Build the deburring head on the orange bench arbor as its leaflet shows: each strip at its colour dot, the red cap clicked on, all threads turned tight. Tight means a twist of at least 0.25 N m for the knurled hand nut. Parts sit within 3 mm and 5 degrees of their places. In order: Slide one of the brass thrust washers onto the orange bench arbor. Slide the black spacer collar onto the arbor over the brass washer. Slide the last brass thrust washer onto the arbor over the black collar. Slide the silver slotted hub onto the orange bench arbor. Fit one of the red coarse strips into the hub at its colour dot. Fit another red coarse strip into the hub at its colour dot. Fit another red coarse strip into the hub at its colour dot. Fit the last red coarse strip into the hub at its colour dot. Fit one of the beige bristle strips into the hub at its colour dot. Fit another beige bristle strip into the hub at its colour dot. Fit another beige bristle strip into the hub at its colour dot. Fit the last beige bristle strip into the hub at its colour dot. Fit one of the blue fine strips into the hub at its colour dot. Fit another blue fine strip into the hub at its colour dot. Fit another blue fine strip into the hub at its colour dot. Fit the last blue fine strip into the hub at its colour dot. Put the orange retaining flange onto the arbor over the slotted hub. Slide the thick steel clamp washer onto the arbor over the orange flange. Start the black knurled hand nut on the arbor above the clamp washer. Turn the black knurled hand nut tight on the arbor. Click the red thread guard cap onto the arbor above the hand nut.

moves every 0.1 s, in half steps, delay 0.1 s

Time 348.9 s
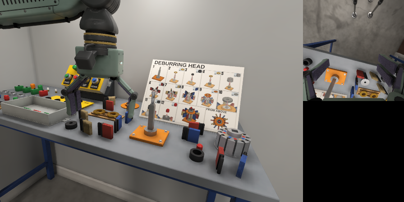C517 R473534333500600500400500506120e386493325

hold
R500494500
R500480500e500482500
R500466500e500464500
R500462500e500458500
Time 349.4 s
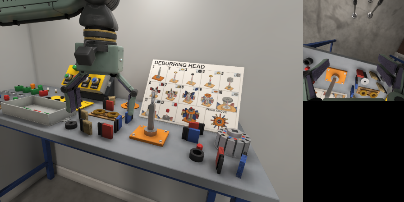C517 R473530333500600500400500506120e386489325

R500472500e500470500
hold
hold
hold
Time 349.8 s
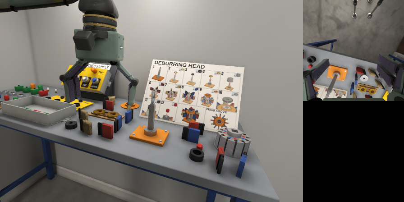C517 R473527333500600500400500506120e386485325

hold
R500498498
R493492492
R487484483502500500500
R471470466506500500500
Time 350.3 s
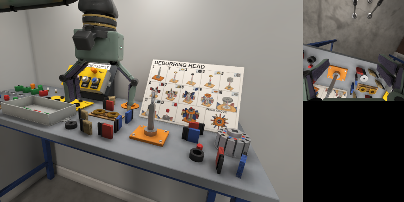C517 R473526332500600500400500506120e384485324

R460456449510500499500
R449444436514500499500
R442436426518500501500
R438434424520500500500
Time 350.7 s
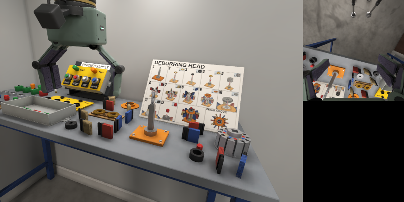C517 R464516322501600509400501506120e376481315

R438432422518500501500
R444438428514500501500
R451448439512500501500e473484456
R467464458
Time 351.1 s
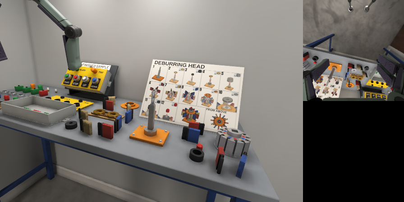C517 R454504308502598521400500506120e370478307

R478478474502500500500
R489490487
hold
R500498498
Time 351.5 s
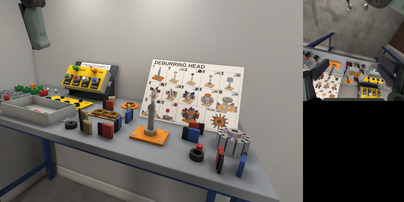C517 R448499302502597525400501506120e366477302

hold
hold
hold
B504499497
B514496488
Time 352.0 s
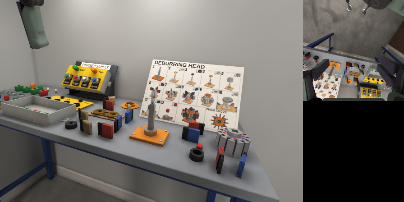C517 R448499302502597524400500506120e367477303

B529492475
B542488463
B553485454
B559483448
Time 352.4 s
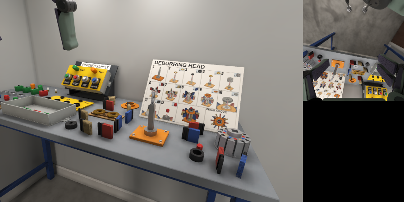C517 R461499312504597524401500513120e382477323

B559482448
R500500500 B555483451
B545487460
B532491471
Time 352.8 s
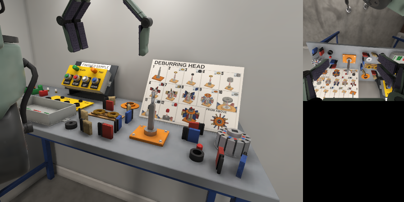C517 R486499329507597523404500528120e409477349

B517495485
hold
hold
hold
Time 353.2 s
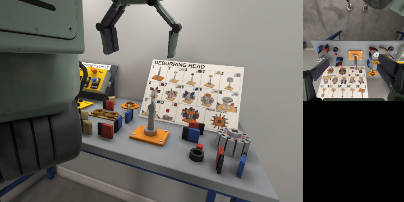C517 R493499332508597523405500531120e414477354

hold
hold
hold
R498500502500500500460
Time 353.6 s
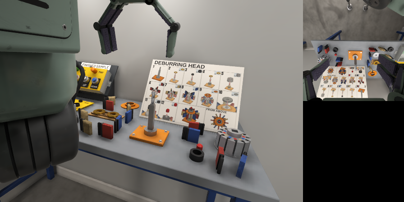C517 R493499332508597523405500531120e414477354

R497508510500498500460
R492518523502492500460
R481534546504484500460e458522481
R473548568504476500460e439524462
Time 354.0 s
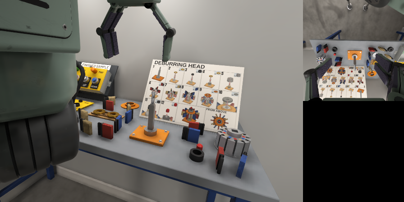C517 R492501335507597524404500528102e410480353

R466560583506466498464e437532463
R465566593508456497500e440520452
R463568595510450499500e449500442
R459570597512446501500e464490447
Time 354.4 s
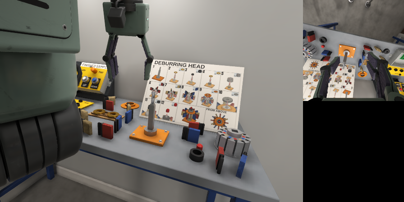C517 R486512350503596528400501507070e401484347

R461568595512444503500e482492473
R461570597512442503500e498504500
R461568597514440505500e509502513
R461568595514440505500e515494515
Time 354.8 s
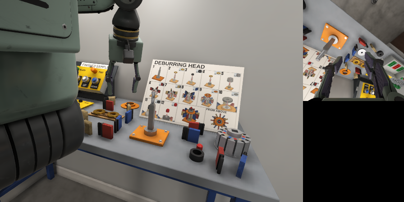C517 R477528372487594533407499464061e397484342

R463568595512442505500
R463568595510444505500
R461570597509448507500
R461568593509452507500
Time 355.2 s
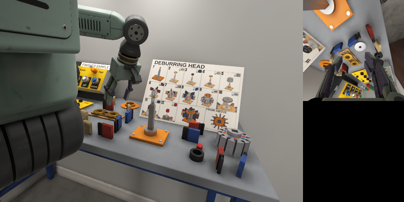C517 R470541389472591531426500433061e401482345

R464562587506460506500
R470556578506468506500
R478542560504480504500
R487526537504490502500
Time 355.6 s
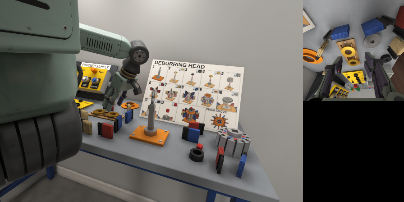C517 R462555408458588523450499413061e408487355

R493512519502496500500
hold
R502500502
hold
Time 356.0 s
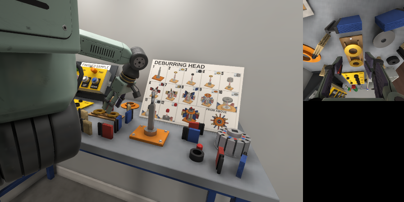C517 R461557412457588522453500412061e408488356

hold
hold
R500506500
R500514500
R500524500
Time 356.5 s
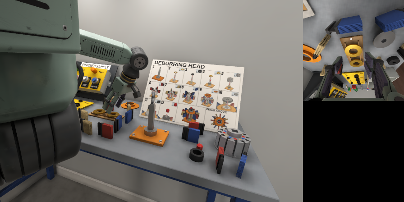C517 R461558412457588523453500412061e408488357

R500530502502500500500
R502526502
R500518500
hold
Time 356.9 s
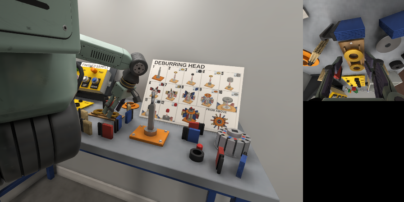C517 R461563412457587524453501412061e408491358

hold
R500500500
R500500500500500500482
hold
hold
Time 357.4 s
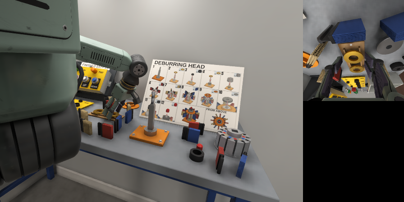C517 R461564412457587524453501412060e408491358

hold
hold
hold
hold
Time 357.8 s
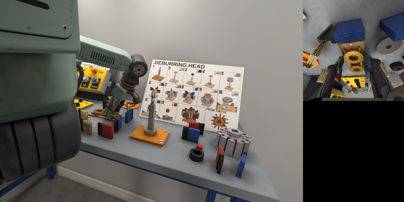C517 R461563412457587523453501412052e408491358

hold
R500488500
R502470500500502500500
R506438496500508500500
R513414491500516500500
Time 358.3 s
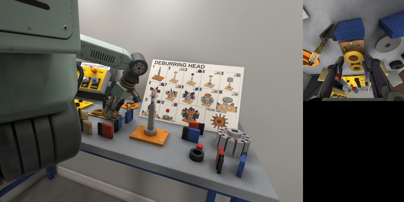C517 R461560412458587524452500412052e408488356

R528400478500526500500e493476481
R543402463500532502500e493496492
R562412449500540502500
R574422438500544502500
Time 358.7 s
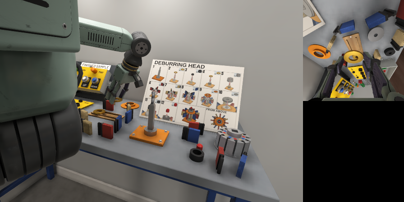C517 R468540406463587532436501423052e407484353

R583434432500544500500
R587444427498544500500
R591448427498544500500
R591448425498544500500
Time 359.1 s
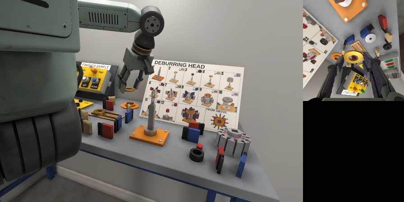C517 R485527392474587542415500447052e412478353

R583452432500536500500
R576456438500528500500
R557468454498518500500
R534482471498510498500
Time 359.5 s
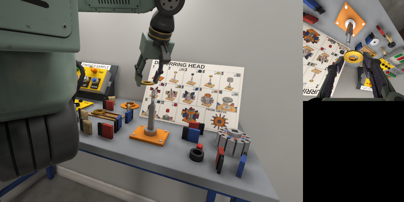C517 R501517379484587547405500468052e421472355

R515492487
hold
hold
hold
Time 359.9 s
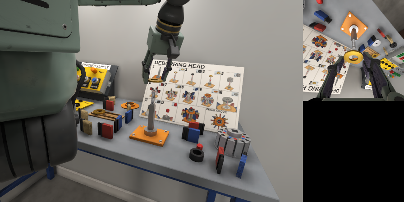C517 R504515376486587547404501471052e422472356

R500500500
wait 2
R500510500
R500522500
R500538500e501516512
R500550500e502534526
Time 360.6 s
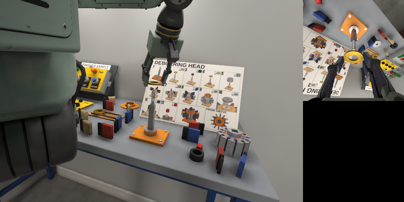C517 R504519376486587547404501471052e422473357

R500558498e505548536
R500558498e504542530
R500562500e504530520
R500562500e503522514
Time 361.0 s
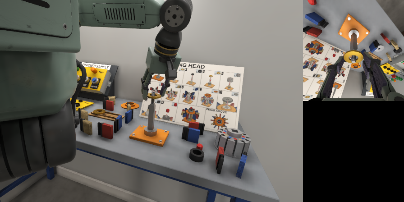C517 R504532376486587547404500471052e423481362

R500564500e503522512
R500564500500502500500e503522512
R500572500e505526516
R500574500500500500500e507526517
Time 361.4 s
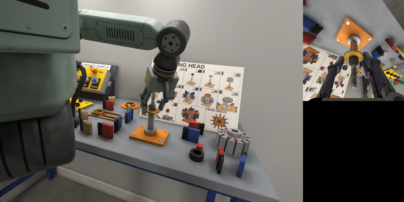C517 R504545376486587547404500472052e424486365

R500572498e509526517
R500560498e507522514
R500542498e505518510
R500524500
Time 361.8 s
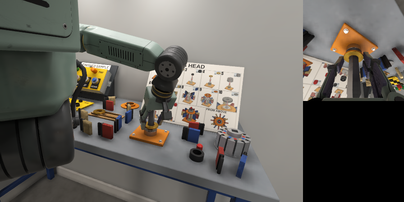C517 R504558376486587547404500471052e425490368

R500510500
R500504500500500500510
hold
hold
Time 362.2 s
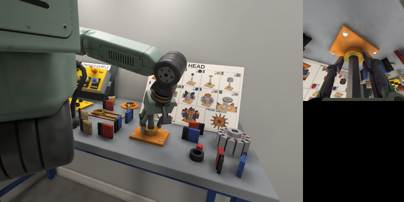C517 R504560376486587547404500471057e426491369

hold
hold
hold
R501492492
R506484479
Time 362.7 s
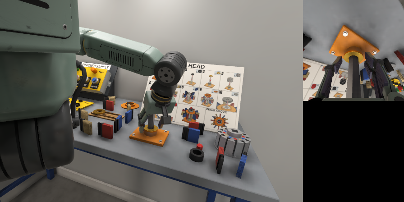C517 R504559376486587547404500471062e426491369

R513472461
R518464446
R522464444500506500500
R530472448500512500496
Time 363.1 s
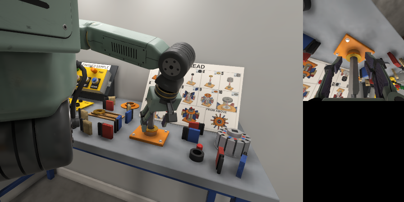C517 R507553366487587547404501473062e431486369

R550488450500526502500
R572502450498540502500
R589514453498554500500
R595518457498560500500
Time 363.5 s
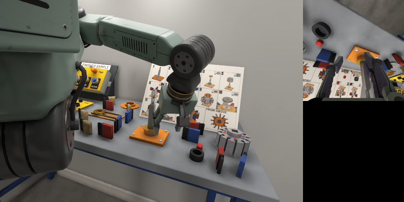C517 R521552356499587549400500499058e445485372

R589522461500554500500
R580520468500542500500e562524519
R558516478498528498500e547530514
R537510487498516498500e531530512
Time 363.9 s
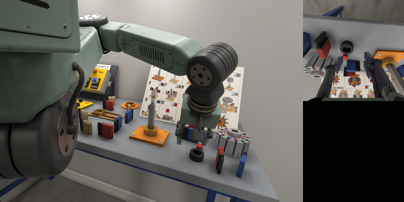C517 R537556349513587547404499529058e458489376

R516506495e515518507
R506502498e504508504
Re500502500
R500500500500500500500
hold
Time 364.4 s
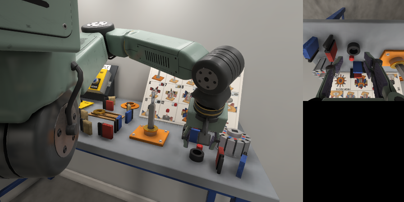C517 R539557348515587546405500532058e460491377

hold
R498508500
R498518500
R500530500
R500536500
R500532500
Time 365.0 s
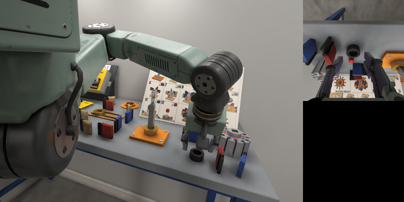C517 R539561349515587546405500532058e461493377

R500520500
R500510500
hold
hold
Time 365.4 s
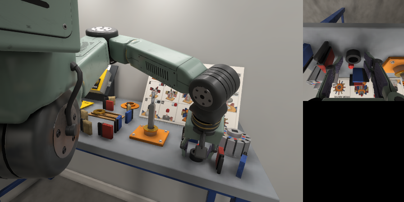C517 R539565349515587546405500532058e462494378

R500500500500500500473
hold
hold
hold
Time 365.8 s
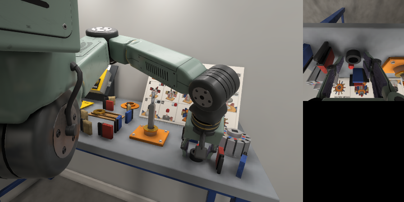C517 R539565349515587546405500532047e462494378

hold
hold
hold
hold
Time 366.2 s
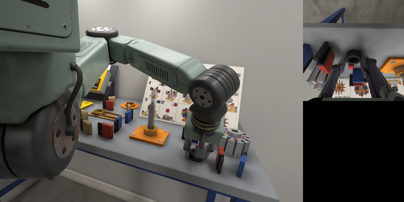C517 R539565349515587546405500532039e462494378

hold
hold
R500488500
R498472500
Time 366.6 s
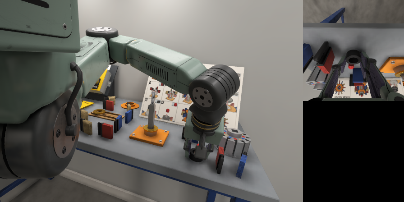C517 R539565349515587546405500532038e462494378

R494446504500496500500
R487426509500490500500
R472408522500482500500e457468485
R457402535500476500500
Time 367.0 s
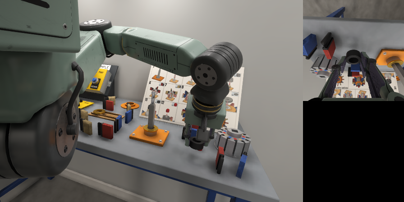C517 R536550351512587547403500526038e456488375

R443408546500470500500
R436414553500468500500
R432420555502468502500
R428422558502466502500
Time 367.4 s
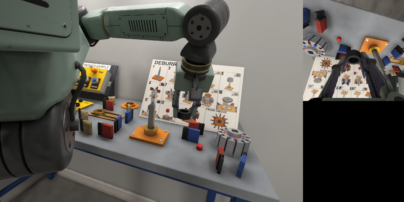C517 R524532360503588548400501505038e441483371

R426422558500468502500
R430428555500472502500
R436438553500476502500
R447454544502482502500
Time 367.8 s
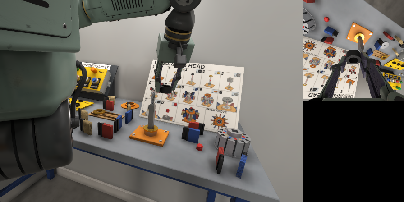C517 R509517372493588547401500485038e428481365

R462474531e473508490
R477494518502496500500
hold
R498502502500498500500
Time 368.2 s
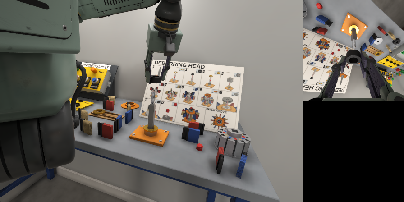C517 R504514376491587548402500481038e424482363

hold
hold
hold
R500508500
R500520498500500502500
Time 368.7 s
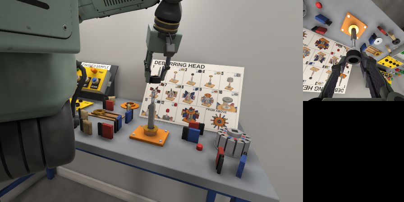C517 R504514376490587547402500480038e423482363

R500536498
R500546498
R500554498
R500558500
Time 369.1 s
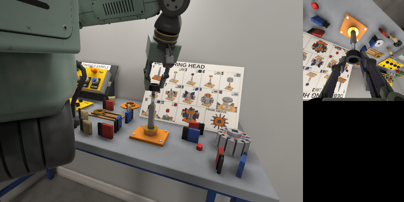C517 R504522376489587548402499480038e423484364

R500560500
R500560500
R500562498
R500562498
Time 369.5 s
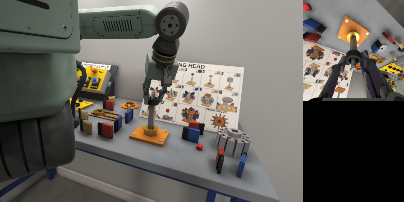C517 R504535376489587548402499480038e422489366

R500566500
R500570500
R500566500
R500558498e503528512
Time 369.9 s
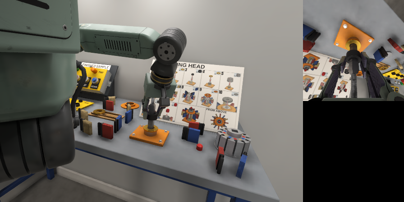C517 R504549376489587548402499480038e422493368

R500538500e503520508
R500526500e502516506
hold
R498504500500500502515
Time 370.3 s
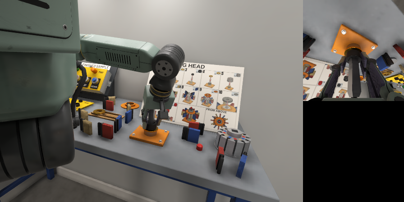C517 R504556376489587548402499480038e423498370

R500500500
hold
hold
hold
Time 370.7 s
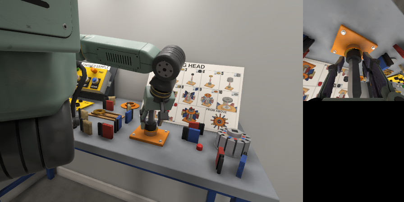C517 R504556376489587548402498480054e423498370

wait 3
R501492488
R506480471
R512462445
R514448425500498500507
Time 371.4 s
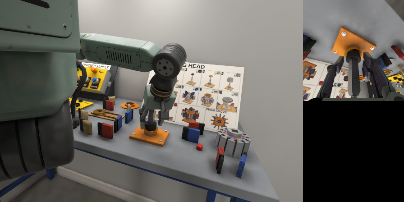C517 R504553372489587548402498480054e426495371

R511438411500492500500
R505434413498486500500
R491442436498484500500
R474456468498486500500
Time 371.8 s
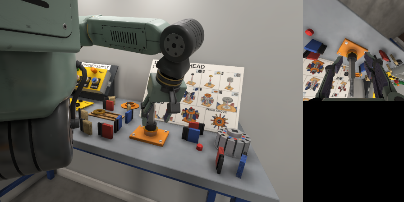C517 R506543357487587547403499475061e434487370

R453476510500484500500e448494478
R435492541500480500500e413494458
R419506568500474500500e394508450
R412514583500468500500e396520450
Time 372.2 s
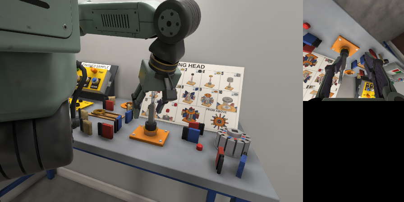C517 R496537358481587545407499462061e420484362

R413522591500464500500e409508441
R413528597500462500500e425504441
R413532599502462500500
R417534597502464500500
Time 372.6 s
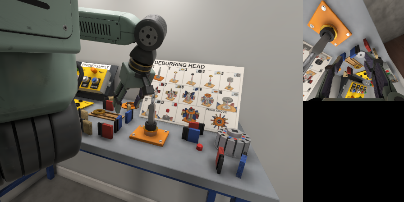C517 R478541377471588538420499440061e404487352

R417536599502464500500
R419536598502466500500
R421536596502470502500
R419536598502470502500
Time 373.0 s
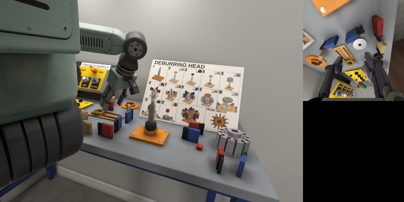C517 R461549397462588530437499422061e398492349

R423534594502474500500
R432530583502480500500
R451524562502488500500
R471514538502494502500
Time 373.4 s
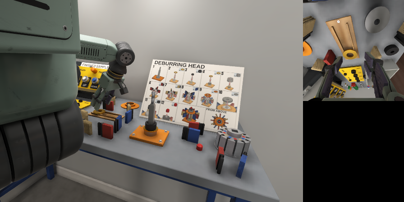C517 R446555415458588523451499413061e397496350

R487506519
hold
hold
hold
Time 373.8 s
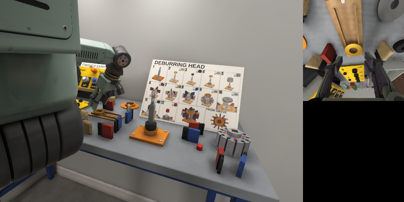C517 R443557418457587523453499412061e397497350

hold
R502506500
R502516500
R502528500502500498500e494520502
R500532500e492526503
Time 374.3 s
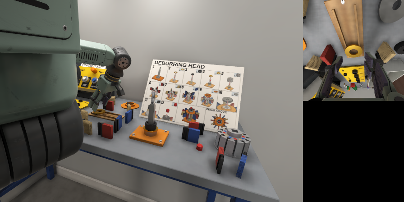C517 R443560418457587523453500412061e397498351

R500526500e496516502
R500518500e498510502
hold
hold
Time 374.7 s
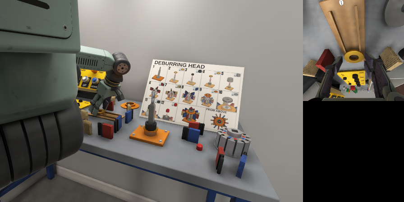C517 R443564418458587524453501412061e396501351

R500500500
R500500500500500500482
hold
hold
hold
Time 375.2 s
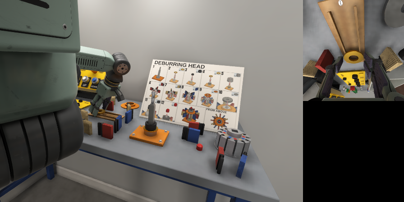C517 R443564418458587523453501412055e396501351

hold
hold
hold
hold
R500488500
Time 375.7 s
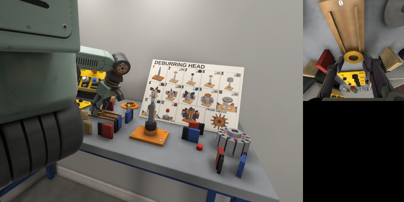C517 R443563418458587523453501412052e396501351

R502472498
R511450491500506500500
R527436480500512500500
R551428464500520500500
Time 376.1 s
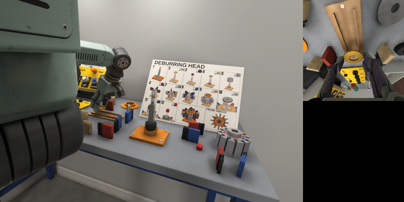C517 R446555416459587525449501414052e397496350

R572428450500526500500
R588430441500532500500
R590438439498534500500
R594442437498538500500e527474512
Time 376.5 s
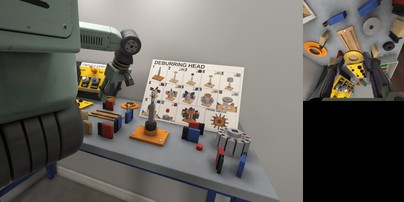C517 R462540405465587534432501427052e400488349

R593444435500540500500e529476514
R593444435500540500500e533476518
R595442435500540500500
R594444437498538500500
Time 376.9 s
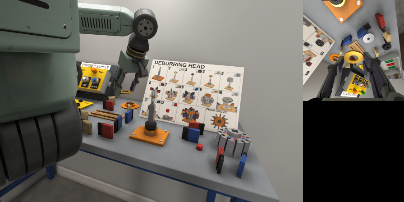C517 R479530393474587542416501445052e405484351

R593444435498536500500
R588448439500528500500
R580452446500522500500
R557466462498514498500
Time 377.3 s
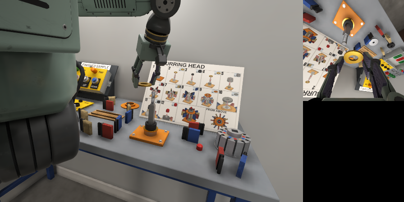C517 R499518379484587547405500467052e419475356

R536478475498510498500
R515490491
hold
R500500500
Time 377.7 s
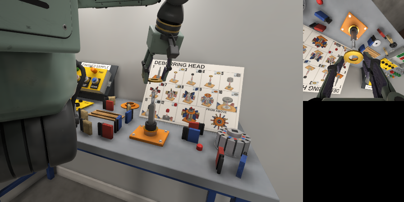C517 R504515376487587547404501472052e422473357

R500500500
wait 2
R500510500
R500522500
R500540500500500502500
R500552500
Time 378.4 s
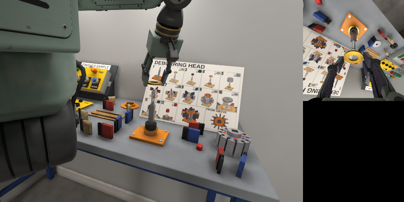C517 R504519376486587547404500471052e423474358

R500560500
R500564500
R500564502
R500564500
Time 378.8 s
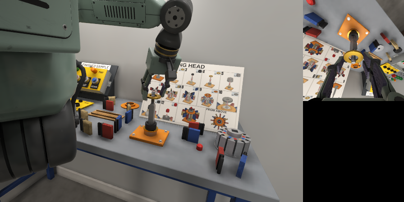C517 R504531376486587547404500471052e423477360

R500566500e506532522
R500568500e507558536
R500570500e509560535
R500562500e508542523
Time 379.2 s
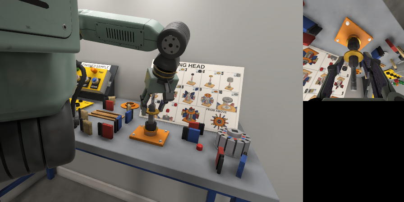C517 R504545376486587547404500471052e423484364

R500546498e507520512
R500528498
R500512500
R500504500500498500510
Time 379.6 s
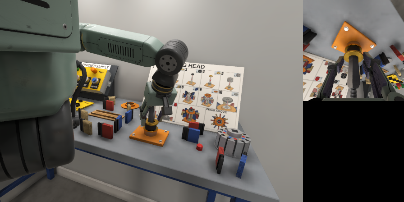C517 R504553376486587547404500471052e425490368

hold
hold
hold
hold
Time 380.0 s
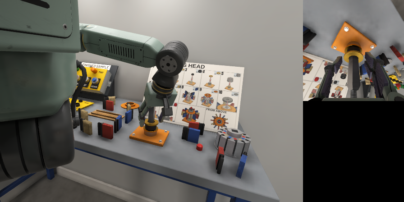C517 R504553376486587547404500471062e425490368

hold
R503492490
R506484477
R513470457
R520462442
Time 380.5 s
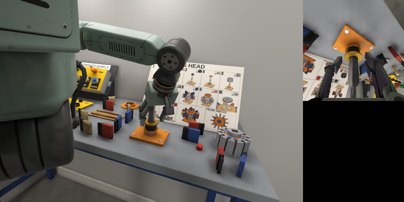C517 R504551373486587547404500470062e426489368

R530460444496502500500
R541468455494502498497
R568480471488502497500
R595488485482502495500
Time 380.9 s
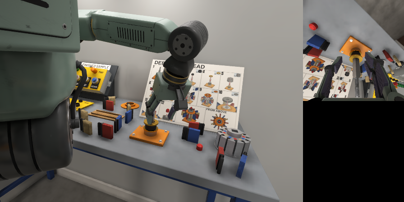C517 R511544363487589545404500472061e434483369

R614494495475504494500
R623500503471506492500
R625502507469506490500
R625504511469506490500
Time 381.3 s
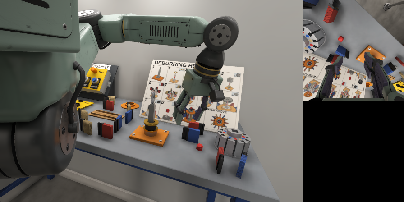C517 R538543362492596526403499475059e457487375

R625504511471506490500
R625506511471506490500
R613510508477506492500
R599516509481504493500
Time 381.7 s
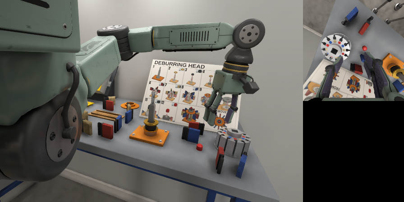C517 R563544364498600506402499479059e476494376

R569520507490502495500
R538520505494500496500
R516514503
hold
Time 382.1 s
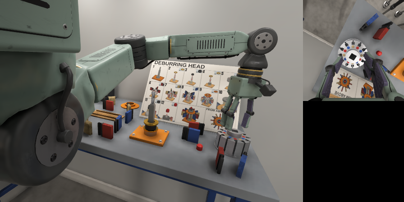C517 R573547364499600500402499479059e484498376

hold
hold
hold
R500506500500502500500
R500512498
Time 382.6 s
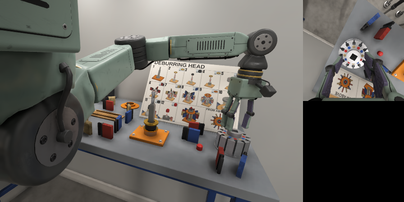C517 R573547365500600500402500479059e484498376

R500520498
R498524500
R498522500
R500516500
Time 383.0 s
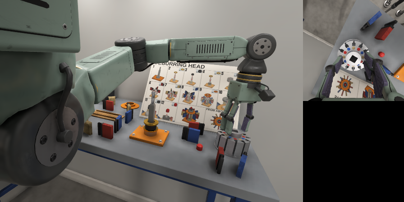C517 R573551364500600500402500480059e484500376

hold
hold
hold
R500500500500500500474
hold
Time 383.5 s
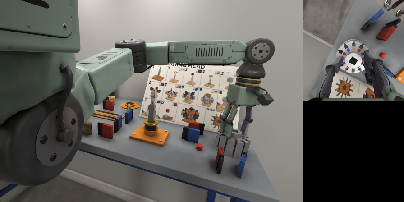C517 R573553364500600500402500480059e484501377

hold
hold
hold
hold
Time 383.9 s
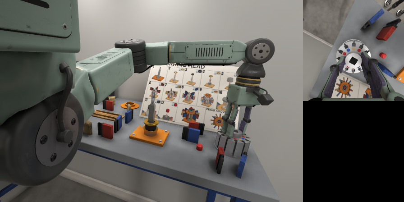C517 R573553364500600500402500480043e484501377

hold
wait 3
R500492500
R498484500
R496466500
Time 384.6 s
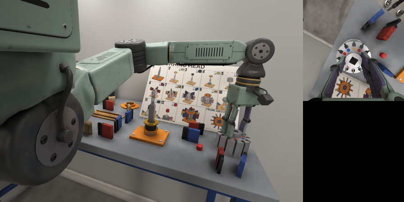C517 R573553364500600500402500480043e484501377

R492448501
R480438504502500498500
R464430507
R445426510
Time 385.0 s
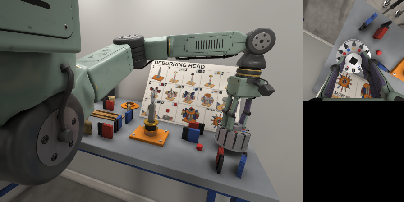C517 R570544365500600500402500480043e480496376

R431424511
R421432512
R419438514
R415438516
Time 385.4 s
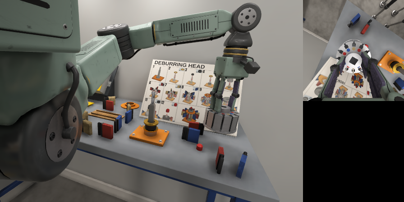C517 R556530367501600501402501480043e466490376

R417440514
R417440514
R417440514
R415438514500498502500
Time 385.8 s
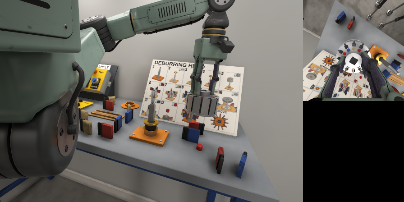C517 R539519371501600501402501480043e451487374

R415438514
R417440516
R415442516e429474467
R419452514e429476465
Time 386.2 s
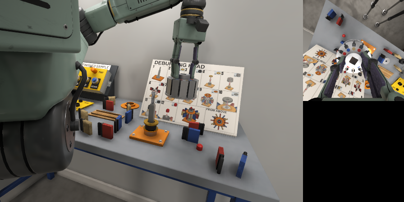C517 R524509373500600501402500479043e441485372

R429462511e440488472
R441480511e453504484
R453496510e461510487
R466514507e463502483
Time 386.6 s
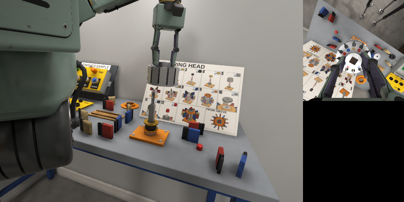C517 R509502376500600501402500479043e429482366

R478522504e464492479
R490520501e477492484
R496514500e487500493
R500504500e496502498
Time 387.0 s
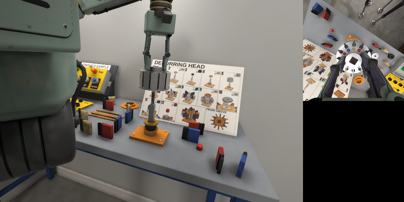C517 R503508377500600501402500479043e422483363

Re498500500
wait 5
R498492498
hold
hold
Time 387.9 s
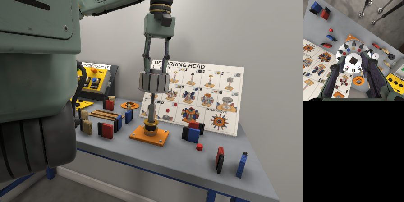C517 R503508377500600501402500479043e422483363

hold
R500500498498498500500
R502506498
R502510498
R500514500
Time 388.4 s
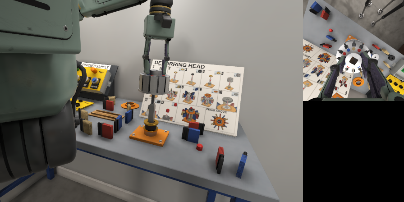C517 R504510377500600500402500478043e422483363

R498520498
R498528498
R500534498
R500536500
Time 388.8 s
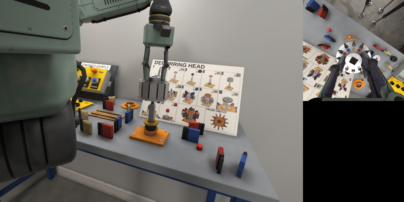C517 R504517377500600500402500478043e420487364

R500530500
R500522500
R500514498
R500508498
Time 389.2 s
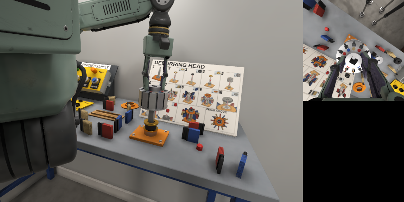C517 R504523377500600500402499478043e419490365

R500502498
hold
hold
R500502500
R500512500
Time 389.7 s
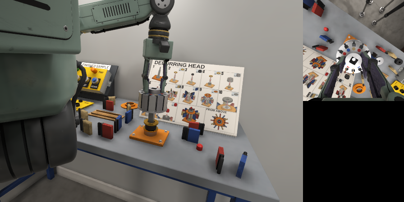C517 R504525377500600500402499478043e418491365

R500528500
R500538498e492516503
R500542498e488516501
R500538498e492518503
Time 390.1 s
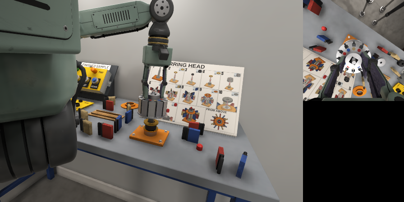C517 R504532377499600500402499478043e417494366

R500526498e494516502
R500514500e496506500
hold
R500502498500500498513
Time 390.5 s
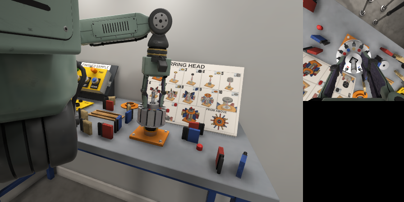C517 R504538377500600500402500478043e416497366

hold
hold
hold
hold
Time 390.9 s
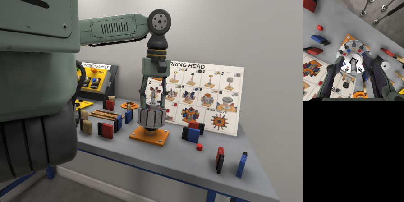C517 R504538376500600500402500478056e416497366

hold
R500488500
R500474500
R501462492500502500500
R504462480498504500473
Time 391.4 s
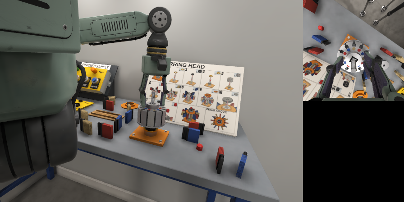C517 R503536376500600500402500478056e416496366

R512472449498510500500
R518484424496514500500
R531498411496520500500
R544510414494524500500
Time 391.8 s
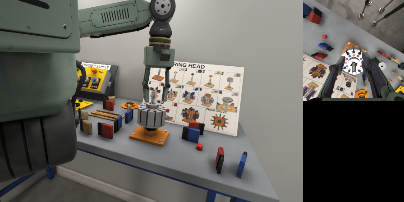C517 R506530365500600498401500486039e420492366

R565524425494528500500
R584536440492530499500
R599546452492532499500e605506540
R604550466492532499500
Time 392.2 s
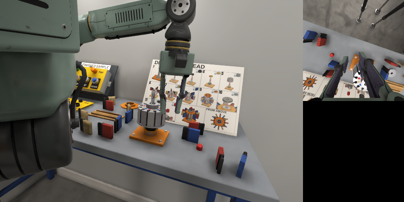C517 R521535350499600494400500506029e437492374

R604550476494530500500
R605552480494528500500
R599550481494524498500
R587542483496518498500
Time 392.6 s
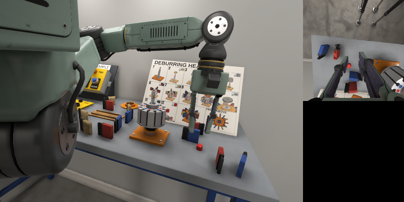C517 R539544346497599490403499525029e455495378

R562528491498512498500
R540518495
R518510499500502498500
hold
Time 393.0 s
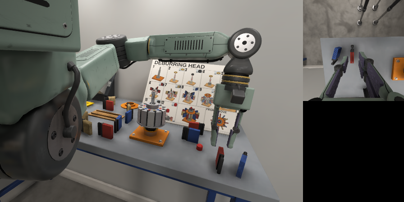C517 R553551343496599488406500534029e470499379

hold
hold
hold
hold
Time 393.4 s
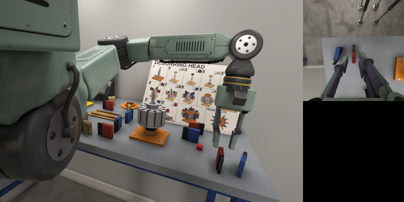C517 R553551343496599488406500534029e471499379

R500508502
R498516502
R498526502
R498532502502502500500
R500528502
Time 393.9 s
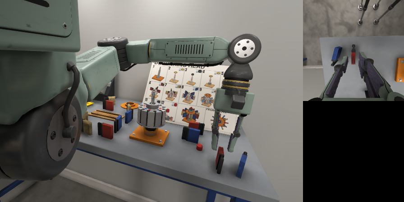C517 R553554343496599488406500534029e470501379

R500520500500500500500
hold
hold
hold
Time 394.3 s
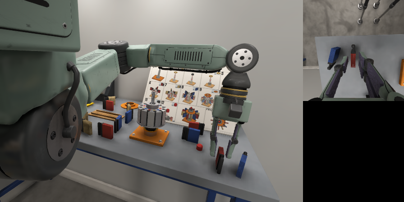C517 R553559343496599488406500535029e470503380

R500500500500500500478
hold
hold
hold
hold
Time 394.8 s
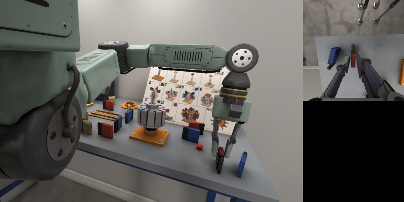C517 R553559343496599488406500535017e470503380

hold
hold
R500500500500500500495
hold
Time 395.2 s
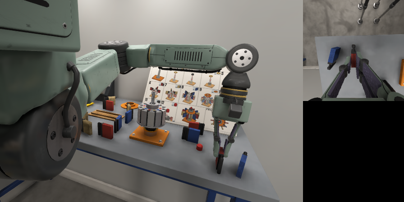C517 R553559343496599488406500535011e470503380

hold
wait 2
R500486500
R498470502
R489454517
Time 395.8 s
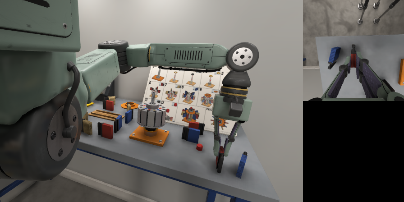C517 R553557343496599488406500535011e470502380

R474448534
R456440557
R442438577500498502500
R434438587
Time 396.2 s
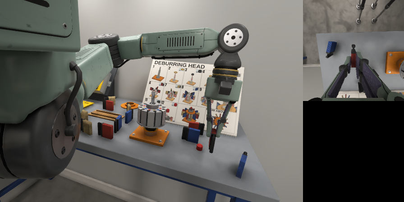C517 R547546352496599488406501535011e464499379

R431440591
R431440591500498500500
R431440591
R431442591e442458474
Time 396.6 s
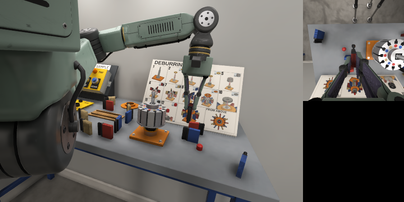C517 R531532373497599488406501533011e446496377

R427444592502498502500e446452470
R426452586e452466474
R429468574e461492485
R440496557e465504491
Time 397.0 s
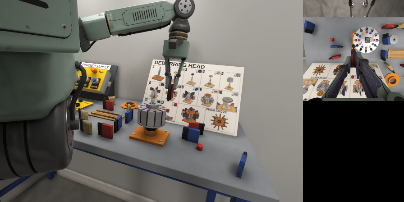C517 R518523388496599488405500532011e438490373

R455522538
R475538520
R490536507e484508497
R498522500500498500500e492496495
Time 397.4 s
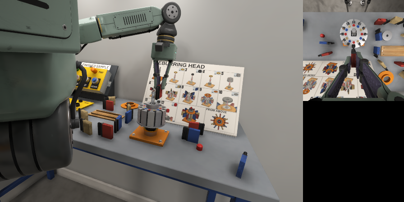C517 R510528395496599489405500532011e431492371

hold
hold
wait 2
R500500502
hold
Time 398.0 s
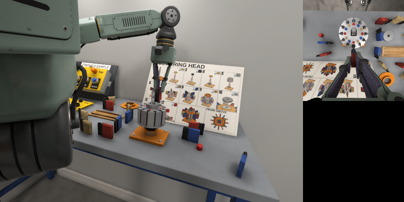C517 R510529395496599489405500531011e430492371

R502504502
R502508500
R500512500
R498512500
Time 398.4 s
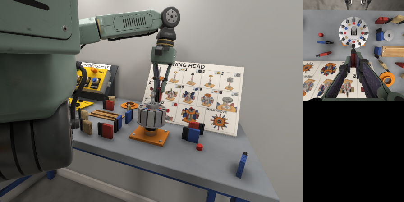C517 R510530395496599489405500531011e430492371

hold
hold
hold
R502512500
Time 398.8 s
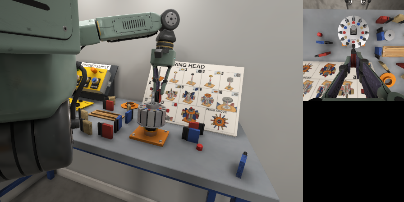C517 R510531396496599489405500531011e430493371

R502526500
R502544500
R500552500
R500544500
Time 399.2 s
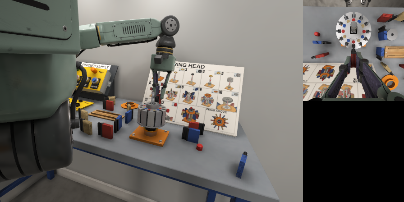C517 R510537396496599489405500532011e430495372

R500528500
hold
R500504500500500500510
R500500500500500500509
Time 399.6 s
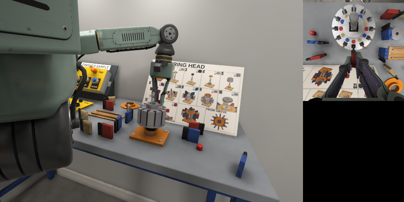C517 R510542396496599488405500531011e429498373

hold
hold
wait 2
R500486500
R502472500
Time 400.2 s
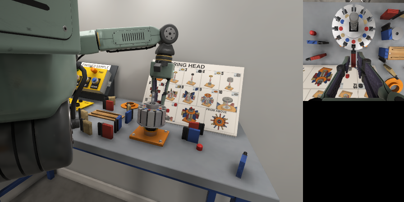C517 R510542396496599488405500531020e429498373

R510458497500488500500
R520456495500474500509
R541468489500454500500
R559484484500434500500
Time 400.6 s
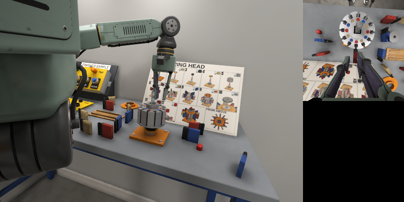C517 R513534395498599488402500520022e432493372

R573500480500416500500e538464499
R575510480500406500500e536470499
R575518480500400500500e537496509
R571524481500398498500e531518516
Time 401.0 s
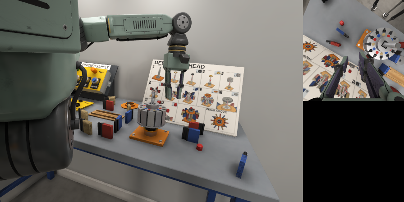C517 R527534391504599489408499461029e440488373

R567532485500398498500e529520516
R563540485500402498500e529520514
R555552486500408500500e527528516
R539560489500424500500
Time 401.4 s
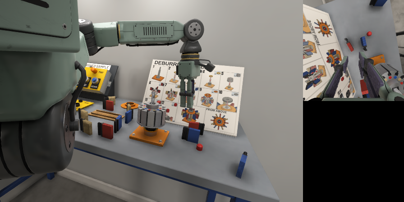C517 R539540388510599493448500415029e445491375

R524554494500446500500
R508536497502468498500
R502518500500484498500
hold
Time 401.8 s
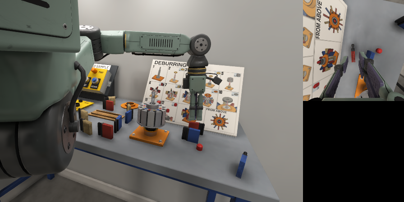C517 R545551386512599498488500401029e448494377

R500500500500500500500
hold
hold
hold
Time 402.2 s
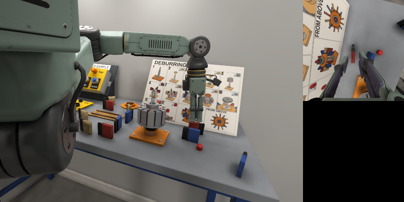C517 R545551386512599498489500401029e448494377

R500508500
R500516500
R500528500
R500534500500502500500
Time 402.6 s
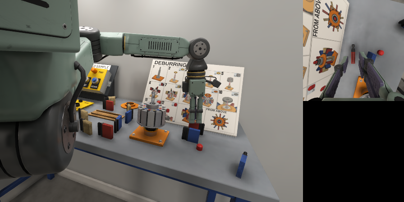C517 R545554386512599498489500401029e448496377

R500530500
R500518502
R500508500
R500502500
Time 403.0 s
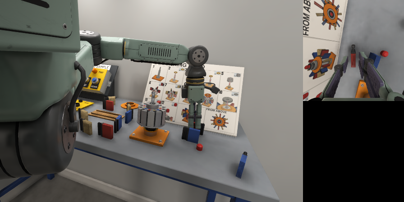C517 R545559387512599498488500401029e448498378

hold
R500500500500500500478
hold
hold
hold
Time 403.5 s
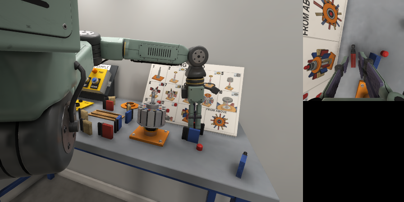C517 R545559386512599498488500401025e448498378

hold
hold
hold
R500500500500500500495
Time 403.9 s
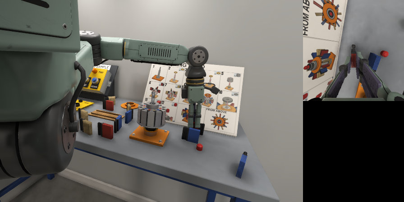C517 R545559386512599498488500401011e448498378

hold
hold
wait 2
R500486500
R498468500
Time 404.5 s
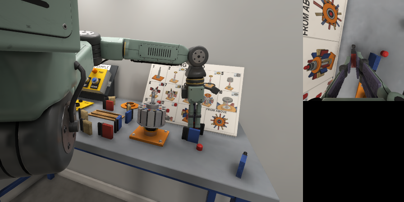C517 R545558386512599498488500401011e448497378

R492438503
R484416505500504500500
R465406509500506500500
R443408512500508502500
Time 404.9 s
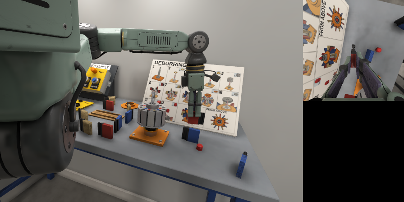C517 R541543387512599498486500401011e445491375

R419420520500508502500
R403434523500510500500
R390448524498510500500
R381456521498512502500
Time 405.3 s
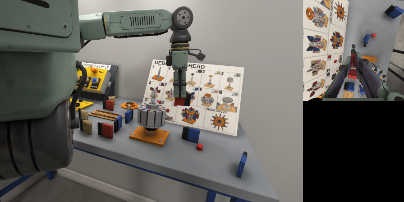C517 R523528392513599498479501402011e430488369

R377464513498512502500
R376470499500510502500
R384482479500510502500
R395492460500508502500
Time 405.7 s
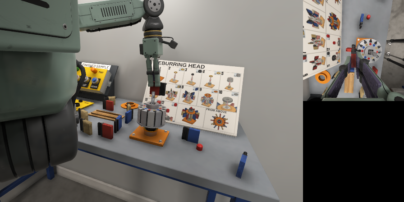C517 R501522393512599497473501404011e417489363

R418512452498506500500
R441530458498504502500
R466538472498504502500
R485534487
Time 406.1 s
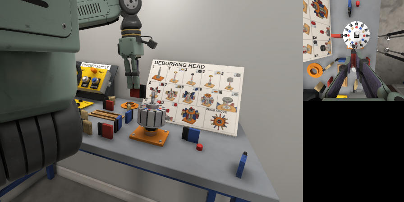C517 R485526384511599497469500405011e400495352

R496522496
hold
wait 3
R500500498
hold
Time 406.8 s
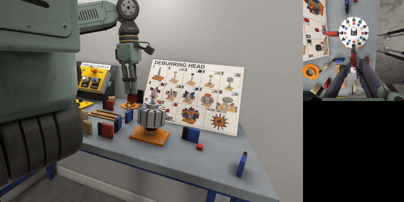C517 R485529383511599496468500405011e399496352

R500504498
R500508500
R500510500
R500512500
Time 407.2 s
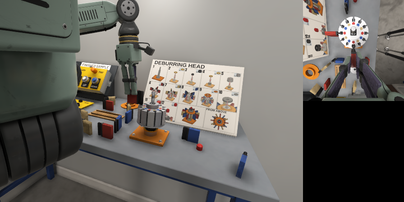C517 R485530383511599496468500405011e398497352

hold
hold
hold
R500510500
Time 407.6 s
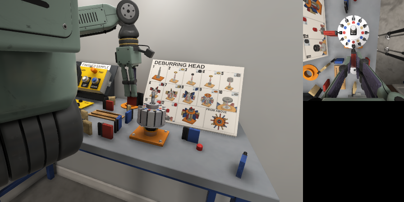C517 R485531383511599496468500405011e398497352

R500526500
R500544500498500500500
R500550500
R500544500
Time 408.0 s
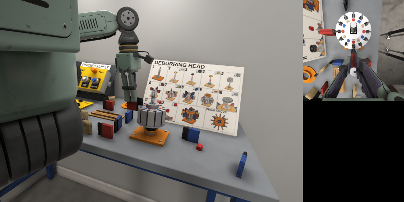C517 R485537383511599495468499405011e398500352

R500528500
R500512500
R500504500500500500510
R500502500500500500509
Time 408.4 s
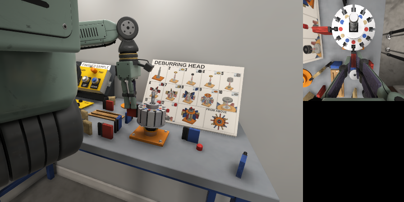C517 R485542383511599495468499405011e397503352

hold
hold
hold
hold
R500484500
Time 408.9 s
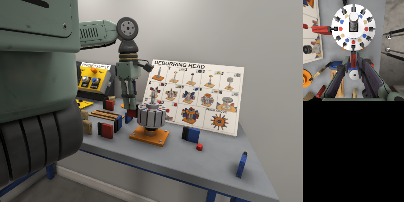C517 R485543383511599495468499405020e397503352

R500468502500496500500
R495458510500484500500
R488458521500466500509
R473472540500442500500
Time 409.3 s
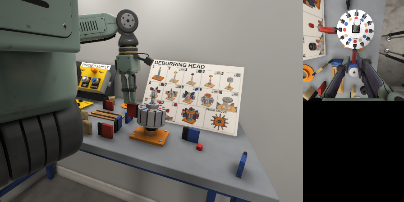C517 R484536384511599496475499403020e397500352

R464488557500420500500
R461506563500406500500
R461512565500398500500
R462518559500396500500
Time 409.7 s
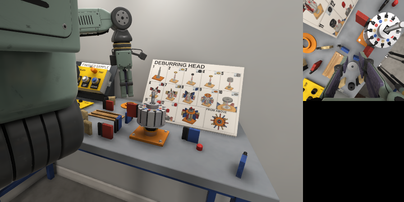C517 R476535397511599503541498409029e395492346

R464518555502394500500e498496494
R464518555502392502500e502498502
R466518553500394500500e505510512
R466518553500394502500e511500513
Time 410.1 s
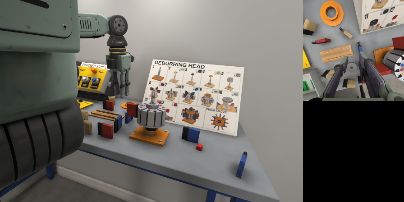C517 R469539408506599510592499462029e396491346

R468520553500392502500e515492513
R466518553502392502500e519494519
R466518553502392502500e518512527
R462522557500392500500
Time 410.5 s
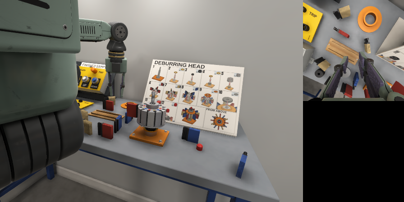C517 R462543419496599511593500536029e399492350

R462526559500394500500
R460528559500404502500
R464530555500416502500
R473528542502440502500
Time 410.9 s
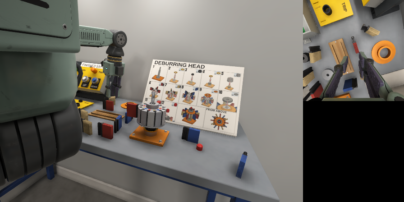C517 R454548430490599506554501584029e404492355

R486524525502464500500
R495514510502484500500
hold
hold
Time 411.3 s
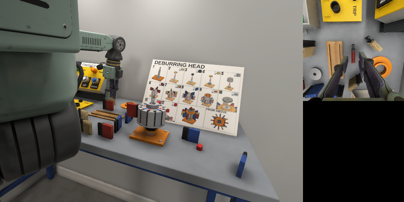C517 R452552435489599504533500594029e407493358

hold
R500500500500500500500
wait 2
R500508498
R500516498
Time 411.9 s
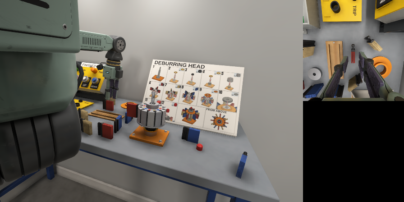C517 R452552435489599504533500594029e407493358

R498526498500498502500
R498530500
R500526500
R502518500
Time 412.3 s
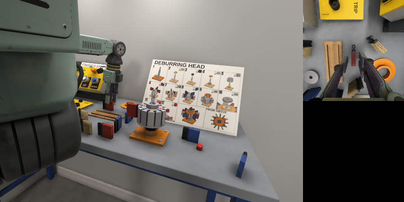C517 R451558435488599504532500595029e406496358

hold
R500504500
hold
R500500500500500500478
hold
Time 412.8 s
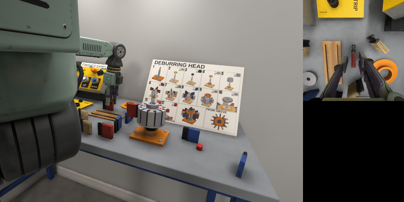C517 R452559435488599504532500595029e406496359

hold
hold
hold
hold
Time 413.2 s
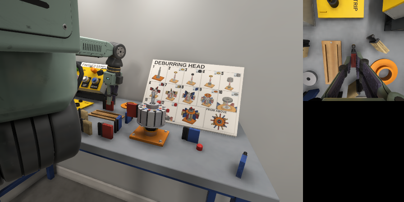C517 R452559434488599504532500595012e406496359

hold
R498500500500500500495
hold
R500500500
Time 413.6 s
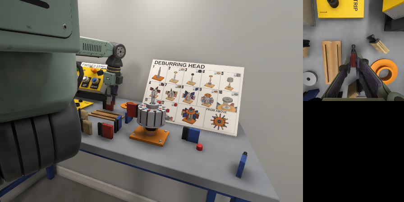C517 R451559434488599504532500595011e406496359

hold
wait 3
R500488500
R500474498
R505462484500506500500
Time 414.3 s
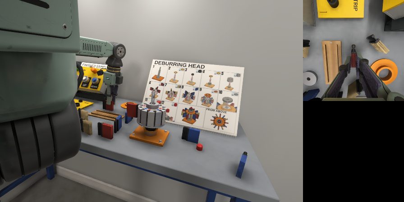C517 R451557435488599504532500595011e406495358

R513456465500514500500
R521454438500524500500
R530454416498534500500
R534458399498546500500e464480453
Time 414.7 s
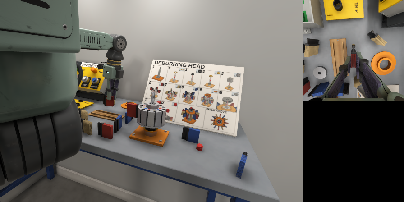C517 R455548426489599506544499590011e402489352

R538458393498554500500
R538460391498558498500
R538462393498560500500
R540462393498564500500
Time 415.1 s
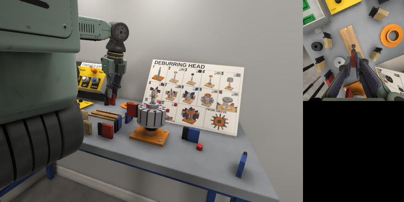C517 R461541407491599510570500571011e397486344

R540462393496566500500
R538462393496566500500
R540464395498564500500
R546464396498562500500e494510500
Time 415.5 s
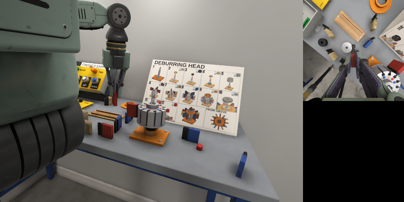C517 R470532382496599513596501528011e392486336

R555466402496558498500e507508517
R568472413496554498500e525498534
R577480432498546500500e542484547
R585494453498538500500
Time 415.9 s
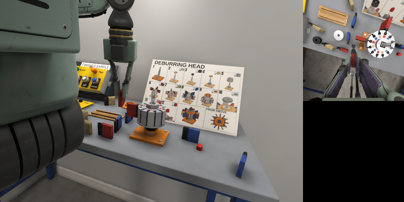C517 R482526363501599513599501489011e396485342

R584506472498532500500
R561516485498522498500
R534520493500512498500
R514514497
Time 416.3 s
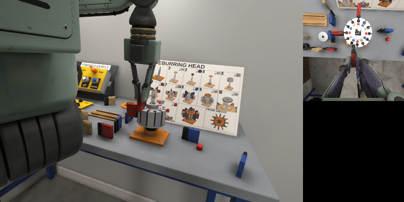C517 R496527358503599512595501469011e405482350

R504506500500502498500
hold
hold
hold
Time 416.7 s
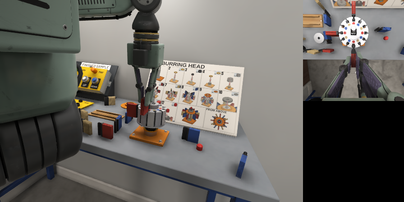C517 R497529357504599512595500468011e405483350

R500500502
R502500504
R502504502
R500506500
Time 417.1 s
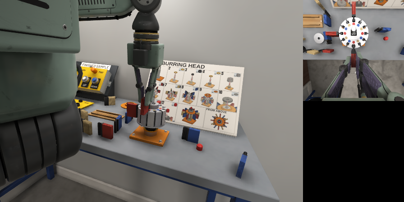C517 R497529358504599512595500468011e406483351

R498510500
R500512500
R500508500
hold
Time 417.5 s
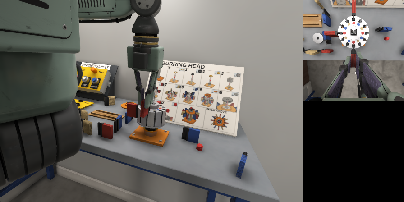C517 R497531358504599512595500468011e405483351

hold
R500500500
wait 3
R500502502
hold
hold
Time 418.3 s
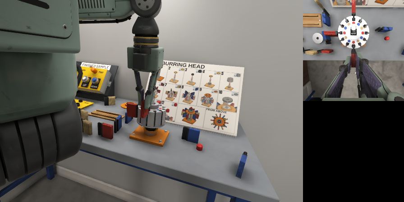C517 R497531358504599512595500468011e405483351

hold
R500510500e501512508
R500524500e501526518
R500542500e502542526
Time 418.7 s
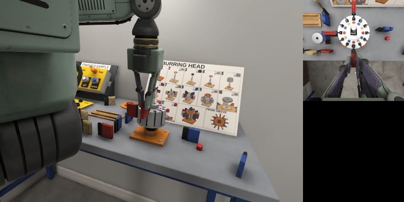C517 R497532358504599512595500468011e405484352

R500552500e502540522
R500544500e501526512
R500530500e500512504
Re500506502
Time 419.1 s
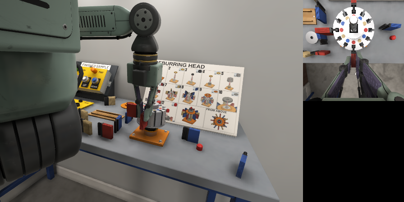C517 R497542358504599512595500468011e405492356

R500504500500500500510
R500500500500500500509
hold
R500500500
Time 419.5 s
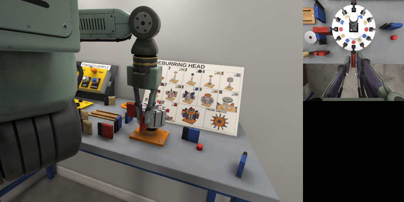C517 R497542358504599512595500468020e405492356

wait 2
R500486500
R498470502500498500500
R490456505500486500500
R479454508500472500509
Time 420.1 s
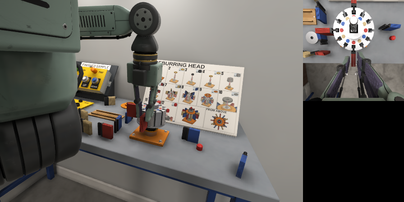C517 R497540358504599512595500469020e405491355

R455470517500450500500
R434490525500430500500
R422508530500410500500
R422518530500400500500e460496445
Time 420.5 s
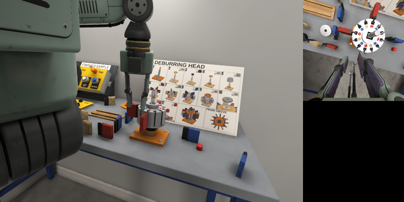C517 R489533361500599512600500501029e399486347

R426530528500398502500e465512463
R430542527500398500500e471508462
R438556523500404500500e474520474
R453564516502418500500e479528488
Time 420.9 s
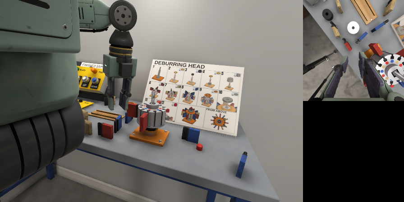C517 R472540368492599508569500572029e390487335

R473560510500442502500e490522501
R490542505500466502500e498504502
R500520500e502500504
R500506498502496500500
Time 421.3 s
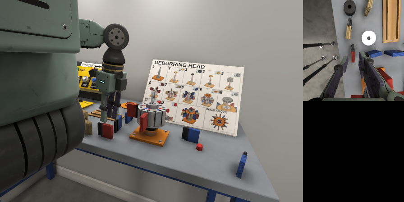C517 R467551370488599504538500592029e389490335

R500500500
hold
hold
R500508500
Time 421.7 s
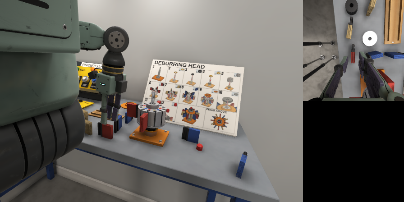C517 R467551370489599505538500593029e389490335

R500516500498500500500
R500526500
R500532500
R500528498
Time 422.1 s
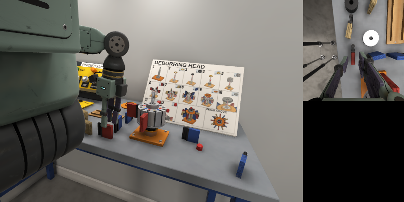C517 R467556370488599504538501593029e389492336

R500518500
R500508500
hold
hold
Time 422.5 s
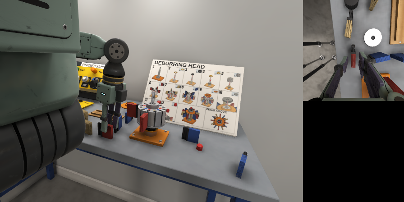C517 R467559370488599504538500593029e389492337

R500500500500498500478
hold
hold
hold
hold
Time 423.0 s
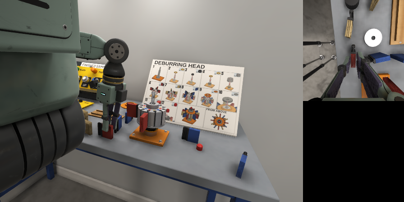C517 R467559370488599504537500593012e389492337

hold
hold
R500498500500500500495
hold
hold
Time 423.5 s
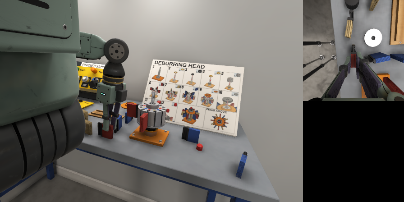C517 R467559370488599504537500593011e389492337

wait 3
R500488500
R500470500
R506442498
R514420495
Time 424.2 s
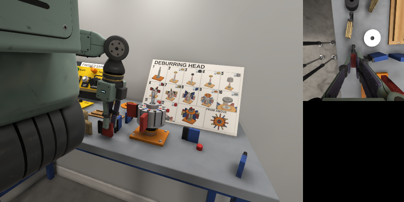C517 R467555369489599504537500593011e389490335

R529408490e525460506
R549408484500498500500e538460523
R572416476e554472554
R590430469498498500500e569466563
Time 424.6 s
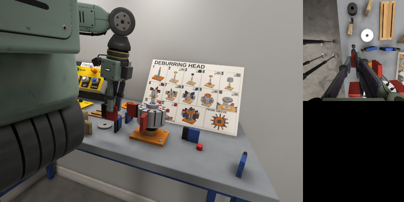C517 R474536367489599505536500593011e396482340

R604444468498496500500e587450558
R610452470e597456561
R613462483e603474568
R616468499500498498500e609480564
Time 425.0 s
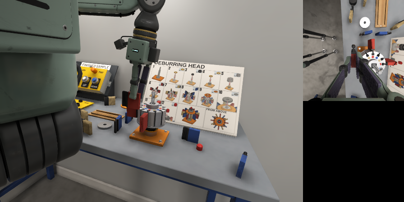C517 R495525361488599504534501594011e416474353

R610482522e609502566
R595496539500496498500e594514555
R578516546e575516542
R557530540e554510526
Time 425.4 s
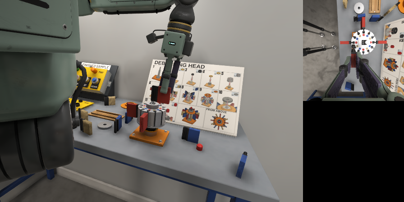C517 R516522366488599502532502595011e436474364

R532536526e527512518
R515532513e511512511
R502522506
hold
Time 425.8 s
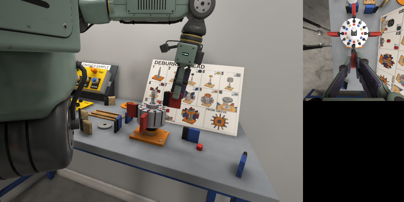C517 R522528370488599503532501595011e440476366

hold
hold
hold
R498500500
R496500500
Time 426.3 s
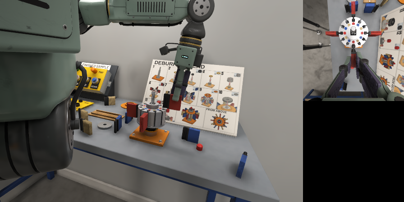C517 R522529370489599503532501595011e439477366

R498504500
R500508500
R500512500
R498512500
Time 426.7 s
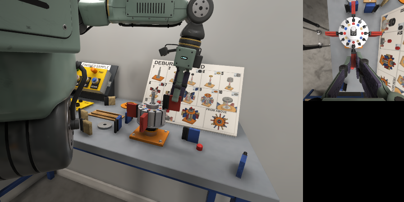C517 R522530370489599503532501595011e439477367

R498508500
hold
hold
hold
R500506500
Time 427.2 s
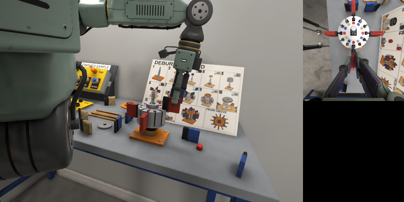C517 R522531370489599503532501595011e439477367

R500516500
R500530500500500502500
R500538500
R500542500
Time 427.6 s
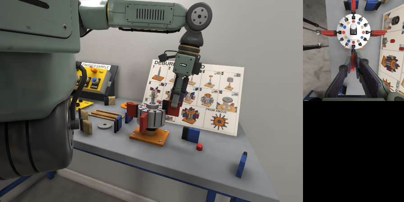C517 R522536370488599503532501595011e439479368

R500536500
R500526500
R500516498
R500508498
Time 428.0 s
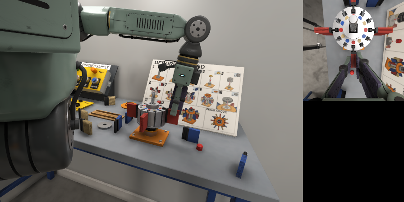C517 R522542370488599503532501595011e439481369

R500502500500498500510
R500500500500498500509
hold
hold
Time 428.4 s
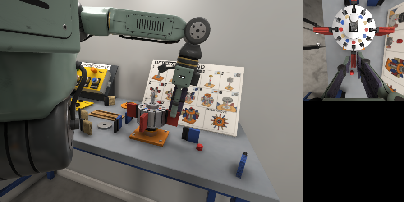C517 R522542370488599504532500595020e439481369

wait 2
R500488500
R498472500
R494456496500502500500e493490492
R485448489500502500509
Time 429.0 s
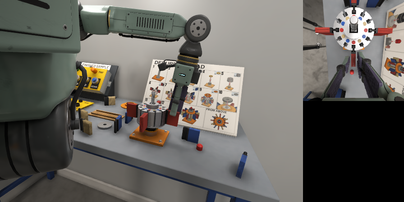C517 R522540370488599503532501595020e439480368

R464452475500504500500
R443466460500506500500
R420484450500508500500
R406500451500508502500e409518467
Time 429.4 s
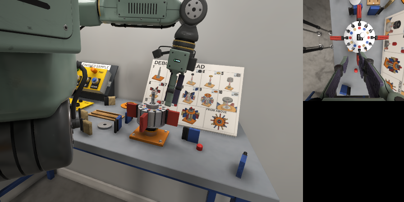C517 R513530364489599504535500594029e428477362

R391512464498510502500e395538464
R383522485498512502500e389554458
R382528509498512500500e387554442
R383534523498512500500e390544422
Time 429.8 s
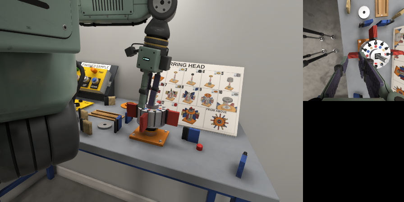C517 R491533359489599505542500591029e406486353

R386536533498512502500e399534411
R387538539500514502500e415530406
R389540542500514502500e425540411
R395540542500510502500e437524408
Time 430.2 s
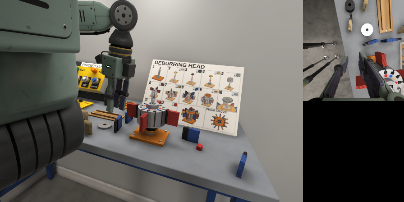C517 R468540365490599506550500587029e387494335

R403542539500508502500e452522419
R416540532502506502500
R446534522502504500500
R469528512
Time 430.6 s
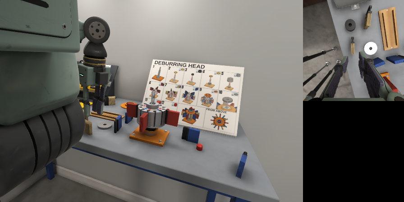C517 R451547372490599506554500584029e380498323

R488516505500502502500
hold
R500500502
hold
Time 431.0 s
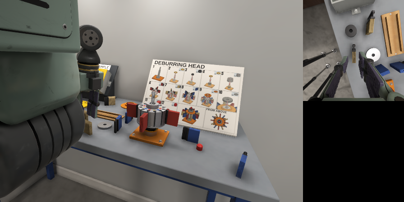C517 R447551374489599507555500583029e378501321

hold
hold
R500508500
R500516502500498500500
R502528502500496498500
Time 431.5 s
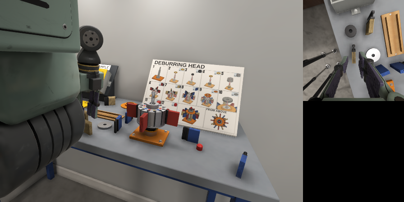C517 R447552374489599507555500583029e378501321

R502532502
R502528502
R500518500
R500510500
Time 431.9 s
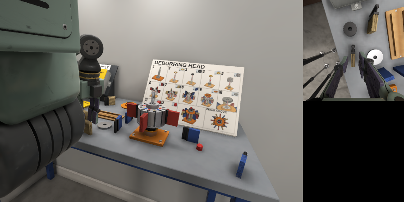C517 R447558374490599506554500584029e378504321

hold
hold
R500500500500500500478
hold
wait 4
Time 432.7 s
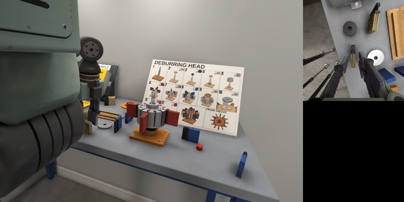C517 R447559374490599506554500584028e378504321

hold
hold
hold
hold
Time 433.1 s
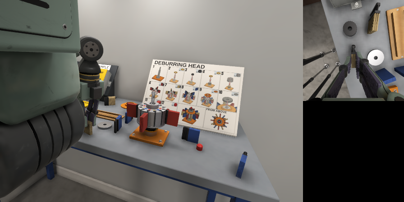C517 R447559374490599506554500584011e378504321

hold
R500500500500500500495
hold
hold
hold
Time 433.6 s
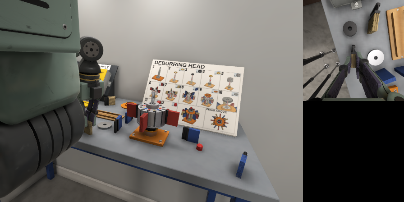C517 R447559374490599506554500584011e378504321

hold
R500486500
R504472500
R518456495500504500500
R535448487500510500500
R563440479500520500500
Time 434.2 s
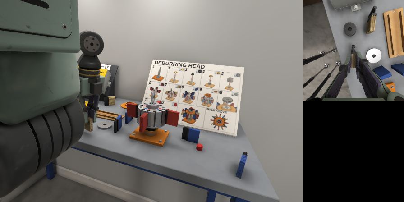C517 R449554374490599507555500584011e378502322

R584438474500530500500
R598436469500538500500e549460570
R604436466500542500500
R602440466498544498500
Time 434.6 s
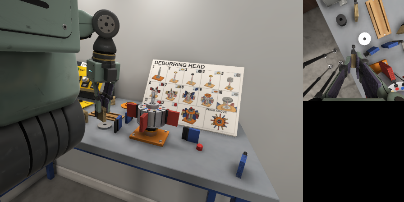C517 R464541369491599509570500572011e386493332

R606438466498546498500
R604442468498544498500
R608444470500544500500e587458568
R600454474500538500500
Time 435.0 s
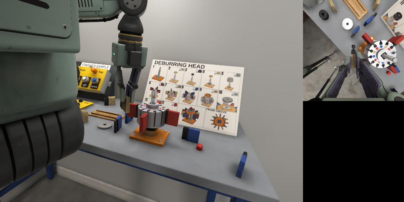C517 R488527361495599511590500543011e405481349

R591468481500530498500
R567498489500522498500e562502547
R548524496500516498500e546532553
R526538500500510498500e525538540
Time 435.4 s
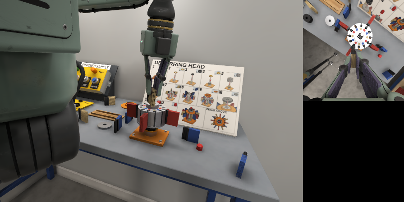C517 R505523357497599512597500524011e419480360

R510534501500506500500e507524519
R502520500500504500500
hold
hold
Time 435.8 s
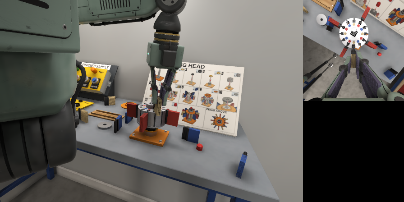C517 R507528357498599512598500520011e420483362

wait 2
R500500500
hold
R500506500
R500510500
R500514500
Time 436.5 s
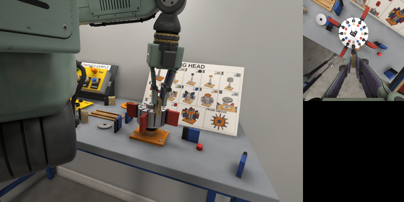C517 R507529357498599512598500520011e420484363

R500512500
R500508500
hold
hold
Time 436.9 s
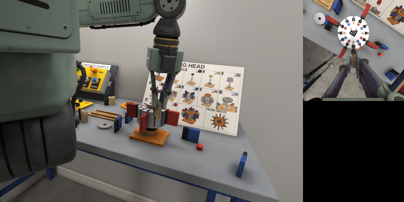C517 R507531357498599512598500520011e420484363

hold
R500512500
R500524500
R500542500
R500550500500500498500
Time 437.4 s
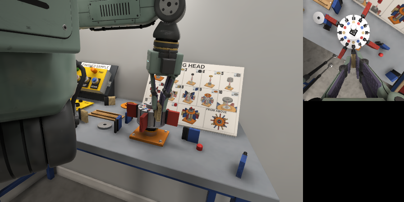C517 R507534357498599512598500520011e420486363

R500544500
R500528500
R500514500
R500504500502498500510
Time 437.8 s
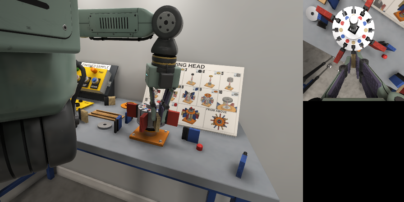C517 R507542357499599512598499520011e419488364

R500500500500500500509
R500500500500500500500
hold
hold
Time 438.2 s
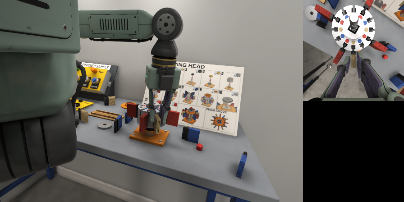C517 R507543357499599512598499520020e419488364

hold
R500486500
R498472500
R492452501500496500500e495488492
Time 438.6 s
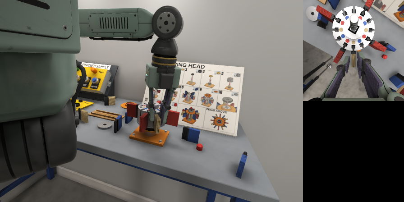C517 R507540357499599512598499520020e419487363

R482442503500492500509
R460452507500488500500
R437476513500486500500
R414500527498480500500
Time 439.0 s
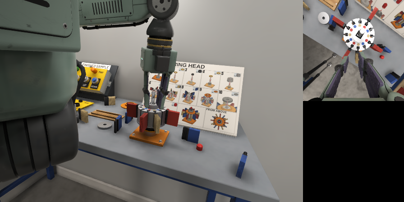C517 R502531358498599512596499526029e416485361

R403518541498474502500e416542450
R396528556500468502500
R396534560500464502500e422516422
R398536562500462502500e434502419
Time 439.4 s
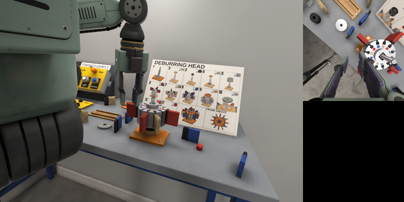C517 R479535369496599511588499547029e395493346

R399536564500462502500
R399536568500462502500
R401536566502464500500
R399538566502466502500
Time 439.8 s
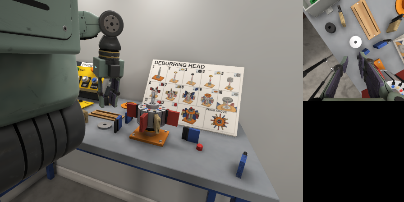C517 R461542380493599508575500566029e387496336

R401538566502470502500
R410534561500474502500
R420530554500480502500
R441522539502486502500
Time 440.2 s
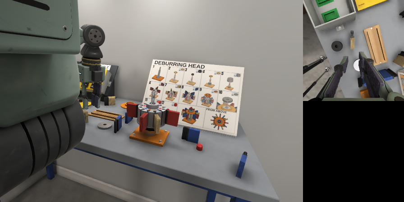C517 R442549393491599507560500580029e382501329

R462514527e494518496
R485504513502498500500e498510500
Re500504502
R500500500
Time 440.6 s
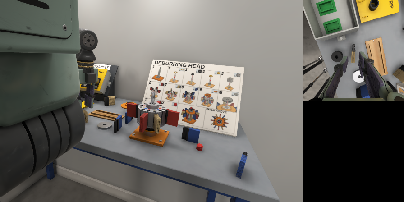C517 R435552398491599507556499583029e380504327

hold
hold
R500508500500502502500
R500516500500506502500
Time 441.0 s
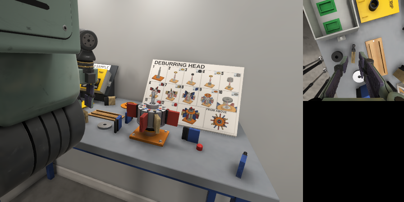C517 R435552398490599507556500583029e380504327

R500528500500508502500
R500532500500506500500
R500528500500504500500
R500518500
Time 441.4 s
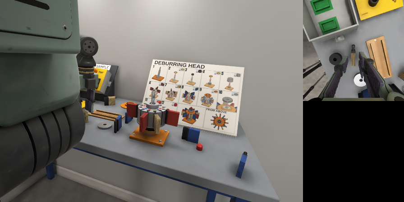C517 R435558398490599508560500580029e380507327

hold
hold
R500500500500500500477
hold
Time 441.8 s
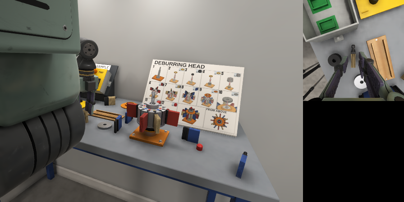C517 R435559398490599508560500580029e379508327

hold
hold
hold
hold
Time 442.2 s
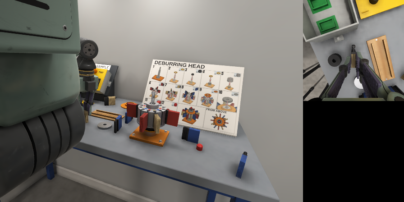C517 R435559398490599508560500580012e379508327

hold
hold
R500486500
R502468498500504500500
R512442493500526500500
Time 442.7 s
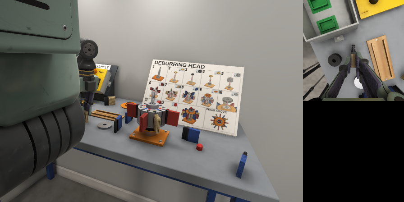C517 R435557398490599508560500580011e380506327

R525424488500552500500e509448491
R547420478498576500500e512446495
R560432471498588500500
R570446467500598500500
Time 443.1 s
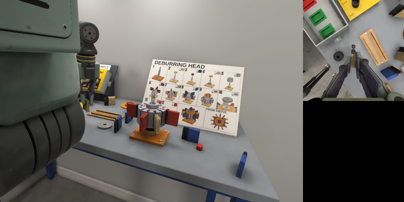C517 R440544395493599510582500557011e381499326

R572456467500602500500e511484511
R572464465498602500500e513486517
R574466464498604500500e514502531
R576470464498604498500e517502535
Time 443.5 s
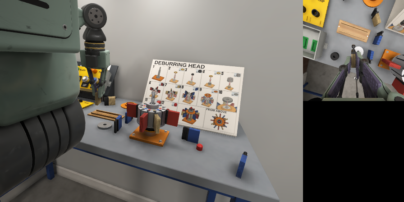C517 R454534388500599513600501490011e383496329

R576472464498602498500e521490535
R577472460500600500500e528496546
R581474460500598500500e535508562
R577486462498582500500
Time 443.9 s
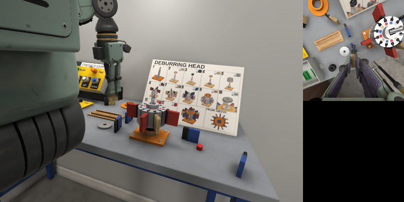C517 R472527379509599508561501421011e390496340

R570498467498566498500e536496545
R546512474500544498500e519486517
R523520486500526498500e508492503
R508516495500512498500
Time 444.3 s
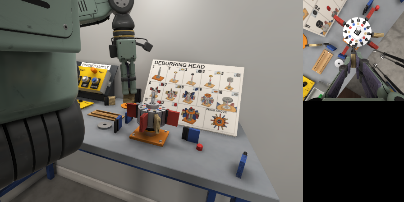C517 R484528373511599503523501403011e394495346

hold
R500500500500500500500
hold
hold
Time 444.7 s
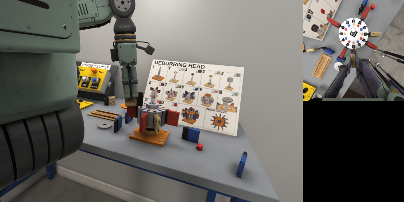C517 R484529373512599503520500402011e394495346

hold
R498500500
hold
R498502500
R500504500
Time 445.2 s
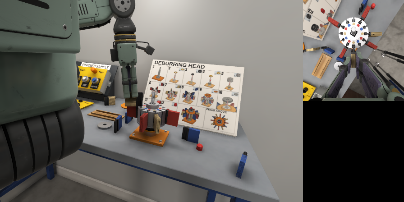C517 R484529373512599503520500402011e394495346

R500510500
R500512500
hold
hold
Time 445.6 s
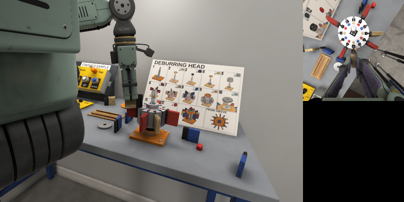C517 R484531373512599503520500402011e394496346

hold
R500512500
R500526500
R500542500
R500550500
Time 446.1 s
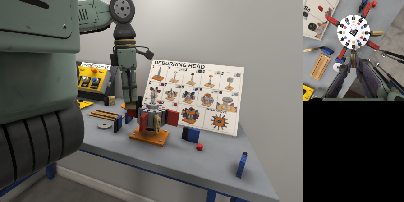C517 R484535373512599502520500402011e393499346

R500544500
R498528500
R500512500
R500504500500500500510
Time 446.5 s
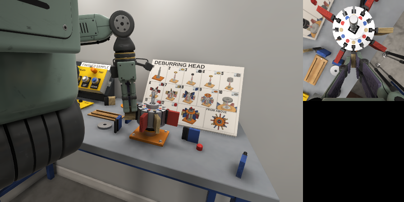C517 R484542373512599503520500402011e392502346

R500500500498500500509
hold
hold
hold
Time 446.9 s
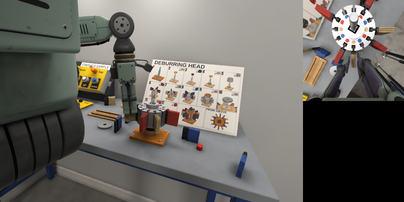C517 R484542373512599502520499402020e392502346

hold
R500488500
R500474502500498500500
R499466510502494500500
R498466522500486500509
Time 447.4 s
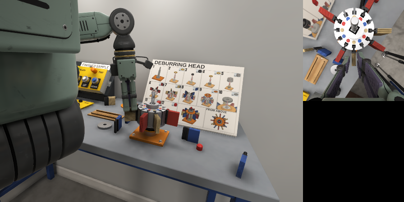C517 R484538373512599502522500402020e393500346

R494472549500470500500
R490480575500452500500
R487490593500432500500
R488494601500420500500
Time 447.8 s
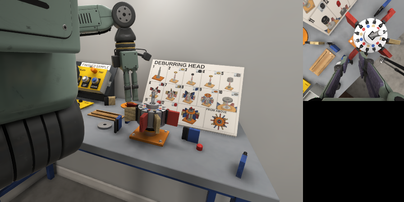C517 R482534384511599505545499411029e395496347

R487496599502414502500
R487498597502412502500e532486528
R487506597502408500500e535500535
R487516597502408500500e537498535
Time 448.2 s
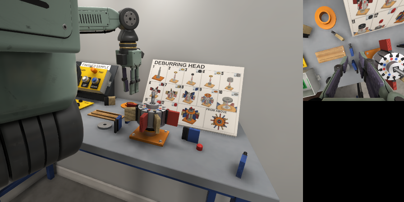C517 R480534407505599510591499459029e402490352

R487530589502414502500e536494531
R490546577502420502500e531524540
R492564557502432500500e521538535
R495574538502444500500e512538525
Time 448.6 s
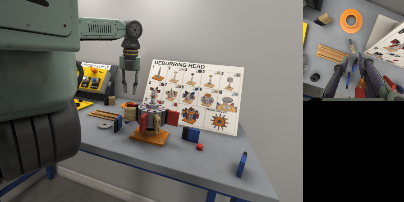C517 R477542423499599511599500514029e409493359

R497560518502462502500
R500542506502478500500
R500520502
R498508500500498500500
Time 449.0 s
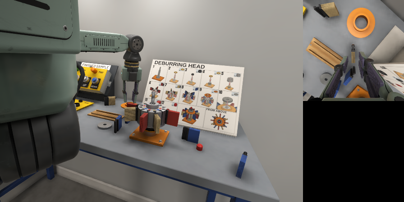C517 R477552425496599511595500532029e409496361

hold
hold
hold
R502506498502500500500
R502516498502498500500
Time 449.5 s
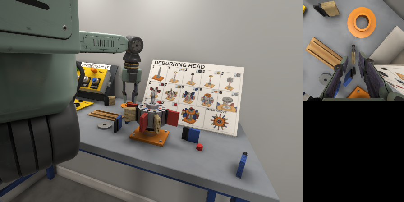C517 R477552425496599511595500532029e409496361

R500526498
R500532498
R500528498
R500518500
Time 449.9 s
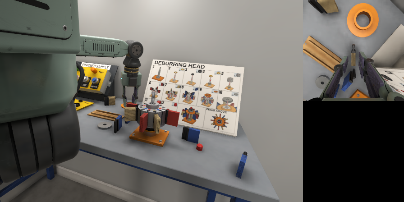C517 R477558425496599512594500533029e409499361

R500508500
R500502500
hold
R500500500500500500478
R500500500
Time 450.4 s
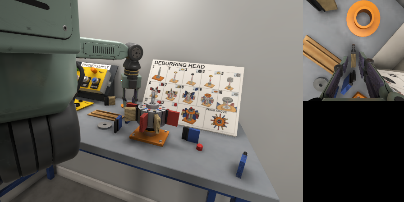C517 R477559425496599512594500533029e409499361

hold
hold
hold
hold
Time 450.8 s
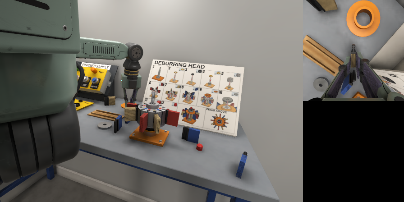C517 R477559425496599512594500533012e409499361

hold
R500500500500500500495
hold
hold
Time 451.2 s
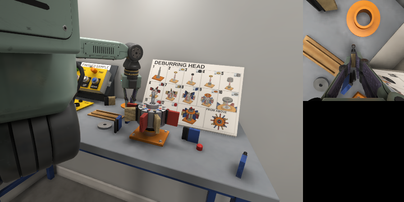C517 R477559425496599512594500533011e409499362

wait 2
R500486500
R500470500500504500500
R504452496500530500500
R507444491500562500500
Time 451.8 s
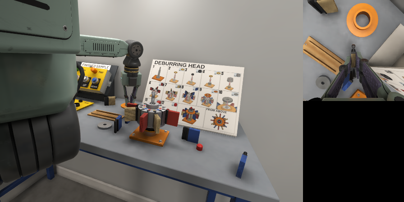C517 R477553424497599512597500526011e409497361

R513444485500588500500
R517450481500600500500
R520458476500606500500
R522464474500604500500
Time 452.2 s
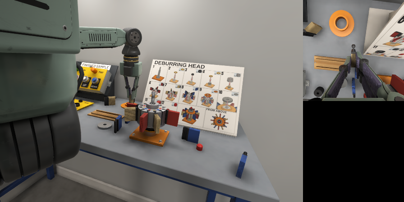C517 R480543421505599512592500460011e407497359

R522470472500604500500
R524472470500606500500
R524476470500606502500
R524476470498606502500
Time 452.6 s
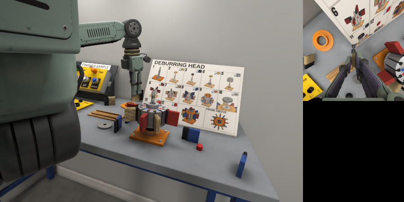C517 R485537415511599506541501409011e407500361

R524478470498606500500e517494511
R526480468498606500500e517482507
R526480466500606500500e518474505
R528480466500606500500e525484512
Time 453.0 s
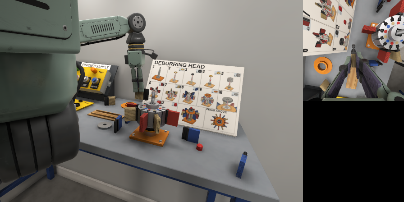C517 R490532408512599496468500405011e411498363

R527482464500606500500e527478510
R529480462500604500500e529480512
R531482460500598500500e531490516
R531486462498586500500e529482510
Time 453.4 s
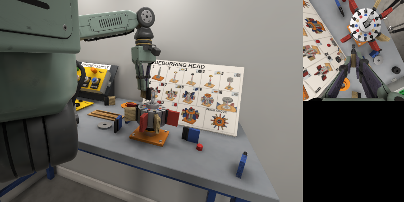C517 R496528400506599490413500450011e417495365

R524498470498562500500e520480504
R515504481500538500500
R507506489500518500500
hold
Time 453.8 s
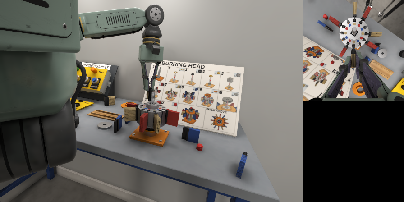C517 R500529396502599488402500480011e420493366

hold
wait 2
R498500502
hold
R500504502
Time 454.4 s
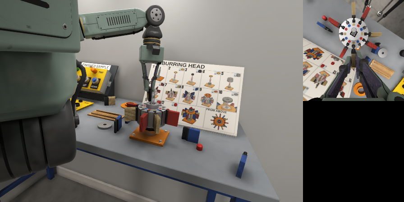C517 R500529396502599488402500480011e420493366

R500508502
R500512500
R500512500
hold
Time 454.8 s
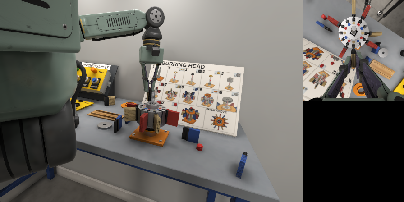C517 R500530396502599488402500480011e419494367

hold
hold
R500512500
R500526500
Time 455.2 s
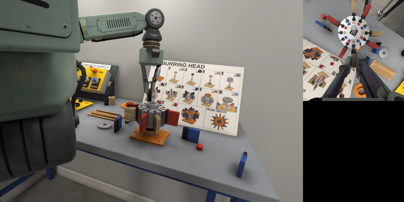C517 R500532396502599488402500480011e419494367

R500542500500500498500
R500550500
R500544500
R500528500
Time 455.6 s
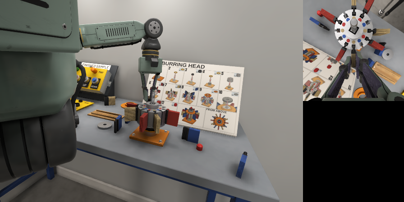C517 R500541396503599488402500480011e417499367

R500512500
R500504500502500500510
R500500500500500500509
hold
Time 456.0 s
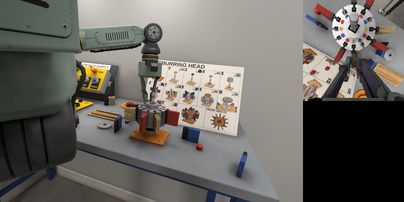C517 R500543396503599488402501480015e417500367

hold
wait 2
R500488500
R498474502
R494466506502496500500
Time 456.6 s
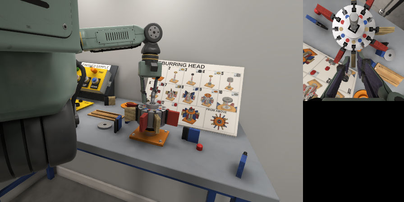C517 R500542396503599488402500480020e417500367

R485470517502490500509
R467482539502476500500
R448496560502460502500
R435510575502442502500
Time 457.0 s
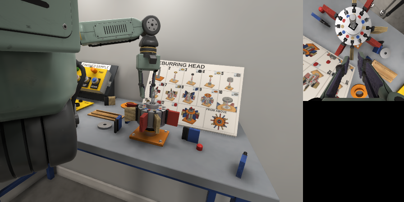C517 R495536402504599489405501469029e415497365

R430516582504430502500
R430520584504422504500
R430520582504418504500
R432520579504414506500
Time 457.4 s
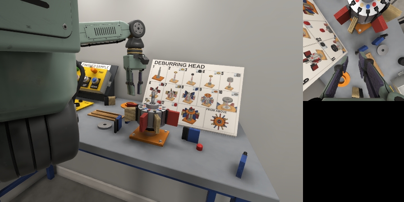C517 R481539418506600494431500427029e411496362

R432520579504414506500
R432520579502414506500
R432520581502416506500
R432522581502420506500
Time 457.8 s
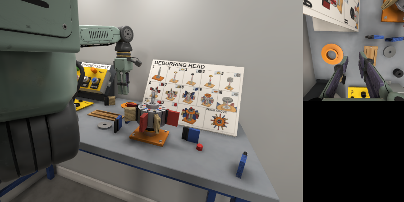C517 R467543434505600499485499401029e412496363

R430524582500424506500
R434528577500436506500
R445528566500450504500
R461528547500466504500
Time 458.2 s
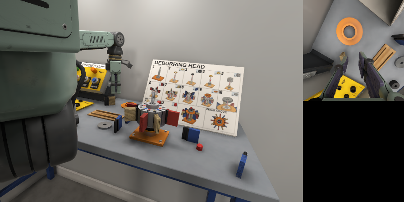C517 R454547448502600500530499405029e417498367

R480524528500480502500
R493514511502492502500
R498506504
hold
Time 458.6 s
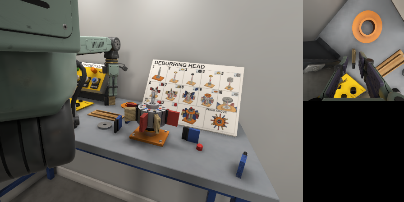C517 R449552455501600500547500412029e421501370

R502500500
hold
hold
R502506500
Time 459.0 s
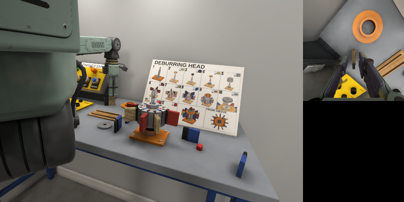C517 R449552455500600500546500411029e421501370

R502514498500502500500
R502524498
R502528500
R502526500
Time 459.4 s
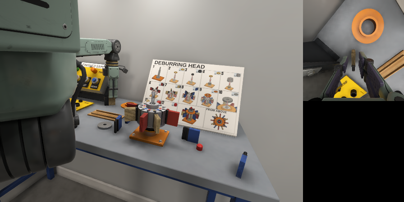C517 R449556455500600500546500411029e420503370

R500516500
R500508500
R500502500
hold
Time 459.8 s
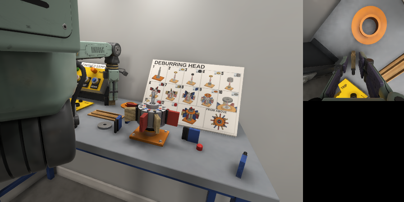C517 R449559455500600500546500411029e419504370

R500500500500502500478
hold
hold
hold
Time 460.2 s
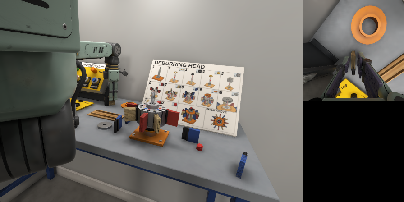C517 R449559455500600500545500411013e419504370

hold
hold
hold
R500500500500500500495
hold
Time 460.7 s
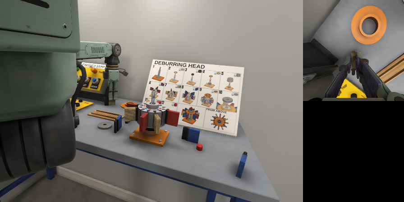C517 R449559455500600500545500411011e419504370

hold
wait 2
R500486500
R502472498
R509454489
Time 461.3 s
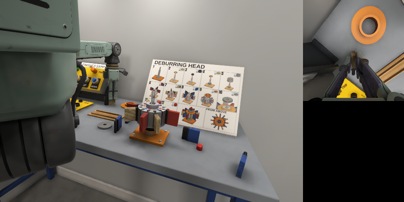C517 R449556455500600500545500411011e420502370

R520446478
R543442457500504500500
R563442437498506500500
R576450422498508500500e484456473
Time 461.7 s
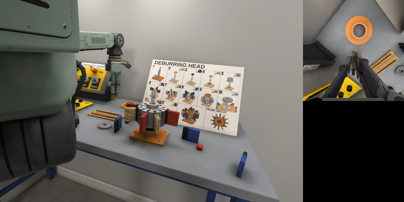C517 R457545447500600501543501410011e417495366

R580458418498508500500e488458475
R582464416498508500500
R584464415498510498500
R586464413498510498500e501480490
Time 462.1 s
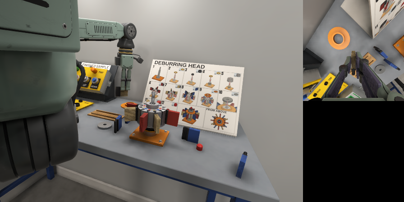C517 R472538432500600501538501408011e416489362

R586464413498510498500e506496502
R586464413498510500500e512494505
R586464413498510500500
R586464415500510500500
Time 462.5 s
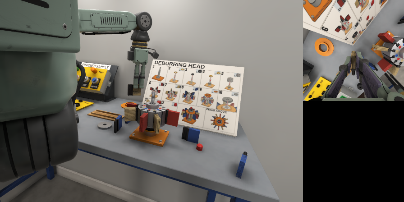C517 R491529412500600501531501405011e418484362

R586466413498510498500e533498518
R584466415498510498500e538502521
R586468415498510498500e546492519
R584474415500508500500
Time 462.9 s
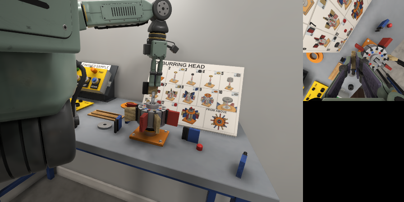C517 R508522395500600500524500403011e426482364

R578490420500506500500e550496520
R561514437500506500500e542522529
R545534456e530530528
R524538478498502498500
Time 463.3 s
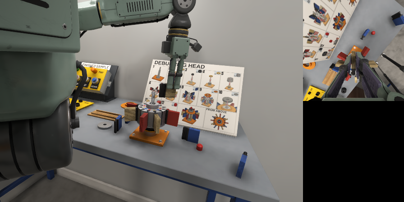C517 R520523382500600501520501402011e433482368

R511532489
R502520498
hold
hold
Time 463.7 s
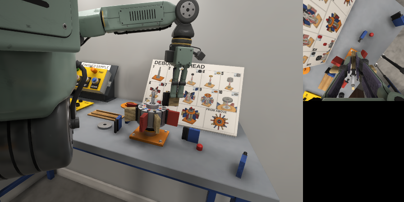C517 R523529380501600500520500402011e434486370

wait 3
R502500502
R502504502
R500508502
R500512500
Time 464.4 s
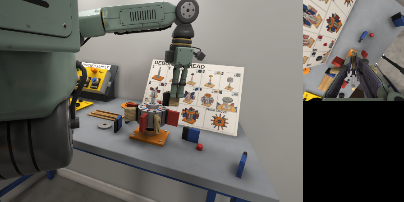C517 R523529381501600500520500402011e435486370

R500512500
R500510500
hold
hold
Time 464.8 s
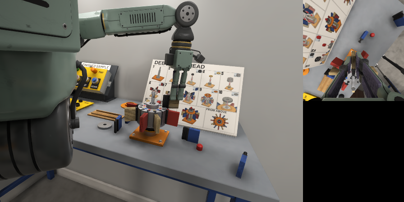C517 R523531381501600500520500402011e434487371

hold
R500510500
R500524500
R500542500502502502500
R500552500
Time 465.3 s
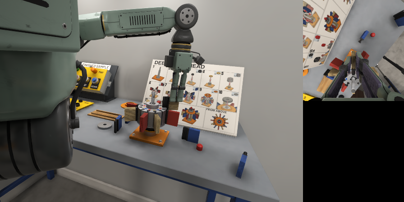C517 R523534381500600500520500402011e434489371

R500544500502500500500
R500528500
R500512500
R500504500500500500510
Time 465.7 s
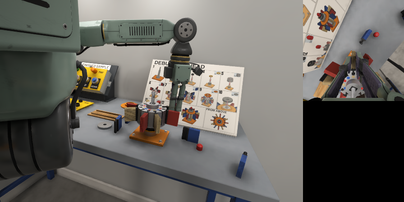C517 R523542381500600501520501402011e433492372

R500500500500500500509
hold
hold
hold
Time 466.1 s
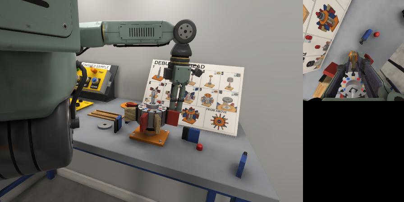C517 R523542381500600501520501402020e433492372

hold
R500486500
R498470502
R493458509500496500500
R482460521500488500509
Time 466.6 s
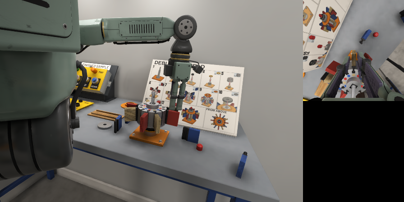C517 R523538381500600501520501402020e433490372

R461472547502474498500
R439484567502460496500
R413492569502446494500
R396496560504436494500
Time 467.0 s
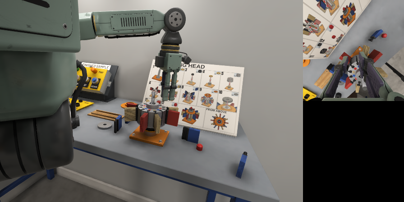C517 R511533393503600502545501411029e424488366

R389500546504434494500
R387506539506432494500
R400522530506438496500
R414542525506444498500
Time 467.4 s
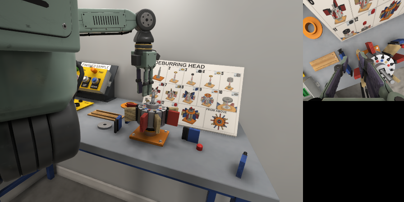C517 R491534400505600507578500437029e410488358

R439564517504454498500
R461576511504462498500
R480568504502474500500
R492546501502484500500
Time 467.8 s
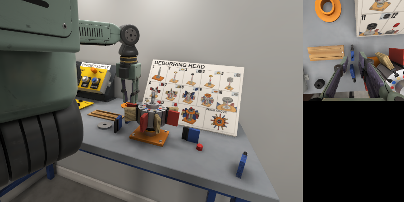C517 R479548404504599511594500466029e399492350

R498522500
R500508500
R500500500500500500500
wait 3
R502508498
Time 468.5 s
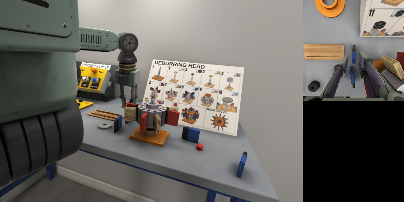C517 R479551404504599512595500468029e399493350

R502516498
R502528498500502500500
R500534498
R500530498
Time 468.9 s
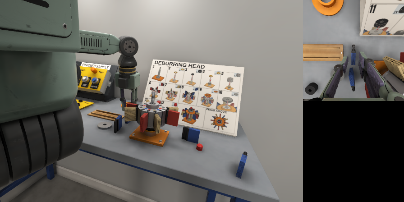C517 R479555403504599512595500468029e399494351

R500518498
R500508500
hold
hold
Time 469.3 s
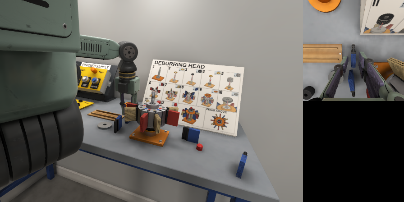C517 R479559403504599512595500468029e398496351

R500500500498500500478
hold
hold
hold
hold
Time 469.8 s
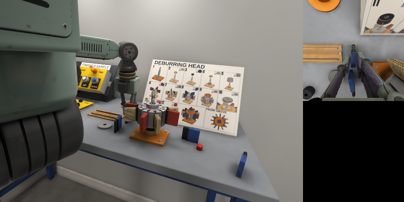C517 R479559403504599511595500468012e398496351

hold
hold
R500498500502500500495
hold
hold
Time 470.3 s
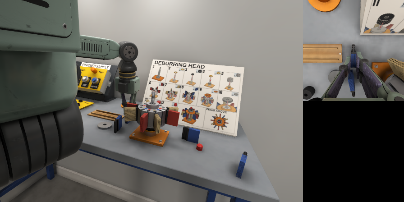C517 R479559403504599512595500468011e398496351

hold
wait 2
R500488500
R500470500500502500500
R500440500500506500500
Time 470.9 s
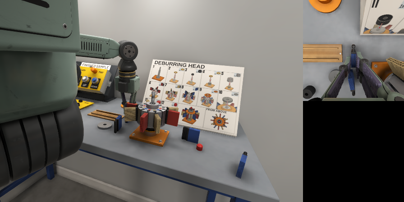C517 R479557403504599512595500468011e398496351

R500416500498512500500e506476494
R502396496498520500500e505472492
R503392490500524500500e507470491
R506406473500524500500
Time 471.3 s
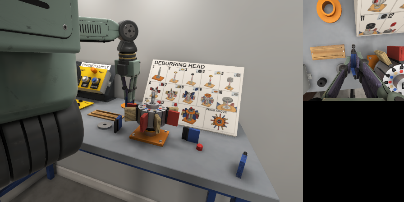C517 R479539403505599511591500458011e399491349

R511422457500524500500
R515446439500526500500
R520470422500526500500
R525494404498528500500
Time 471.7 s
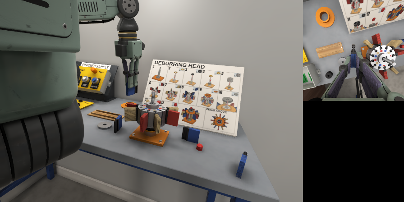C517 R482524391508599511580500441011e399485346

R526510392498528500500
R526520392498526500500
R523522404498520500500
R517518429498514500500
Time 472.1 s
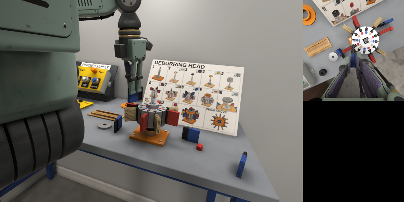C517 R487527369509599509569501427011e396486343

R511510457
R506506479498502498500
hold
hold
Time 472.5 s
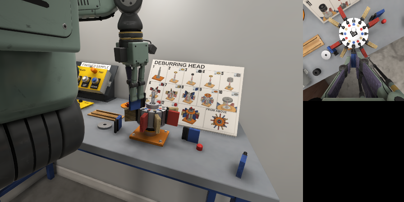C517 R489528363509599508566500425011e396486343

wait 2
R498500500
R498500498
R498504498
R500510498
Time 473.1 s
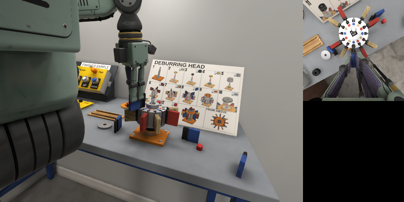C517 R488529363510599508566500425011e396487343

R500514500
R500514500
hold
hold
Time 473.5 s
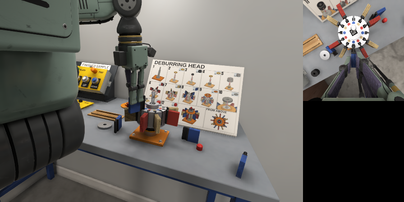C517 R488531363510599508566500425011e395488343

hold
R500512500
R502524500498500502500
R502540500
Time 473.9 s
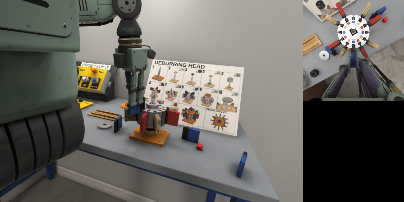C517 R489534363509599508566500425011e395488343

R502548502496500504500
R500542502
R500528500
R500512500
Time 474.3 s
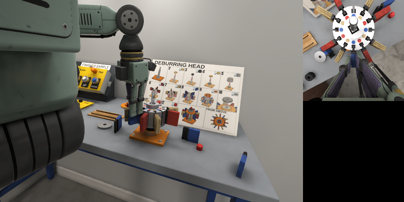C517 R489542363507600506566500425011e396490345

R500504500500500500510
R500500500500500500509
hold
hold
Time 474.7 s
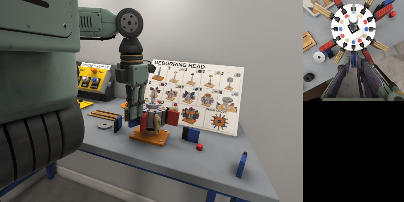C517 R489542364507600506566500425020e396490345

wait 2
R500486500
R502472500500498500500
R514462497500492500500
R529466492500480500509e530482522
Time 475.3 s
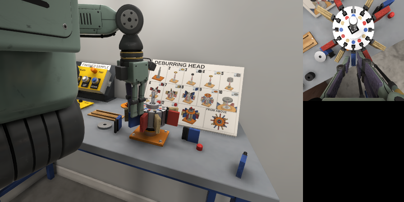C517 R489539363507600507567500426020e397488345

R557476484500458500500e556488554
R581484478500438500500e584490576
R596492475502420500500e609490586
R598498475502408500500e623496583
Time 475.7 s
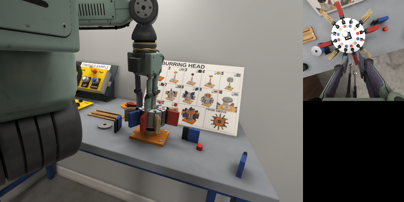C517 R502534360504600509587500451029e412485358

R599504479502400498500e630500574
R595508485502400498500e624492555
R592516497502400500500e619494541
R587522513502398500500e613510536
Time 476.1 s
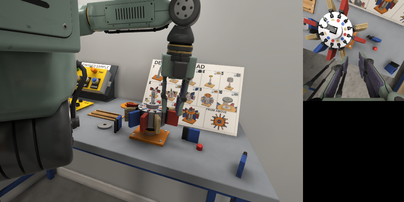C517 R522535356498599511598500518029e439484370

R579536536502398500500e592514525
R566546553502404500500e569506513
R555554562502414500500e555504508
R545554561502428498500
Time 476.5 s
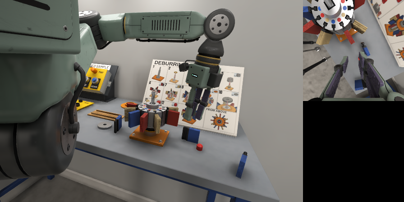C517 R537542364489599507564501577029e456486374

R528548546502450498500
R514536527502470498500
R505520512
hold
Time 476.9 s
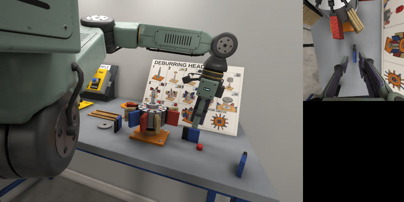C517 R543551371488599504537500593029e460488375

hold
hold
hold
R500506500
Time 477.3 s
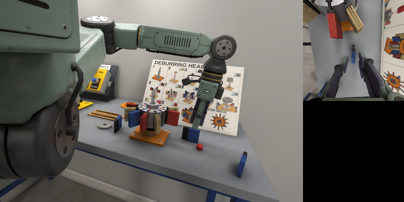C517 R543552372488599505537500593029e459488375

R500516500
R500526500
R500532500498502498500
R500526500
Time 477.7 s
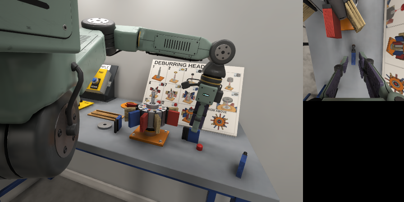C517 R543556372489599504538500593029e460490376

R500518500500500500500
R500508500
hold
hold
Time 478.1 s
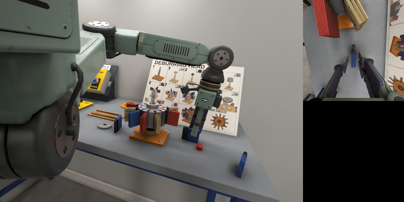C517 R542559372489599504538500593029e460491376

R500500500500500500478
hold
hold
hold
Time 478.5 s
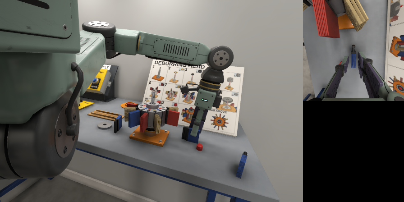C517 R542559372489599504538500593018e460491376

hold
hold
hold
R500500500500500500495
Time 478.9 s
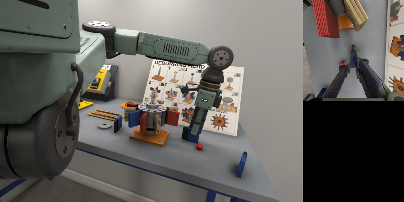C517 R542559372489599504538500593011e460491376

hold
hold
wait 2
R500486500
R500470500500502500500
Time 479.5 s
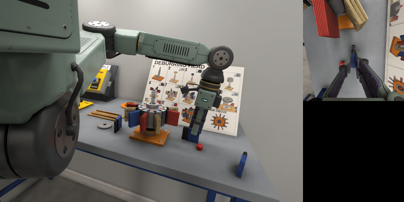C517 R542558372489599504538500593011e459490376

R500440500500508500500
R498414500500514500500
R496394498500522500500e493466484
R490392497500528500500
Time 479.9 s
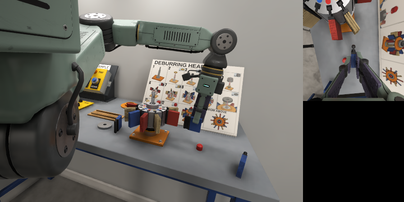C517 R542542372490599506546500589011e458484374

R475408492500530502500
R459426485500528502500
R440452476500526500500
R426478472498526500500
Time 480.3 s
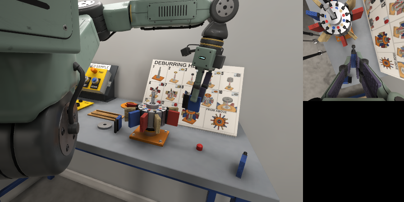C517 R534526369491599508563499578011e451479370

R417502468498524502500e421518494
R417516468498522502500e421526496
R434520475498516502500e437524495
R459514483e460514495
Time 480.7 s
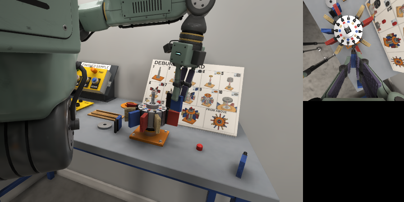C517 R520527363492599509573499568011e438482369

R481508491
R494502498500500500500
hold
hold
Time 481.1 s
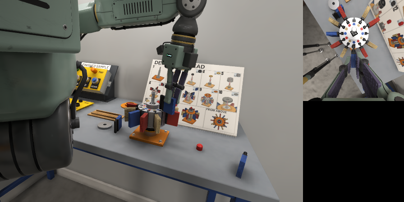C517 R516528362492599509575500566011e433484368

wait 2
R500502502
R500506502
R500510502
R500512500
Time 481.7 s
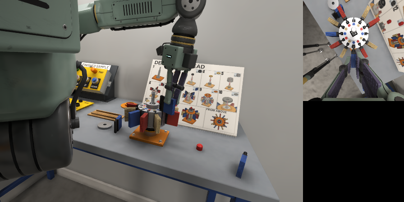C517 R516529362492599509575500567011e433484369

R500512500
R500508500
hold
hold
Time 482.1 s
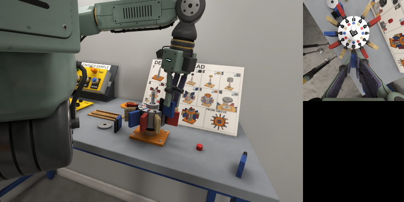C517 R516531362492599509575500567011e433485369

hold
R500510500
R500524500
R500542500
R500552500500500502500
R500544500
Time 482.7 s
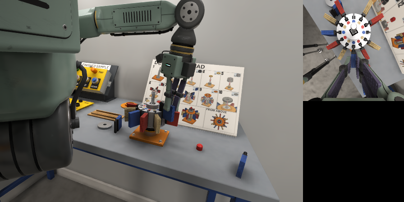C517 R516537362492599509575500567011e433487370

R500528500
R500512500
R500504500500500500510
R500502500500500500509
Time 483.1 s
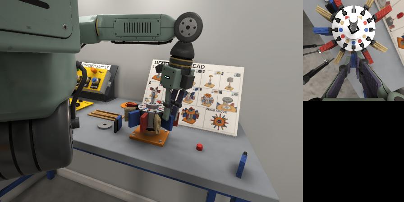C517 R516542362491599509575501567011e433488371

R500500500e500508504
hold
hold
hold
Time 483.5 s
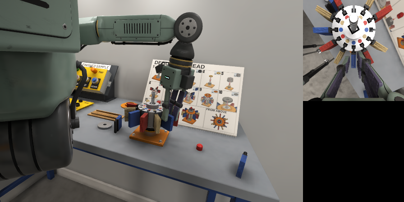C517 R516542362491599509575501567020e433489371

R500486500
R502472500500502500500
R508460495500506500500
R519460489500514500509
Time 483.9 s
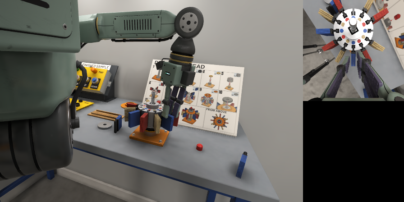C517 R517538362492599509576501565020e433487370

R542472475500530500500
R563492463500546500500
R583512454500562500500e588516527
R592524447500576500500
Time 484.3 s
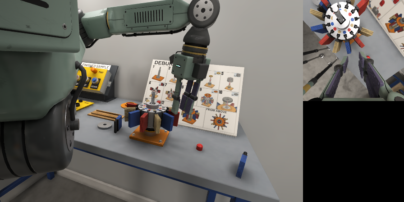C517 R529535355495599511592501540029e446487374

R592532447500584500500
R590534447500588500500
R590536447498586498500
R590538447498582498500
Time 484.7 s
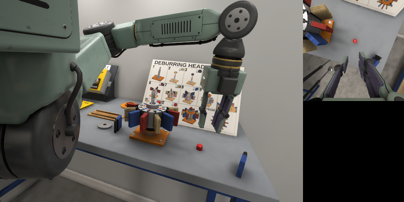C517 R548542344501599512598501480029e467493377

R585540451500572498500e586540501
R577540456500560498500e578538498
R554536470500538498500
R529528484500520498500
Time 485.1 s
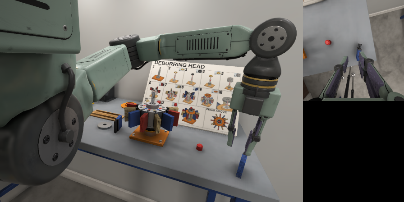C517 R563550335506599510581501442029e483499377

R512518493500508498500
hold
hold
hold
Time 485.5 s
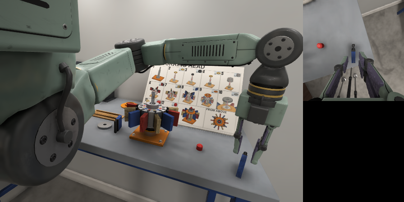C517 R564552334507599510579501439029e484501377

hold
R500506502
R502514502
R502526500498500498500
R502532500
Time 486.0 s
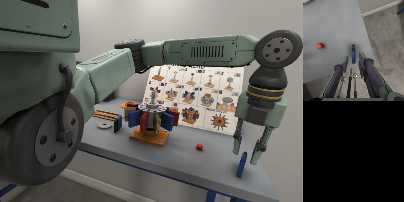C517 R564554334507599510579501439029e484502377

R500526500
R498518500
hold
hold
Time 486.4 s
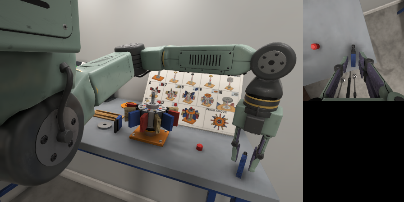C517 R564558334508599509579499439029e484504378

hold
R502500500500500500478
hold
hold
hold
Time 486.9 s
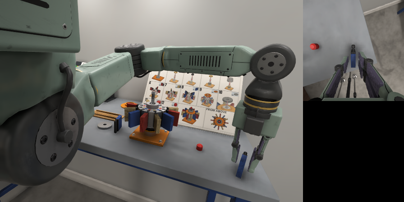C517 R564559334508599509579499439025e484504378

hold
hold
hold
R500500500500500500495
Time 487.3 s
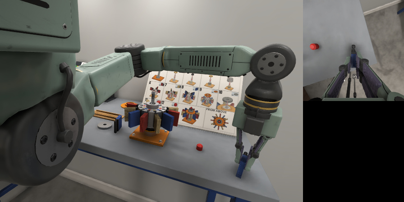C517 R564559334508599509579499439011e484504378

hold
hold
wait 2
R500486500
R498468502500502500500
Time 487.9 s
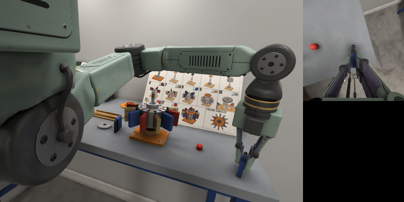C517 R564558334508599509579499439011e484504377

R489448515500510500500
R476438532500520500500
R458436555500532500500
R442436577500544500500
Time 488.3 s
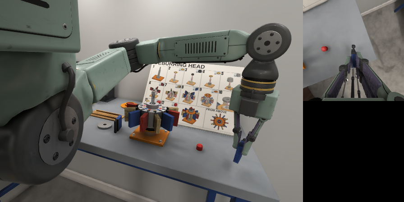C517 R560546341509599508570499429011e476500378

R432446587500552500500e394494508
R431452591500558500500e396496502
R429454594502562502500e397488494
R429456594500566502500e407488489
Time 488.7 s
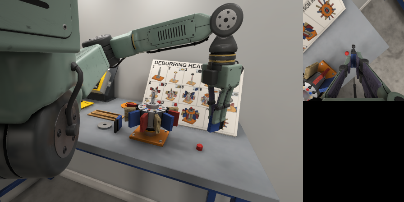C517 R546535359512599504538499407011e455500379

R429456594500570502500e412480483
R429458590500570500500e424480480
R422460586502572500500e430482477
R416464579502570500500e434482475
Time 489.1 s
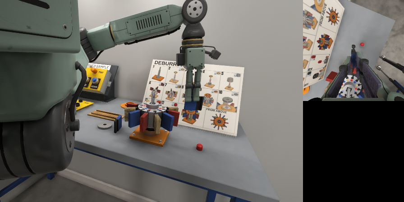C517 R531527377513599497489499401011e438496375

R405470567502568500500e432482471
R394476556500566500500e425484466
R385488539500560502500e418484456
R380500525500556502500e416496454
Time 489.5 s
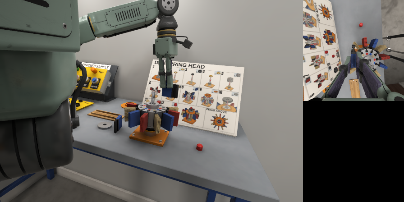C517 R509522389511599492447499415011e422493368

R393516514500546502500e422496452
R412528509500536500500e437506461
R446534506500522502500
R474532502500514502500
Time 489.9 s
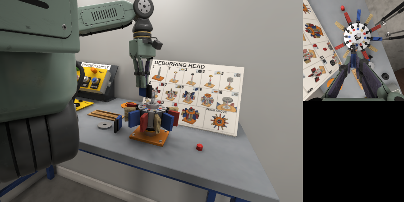C517 R491526391509599490427500432011e409495360

R492522501
R498510500500502500500
hold
hold
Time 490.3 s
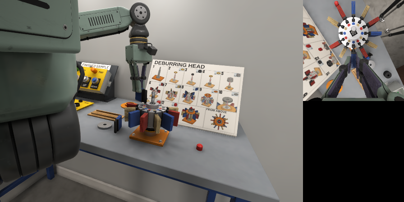C517 R490529392508599490425499434011e408497360

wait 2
R500500498
R500502498
R500504500
R500508500e498494496
R500510500e495488492
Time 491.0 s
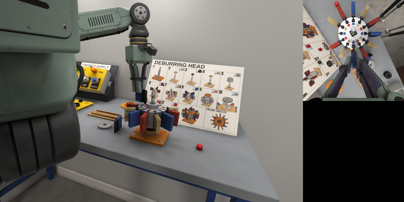C517 R490530391508599490425499434011e408497360

R500508500e495490492
hold
hold
hold
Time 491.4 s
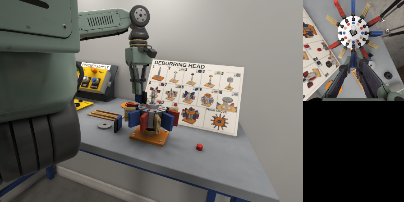C517 R490531391508599490425499434011e408495359

R500510500
R500524500
R500542500
R500550500500498502500
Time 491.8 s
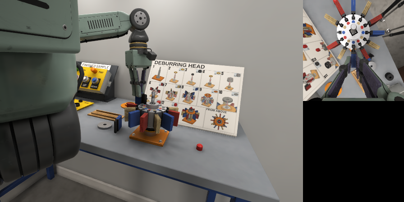C517 R490536391508599490425499434011e407498360

R500544500
R502528500
R500512500
R500504500502500500510
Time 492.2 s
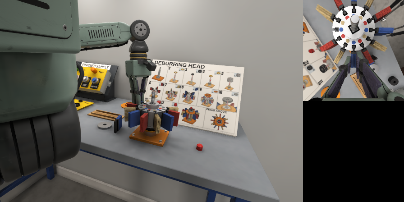C517 R490542391507599490426498433011e406500360

R500500500502500500509
hold
hold
hold
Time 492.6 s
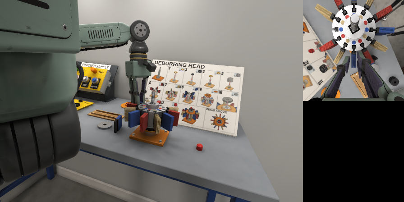C517 R490542391507599491426499433020e406500360

hold
R500488500
R498474500
R492462507500506500500
R483460515500514500503
R466472533498530500500e499476490
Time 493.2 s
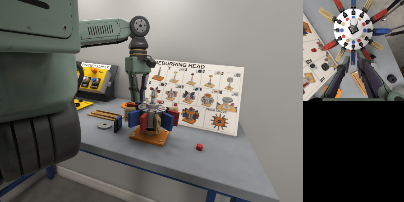C517 R490538392507599491425499434020e406498360

R449486546500544500500e493480486
R443502542500550500500e487494487
R450518524500548500500e483498485
R460540495500552500500e475512482
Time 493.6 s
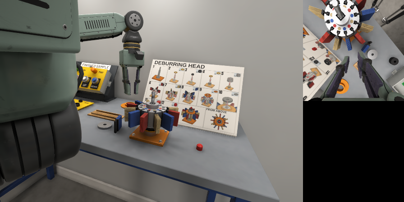C517 R480535400504599489408499461023e404496357

R466554471502560500500e466514474
R474564450500562498500e464512469
R482560445500556500500e468514472
R491546455500538500500e479518484
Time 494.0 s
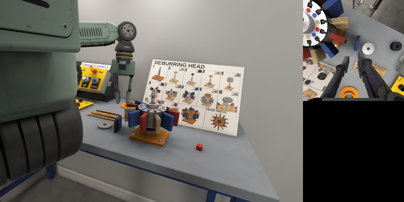C517 R474544395500599488400500496023e399498353

R498530470500522500500e485516491
R499514486
R500504496498502500500
R500500500
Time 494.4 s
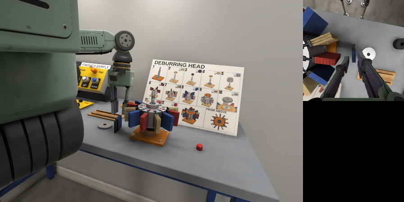C517 R472551388498599489401500515023e396501350

hold
hold
R498508500
R498516500
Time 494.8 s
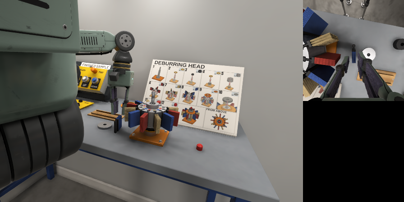C517 R472552388498599488401500515023e396501350

R498526500
R500532498
R500528500
R500520500
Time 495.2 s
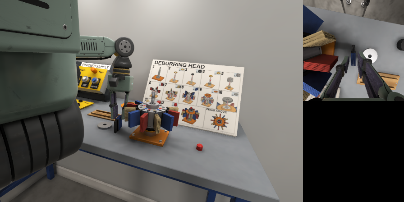C517 R472557388498599488401500515023e395504351

hold
hold
hold
R500500500500500500484
hold
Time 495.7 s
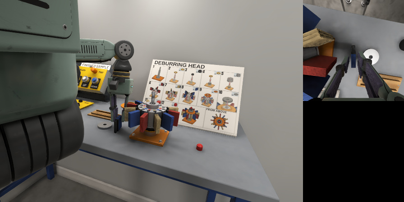C517 R472559388498599488401500515023e395504351

hold
hold
hold
hold
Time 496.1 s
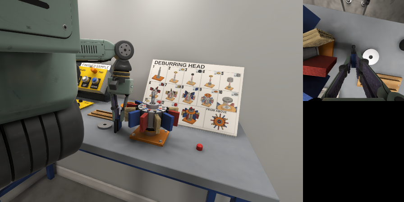C517 R472559388498599488401500515012e395504351

R500500500500500500495
hold
hold
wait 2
R500488500
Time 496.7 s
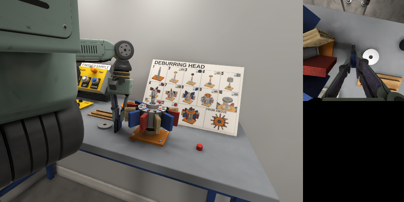C517 R472559388498599488401500515011e395504351

R500472500
R500444500500504500500
R500422500500512500500
R502400502500520500500
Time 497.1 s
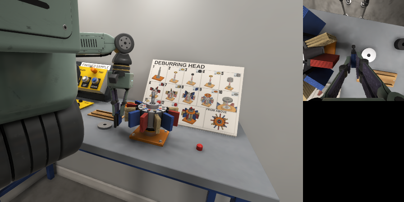C517 R472548388498599488402500518011e396500350

R508392501500526500500
R522398500500530500500
R538414501500530502500e546456525
R558434502500530502500e559460534
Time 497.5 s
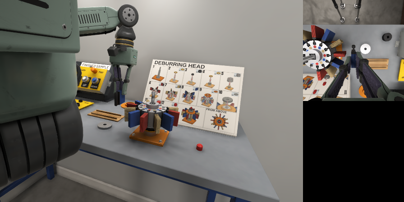C517 R476528388496599489407500537011e402491353

R576450502498532500500e569468543
R594472503500534500500
R609488504500536500500
R617502505500534500500
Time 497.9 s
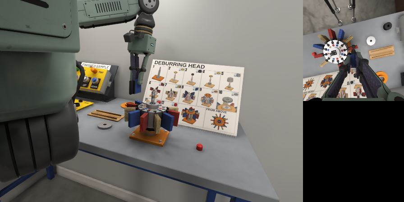C517 R491521389493599490417500555011e414487360

R615512505500532498500
R599524505502526498500
R580532502502520498500e564508527
R550534502502512498500
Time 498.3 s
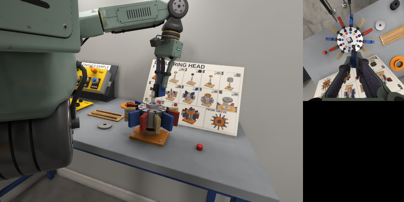C517 R513524389491599491430500571011e433487370

R524530500500508500500
R506518502
hold
R498500500
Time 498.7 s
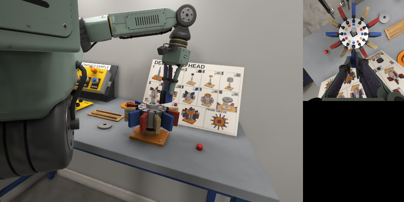C517 R518529390490599492434500575011e439489373

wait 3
R500500500
hold
R500506502
R500510500
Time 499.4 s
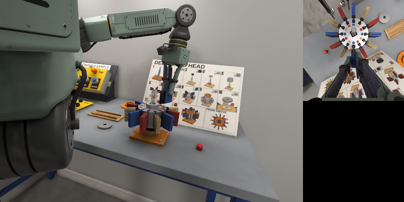C517 R518529389490599492434500575011e439489373

R500512500
R500512500
hold
hold
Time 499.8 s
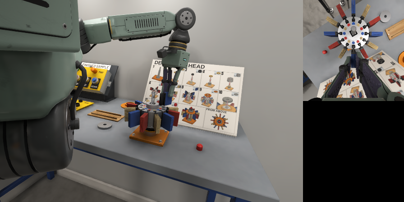C517 R518531390490599492434500575011e438490373

hold
R500510500
R500526500
R500544500
R500552500500498498500
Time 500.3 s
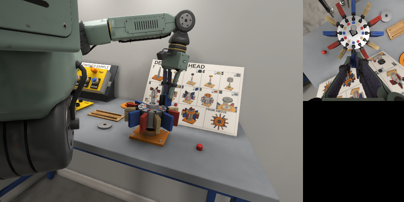C517 R518533390490599492434500575011e438492374

R500542500
R500528500
R500512500
R500504500500500500510
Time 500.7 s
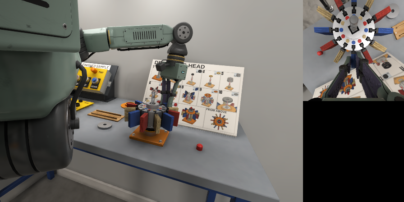C517 R518542390491599492433500574011e436496375

R500500500500500500509
hold
hold
hold
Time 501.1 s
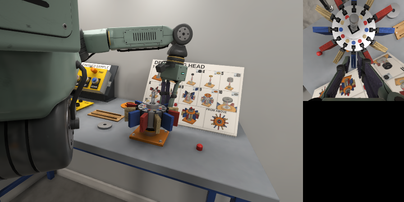C517 R518543390491599492433500574020e436496375

hold
R500486500
R500474500
R492464507
R479466516502498500540
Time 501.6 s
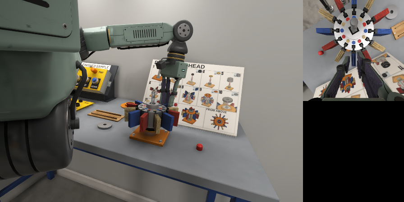C517 R518539390491599492433500574020e437495374

R453472536502492498540
R428482554502488498540e448496480
R409492569502484498540e440502476
R401498576504482498540e440504474
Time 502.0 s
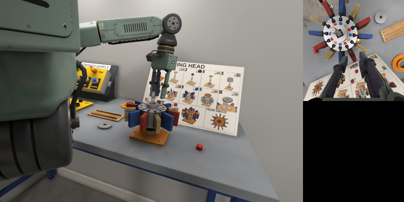C517 R507534398493599492429500570036e431493372

R400502578504478498533
R402506580504476498500
R412516585506476498500
R421528594506476498500
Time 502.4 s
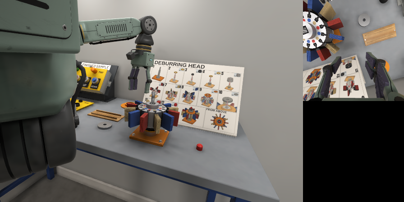C517 R487535414496600494419501558072e419495367

R439542599506476498500
R456556604506476498500
R478570604506476498500
R491576599506480500500
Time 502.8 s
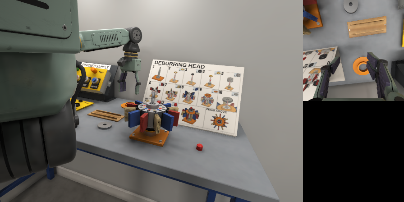C517 R474546437500600497409501542074e420502370

R499576594506482500500
R502566580506486500500
R505548560
R505530538504496500500
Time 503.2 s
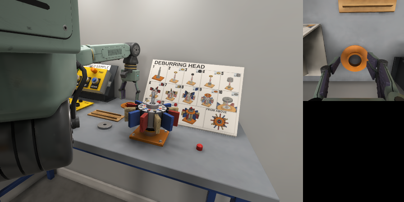C517 R474558452501600498405501532074e428508375

R505514520
hold
hold
hold
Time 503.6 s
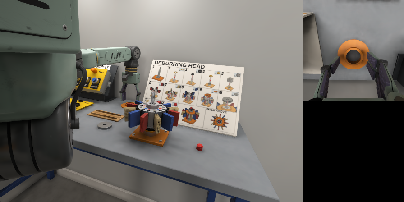C517 R474561456501600499405501531074e432510377

R500500500
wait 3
R500510498500500502500
R498522496
R498526498
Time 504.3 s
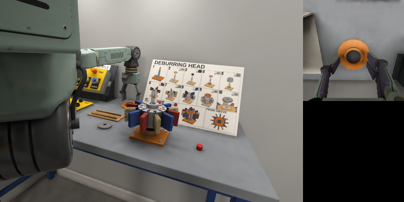C517 R474561455500600500405500532074e432510376

R498522500
R502512500
hold
hold
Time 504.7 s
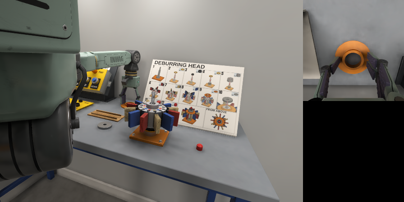C517 R474566455500600500405500532074e431513376

R500500500500500500473
hold
hold
hold
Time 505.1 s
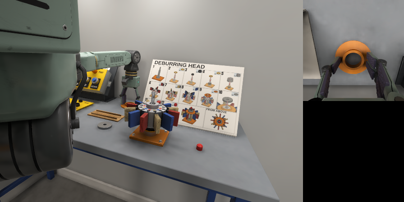C517 R474566455500600500405500532063e431513376

hold
hold
hold
hold
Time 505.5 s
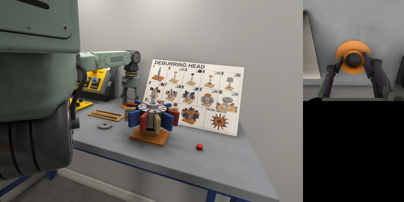C517 R474566455500600500405500532056e431513376

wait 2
R500486500
R500470496
R503452482
R503444462
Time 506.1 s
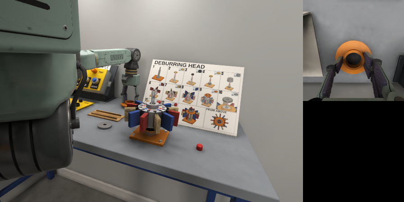C517 R474561454500600500405500531056e430510376

R505432433
R505428411
R506424397
R508428393
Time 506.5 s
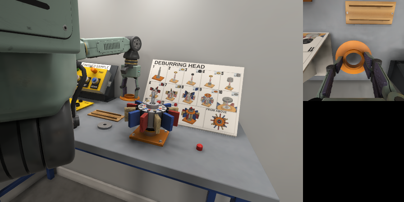C517 R475547438500600501405499532056e419502369

R508428391
R508430395
R510428393
R512430393
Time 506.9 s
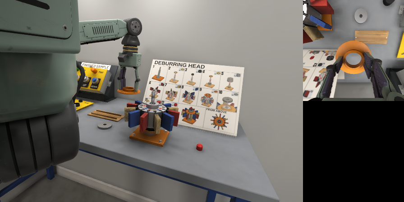C517 R477534419500600501405499532056e411496362

R520434392
R532440391
R552450396
R569464405e524458496
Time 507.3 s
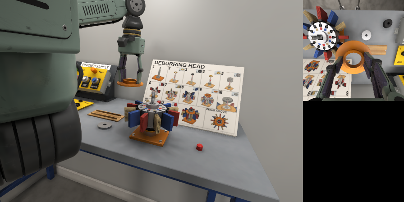C517 R482521397500600501405499531056e407489355

R584484417e541460509
R593498427e550466518
R580512444
R559524461
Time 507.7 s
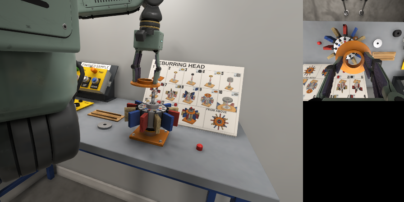C517 R500519379499600500405499532056e416480357

R529544480
R510558493
R502556500
R500540502
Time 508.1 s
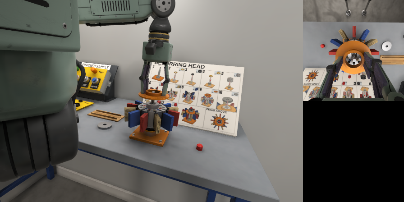C517 R504529377500600500405500532056e417483360

R500520500
hold
hold
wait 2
R494500502497500490500
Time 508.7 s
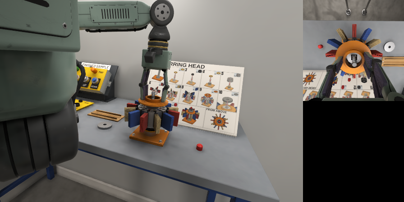C517 R504532377500600500405500532056e416485361

R490502505492500479500
R490506505492500477500
R494508502495500484500
R502508498498500494500e488510495
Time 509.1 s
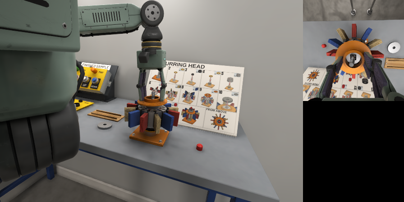C517 R502533377511599496406512531056e410491359

R504506498e498500498
R504504498e504494500
R504502500500500502500
R504502498503500508500
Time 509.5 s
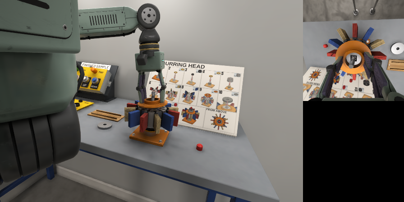C517 R503534377513599495406514531056e409492359

R504504500505500516500
R504506500505500518500
R502508500505500518500
R500506500505500510500
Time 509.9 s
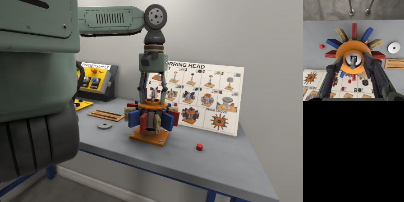C517 R504535377503600498405503531056e415487361

hold
hold
hold
R500504500
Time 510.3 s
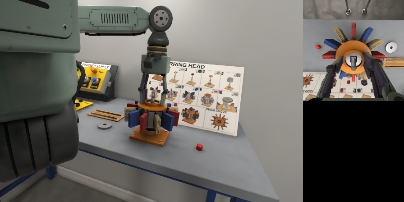C517 R503536377500600500405500531056e415486361

R500508500
hold
R500502500500500500514
hold
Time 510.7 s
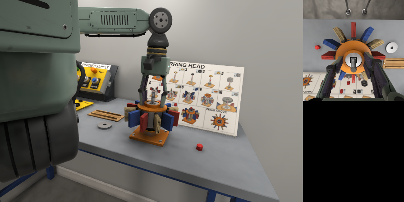C517 R503537377500600500405500531056e415486361

hold
hold
hold
hold
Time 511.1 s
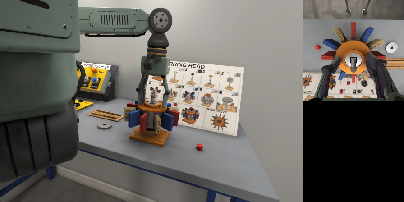C517 R503537377500600500405500531070e415486361

R500486500
R500472498
R489462493
R477466484
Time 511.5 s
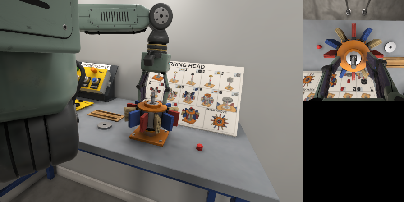C517 R503533377500600500405500531070e415486360

R451482468
R426500455
R407512469e417526442
R401516495
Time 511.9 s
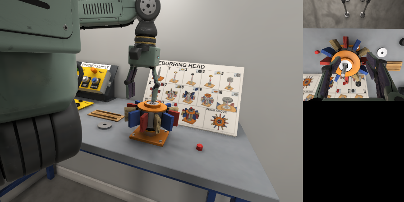C517 R492531370500600500405500531070e407486354

R394518532
R396520560e442544452
R407526573e460512451
R421538570e471506460
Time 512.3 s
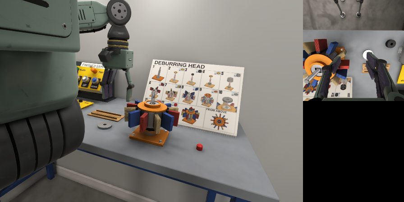C517 R469535379501600499405501531070e390495340

R436558559
R450582550
R470596532502500502500
R483600517
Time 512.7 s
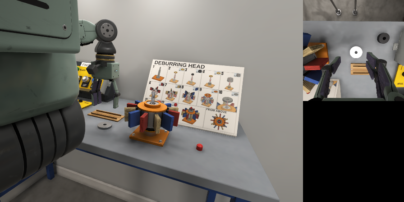C517 R458550389500600499405500531070e386503337

R494578506
R498550502
R500524500
hold
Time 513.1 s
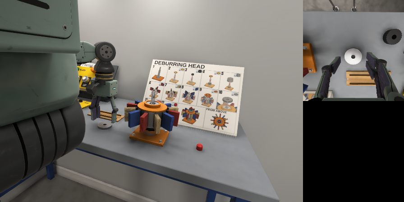C517 R458562390500600500405500531070e385509338

hold
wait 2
R500512500
R500522500
R500526500500500498500
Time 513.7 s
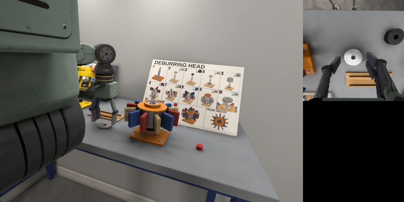C517 R458563390499600500405500531070e384509338

R500520500
R500512498
hold
hold
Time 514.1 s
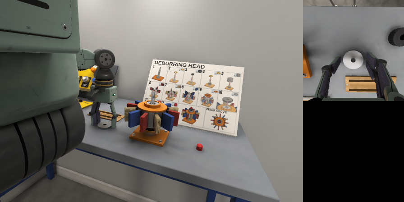C517 R458567390500600500405500531070e384511337

R500500500500500500475
hold
hold
hold
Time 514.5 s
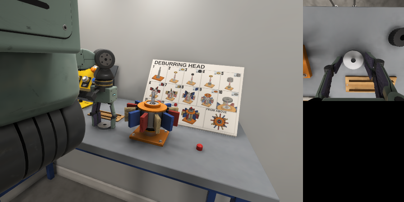C517 R458567390500600500405500531055e384511337

hold
hold
hold
R500500500500500500493
R500500500500500500504
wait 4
R500488500
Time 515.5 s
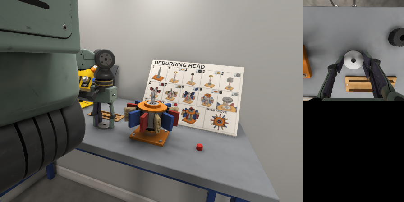C517 R458567390500600500405500531051e384511337

R500470500
R500440502
R502416500
R504394500
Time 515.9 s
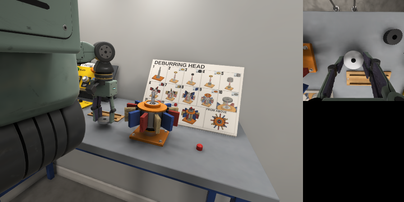C517 R458556390500600500405500531051e385506337

R510384497
R523388492e525436508
R541400487e533436516
R563416483
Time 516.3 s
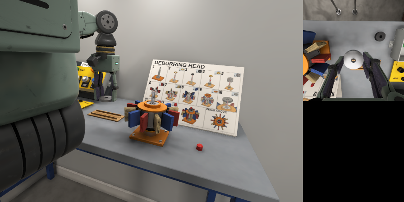C517 R462534388500600500405500531051e390494339

R579430478
R594444475
R606458470e565448539
R614468467e572454545
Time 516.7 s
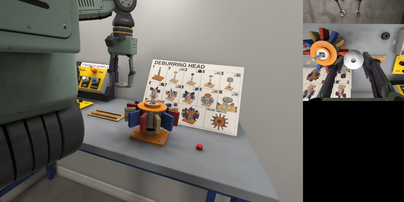C517 R478522384500600500405500531051e398486344

R610476468e575484559
R594492473e564500555
R577508480
R547520488
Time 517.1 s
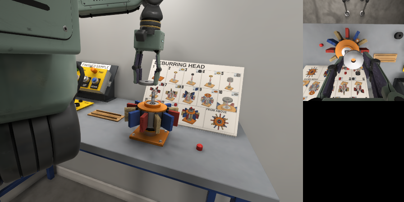C517 R501519377500600500405500531051e416480357

R522522494
R504516498
R500506500
hold
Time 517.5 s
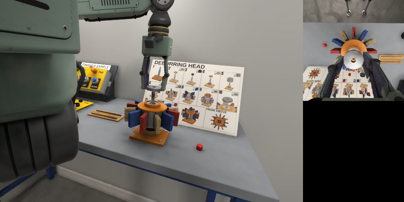C517 R504522377500600500405500531051e417480358

hold
hold
R496502502497500486500
R492506503492500475500
R490508503490500471500
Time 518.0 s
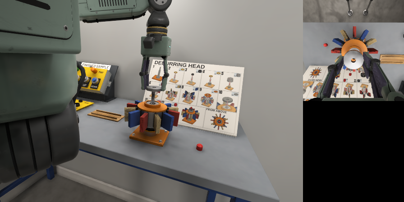C517 R503523377509600498405509531051e412485358

R494508500492500475500
R500506500495500484500
R504504498498500496500
R506502500503500512500
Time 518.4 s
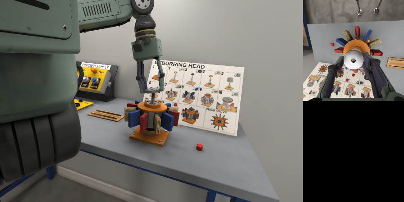C517 R502525377521598493407522531051e407492357

R504502500508500521500
R502502500510500527500
R502506498510500527500
R502504498505500518500
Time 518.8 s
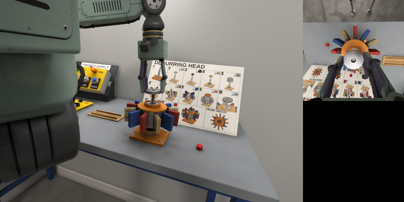C517 R503525377506600498405506531051e412486358

R500500500502500506500
hold
hold
R500508500e498498498
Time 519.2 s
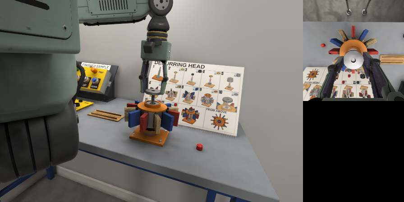C517 R503526377501600500405501531051e416483359

R500518500e498500500
R500532500e496508502
R500538500
R500532500
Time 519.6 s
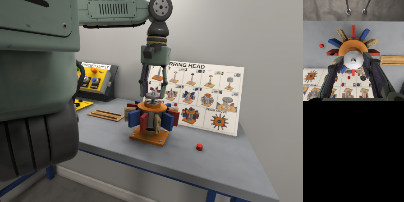C517 R503530377501600500405501531051e415483359

R500520500
hold
R500504498500500500516
R500500500
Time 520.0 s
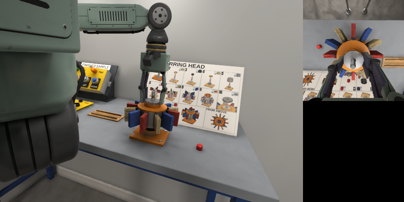C517 R503534377501600500405501531051e415485360

hold
hold
hold
hold
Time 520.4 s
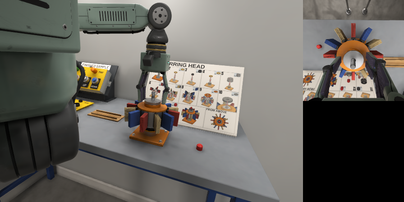C517 R503534377501600500405501531067e415485360

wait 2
R500486500
R500470500500498500500
R496444498500488500500e506496502
R488428501500478500489e504494498
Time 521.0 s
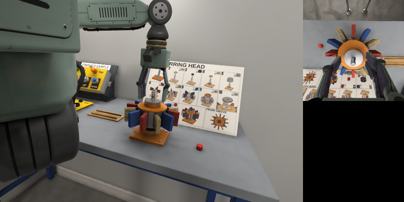C517 R503530377501600500405501530068e415484359

R470434502500470500500e489486483
R452456504500464500500
R428490507500452500500
R412520509498442500500
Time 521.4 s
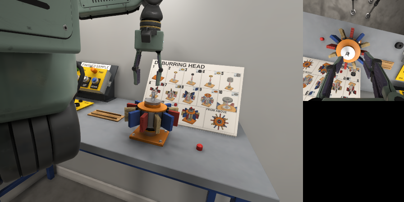C517 R494519377501600501400501503057e409482353

R406544509498430500500
R406554509500422502500e430504425
R404560509500418502500
R406560509500416500500e439532438
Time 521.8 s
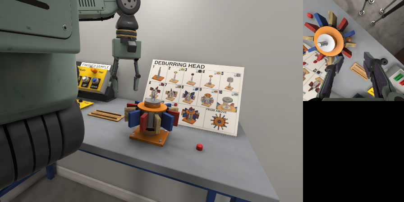C517 R474529379500600501413501452057e395484339

R410558509500418500500e444542446
R410558509498416500500
R406560509498416500500
R406560507500418500500
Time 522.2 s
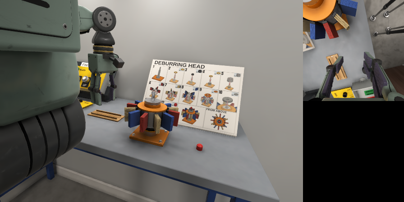C517 R456541381501600500455500411056e384490326

R404562509500422502500
R402562509500426502500
R410558509500440500500
R416552506500452500500
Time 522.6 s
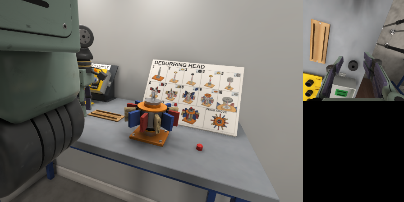C517 R436554383501600500504500400057e378494313

R438538507500468502500
R462524503500482502500
R484512501
R494502500
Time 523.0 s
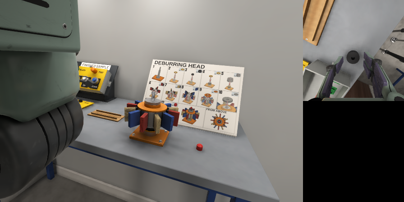C517 R427560384500600500520500402057e376496309

hold
hold
hold
R500506502
R500514502
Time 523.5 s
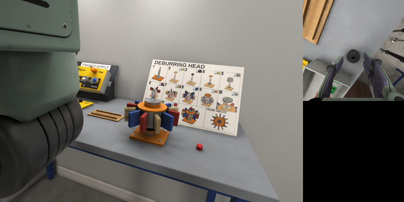C517 R427560384500600500520500402056e376496309

R500524500500498500500
R500528500
R500524500
R500516500
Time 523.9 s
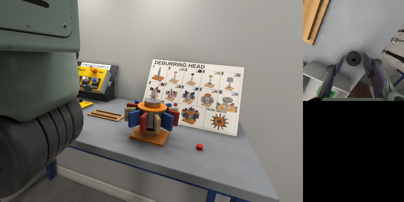C517 R427565384500600500521500402057e376498309

hold
hold
hold
R500500500500500500473
hold
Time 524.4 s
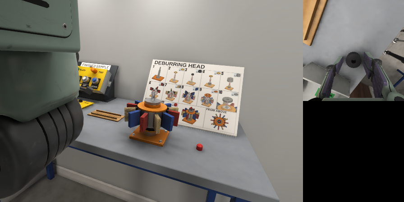C517 R427566384500600500521500402056e376499310

hold
hold
hold
hold
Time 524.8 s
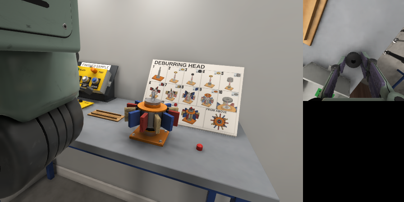C517 R427566384500600500521500402040e376499310

hold
hold
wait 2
R500484500
R504470500500498500500
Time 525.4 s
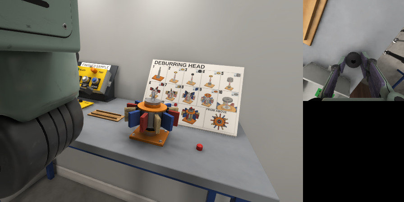C517 R427566384500600500521500402040e376499310

R520454498500484500500
R542446497500464500500
R568440493500440500500e519470533
R586438492500422500500e518490551
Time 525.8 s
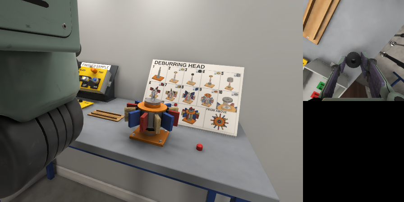C517 R433556384500600500537500407040e379492312

R592442491500408500500e520492559
R590448493500402500500e528478558
R588450491500400498500e530478556
R586452492500398498500e533484560
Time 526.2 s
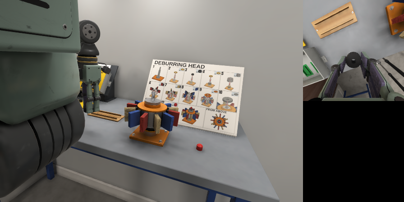C517 R451545382499600501585501448040e384489324

R580454492500398498500e533492562
R580454494500396500500e539484561
R580454494500398500500e545484561
R582452492500396500500e551480558
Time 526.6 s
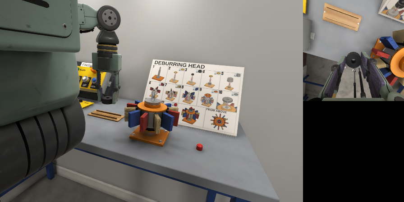C517 R465536380499600500600501507040e389487333

R582454492500398498500e552480556
R586452492500398498500e559480558
R592452491500402500500e569482563
R594454491500408500500e576468550
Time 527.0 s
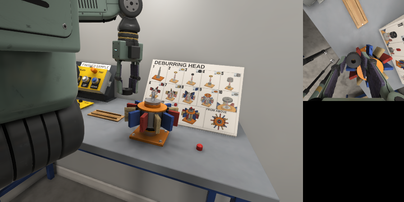C517 R485525378500600500564500577040e404481349

R586466494502426500500e569474543
R572484493502446498500e557480532
R550506496500464498500e538490519
R526518498500476498500e517494507
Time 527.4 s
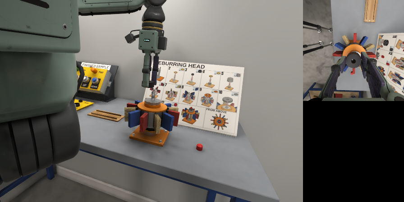C517 R500519377499600500525500597040e415477355

R508516499
hold
hold
hold
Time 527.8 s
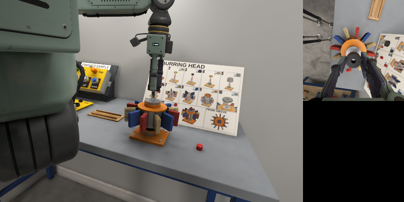C517 R503522377500600500514500599040e417476356

hold
R498502504486500503500
R499504508472500506500
R501508510468500506500
R501508508476500504500
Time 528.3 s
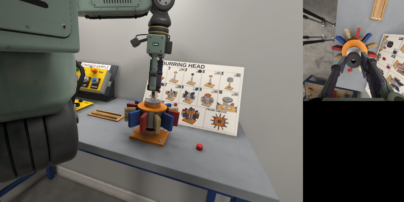C517 R503523378498599488514513598040e421479359

R500506500488500503500
R500504496498500500500
R500502494510500499500
R498502496522500496500
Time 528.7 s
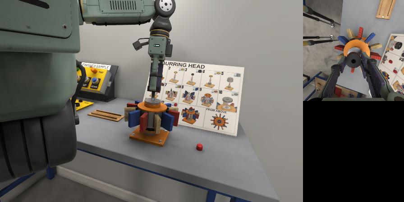C517 R503524378496598481514520597040e421479360

R498504496528500496500
R498506496528500496500
R498504498518500499500
hold
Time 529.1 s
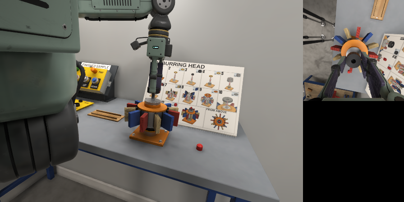C517 R503525377499600499515502599040e417476356

hold
R498512502
R498522502
R498526500
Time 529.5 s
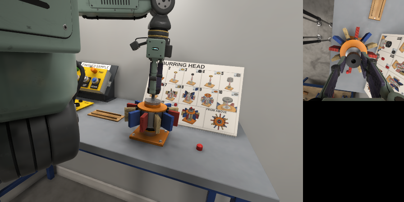C517 R503526377499600500514500599040e416477356

R498522500
hold
hold
R498502502
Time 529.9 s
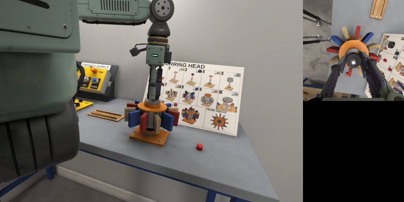C517 R503529377499600500515500599040e416478356

hold
R498502502500504500500e498510506
R498502502500526500500
R498502502500552500500
R498502502500582500500
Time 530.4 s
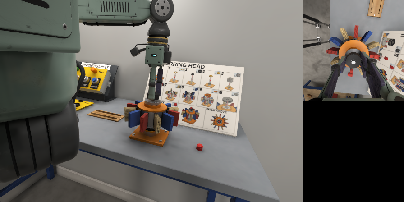C517 R503529377500600500526500597040e416480357

R498502502500604500500
R498502502500614500500e507562536
R498502502500620500500
R498502502500620500500e505530516
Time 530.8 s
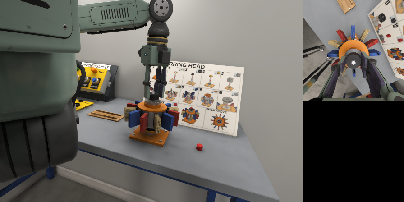C517 R503529377500600500589500546039e417492365

R498502502500618500500e500502500
R498502500500618502500e502502502
R498502500500620502500e502500502
R498502500498618502500e500490496
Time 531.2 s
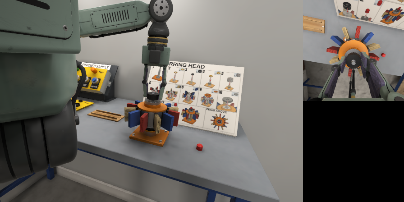C517 R503529377500600500594500467039e417493365

R496502502498620502500e500496498
R496502502500616502500e500498498
R496502502500620502500e500504502
R496502502500620502500e498500500
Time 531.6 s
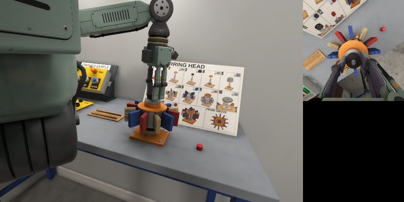C517 R504530377500600500539500408039e417493365

R496502502500620502500e500498500
R496502502500616502500e500504502
R496502504500618502500e502498500
R496502504500618502500e502502502
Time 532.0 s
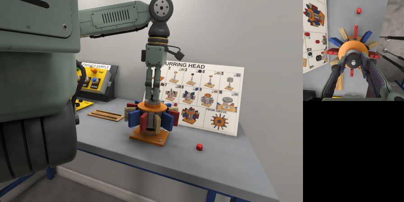C517 R504530377500600500457500409039e417493365

R496502504500618502500e500500500
R496502504500616502500e500496498
R496502504500618502500e500502502
R496502506500620502500e500498500
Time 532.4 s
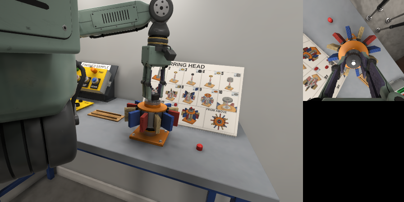C517 R504530376500600500409500459039e417493365

R496502506500620502500e500492496
R498502506500618502500e500496498
R498502506500618502500e500496498
R498502506500616500500e502510506
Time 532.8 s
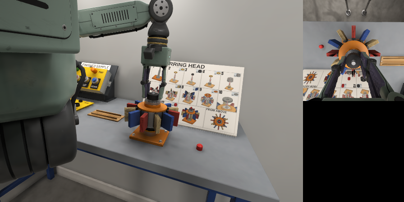C517 R503530376500600500409500541039e417493365

R498502506500614500500e505526514
R500502504502596500500e500508504
R500502504500576500513
R500502504500544500500
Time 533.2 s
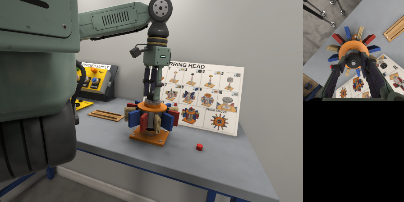C517 R503530377500600500464500593041e418495366

Re498502500
hold
hold
hold
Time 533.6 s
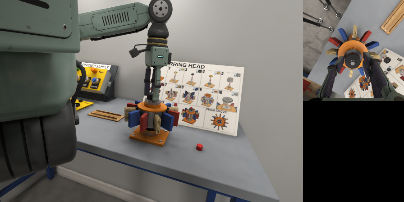C517 R503530377500600500471500596052e418495366

hold
R500498500500474500500
R502498500500444500500
R502500500502410500500
R500500500502390500500
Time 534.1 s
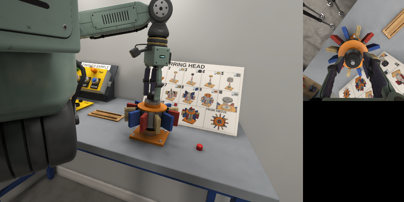C517 R503530377500600500448500585052e417491364

R498500500500378500500
R500500500500374500500e497468482
R500500500500376500500e500496498
R500500502500374500500e500508504
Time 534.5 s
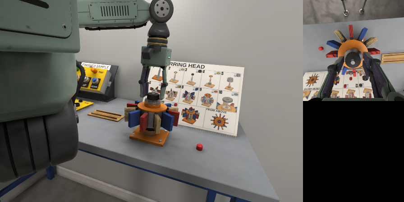C517 R503530377499600500402499517052e416484360

R500500502500376500500e500502500
R500500500502378500500e500500500
R500500500502376500500e498504502
R498500502500376500500e498502500
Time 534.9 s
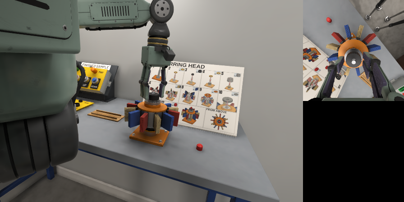C517 R503530377499600500424500435052e416485361

R500500502500376500500e500498498
R500500500502376500500e500502500
R500500500502378500500e498504502
R498500500500378500500e498496498
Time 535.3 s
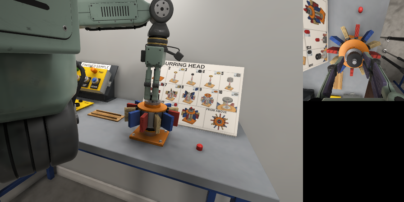C517 R503530377499600500501500400052e416485361

R498500500500378500500e498494496
R500500498500376500500e500494496
R500500498502374500500e500496496
R500500500500374500500e500502500
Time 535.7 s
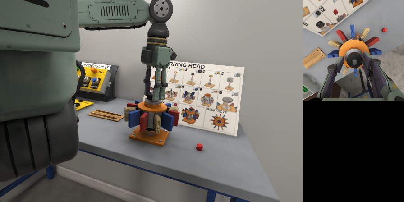C517 R503530377500600500577500436052e416484360

R500500500500376500500e500504502
R500500500500378500500e500496498
R500500498500398500500e500500500
R500500498500422500477e500506504
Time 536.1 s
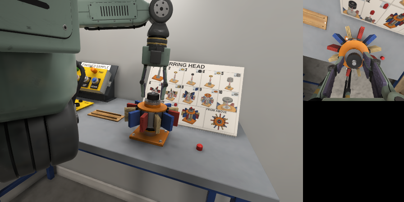C517 R503530377500600500599500517052e416484360

R500500500500458500500
hold
hold
R500500500500500500500
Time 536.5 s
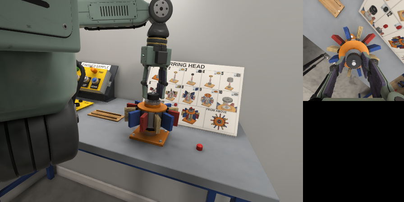C517 R503530377500600500591500542041e416484360

hold
R500500498500504502500
R500500500500528502500
R498500500500556500500
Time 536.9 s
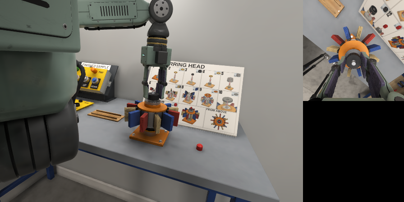C517 R503530377500600500592500540039e416485360

R498500500498586500500e504550528
R498500500498610500500e508550527
R498500500498620500500e505528516
R498500500500626500500e500504502
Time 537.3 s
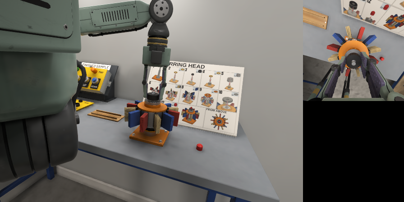C517 R503530377500600500597500477039e417493365

R498500500500624500500e500504502
R496500500500624502500e500502500
R496500500498624502500e498494496
R496500500498622502500e498500500
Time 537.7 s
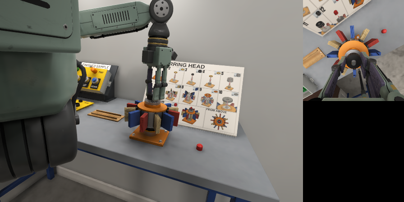C517 R504530377500600500553500415039e417493365

R494500500500624502500e500500500
R494500502500626502500e498498498
R494500502500626502500e498498498
R494500504500624502500e500496498
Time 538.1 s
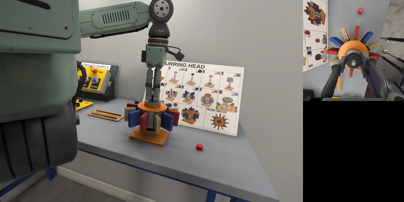C517 R504530377500600500460500408039e417493365

R494500504500624502500e502498500
R496500504500626502500e498500500
R496500504500626502500e498496498
R496500506500624502500e504500502
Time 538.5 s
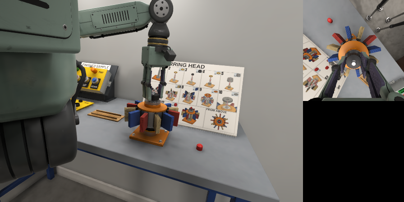C517 R504530376500600500404500472039e417493365

R496500506500624502500e502502502
R496500506500624502500e500494498
R498500506500626502500e502504504
R498500506500622500500e502502502
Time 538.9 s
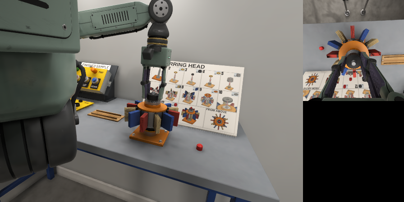C517 R503530376500600499417500556039e417494365

R500500506500604500500e504504504
R500500504502576500514
R500500504502542500500
hold
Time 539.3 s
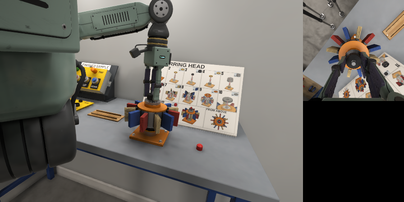C517 R503530377499600500468500595041e418496367

R500500500500504500500
hold
hold
hold
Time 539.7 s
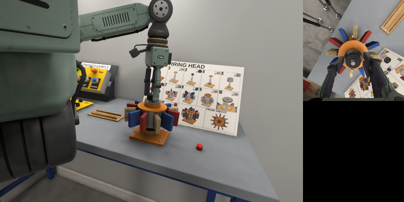C517 R503530377499600500472500596053e418496367

hold
R500500500500472500500
R500500500500442500500
R500500500500410500500e490454475
R500500500502390500500
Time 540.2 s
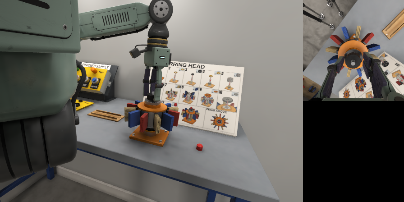C517 R503530377499600500448500585053e417491364

R500500502502380500500
R500500502502376500500e497470482
R500500502500376500500e500496498
R500500500500376498500e500504502
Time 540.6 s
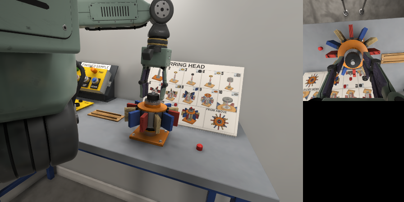C517 R503530377499600500401499517053e416484360

R500500500500378498500e498498498
R500498500502376500500e500502502
R500500502500376500500e502504502
R500500502500374500500e500500500
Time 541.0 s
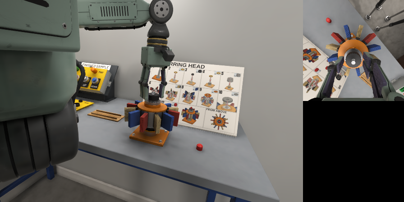C517 R503530377500600500417500445053e416484360

R498500500500376500500e500500500
R498500498502376500500e500504502
R500502500502376500500e500500498
R500500500500374500500e500498498
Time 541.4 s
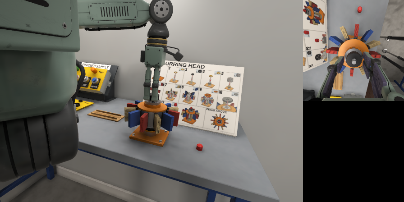C517 R503530377500600500500500400053e416485360

R500498500500376500500e500504502
R498500500500376500500e500502502
R500500500500376500500e500498500
R500500498500376500500e500502502
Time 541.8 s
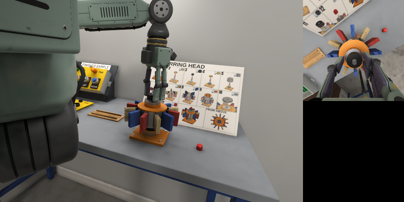C517 R503530377500600500577500436053e416485360

R500500498500376500500e502504502
R500500500500380502500e502496498
R500500500502396502500e501486492
R500500500502420500477e500502502
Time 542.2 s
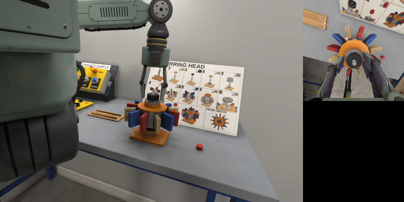C517 R503530377500600500600500506053e416485360

R500500500500456500500
R500500500500484500500e500510506
hold
R498500498500500500500
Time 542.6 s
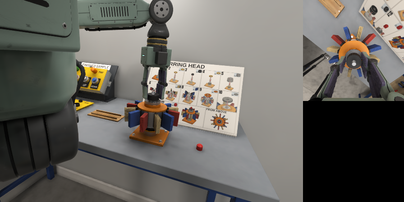C517 R503530377499600500591500542040e416485360

hold
R500500498498504500500
R500500498498528500500
R500500498500556500500
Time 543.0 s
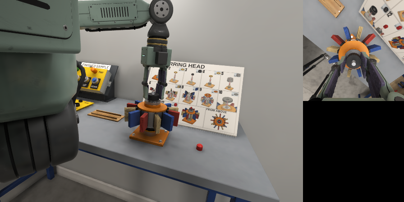C517 R503530377499600500591500542039e416486361

R498500498500588500500
R498500498498612500500e505536520
R498500498498624500500e501524512
R498500498498626500500e500504502
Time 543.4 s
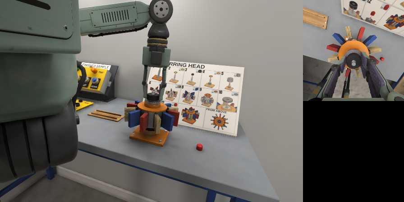C517 R503530377500600500597500477039e417492365

R496500498498626500500e500502500
R496500498498628502500e500504502
R496500500498626502500e500500500
R496500500498626502500e500504502
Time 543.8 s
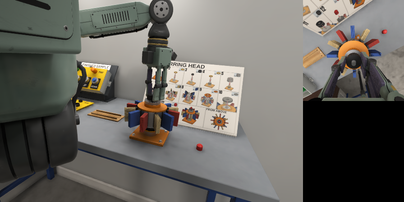C517 R504530377500600500555500416039e417493365

R494500500498624502500e500504502
R494500500498624502500e498496498
R494500502500626502500e502502502
R494500502500626502500e500500500
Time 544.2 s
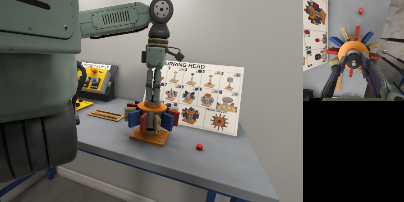C517 R504530377500600500461500408039e417493365

R494500504500626502500e500492496
R494500504500626502500e500492496
R494500504500628502500e500498500
R496500504500626502500e500498500
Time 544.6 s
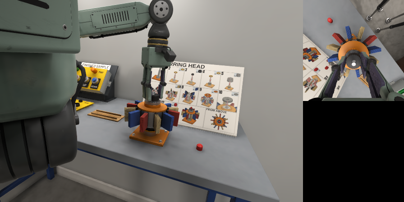C517 R504530376500600499408500461039e417493365

R496500504502626502500e500500500
R496500504502626500500e500498498
R498500506502628500500e500508504
R498500504500624500500e504504504
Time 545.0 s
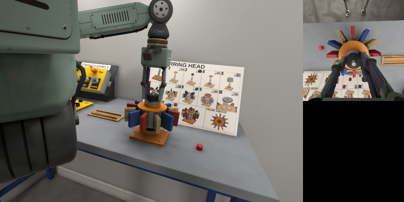C517 R503530376500600499417500555039e417494365

R498500504500602500500e502512506
R500500504502580500513
R500500504502548500500
hold
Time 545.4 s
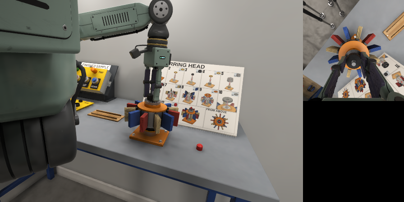C517 R503530377499600500468500595042e418497367

hold
hold
hold
R500500500500474500500
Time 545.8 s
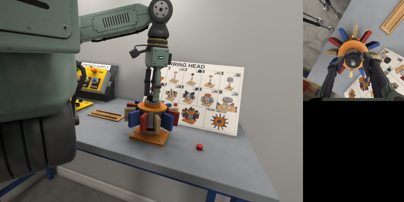C517 R503531377499600500471499596052e418497367

R500500500500444500500
R500500500500410500500e490456477
R500500500500390500500
R500498500500378500500
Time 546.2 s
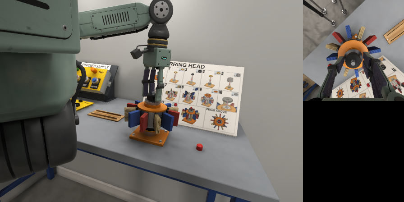C517 R503531377499600500432499573052e417489363

R500498500502376498500e494464478
R500500502502378500500e497484490
R500500502500378500500e500494496
R500500502500376500500e500502500
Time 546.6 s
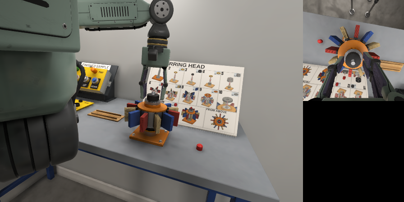C517 R503531377499600500400499495052e416484360

R500500500502376500500e498506502
R500500500502378500500e498500500
R500500500502376500500e498500500
R498500500500378500500e498504502
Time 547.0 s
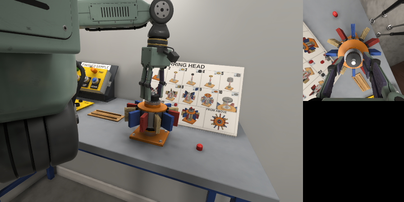C517 R503530377499600500431500427052e416484360

R498500500500376500500e498502500
R500500500500376500500e498498498
R500500500502374500500e500502500
R500500500502378500500e500504502
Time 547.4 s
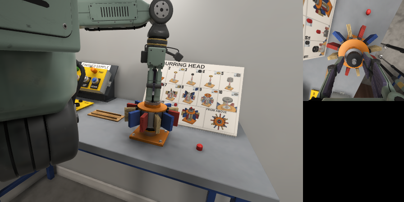C517 R503530377499600500522500403052e416484360

R500500500500376500500e500498498
R500500500500374500500e500500500
R498500500500378500500e500504502
R500500498502376500500e500500500
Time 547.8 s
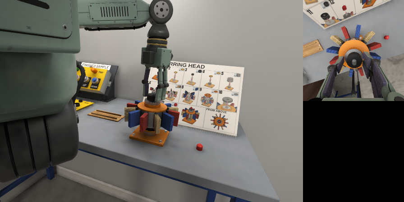C517 R503530377499600500589500455052e416485360

R500500498502380500500e500500500
R500500498500396500500e500496498
R500500500500424500477e500510506
R500500500500456500500
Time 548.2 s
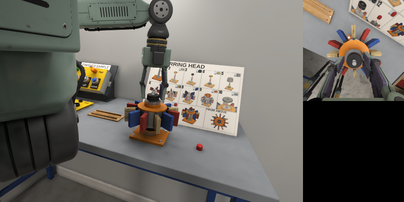C517 R503530377500600500595500530052e416485360

Re502510506
hold
hold
hold
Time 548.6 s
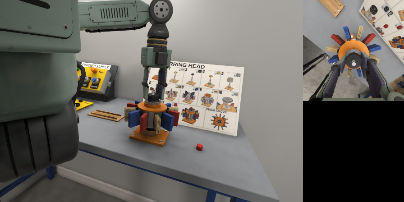C517 R503531377500600500591500542039e416486361

R498500500500506500500
R498500500500528500500
R498500500500556502500
R498500500500588500500
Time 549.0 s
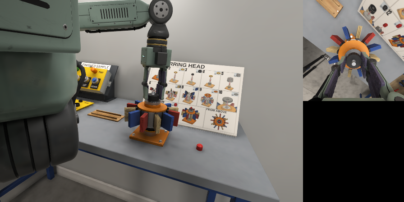C517 R503531377500600500595500531039e416489362

R498500500498610500500e505528516
R498500500498622502500e507522514
R498500500500626502500e504508506
R498500500500626500500e500496498
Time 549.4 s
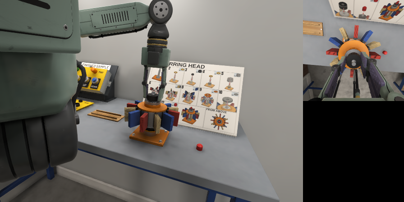C517 R503531377500600500594500467039e417493365

R496500500500624500500e500500500
R496500500500624502500e500500500
R496500500498626502500e500496498
R496500500498626502500e504496500
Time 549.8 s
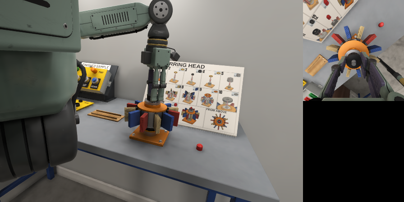C517 R504531377500600500535500406039e417494365

R496500500500626502500e500494498
R496500500500626502500e500498500
R496500502500624502500e502502502
R496500502500624502500e500496498
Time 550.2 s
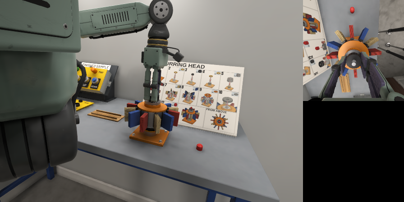C517 R504531377500600500442500419039e417493365

R496500502500626502500e502498500
R496500502500624502500e502500502
R496500502500626502500e500494498
R496500502500626502500e504500502
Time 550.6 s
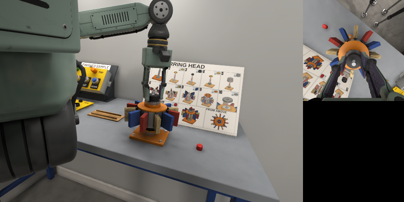C517 R504531376500600500400500493039e417493365

R496500504500626502500e502500500
R496500504500624502500e502502502
R498500504500620500500e500502502
R498500502500604500500
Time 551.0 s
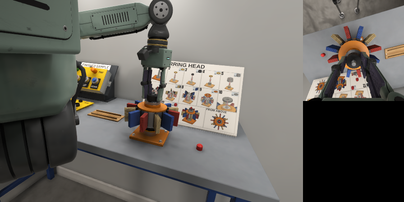C517 R503531376500600499431500572039e417494366

R498500502500578500513
R498500502500544500500
R500500502500518500500
hold
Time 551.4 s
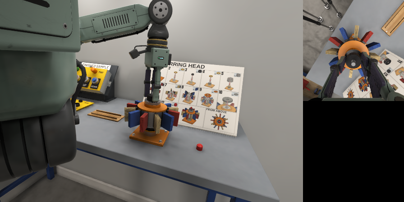C517 R503531377500600500470500595047e418498367

hold
R500500500
hold
hold
R500500500500474500500
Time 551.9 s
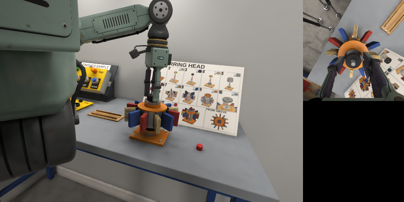C517 R503531377499600500471500596052e418498368

R500500500500444500500e493470484
R500500500502412500500
R500500500502392500500
R500500500500380500500e491442467
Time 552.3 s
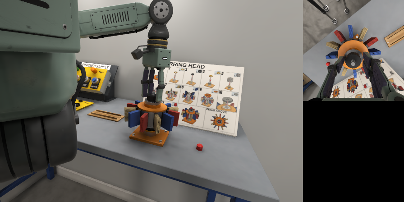C517 R503531377499600500425499567052e417490363

R500498500500378500500e494464478
R500498500502378500500e497478486
R500500502502376500500e498494496
R500500502500376500500e498502500
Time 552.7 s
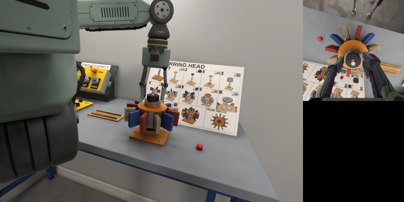C517 R503531377499600500401499486052e416484360

R500500500500380498500e498506502
R500500500502378500500e498498498
R498500500502378500500e498502500
R498500500500376500500e500506502
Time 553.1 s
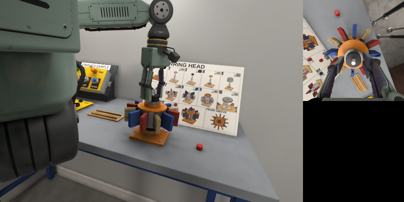C517 R503531377499600500437500422052e416485360

R500500500500380500500e500500500
R500500500500378500500e500502502
R500500500502378500500e500496498
R500502500502376500500e500494496
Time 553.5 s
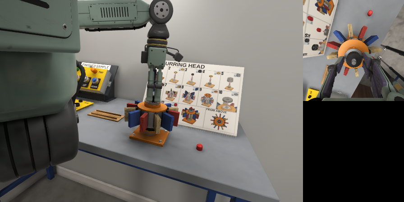C517 R503531377500600500527500404052e416485360

R500500500500376500500e500500500
R500500498500378500500e500504502
R500500500500378500500e500500500
R500500500500378500500e500500500
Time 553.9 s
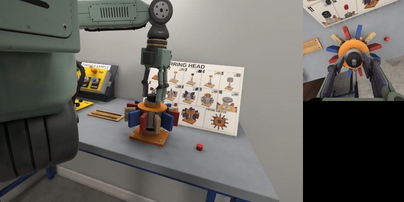C517 R503531377500600500591500458052e416485360

R500500500500376500500e500504502
R500500500500376500500e500500500
R500500500502378500500e500500500
R500500500502378502500e500504504
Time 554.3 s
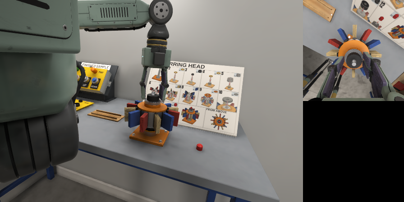C517 R503531377500600500591500542052e416485360

R500500498500380500500e502496498
R500500500500402500500
R500500500500424500477
R500500500500458500500
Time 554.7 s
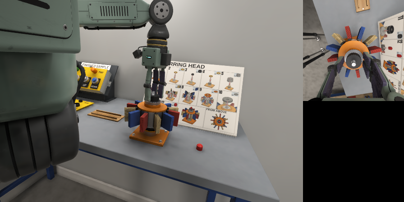C517 R503531377499600500541500591051e416481358

R500500500500484500500
hold
hold
hold
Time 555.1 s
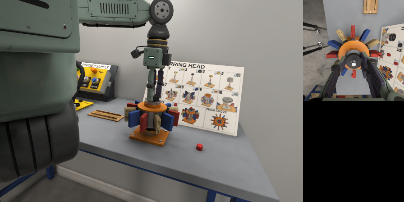C517 R503531377499600500534500594040e416480357

R500500500500504500500
R500500500500526500500
R500500500500556500500
R500500500500588500500e502550530
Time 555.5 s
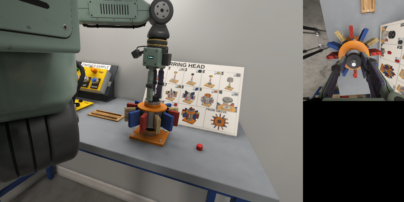C517 R503531377499600500551500586039e416482359

R500500500500610500500
R500500500498620500500
R500500500498624500500e504536520
R500500500498626500500e500512506
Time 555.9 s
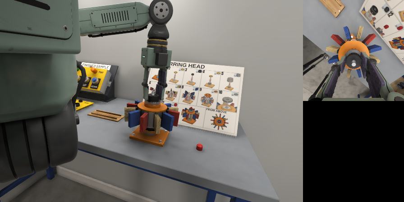C517 R503531377500600500598500522039e417493365

R498500498498624500500e500504502
R498500498498626500500e500500500
R498500498498624500500e500500500
R498500498498626500500e500500500
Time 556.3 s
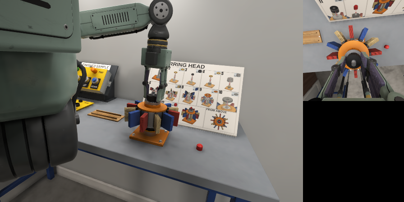C517 R503531377500600500579500439039e417493365

R496500498498624502500e500500500
R496500498498626502500e500500500
R496500500498624502500e500496498
R496500500498624502500e500500500
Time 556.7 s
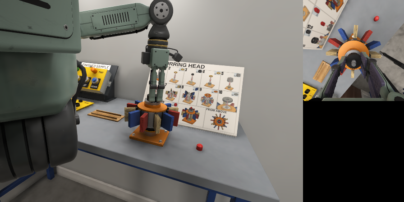C517 R504531377500600500516500401039e417493365

R496500500498626502500e500502502
R496500500498626502500e498496498
R496500502498624502500e498500500
R496500502500624502500e500500500
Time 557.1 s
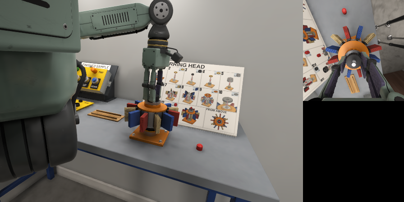C517 R504531376500600500426500433039e417494365

R496500502500622502500e500494498
R496500502500624502500e500490496
R496500502500620502500e500496498
R496500504500600502500e502504502
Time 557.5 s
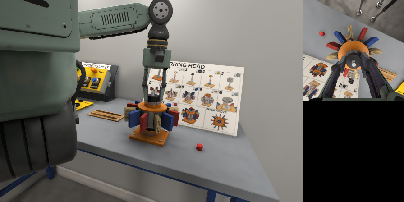C517 R504531376500600500400500503039e417493365

R498500504500576502500e500490496
R498500504500544502500
Re498486494
hold
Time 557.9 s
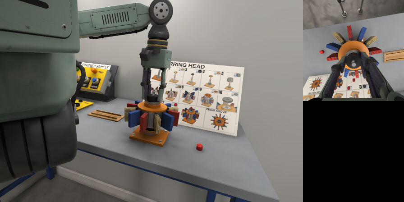C517 R503531376500600499412500548039e417493365

R498500504502500500500
hold
R498500504502502500500
R498500504502518500500
R498500504502534500500
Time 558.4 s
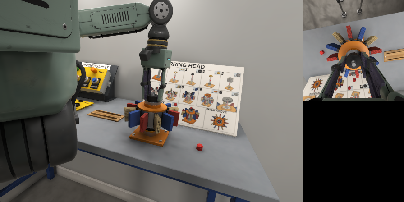C517 R503531376500600499413500549039e417493365

R498500504502528500500
hold
hold
R500500504500502502513
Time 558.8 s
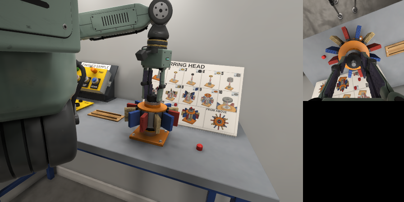C517 R503531376500600500421500562039e417495366

hold
R500500502500500500500
hold
hold
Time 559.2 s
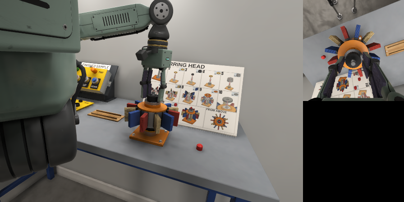C517 R503531377500600500422500562052e417495366

hold
R500488500
R500472500
R506452498
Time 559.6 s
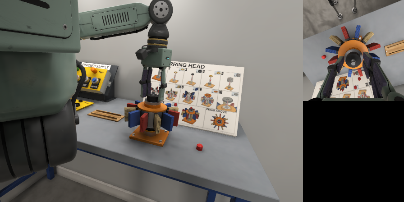C517 R503530377500600500422500562052e417494366

R514444495500500500484
R531452488500498500500
R551472480
R576500470500496500500e563470515
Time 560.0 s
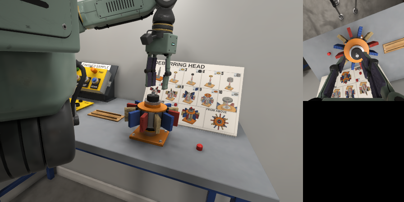C517 R509519374500600500421500561037e424487366

R594524465e576476520
R599542460500496500500
R599552460500496500500
R592566465500494498500
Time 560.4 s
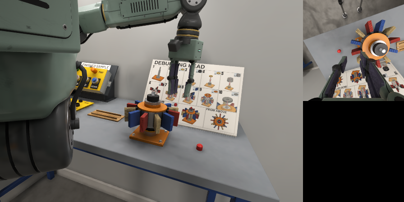C517 R529527367499600500419499559036e441484371

R582578470500494498500
R564592475e563552531
R549602480500496498500e549568532
R529602488500496498500e528560524
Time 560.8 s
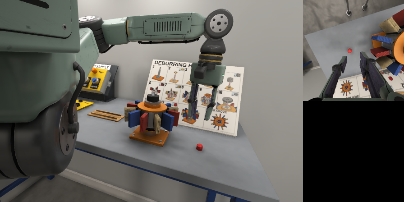C517 R543544361499600500417499556036e455492377

R514592493e513544515
R504566498502498498500
R500542500
R500520500
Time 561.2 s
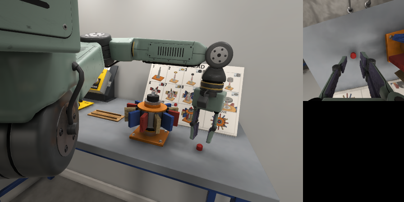C517 R545558360499600500417499555036e457498379

hold
hold
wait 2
R500506500
R500514502
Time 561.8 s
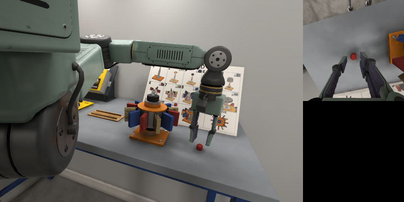C517 R545560360500600500417500555036e456500379

R500522502498500500500
R500526500
R500522500
R500516500
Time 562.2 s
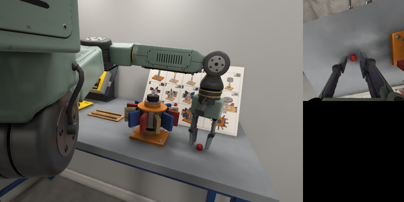C517 R545565361500600499417500555036e456502380

hold
hold
hold
R500500500500500500476
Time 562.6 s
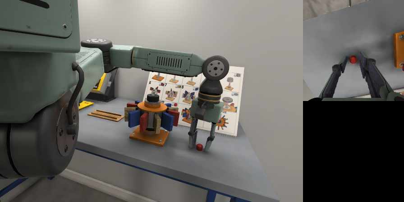C517 R545566361500600500417500555036e456502380

hold
hold
hold
hold
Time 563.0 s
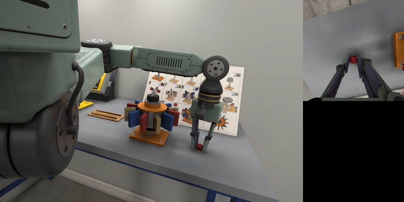C517 R545566361500600500417500555019e456502380

hold
hold
R500500500500500500493
R500500500500500500504
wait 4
R500486500
R500468500
R498438502
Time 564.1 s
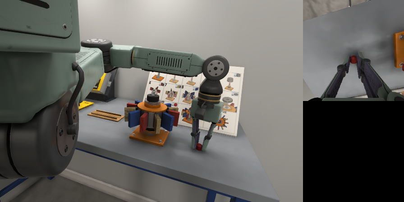C517 R545564361500600499417500555018e456501380

R494412502
R484392507
R469388512
R449394520
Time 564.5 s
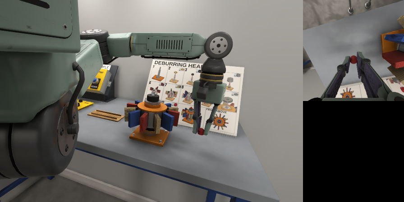C517 R543546362500600500417500555018e453493377

R430402527
R414420533
R403432537
R395444540
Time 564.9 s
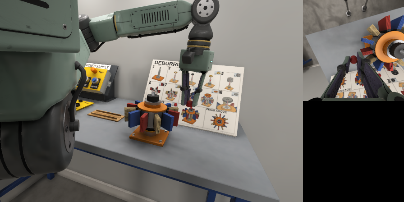C517 R528527367501600500417501555018e438488372

R397454540
R408472535
R426490530e439496468
R453510520e456486469
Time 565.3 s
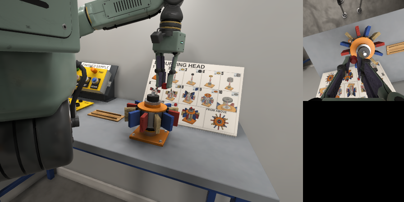C517 R508519375501600499417501555018e422490366

R477520508e474488480
R492518503e489494491
hold
hold
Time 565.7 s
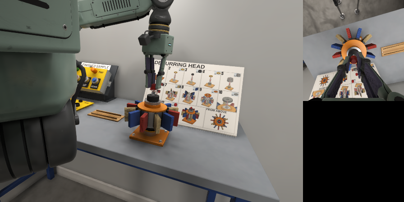C517 R503521376500600500417500555018e419488364

hold
hold
R496502502491500489500
R492504505484500479500
R492508507482500475500
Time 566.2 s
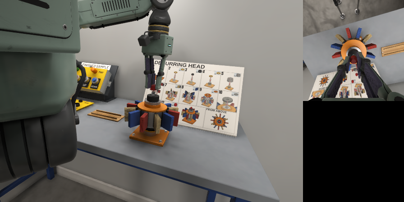C517 R503522377504600496417506555018e416492364

R494510504486500479500e465534491
R500508500491500487500e479512490
R502504496498500496500
R506502498507500510500
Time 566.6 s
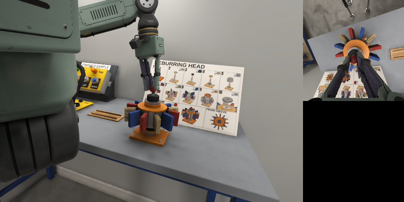C517 R502523377516598488418520554018e411496362

R506502498513500519500
R504504498516500525500
R502506498514500523500
R502504500509500515500
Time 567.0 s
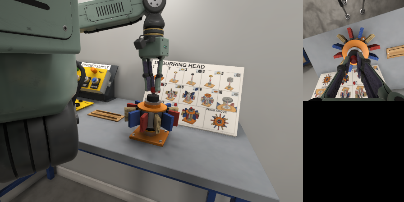C517 R503524377504600496417505555018e417489363

R500502500
hold
hold
R500506500
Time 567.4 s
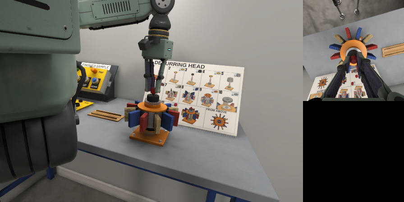C517 R503524377499600499417500555018e418487363

R500514500
R500518500
R500516500
R500518500
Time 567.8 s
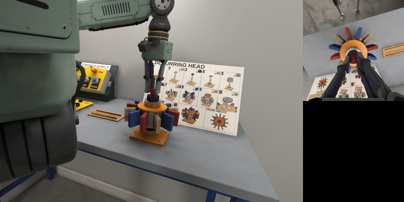C517 R503526377499600499417500555018e418488363

hold
hold
hold
R498504500
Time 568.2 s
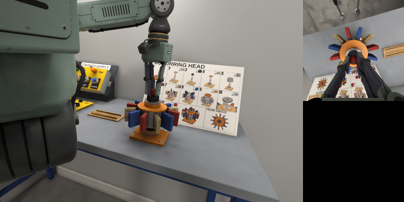C517 R503527377500600499416500555018e418489363

R498502500
R498498500
R498496500
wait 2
R498498500
R498498500500500500518
R498500500
hold
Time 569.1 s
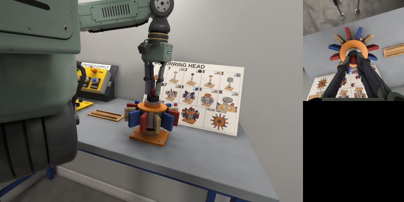C517 R503527377500600499416501555019e417489363

hold
hold
hold
hold
hold
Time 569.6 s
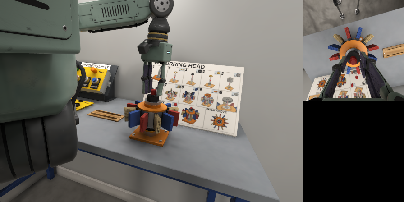C517 R503527377500600499417500555036e417489363

R500486500
R500472500500500500540
R498452494502500500540
R491442483500500500540
R475446462500500500540e484470473
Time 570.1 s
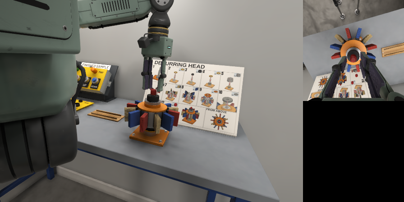C517 R503521376500600499417500555039e418486362

R462460445500500500540
R455474433500500502535
R457486433
R466494446
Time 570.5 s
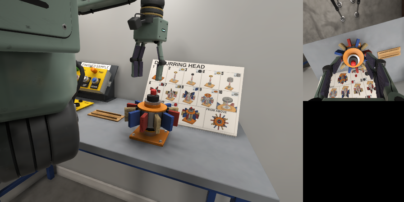C517 R496512366500600500416500555072e413482356

R475498464
R487500481498500500500
hold
hold
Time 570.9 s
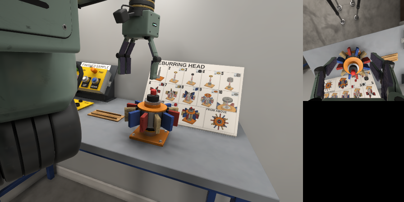C517 R491511358499600499416500555090e407483353

hold
hold
hold
hold
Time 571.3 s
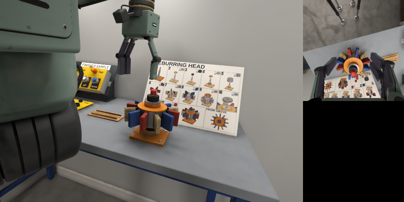C517 R491511358499600499416500555090e407483353

hold
hold
hold
hold
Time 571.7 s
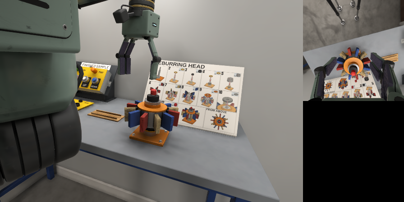C517 R491511358499600499416500555090e408483353

hold
hold
hold
hold
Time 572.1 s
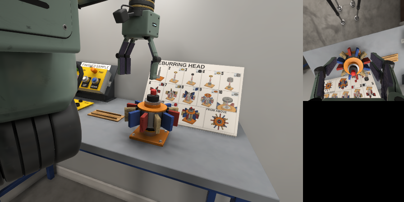C517 R491511358499600499416500555090e408483353

done
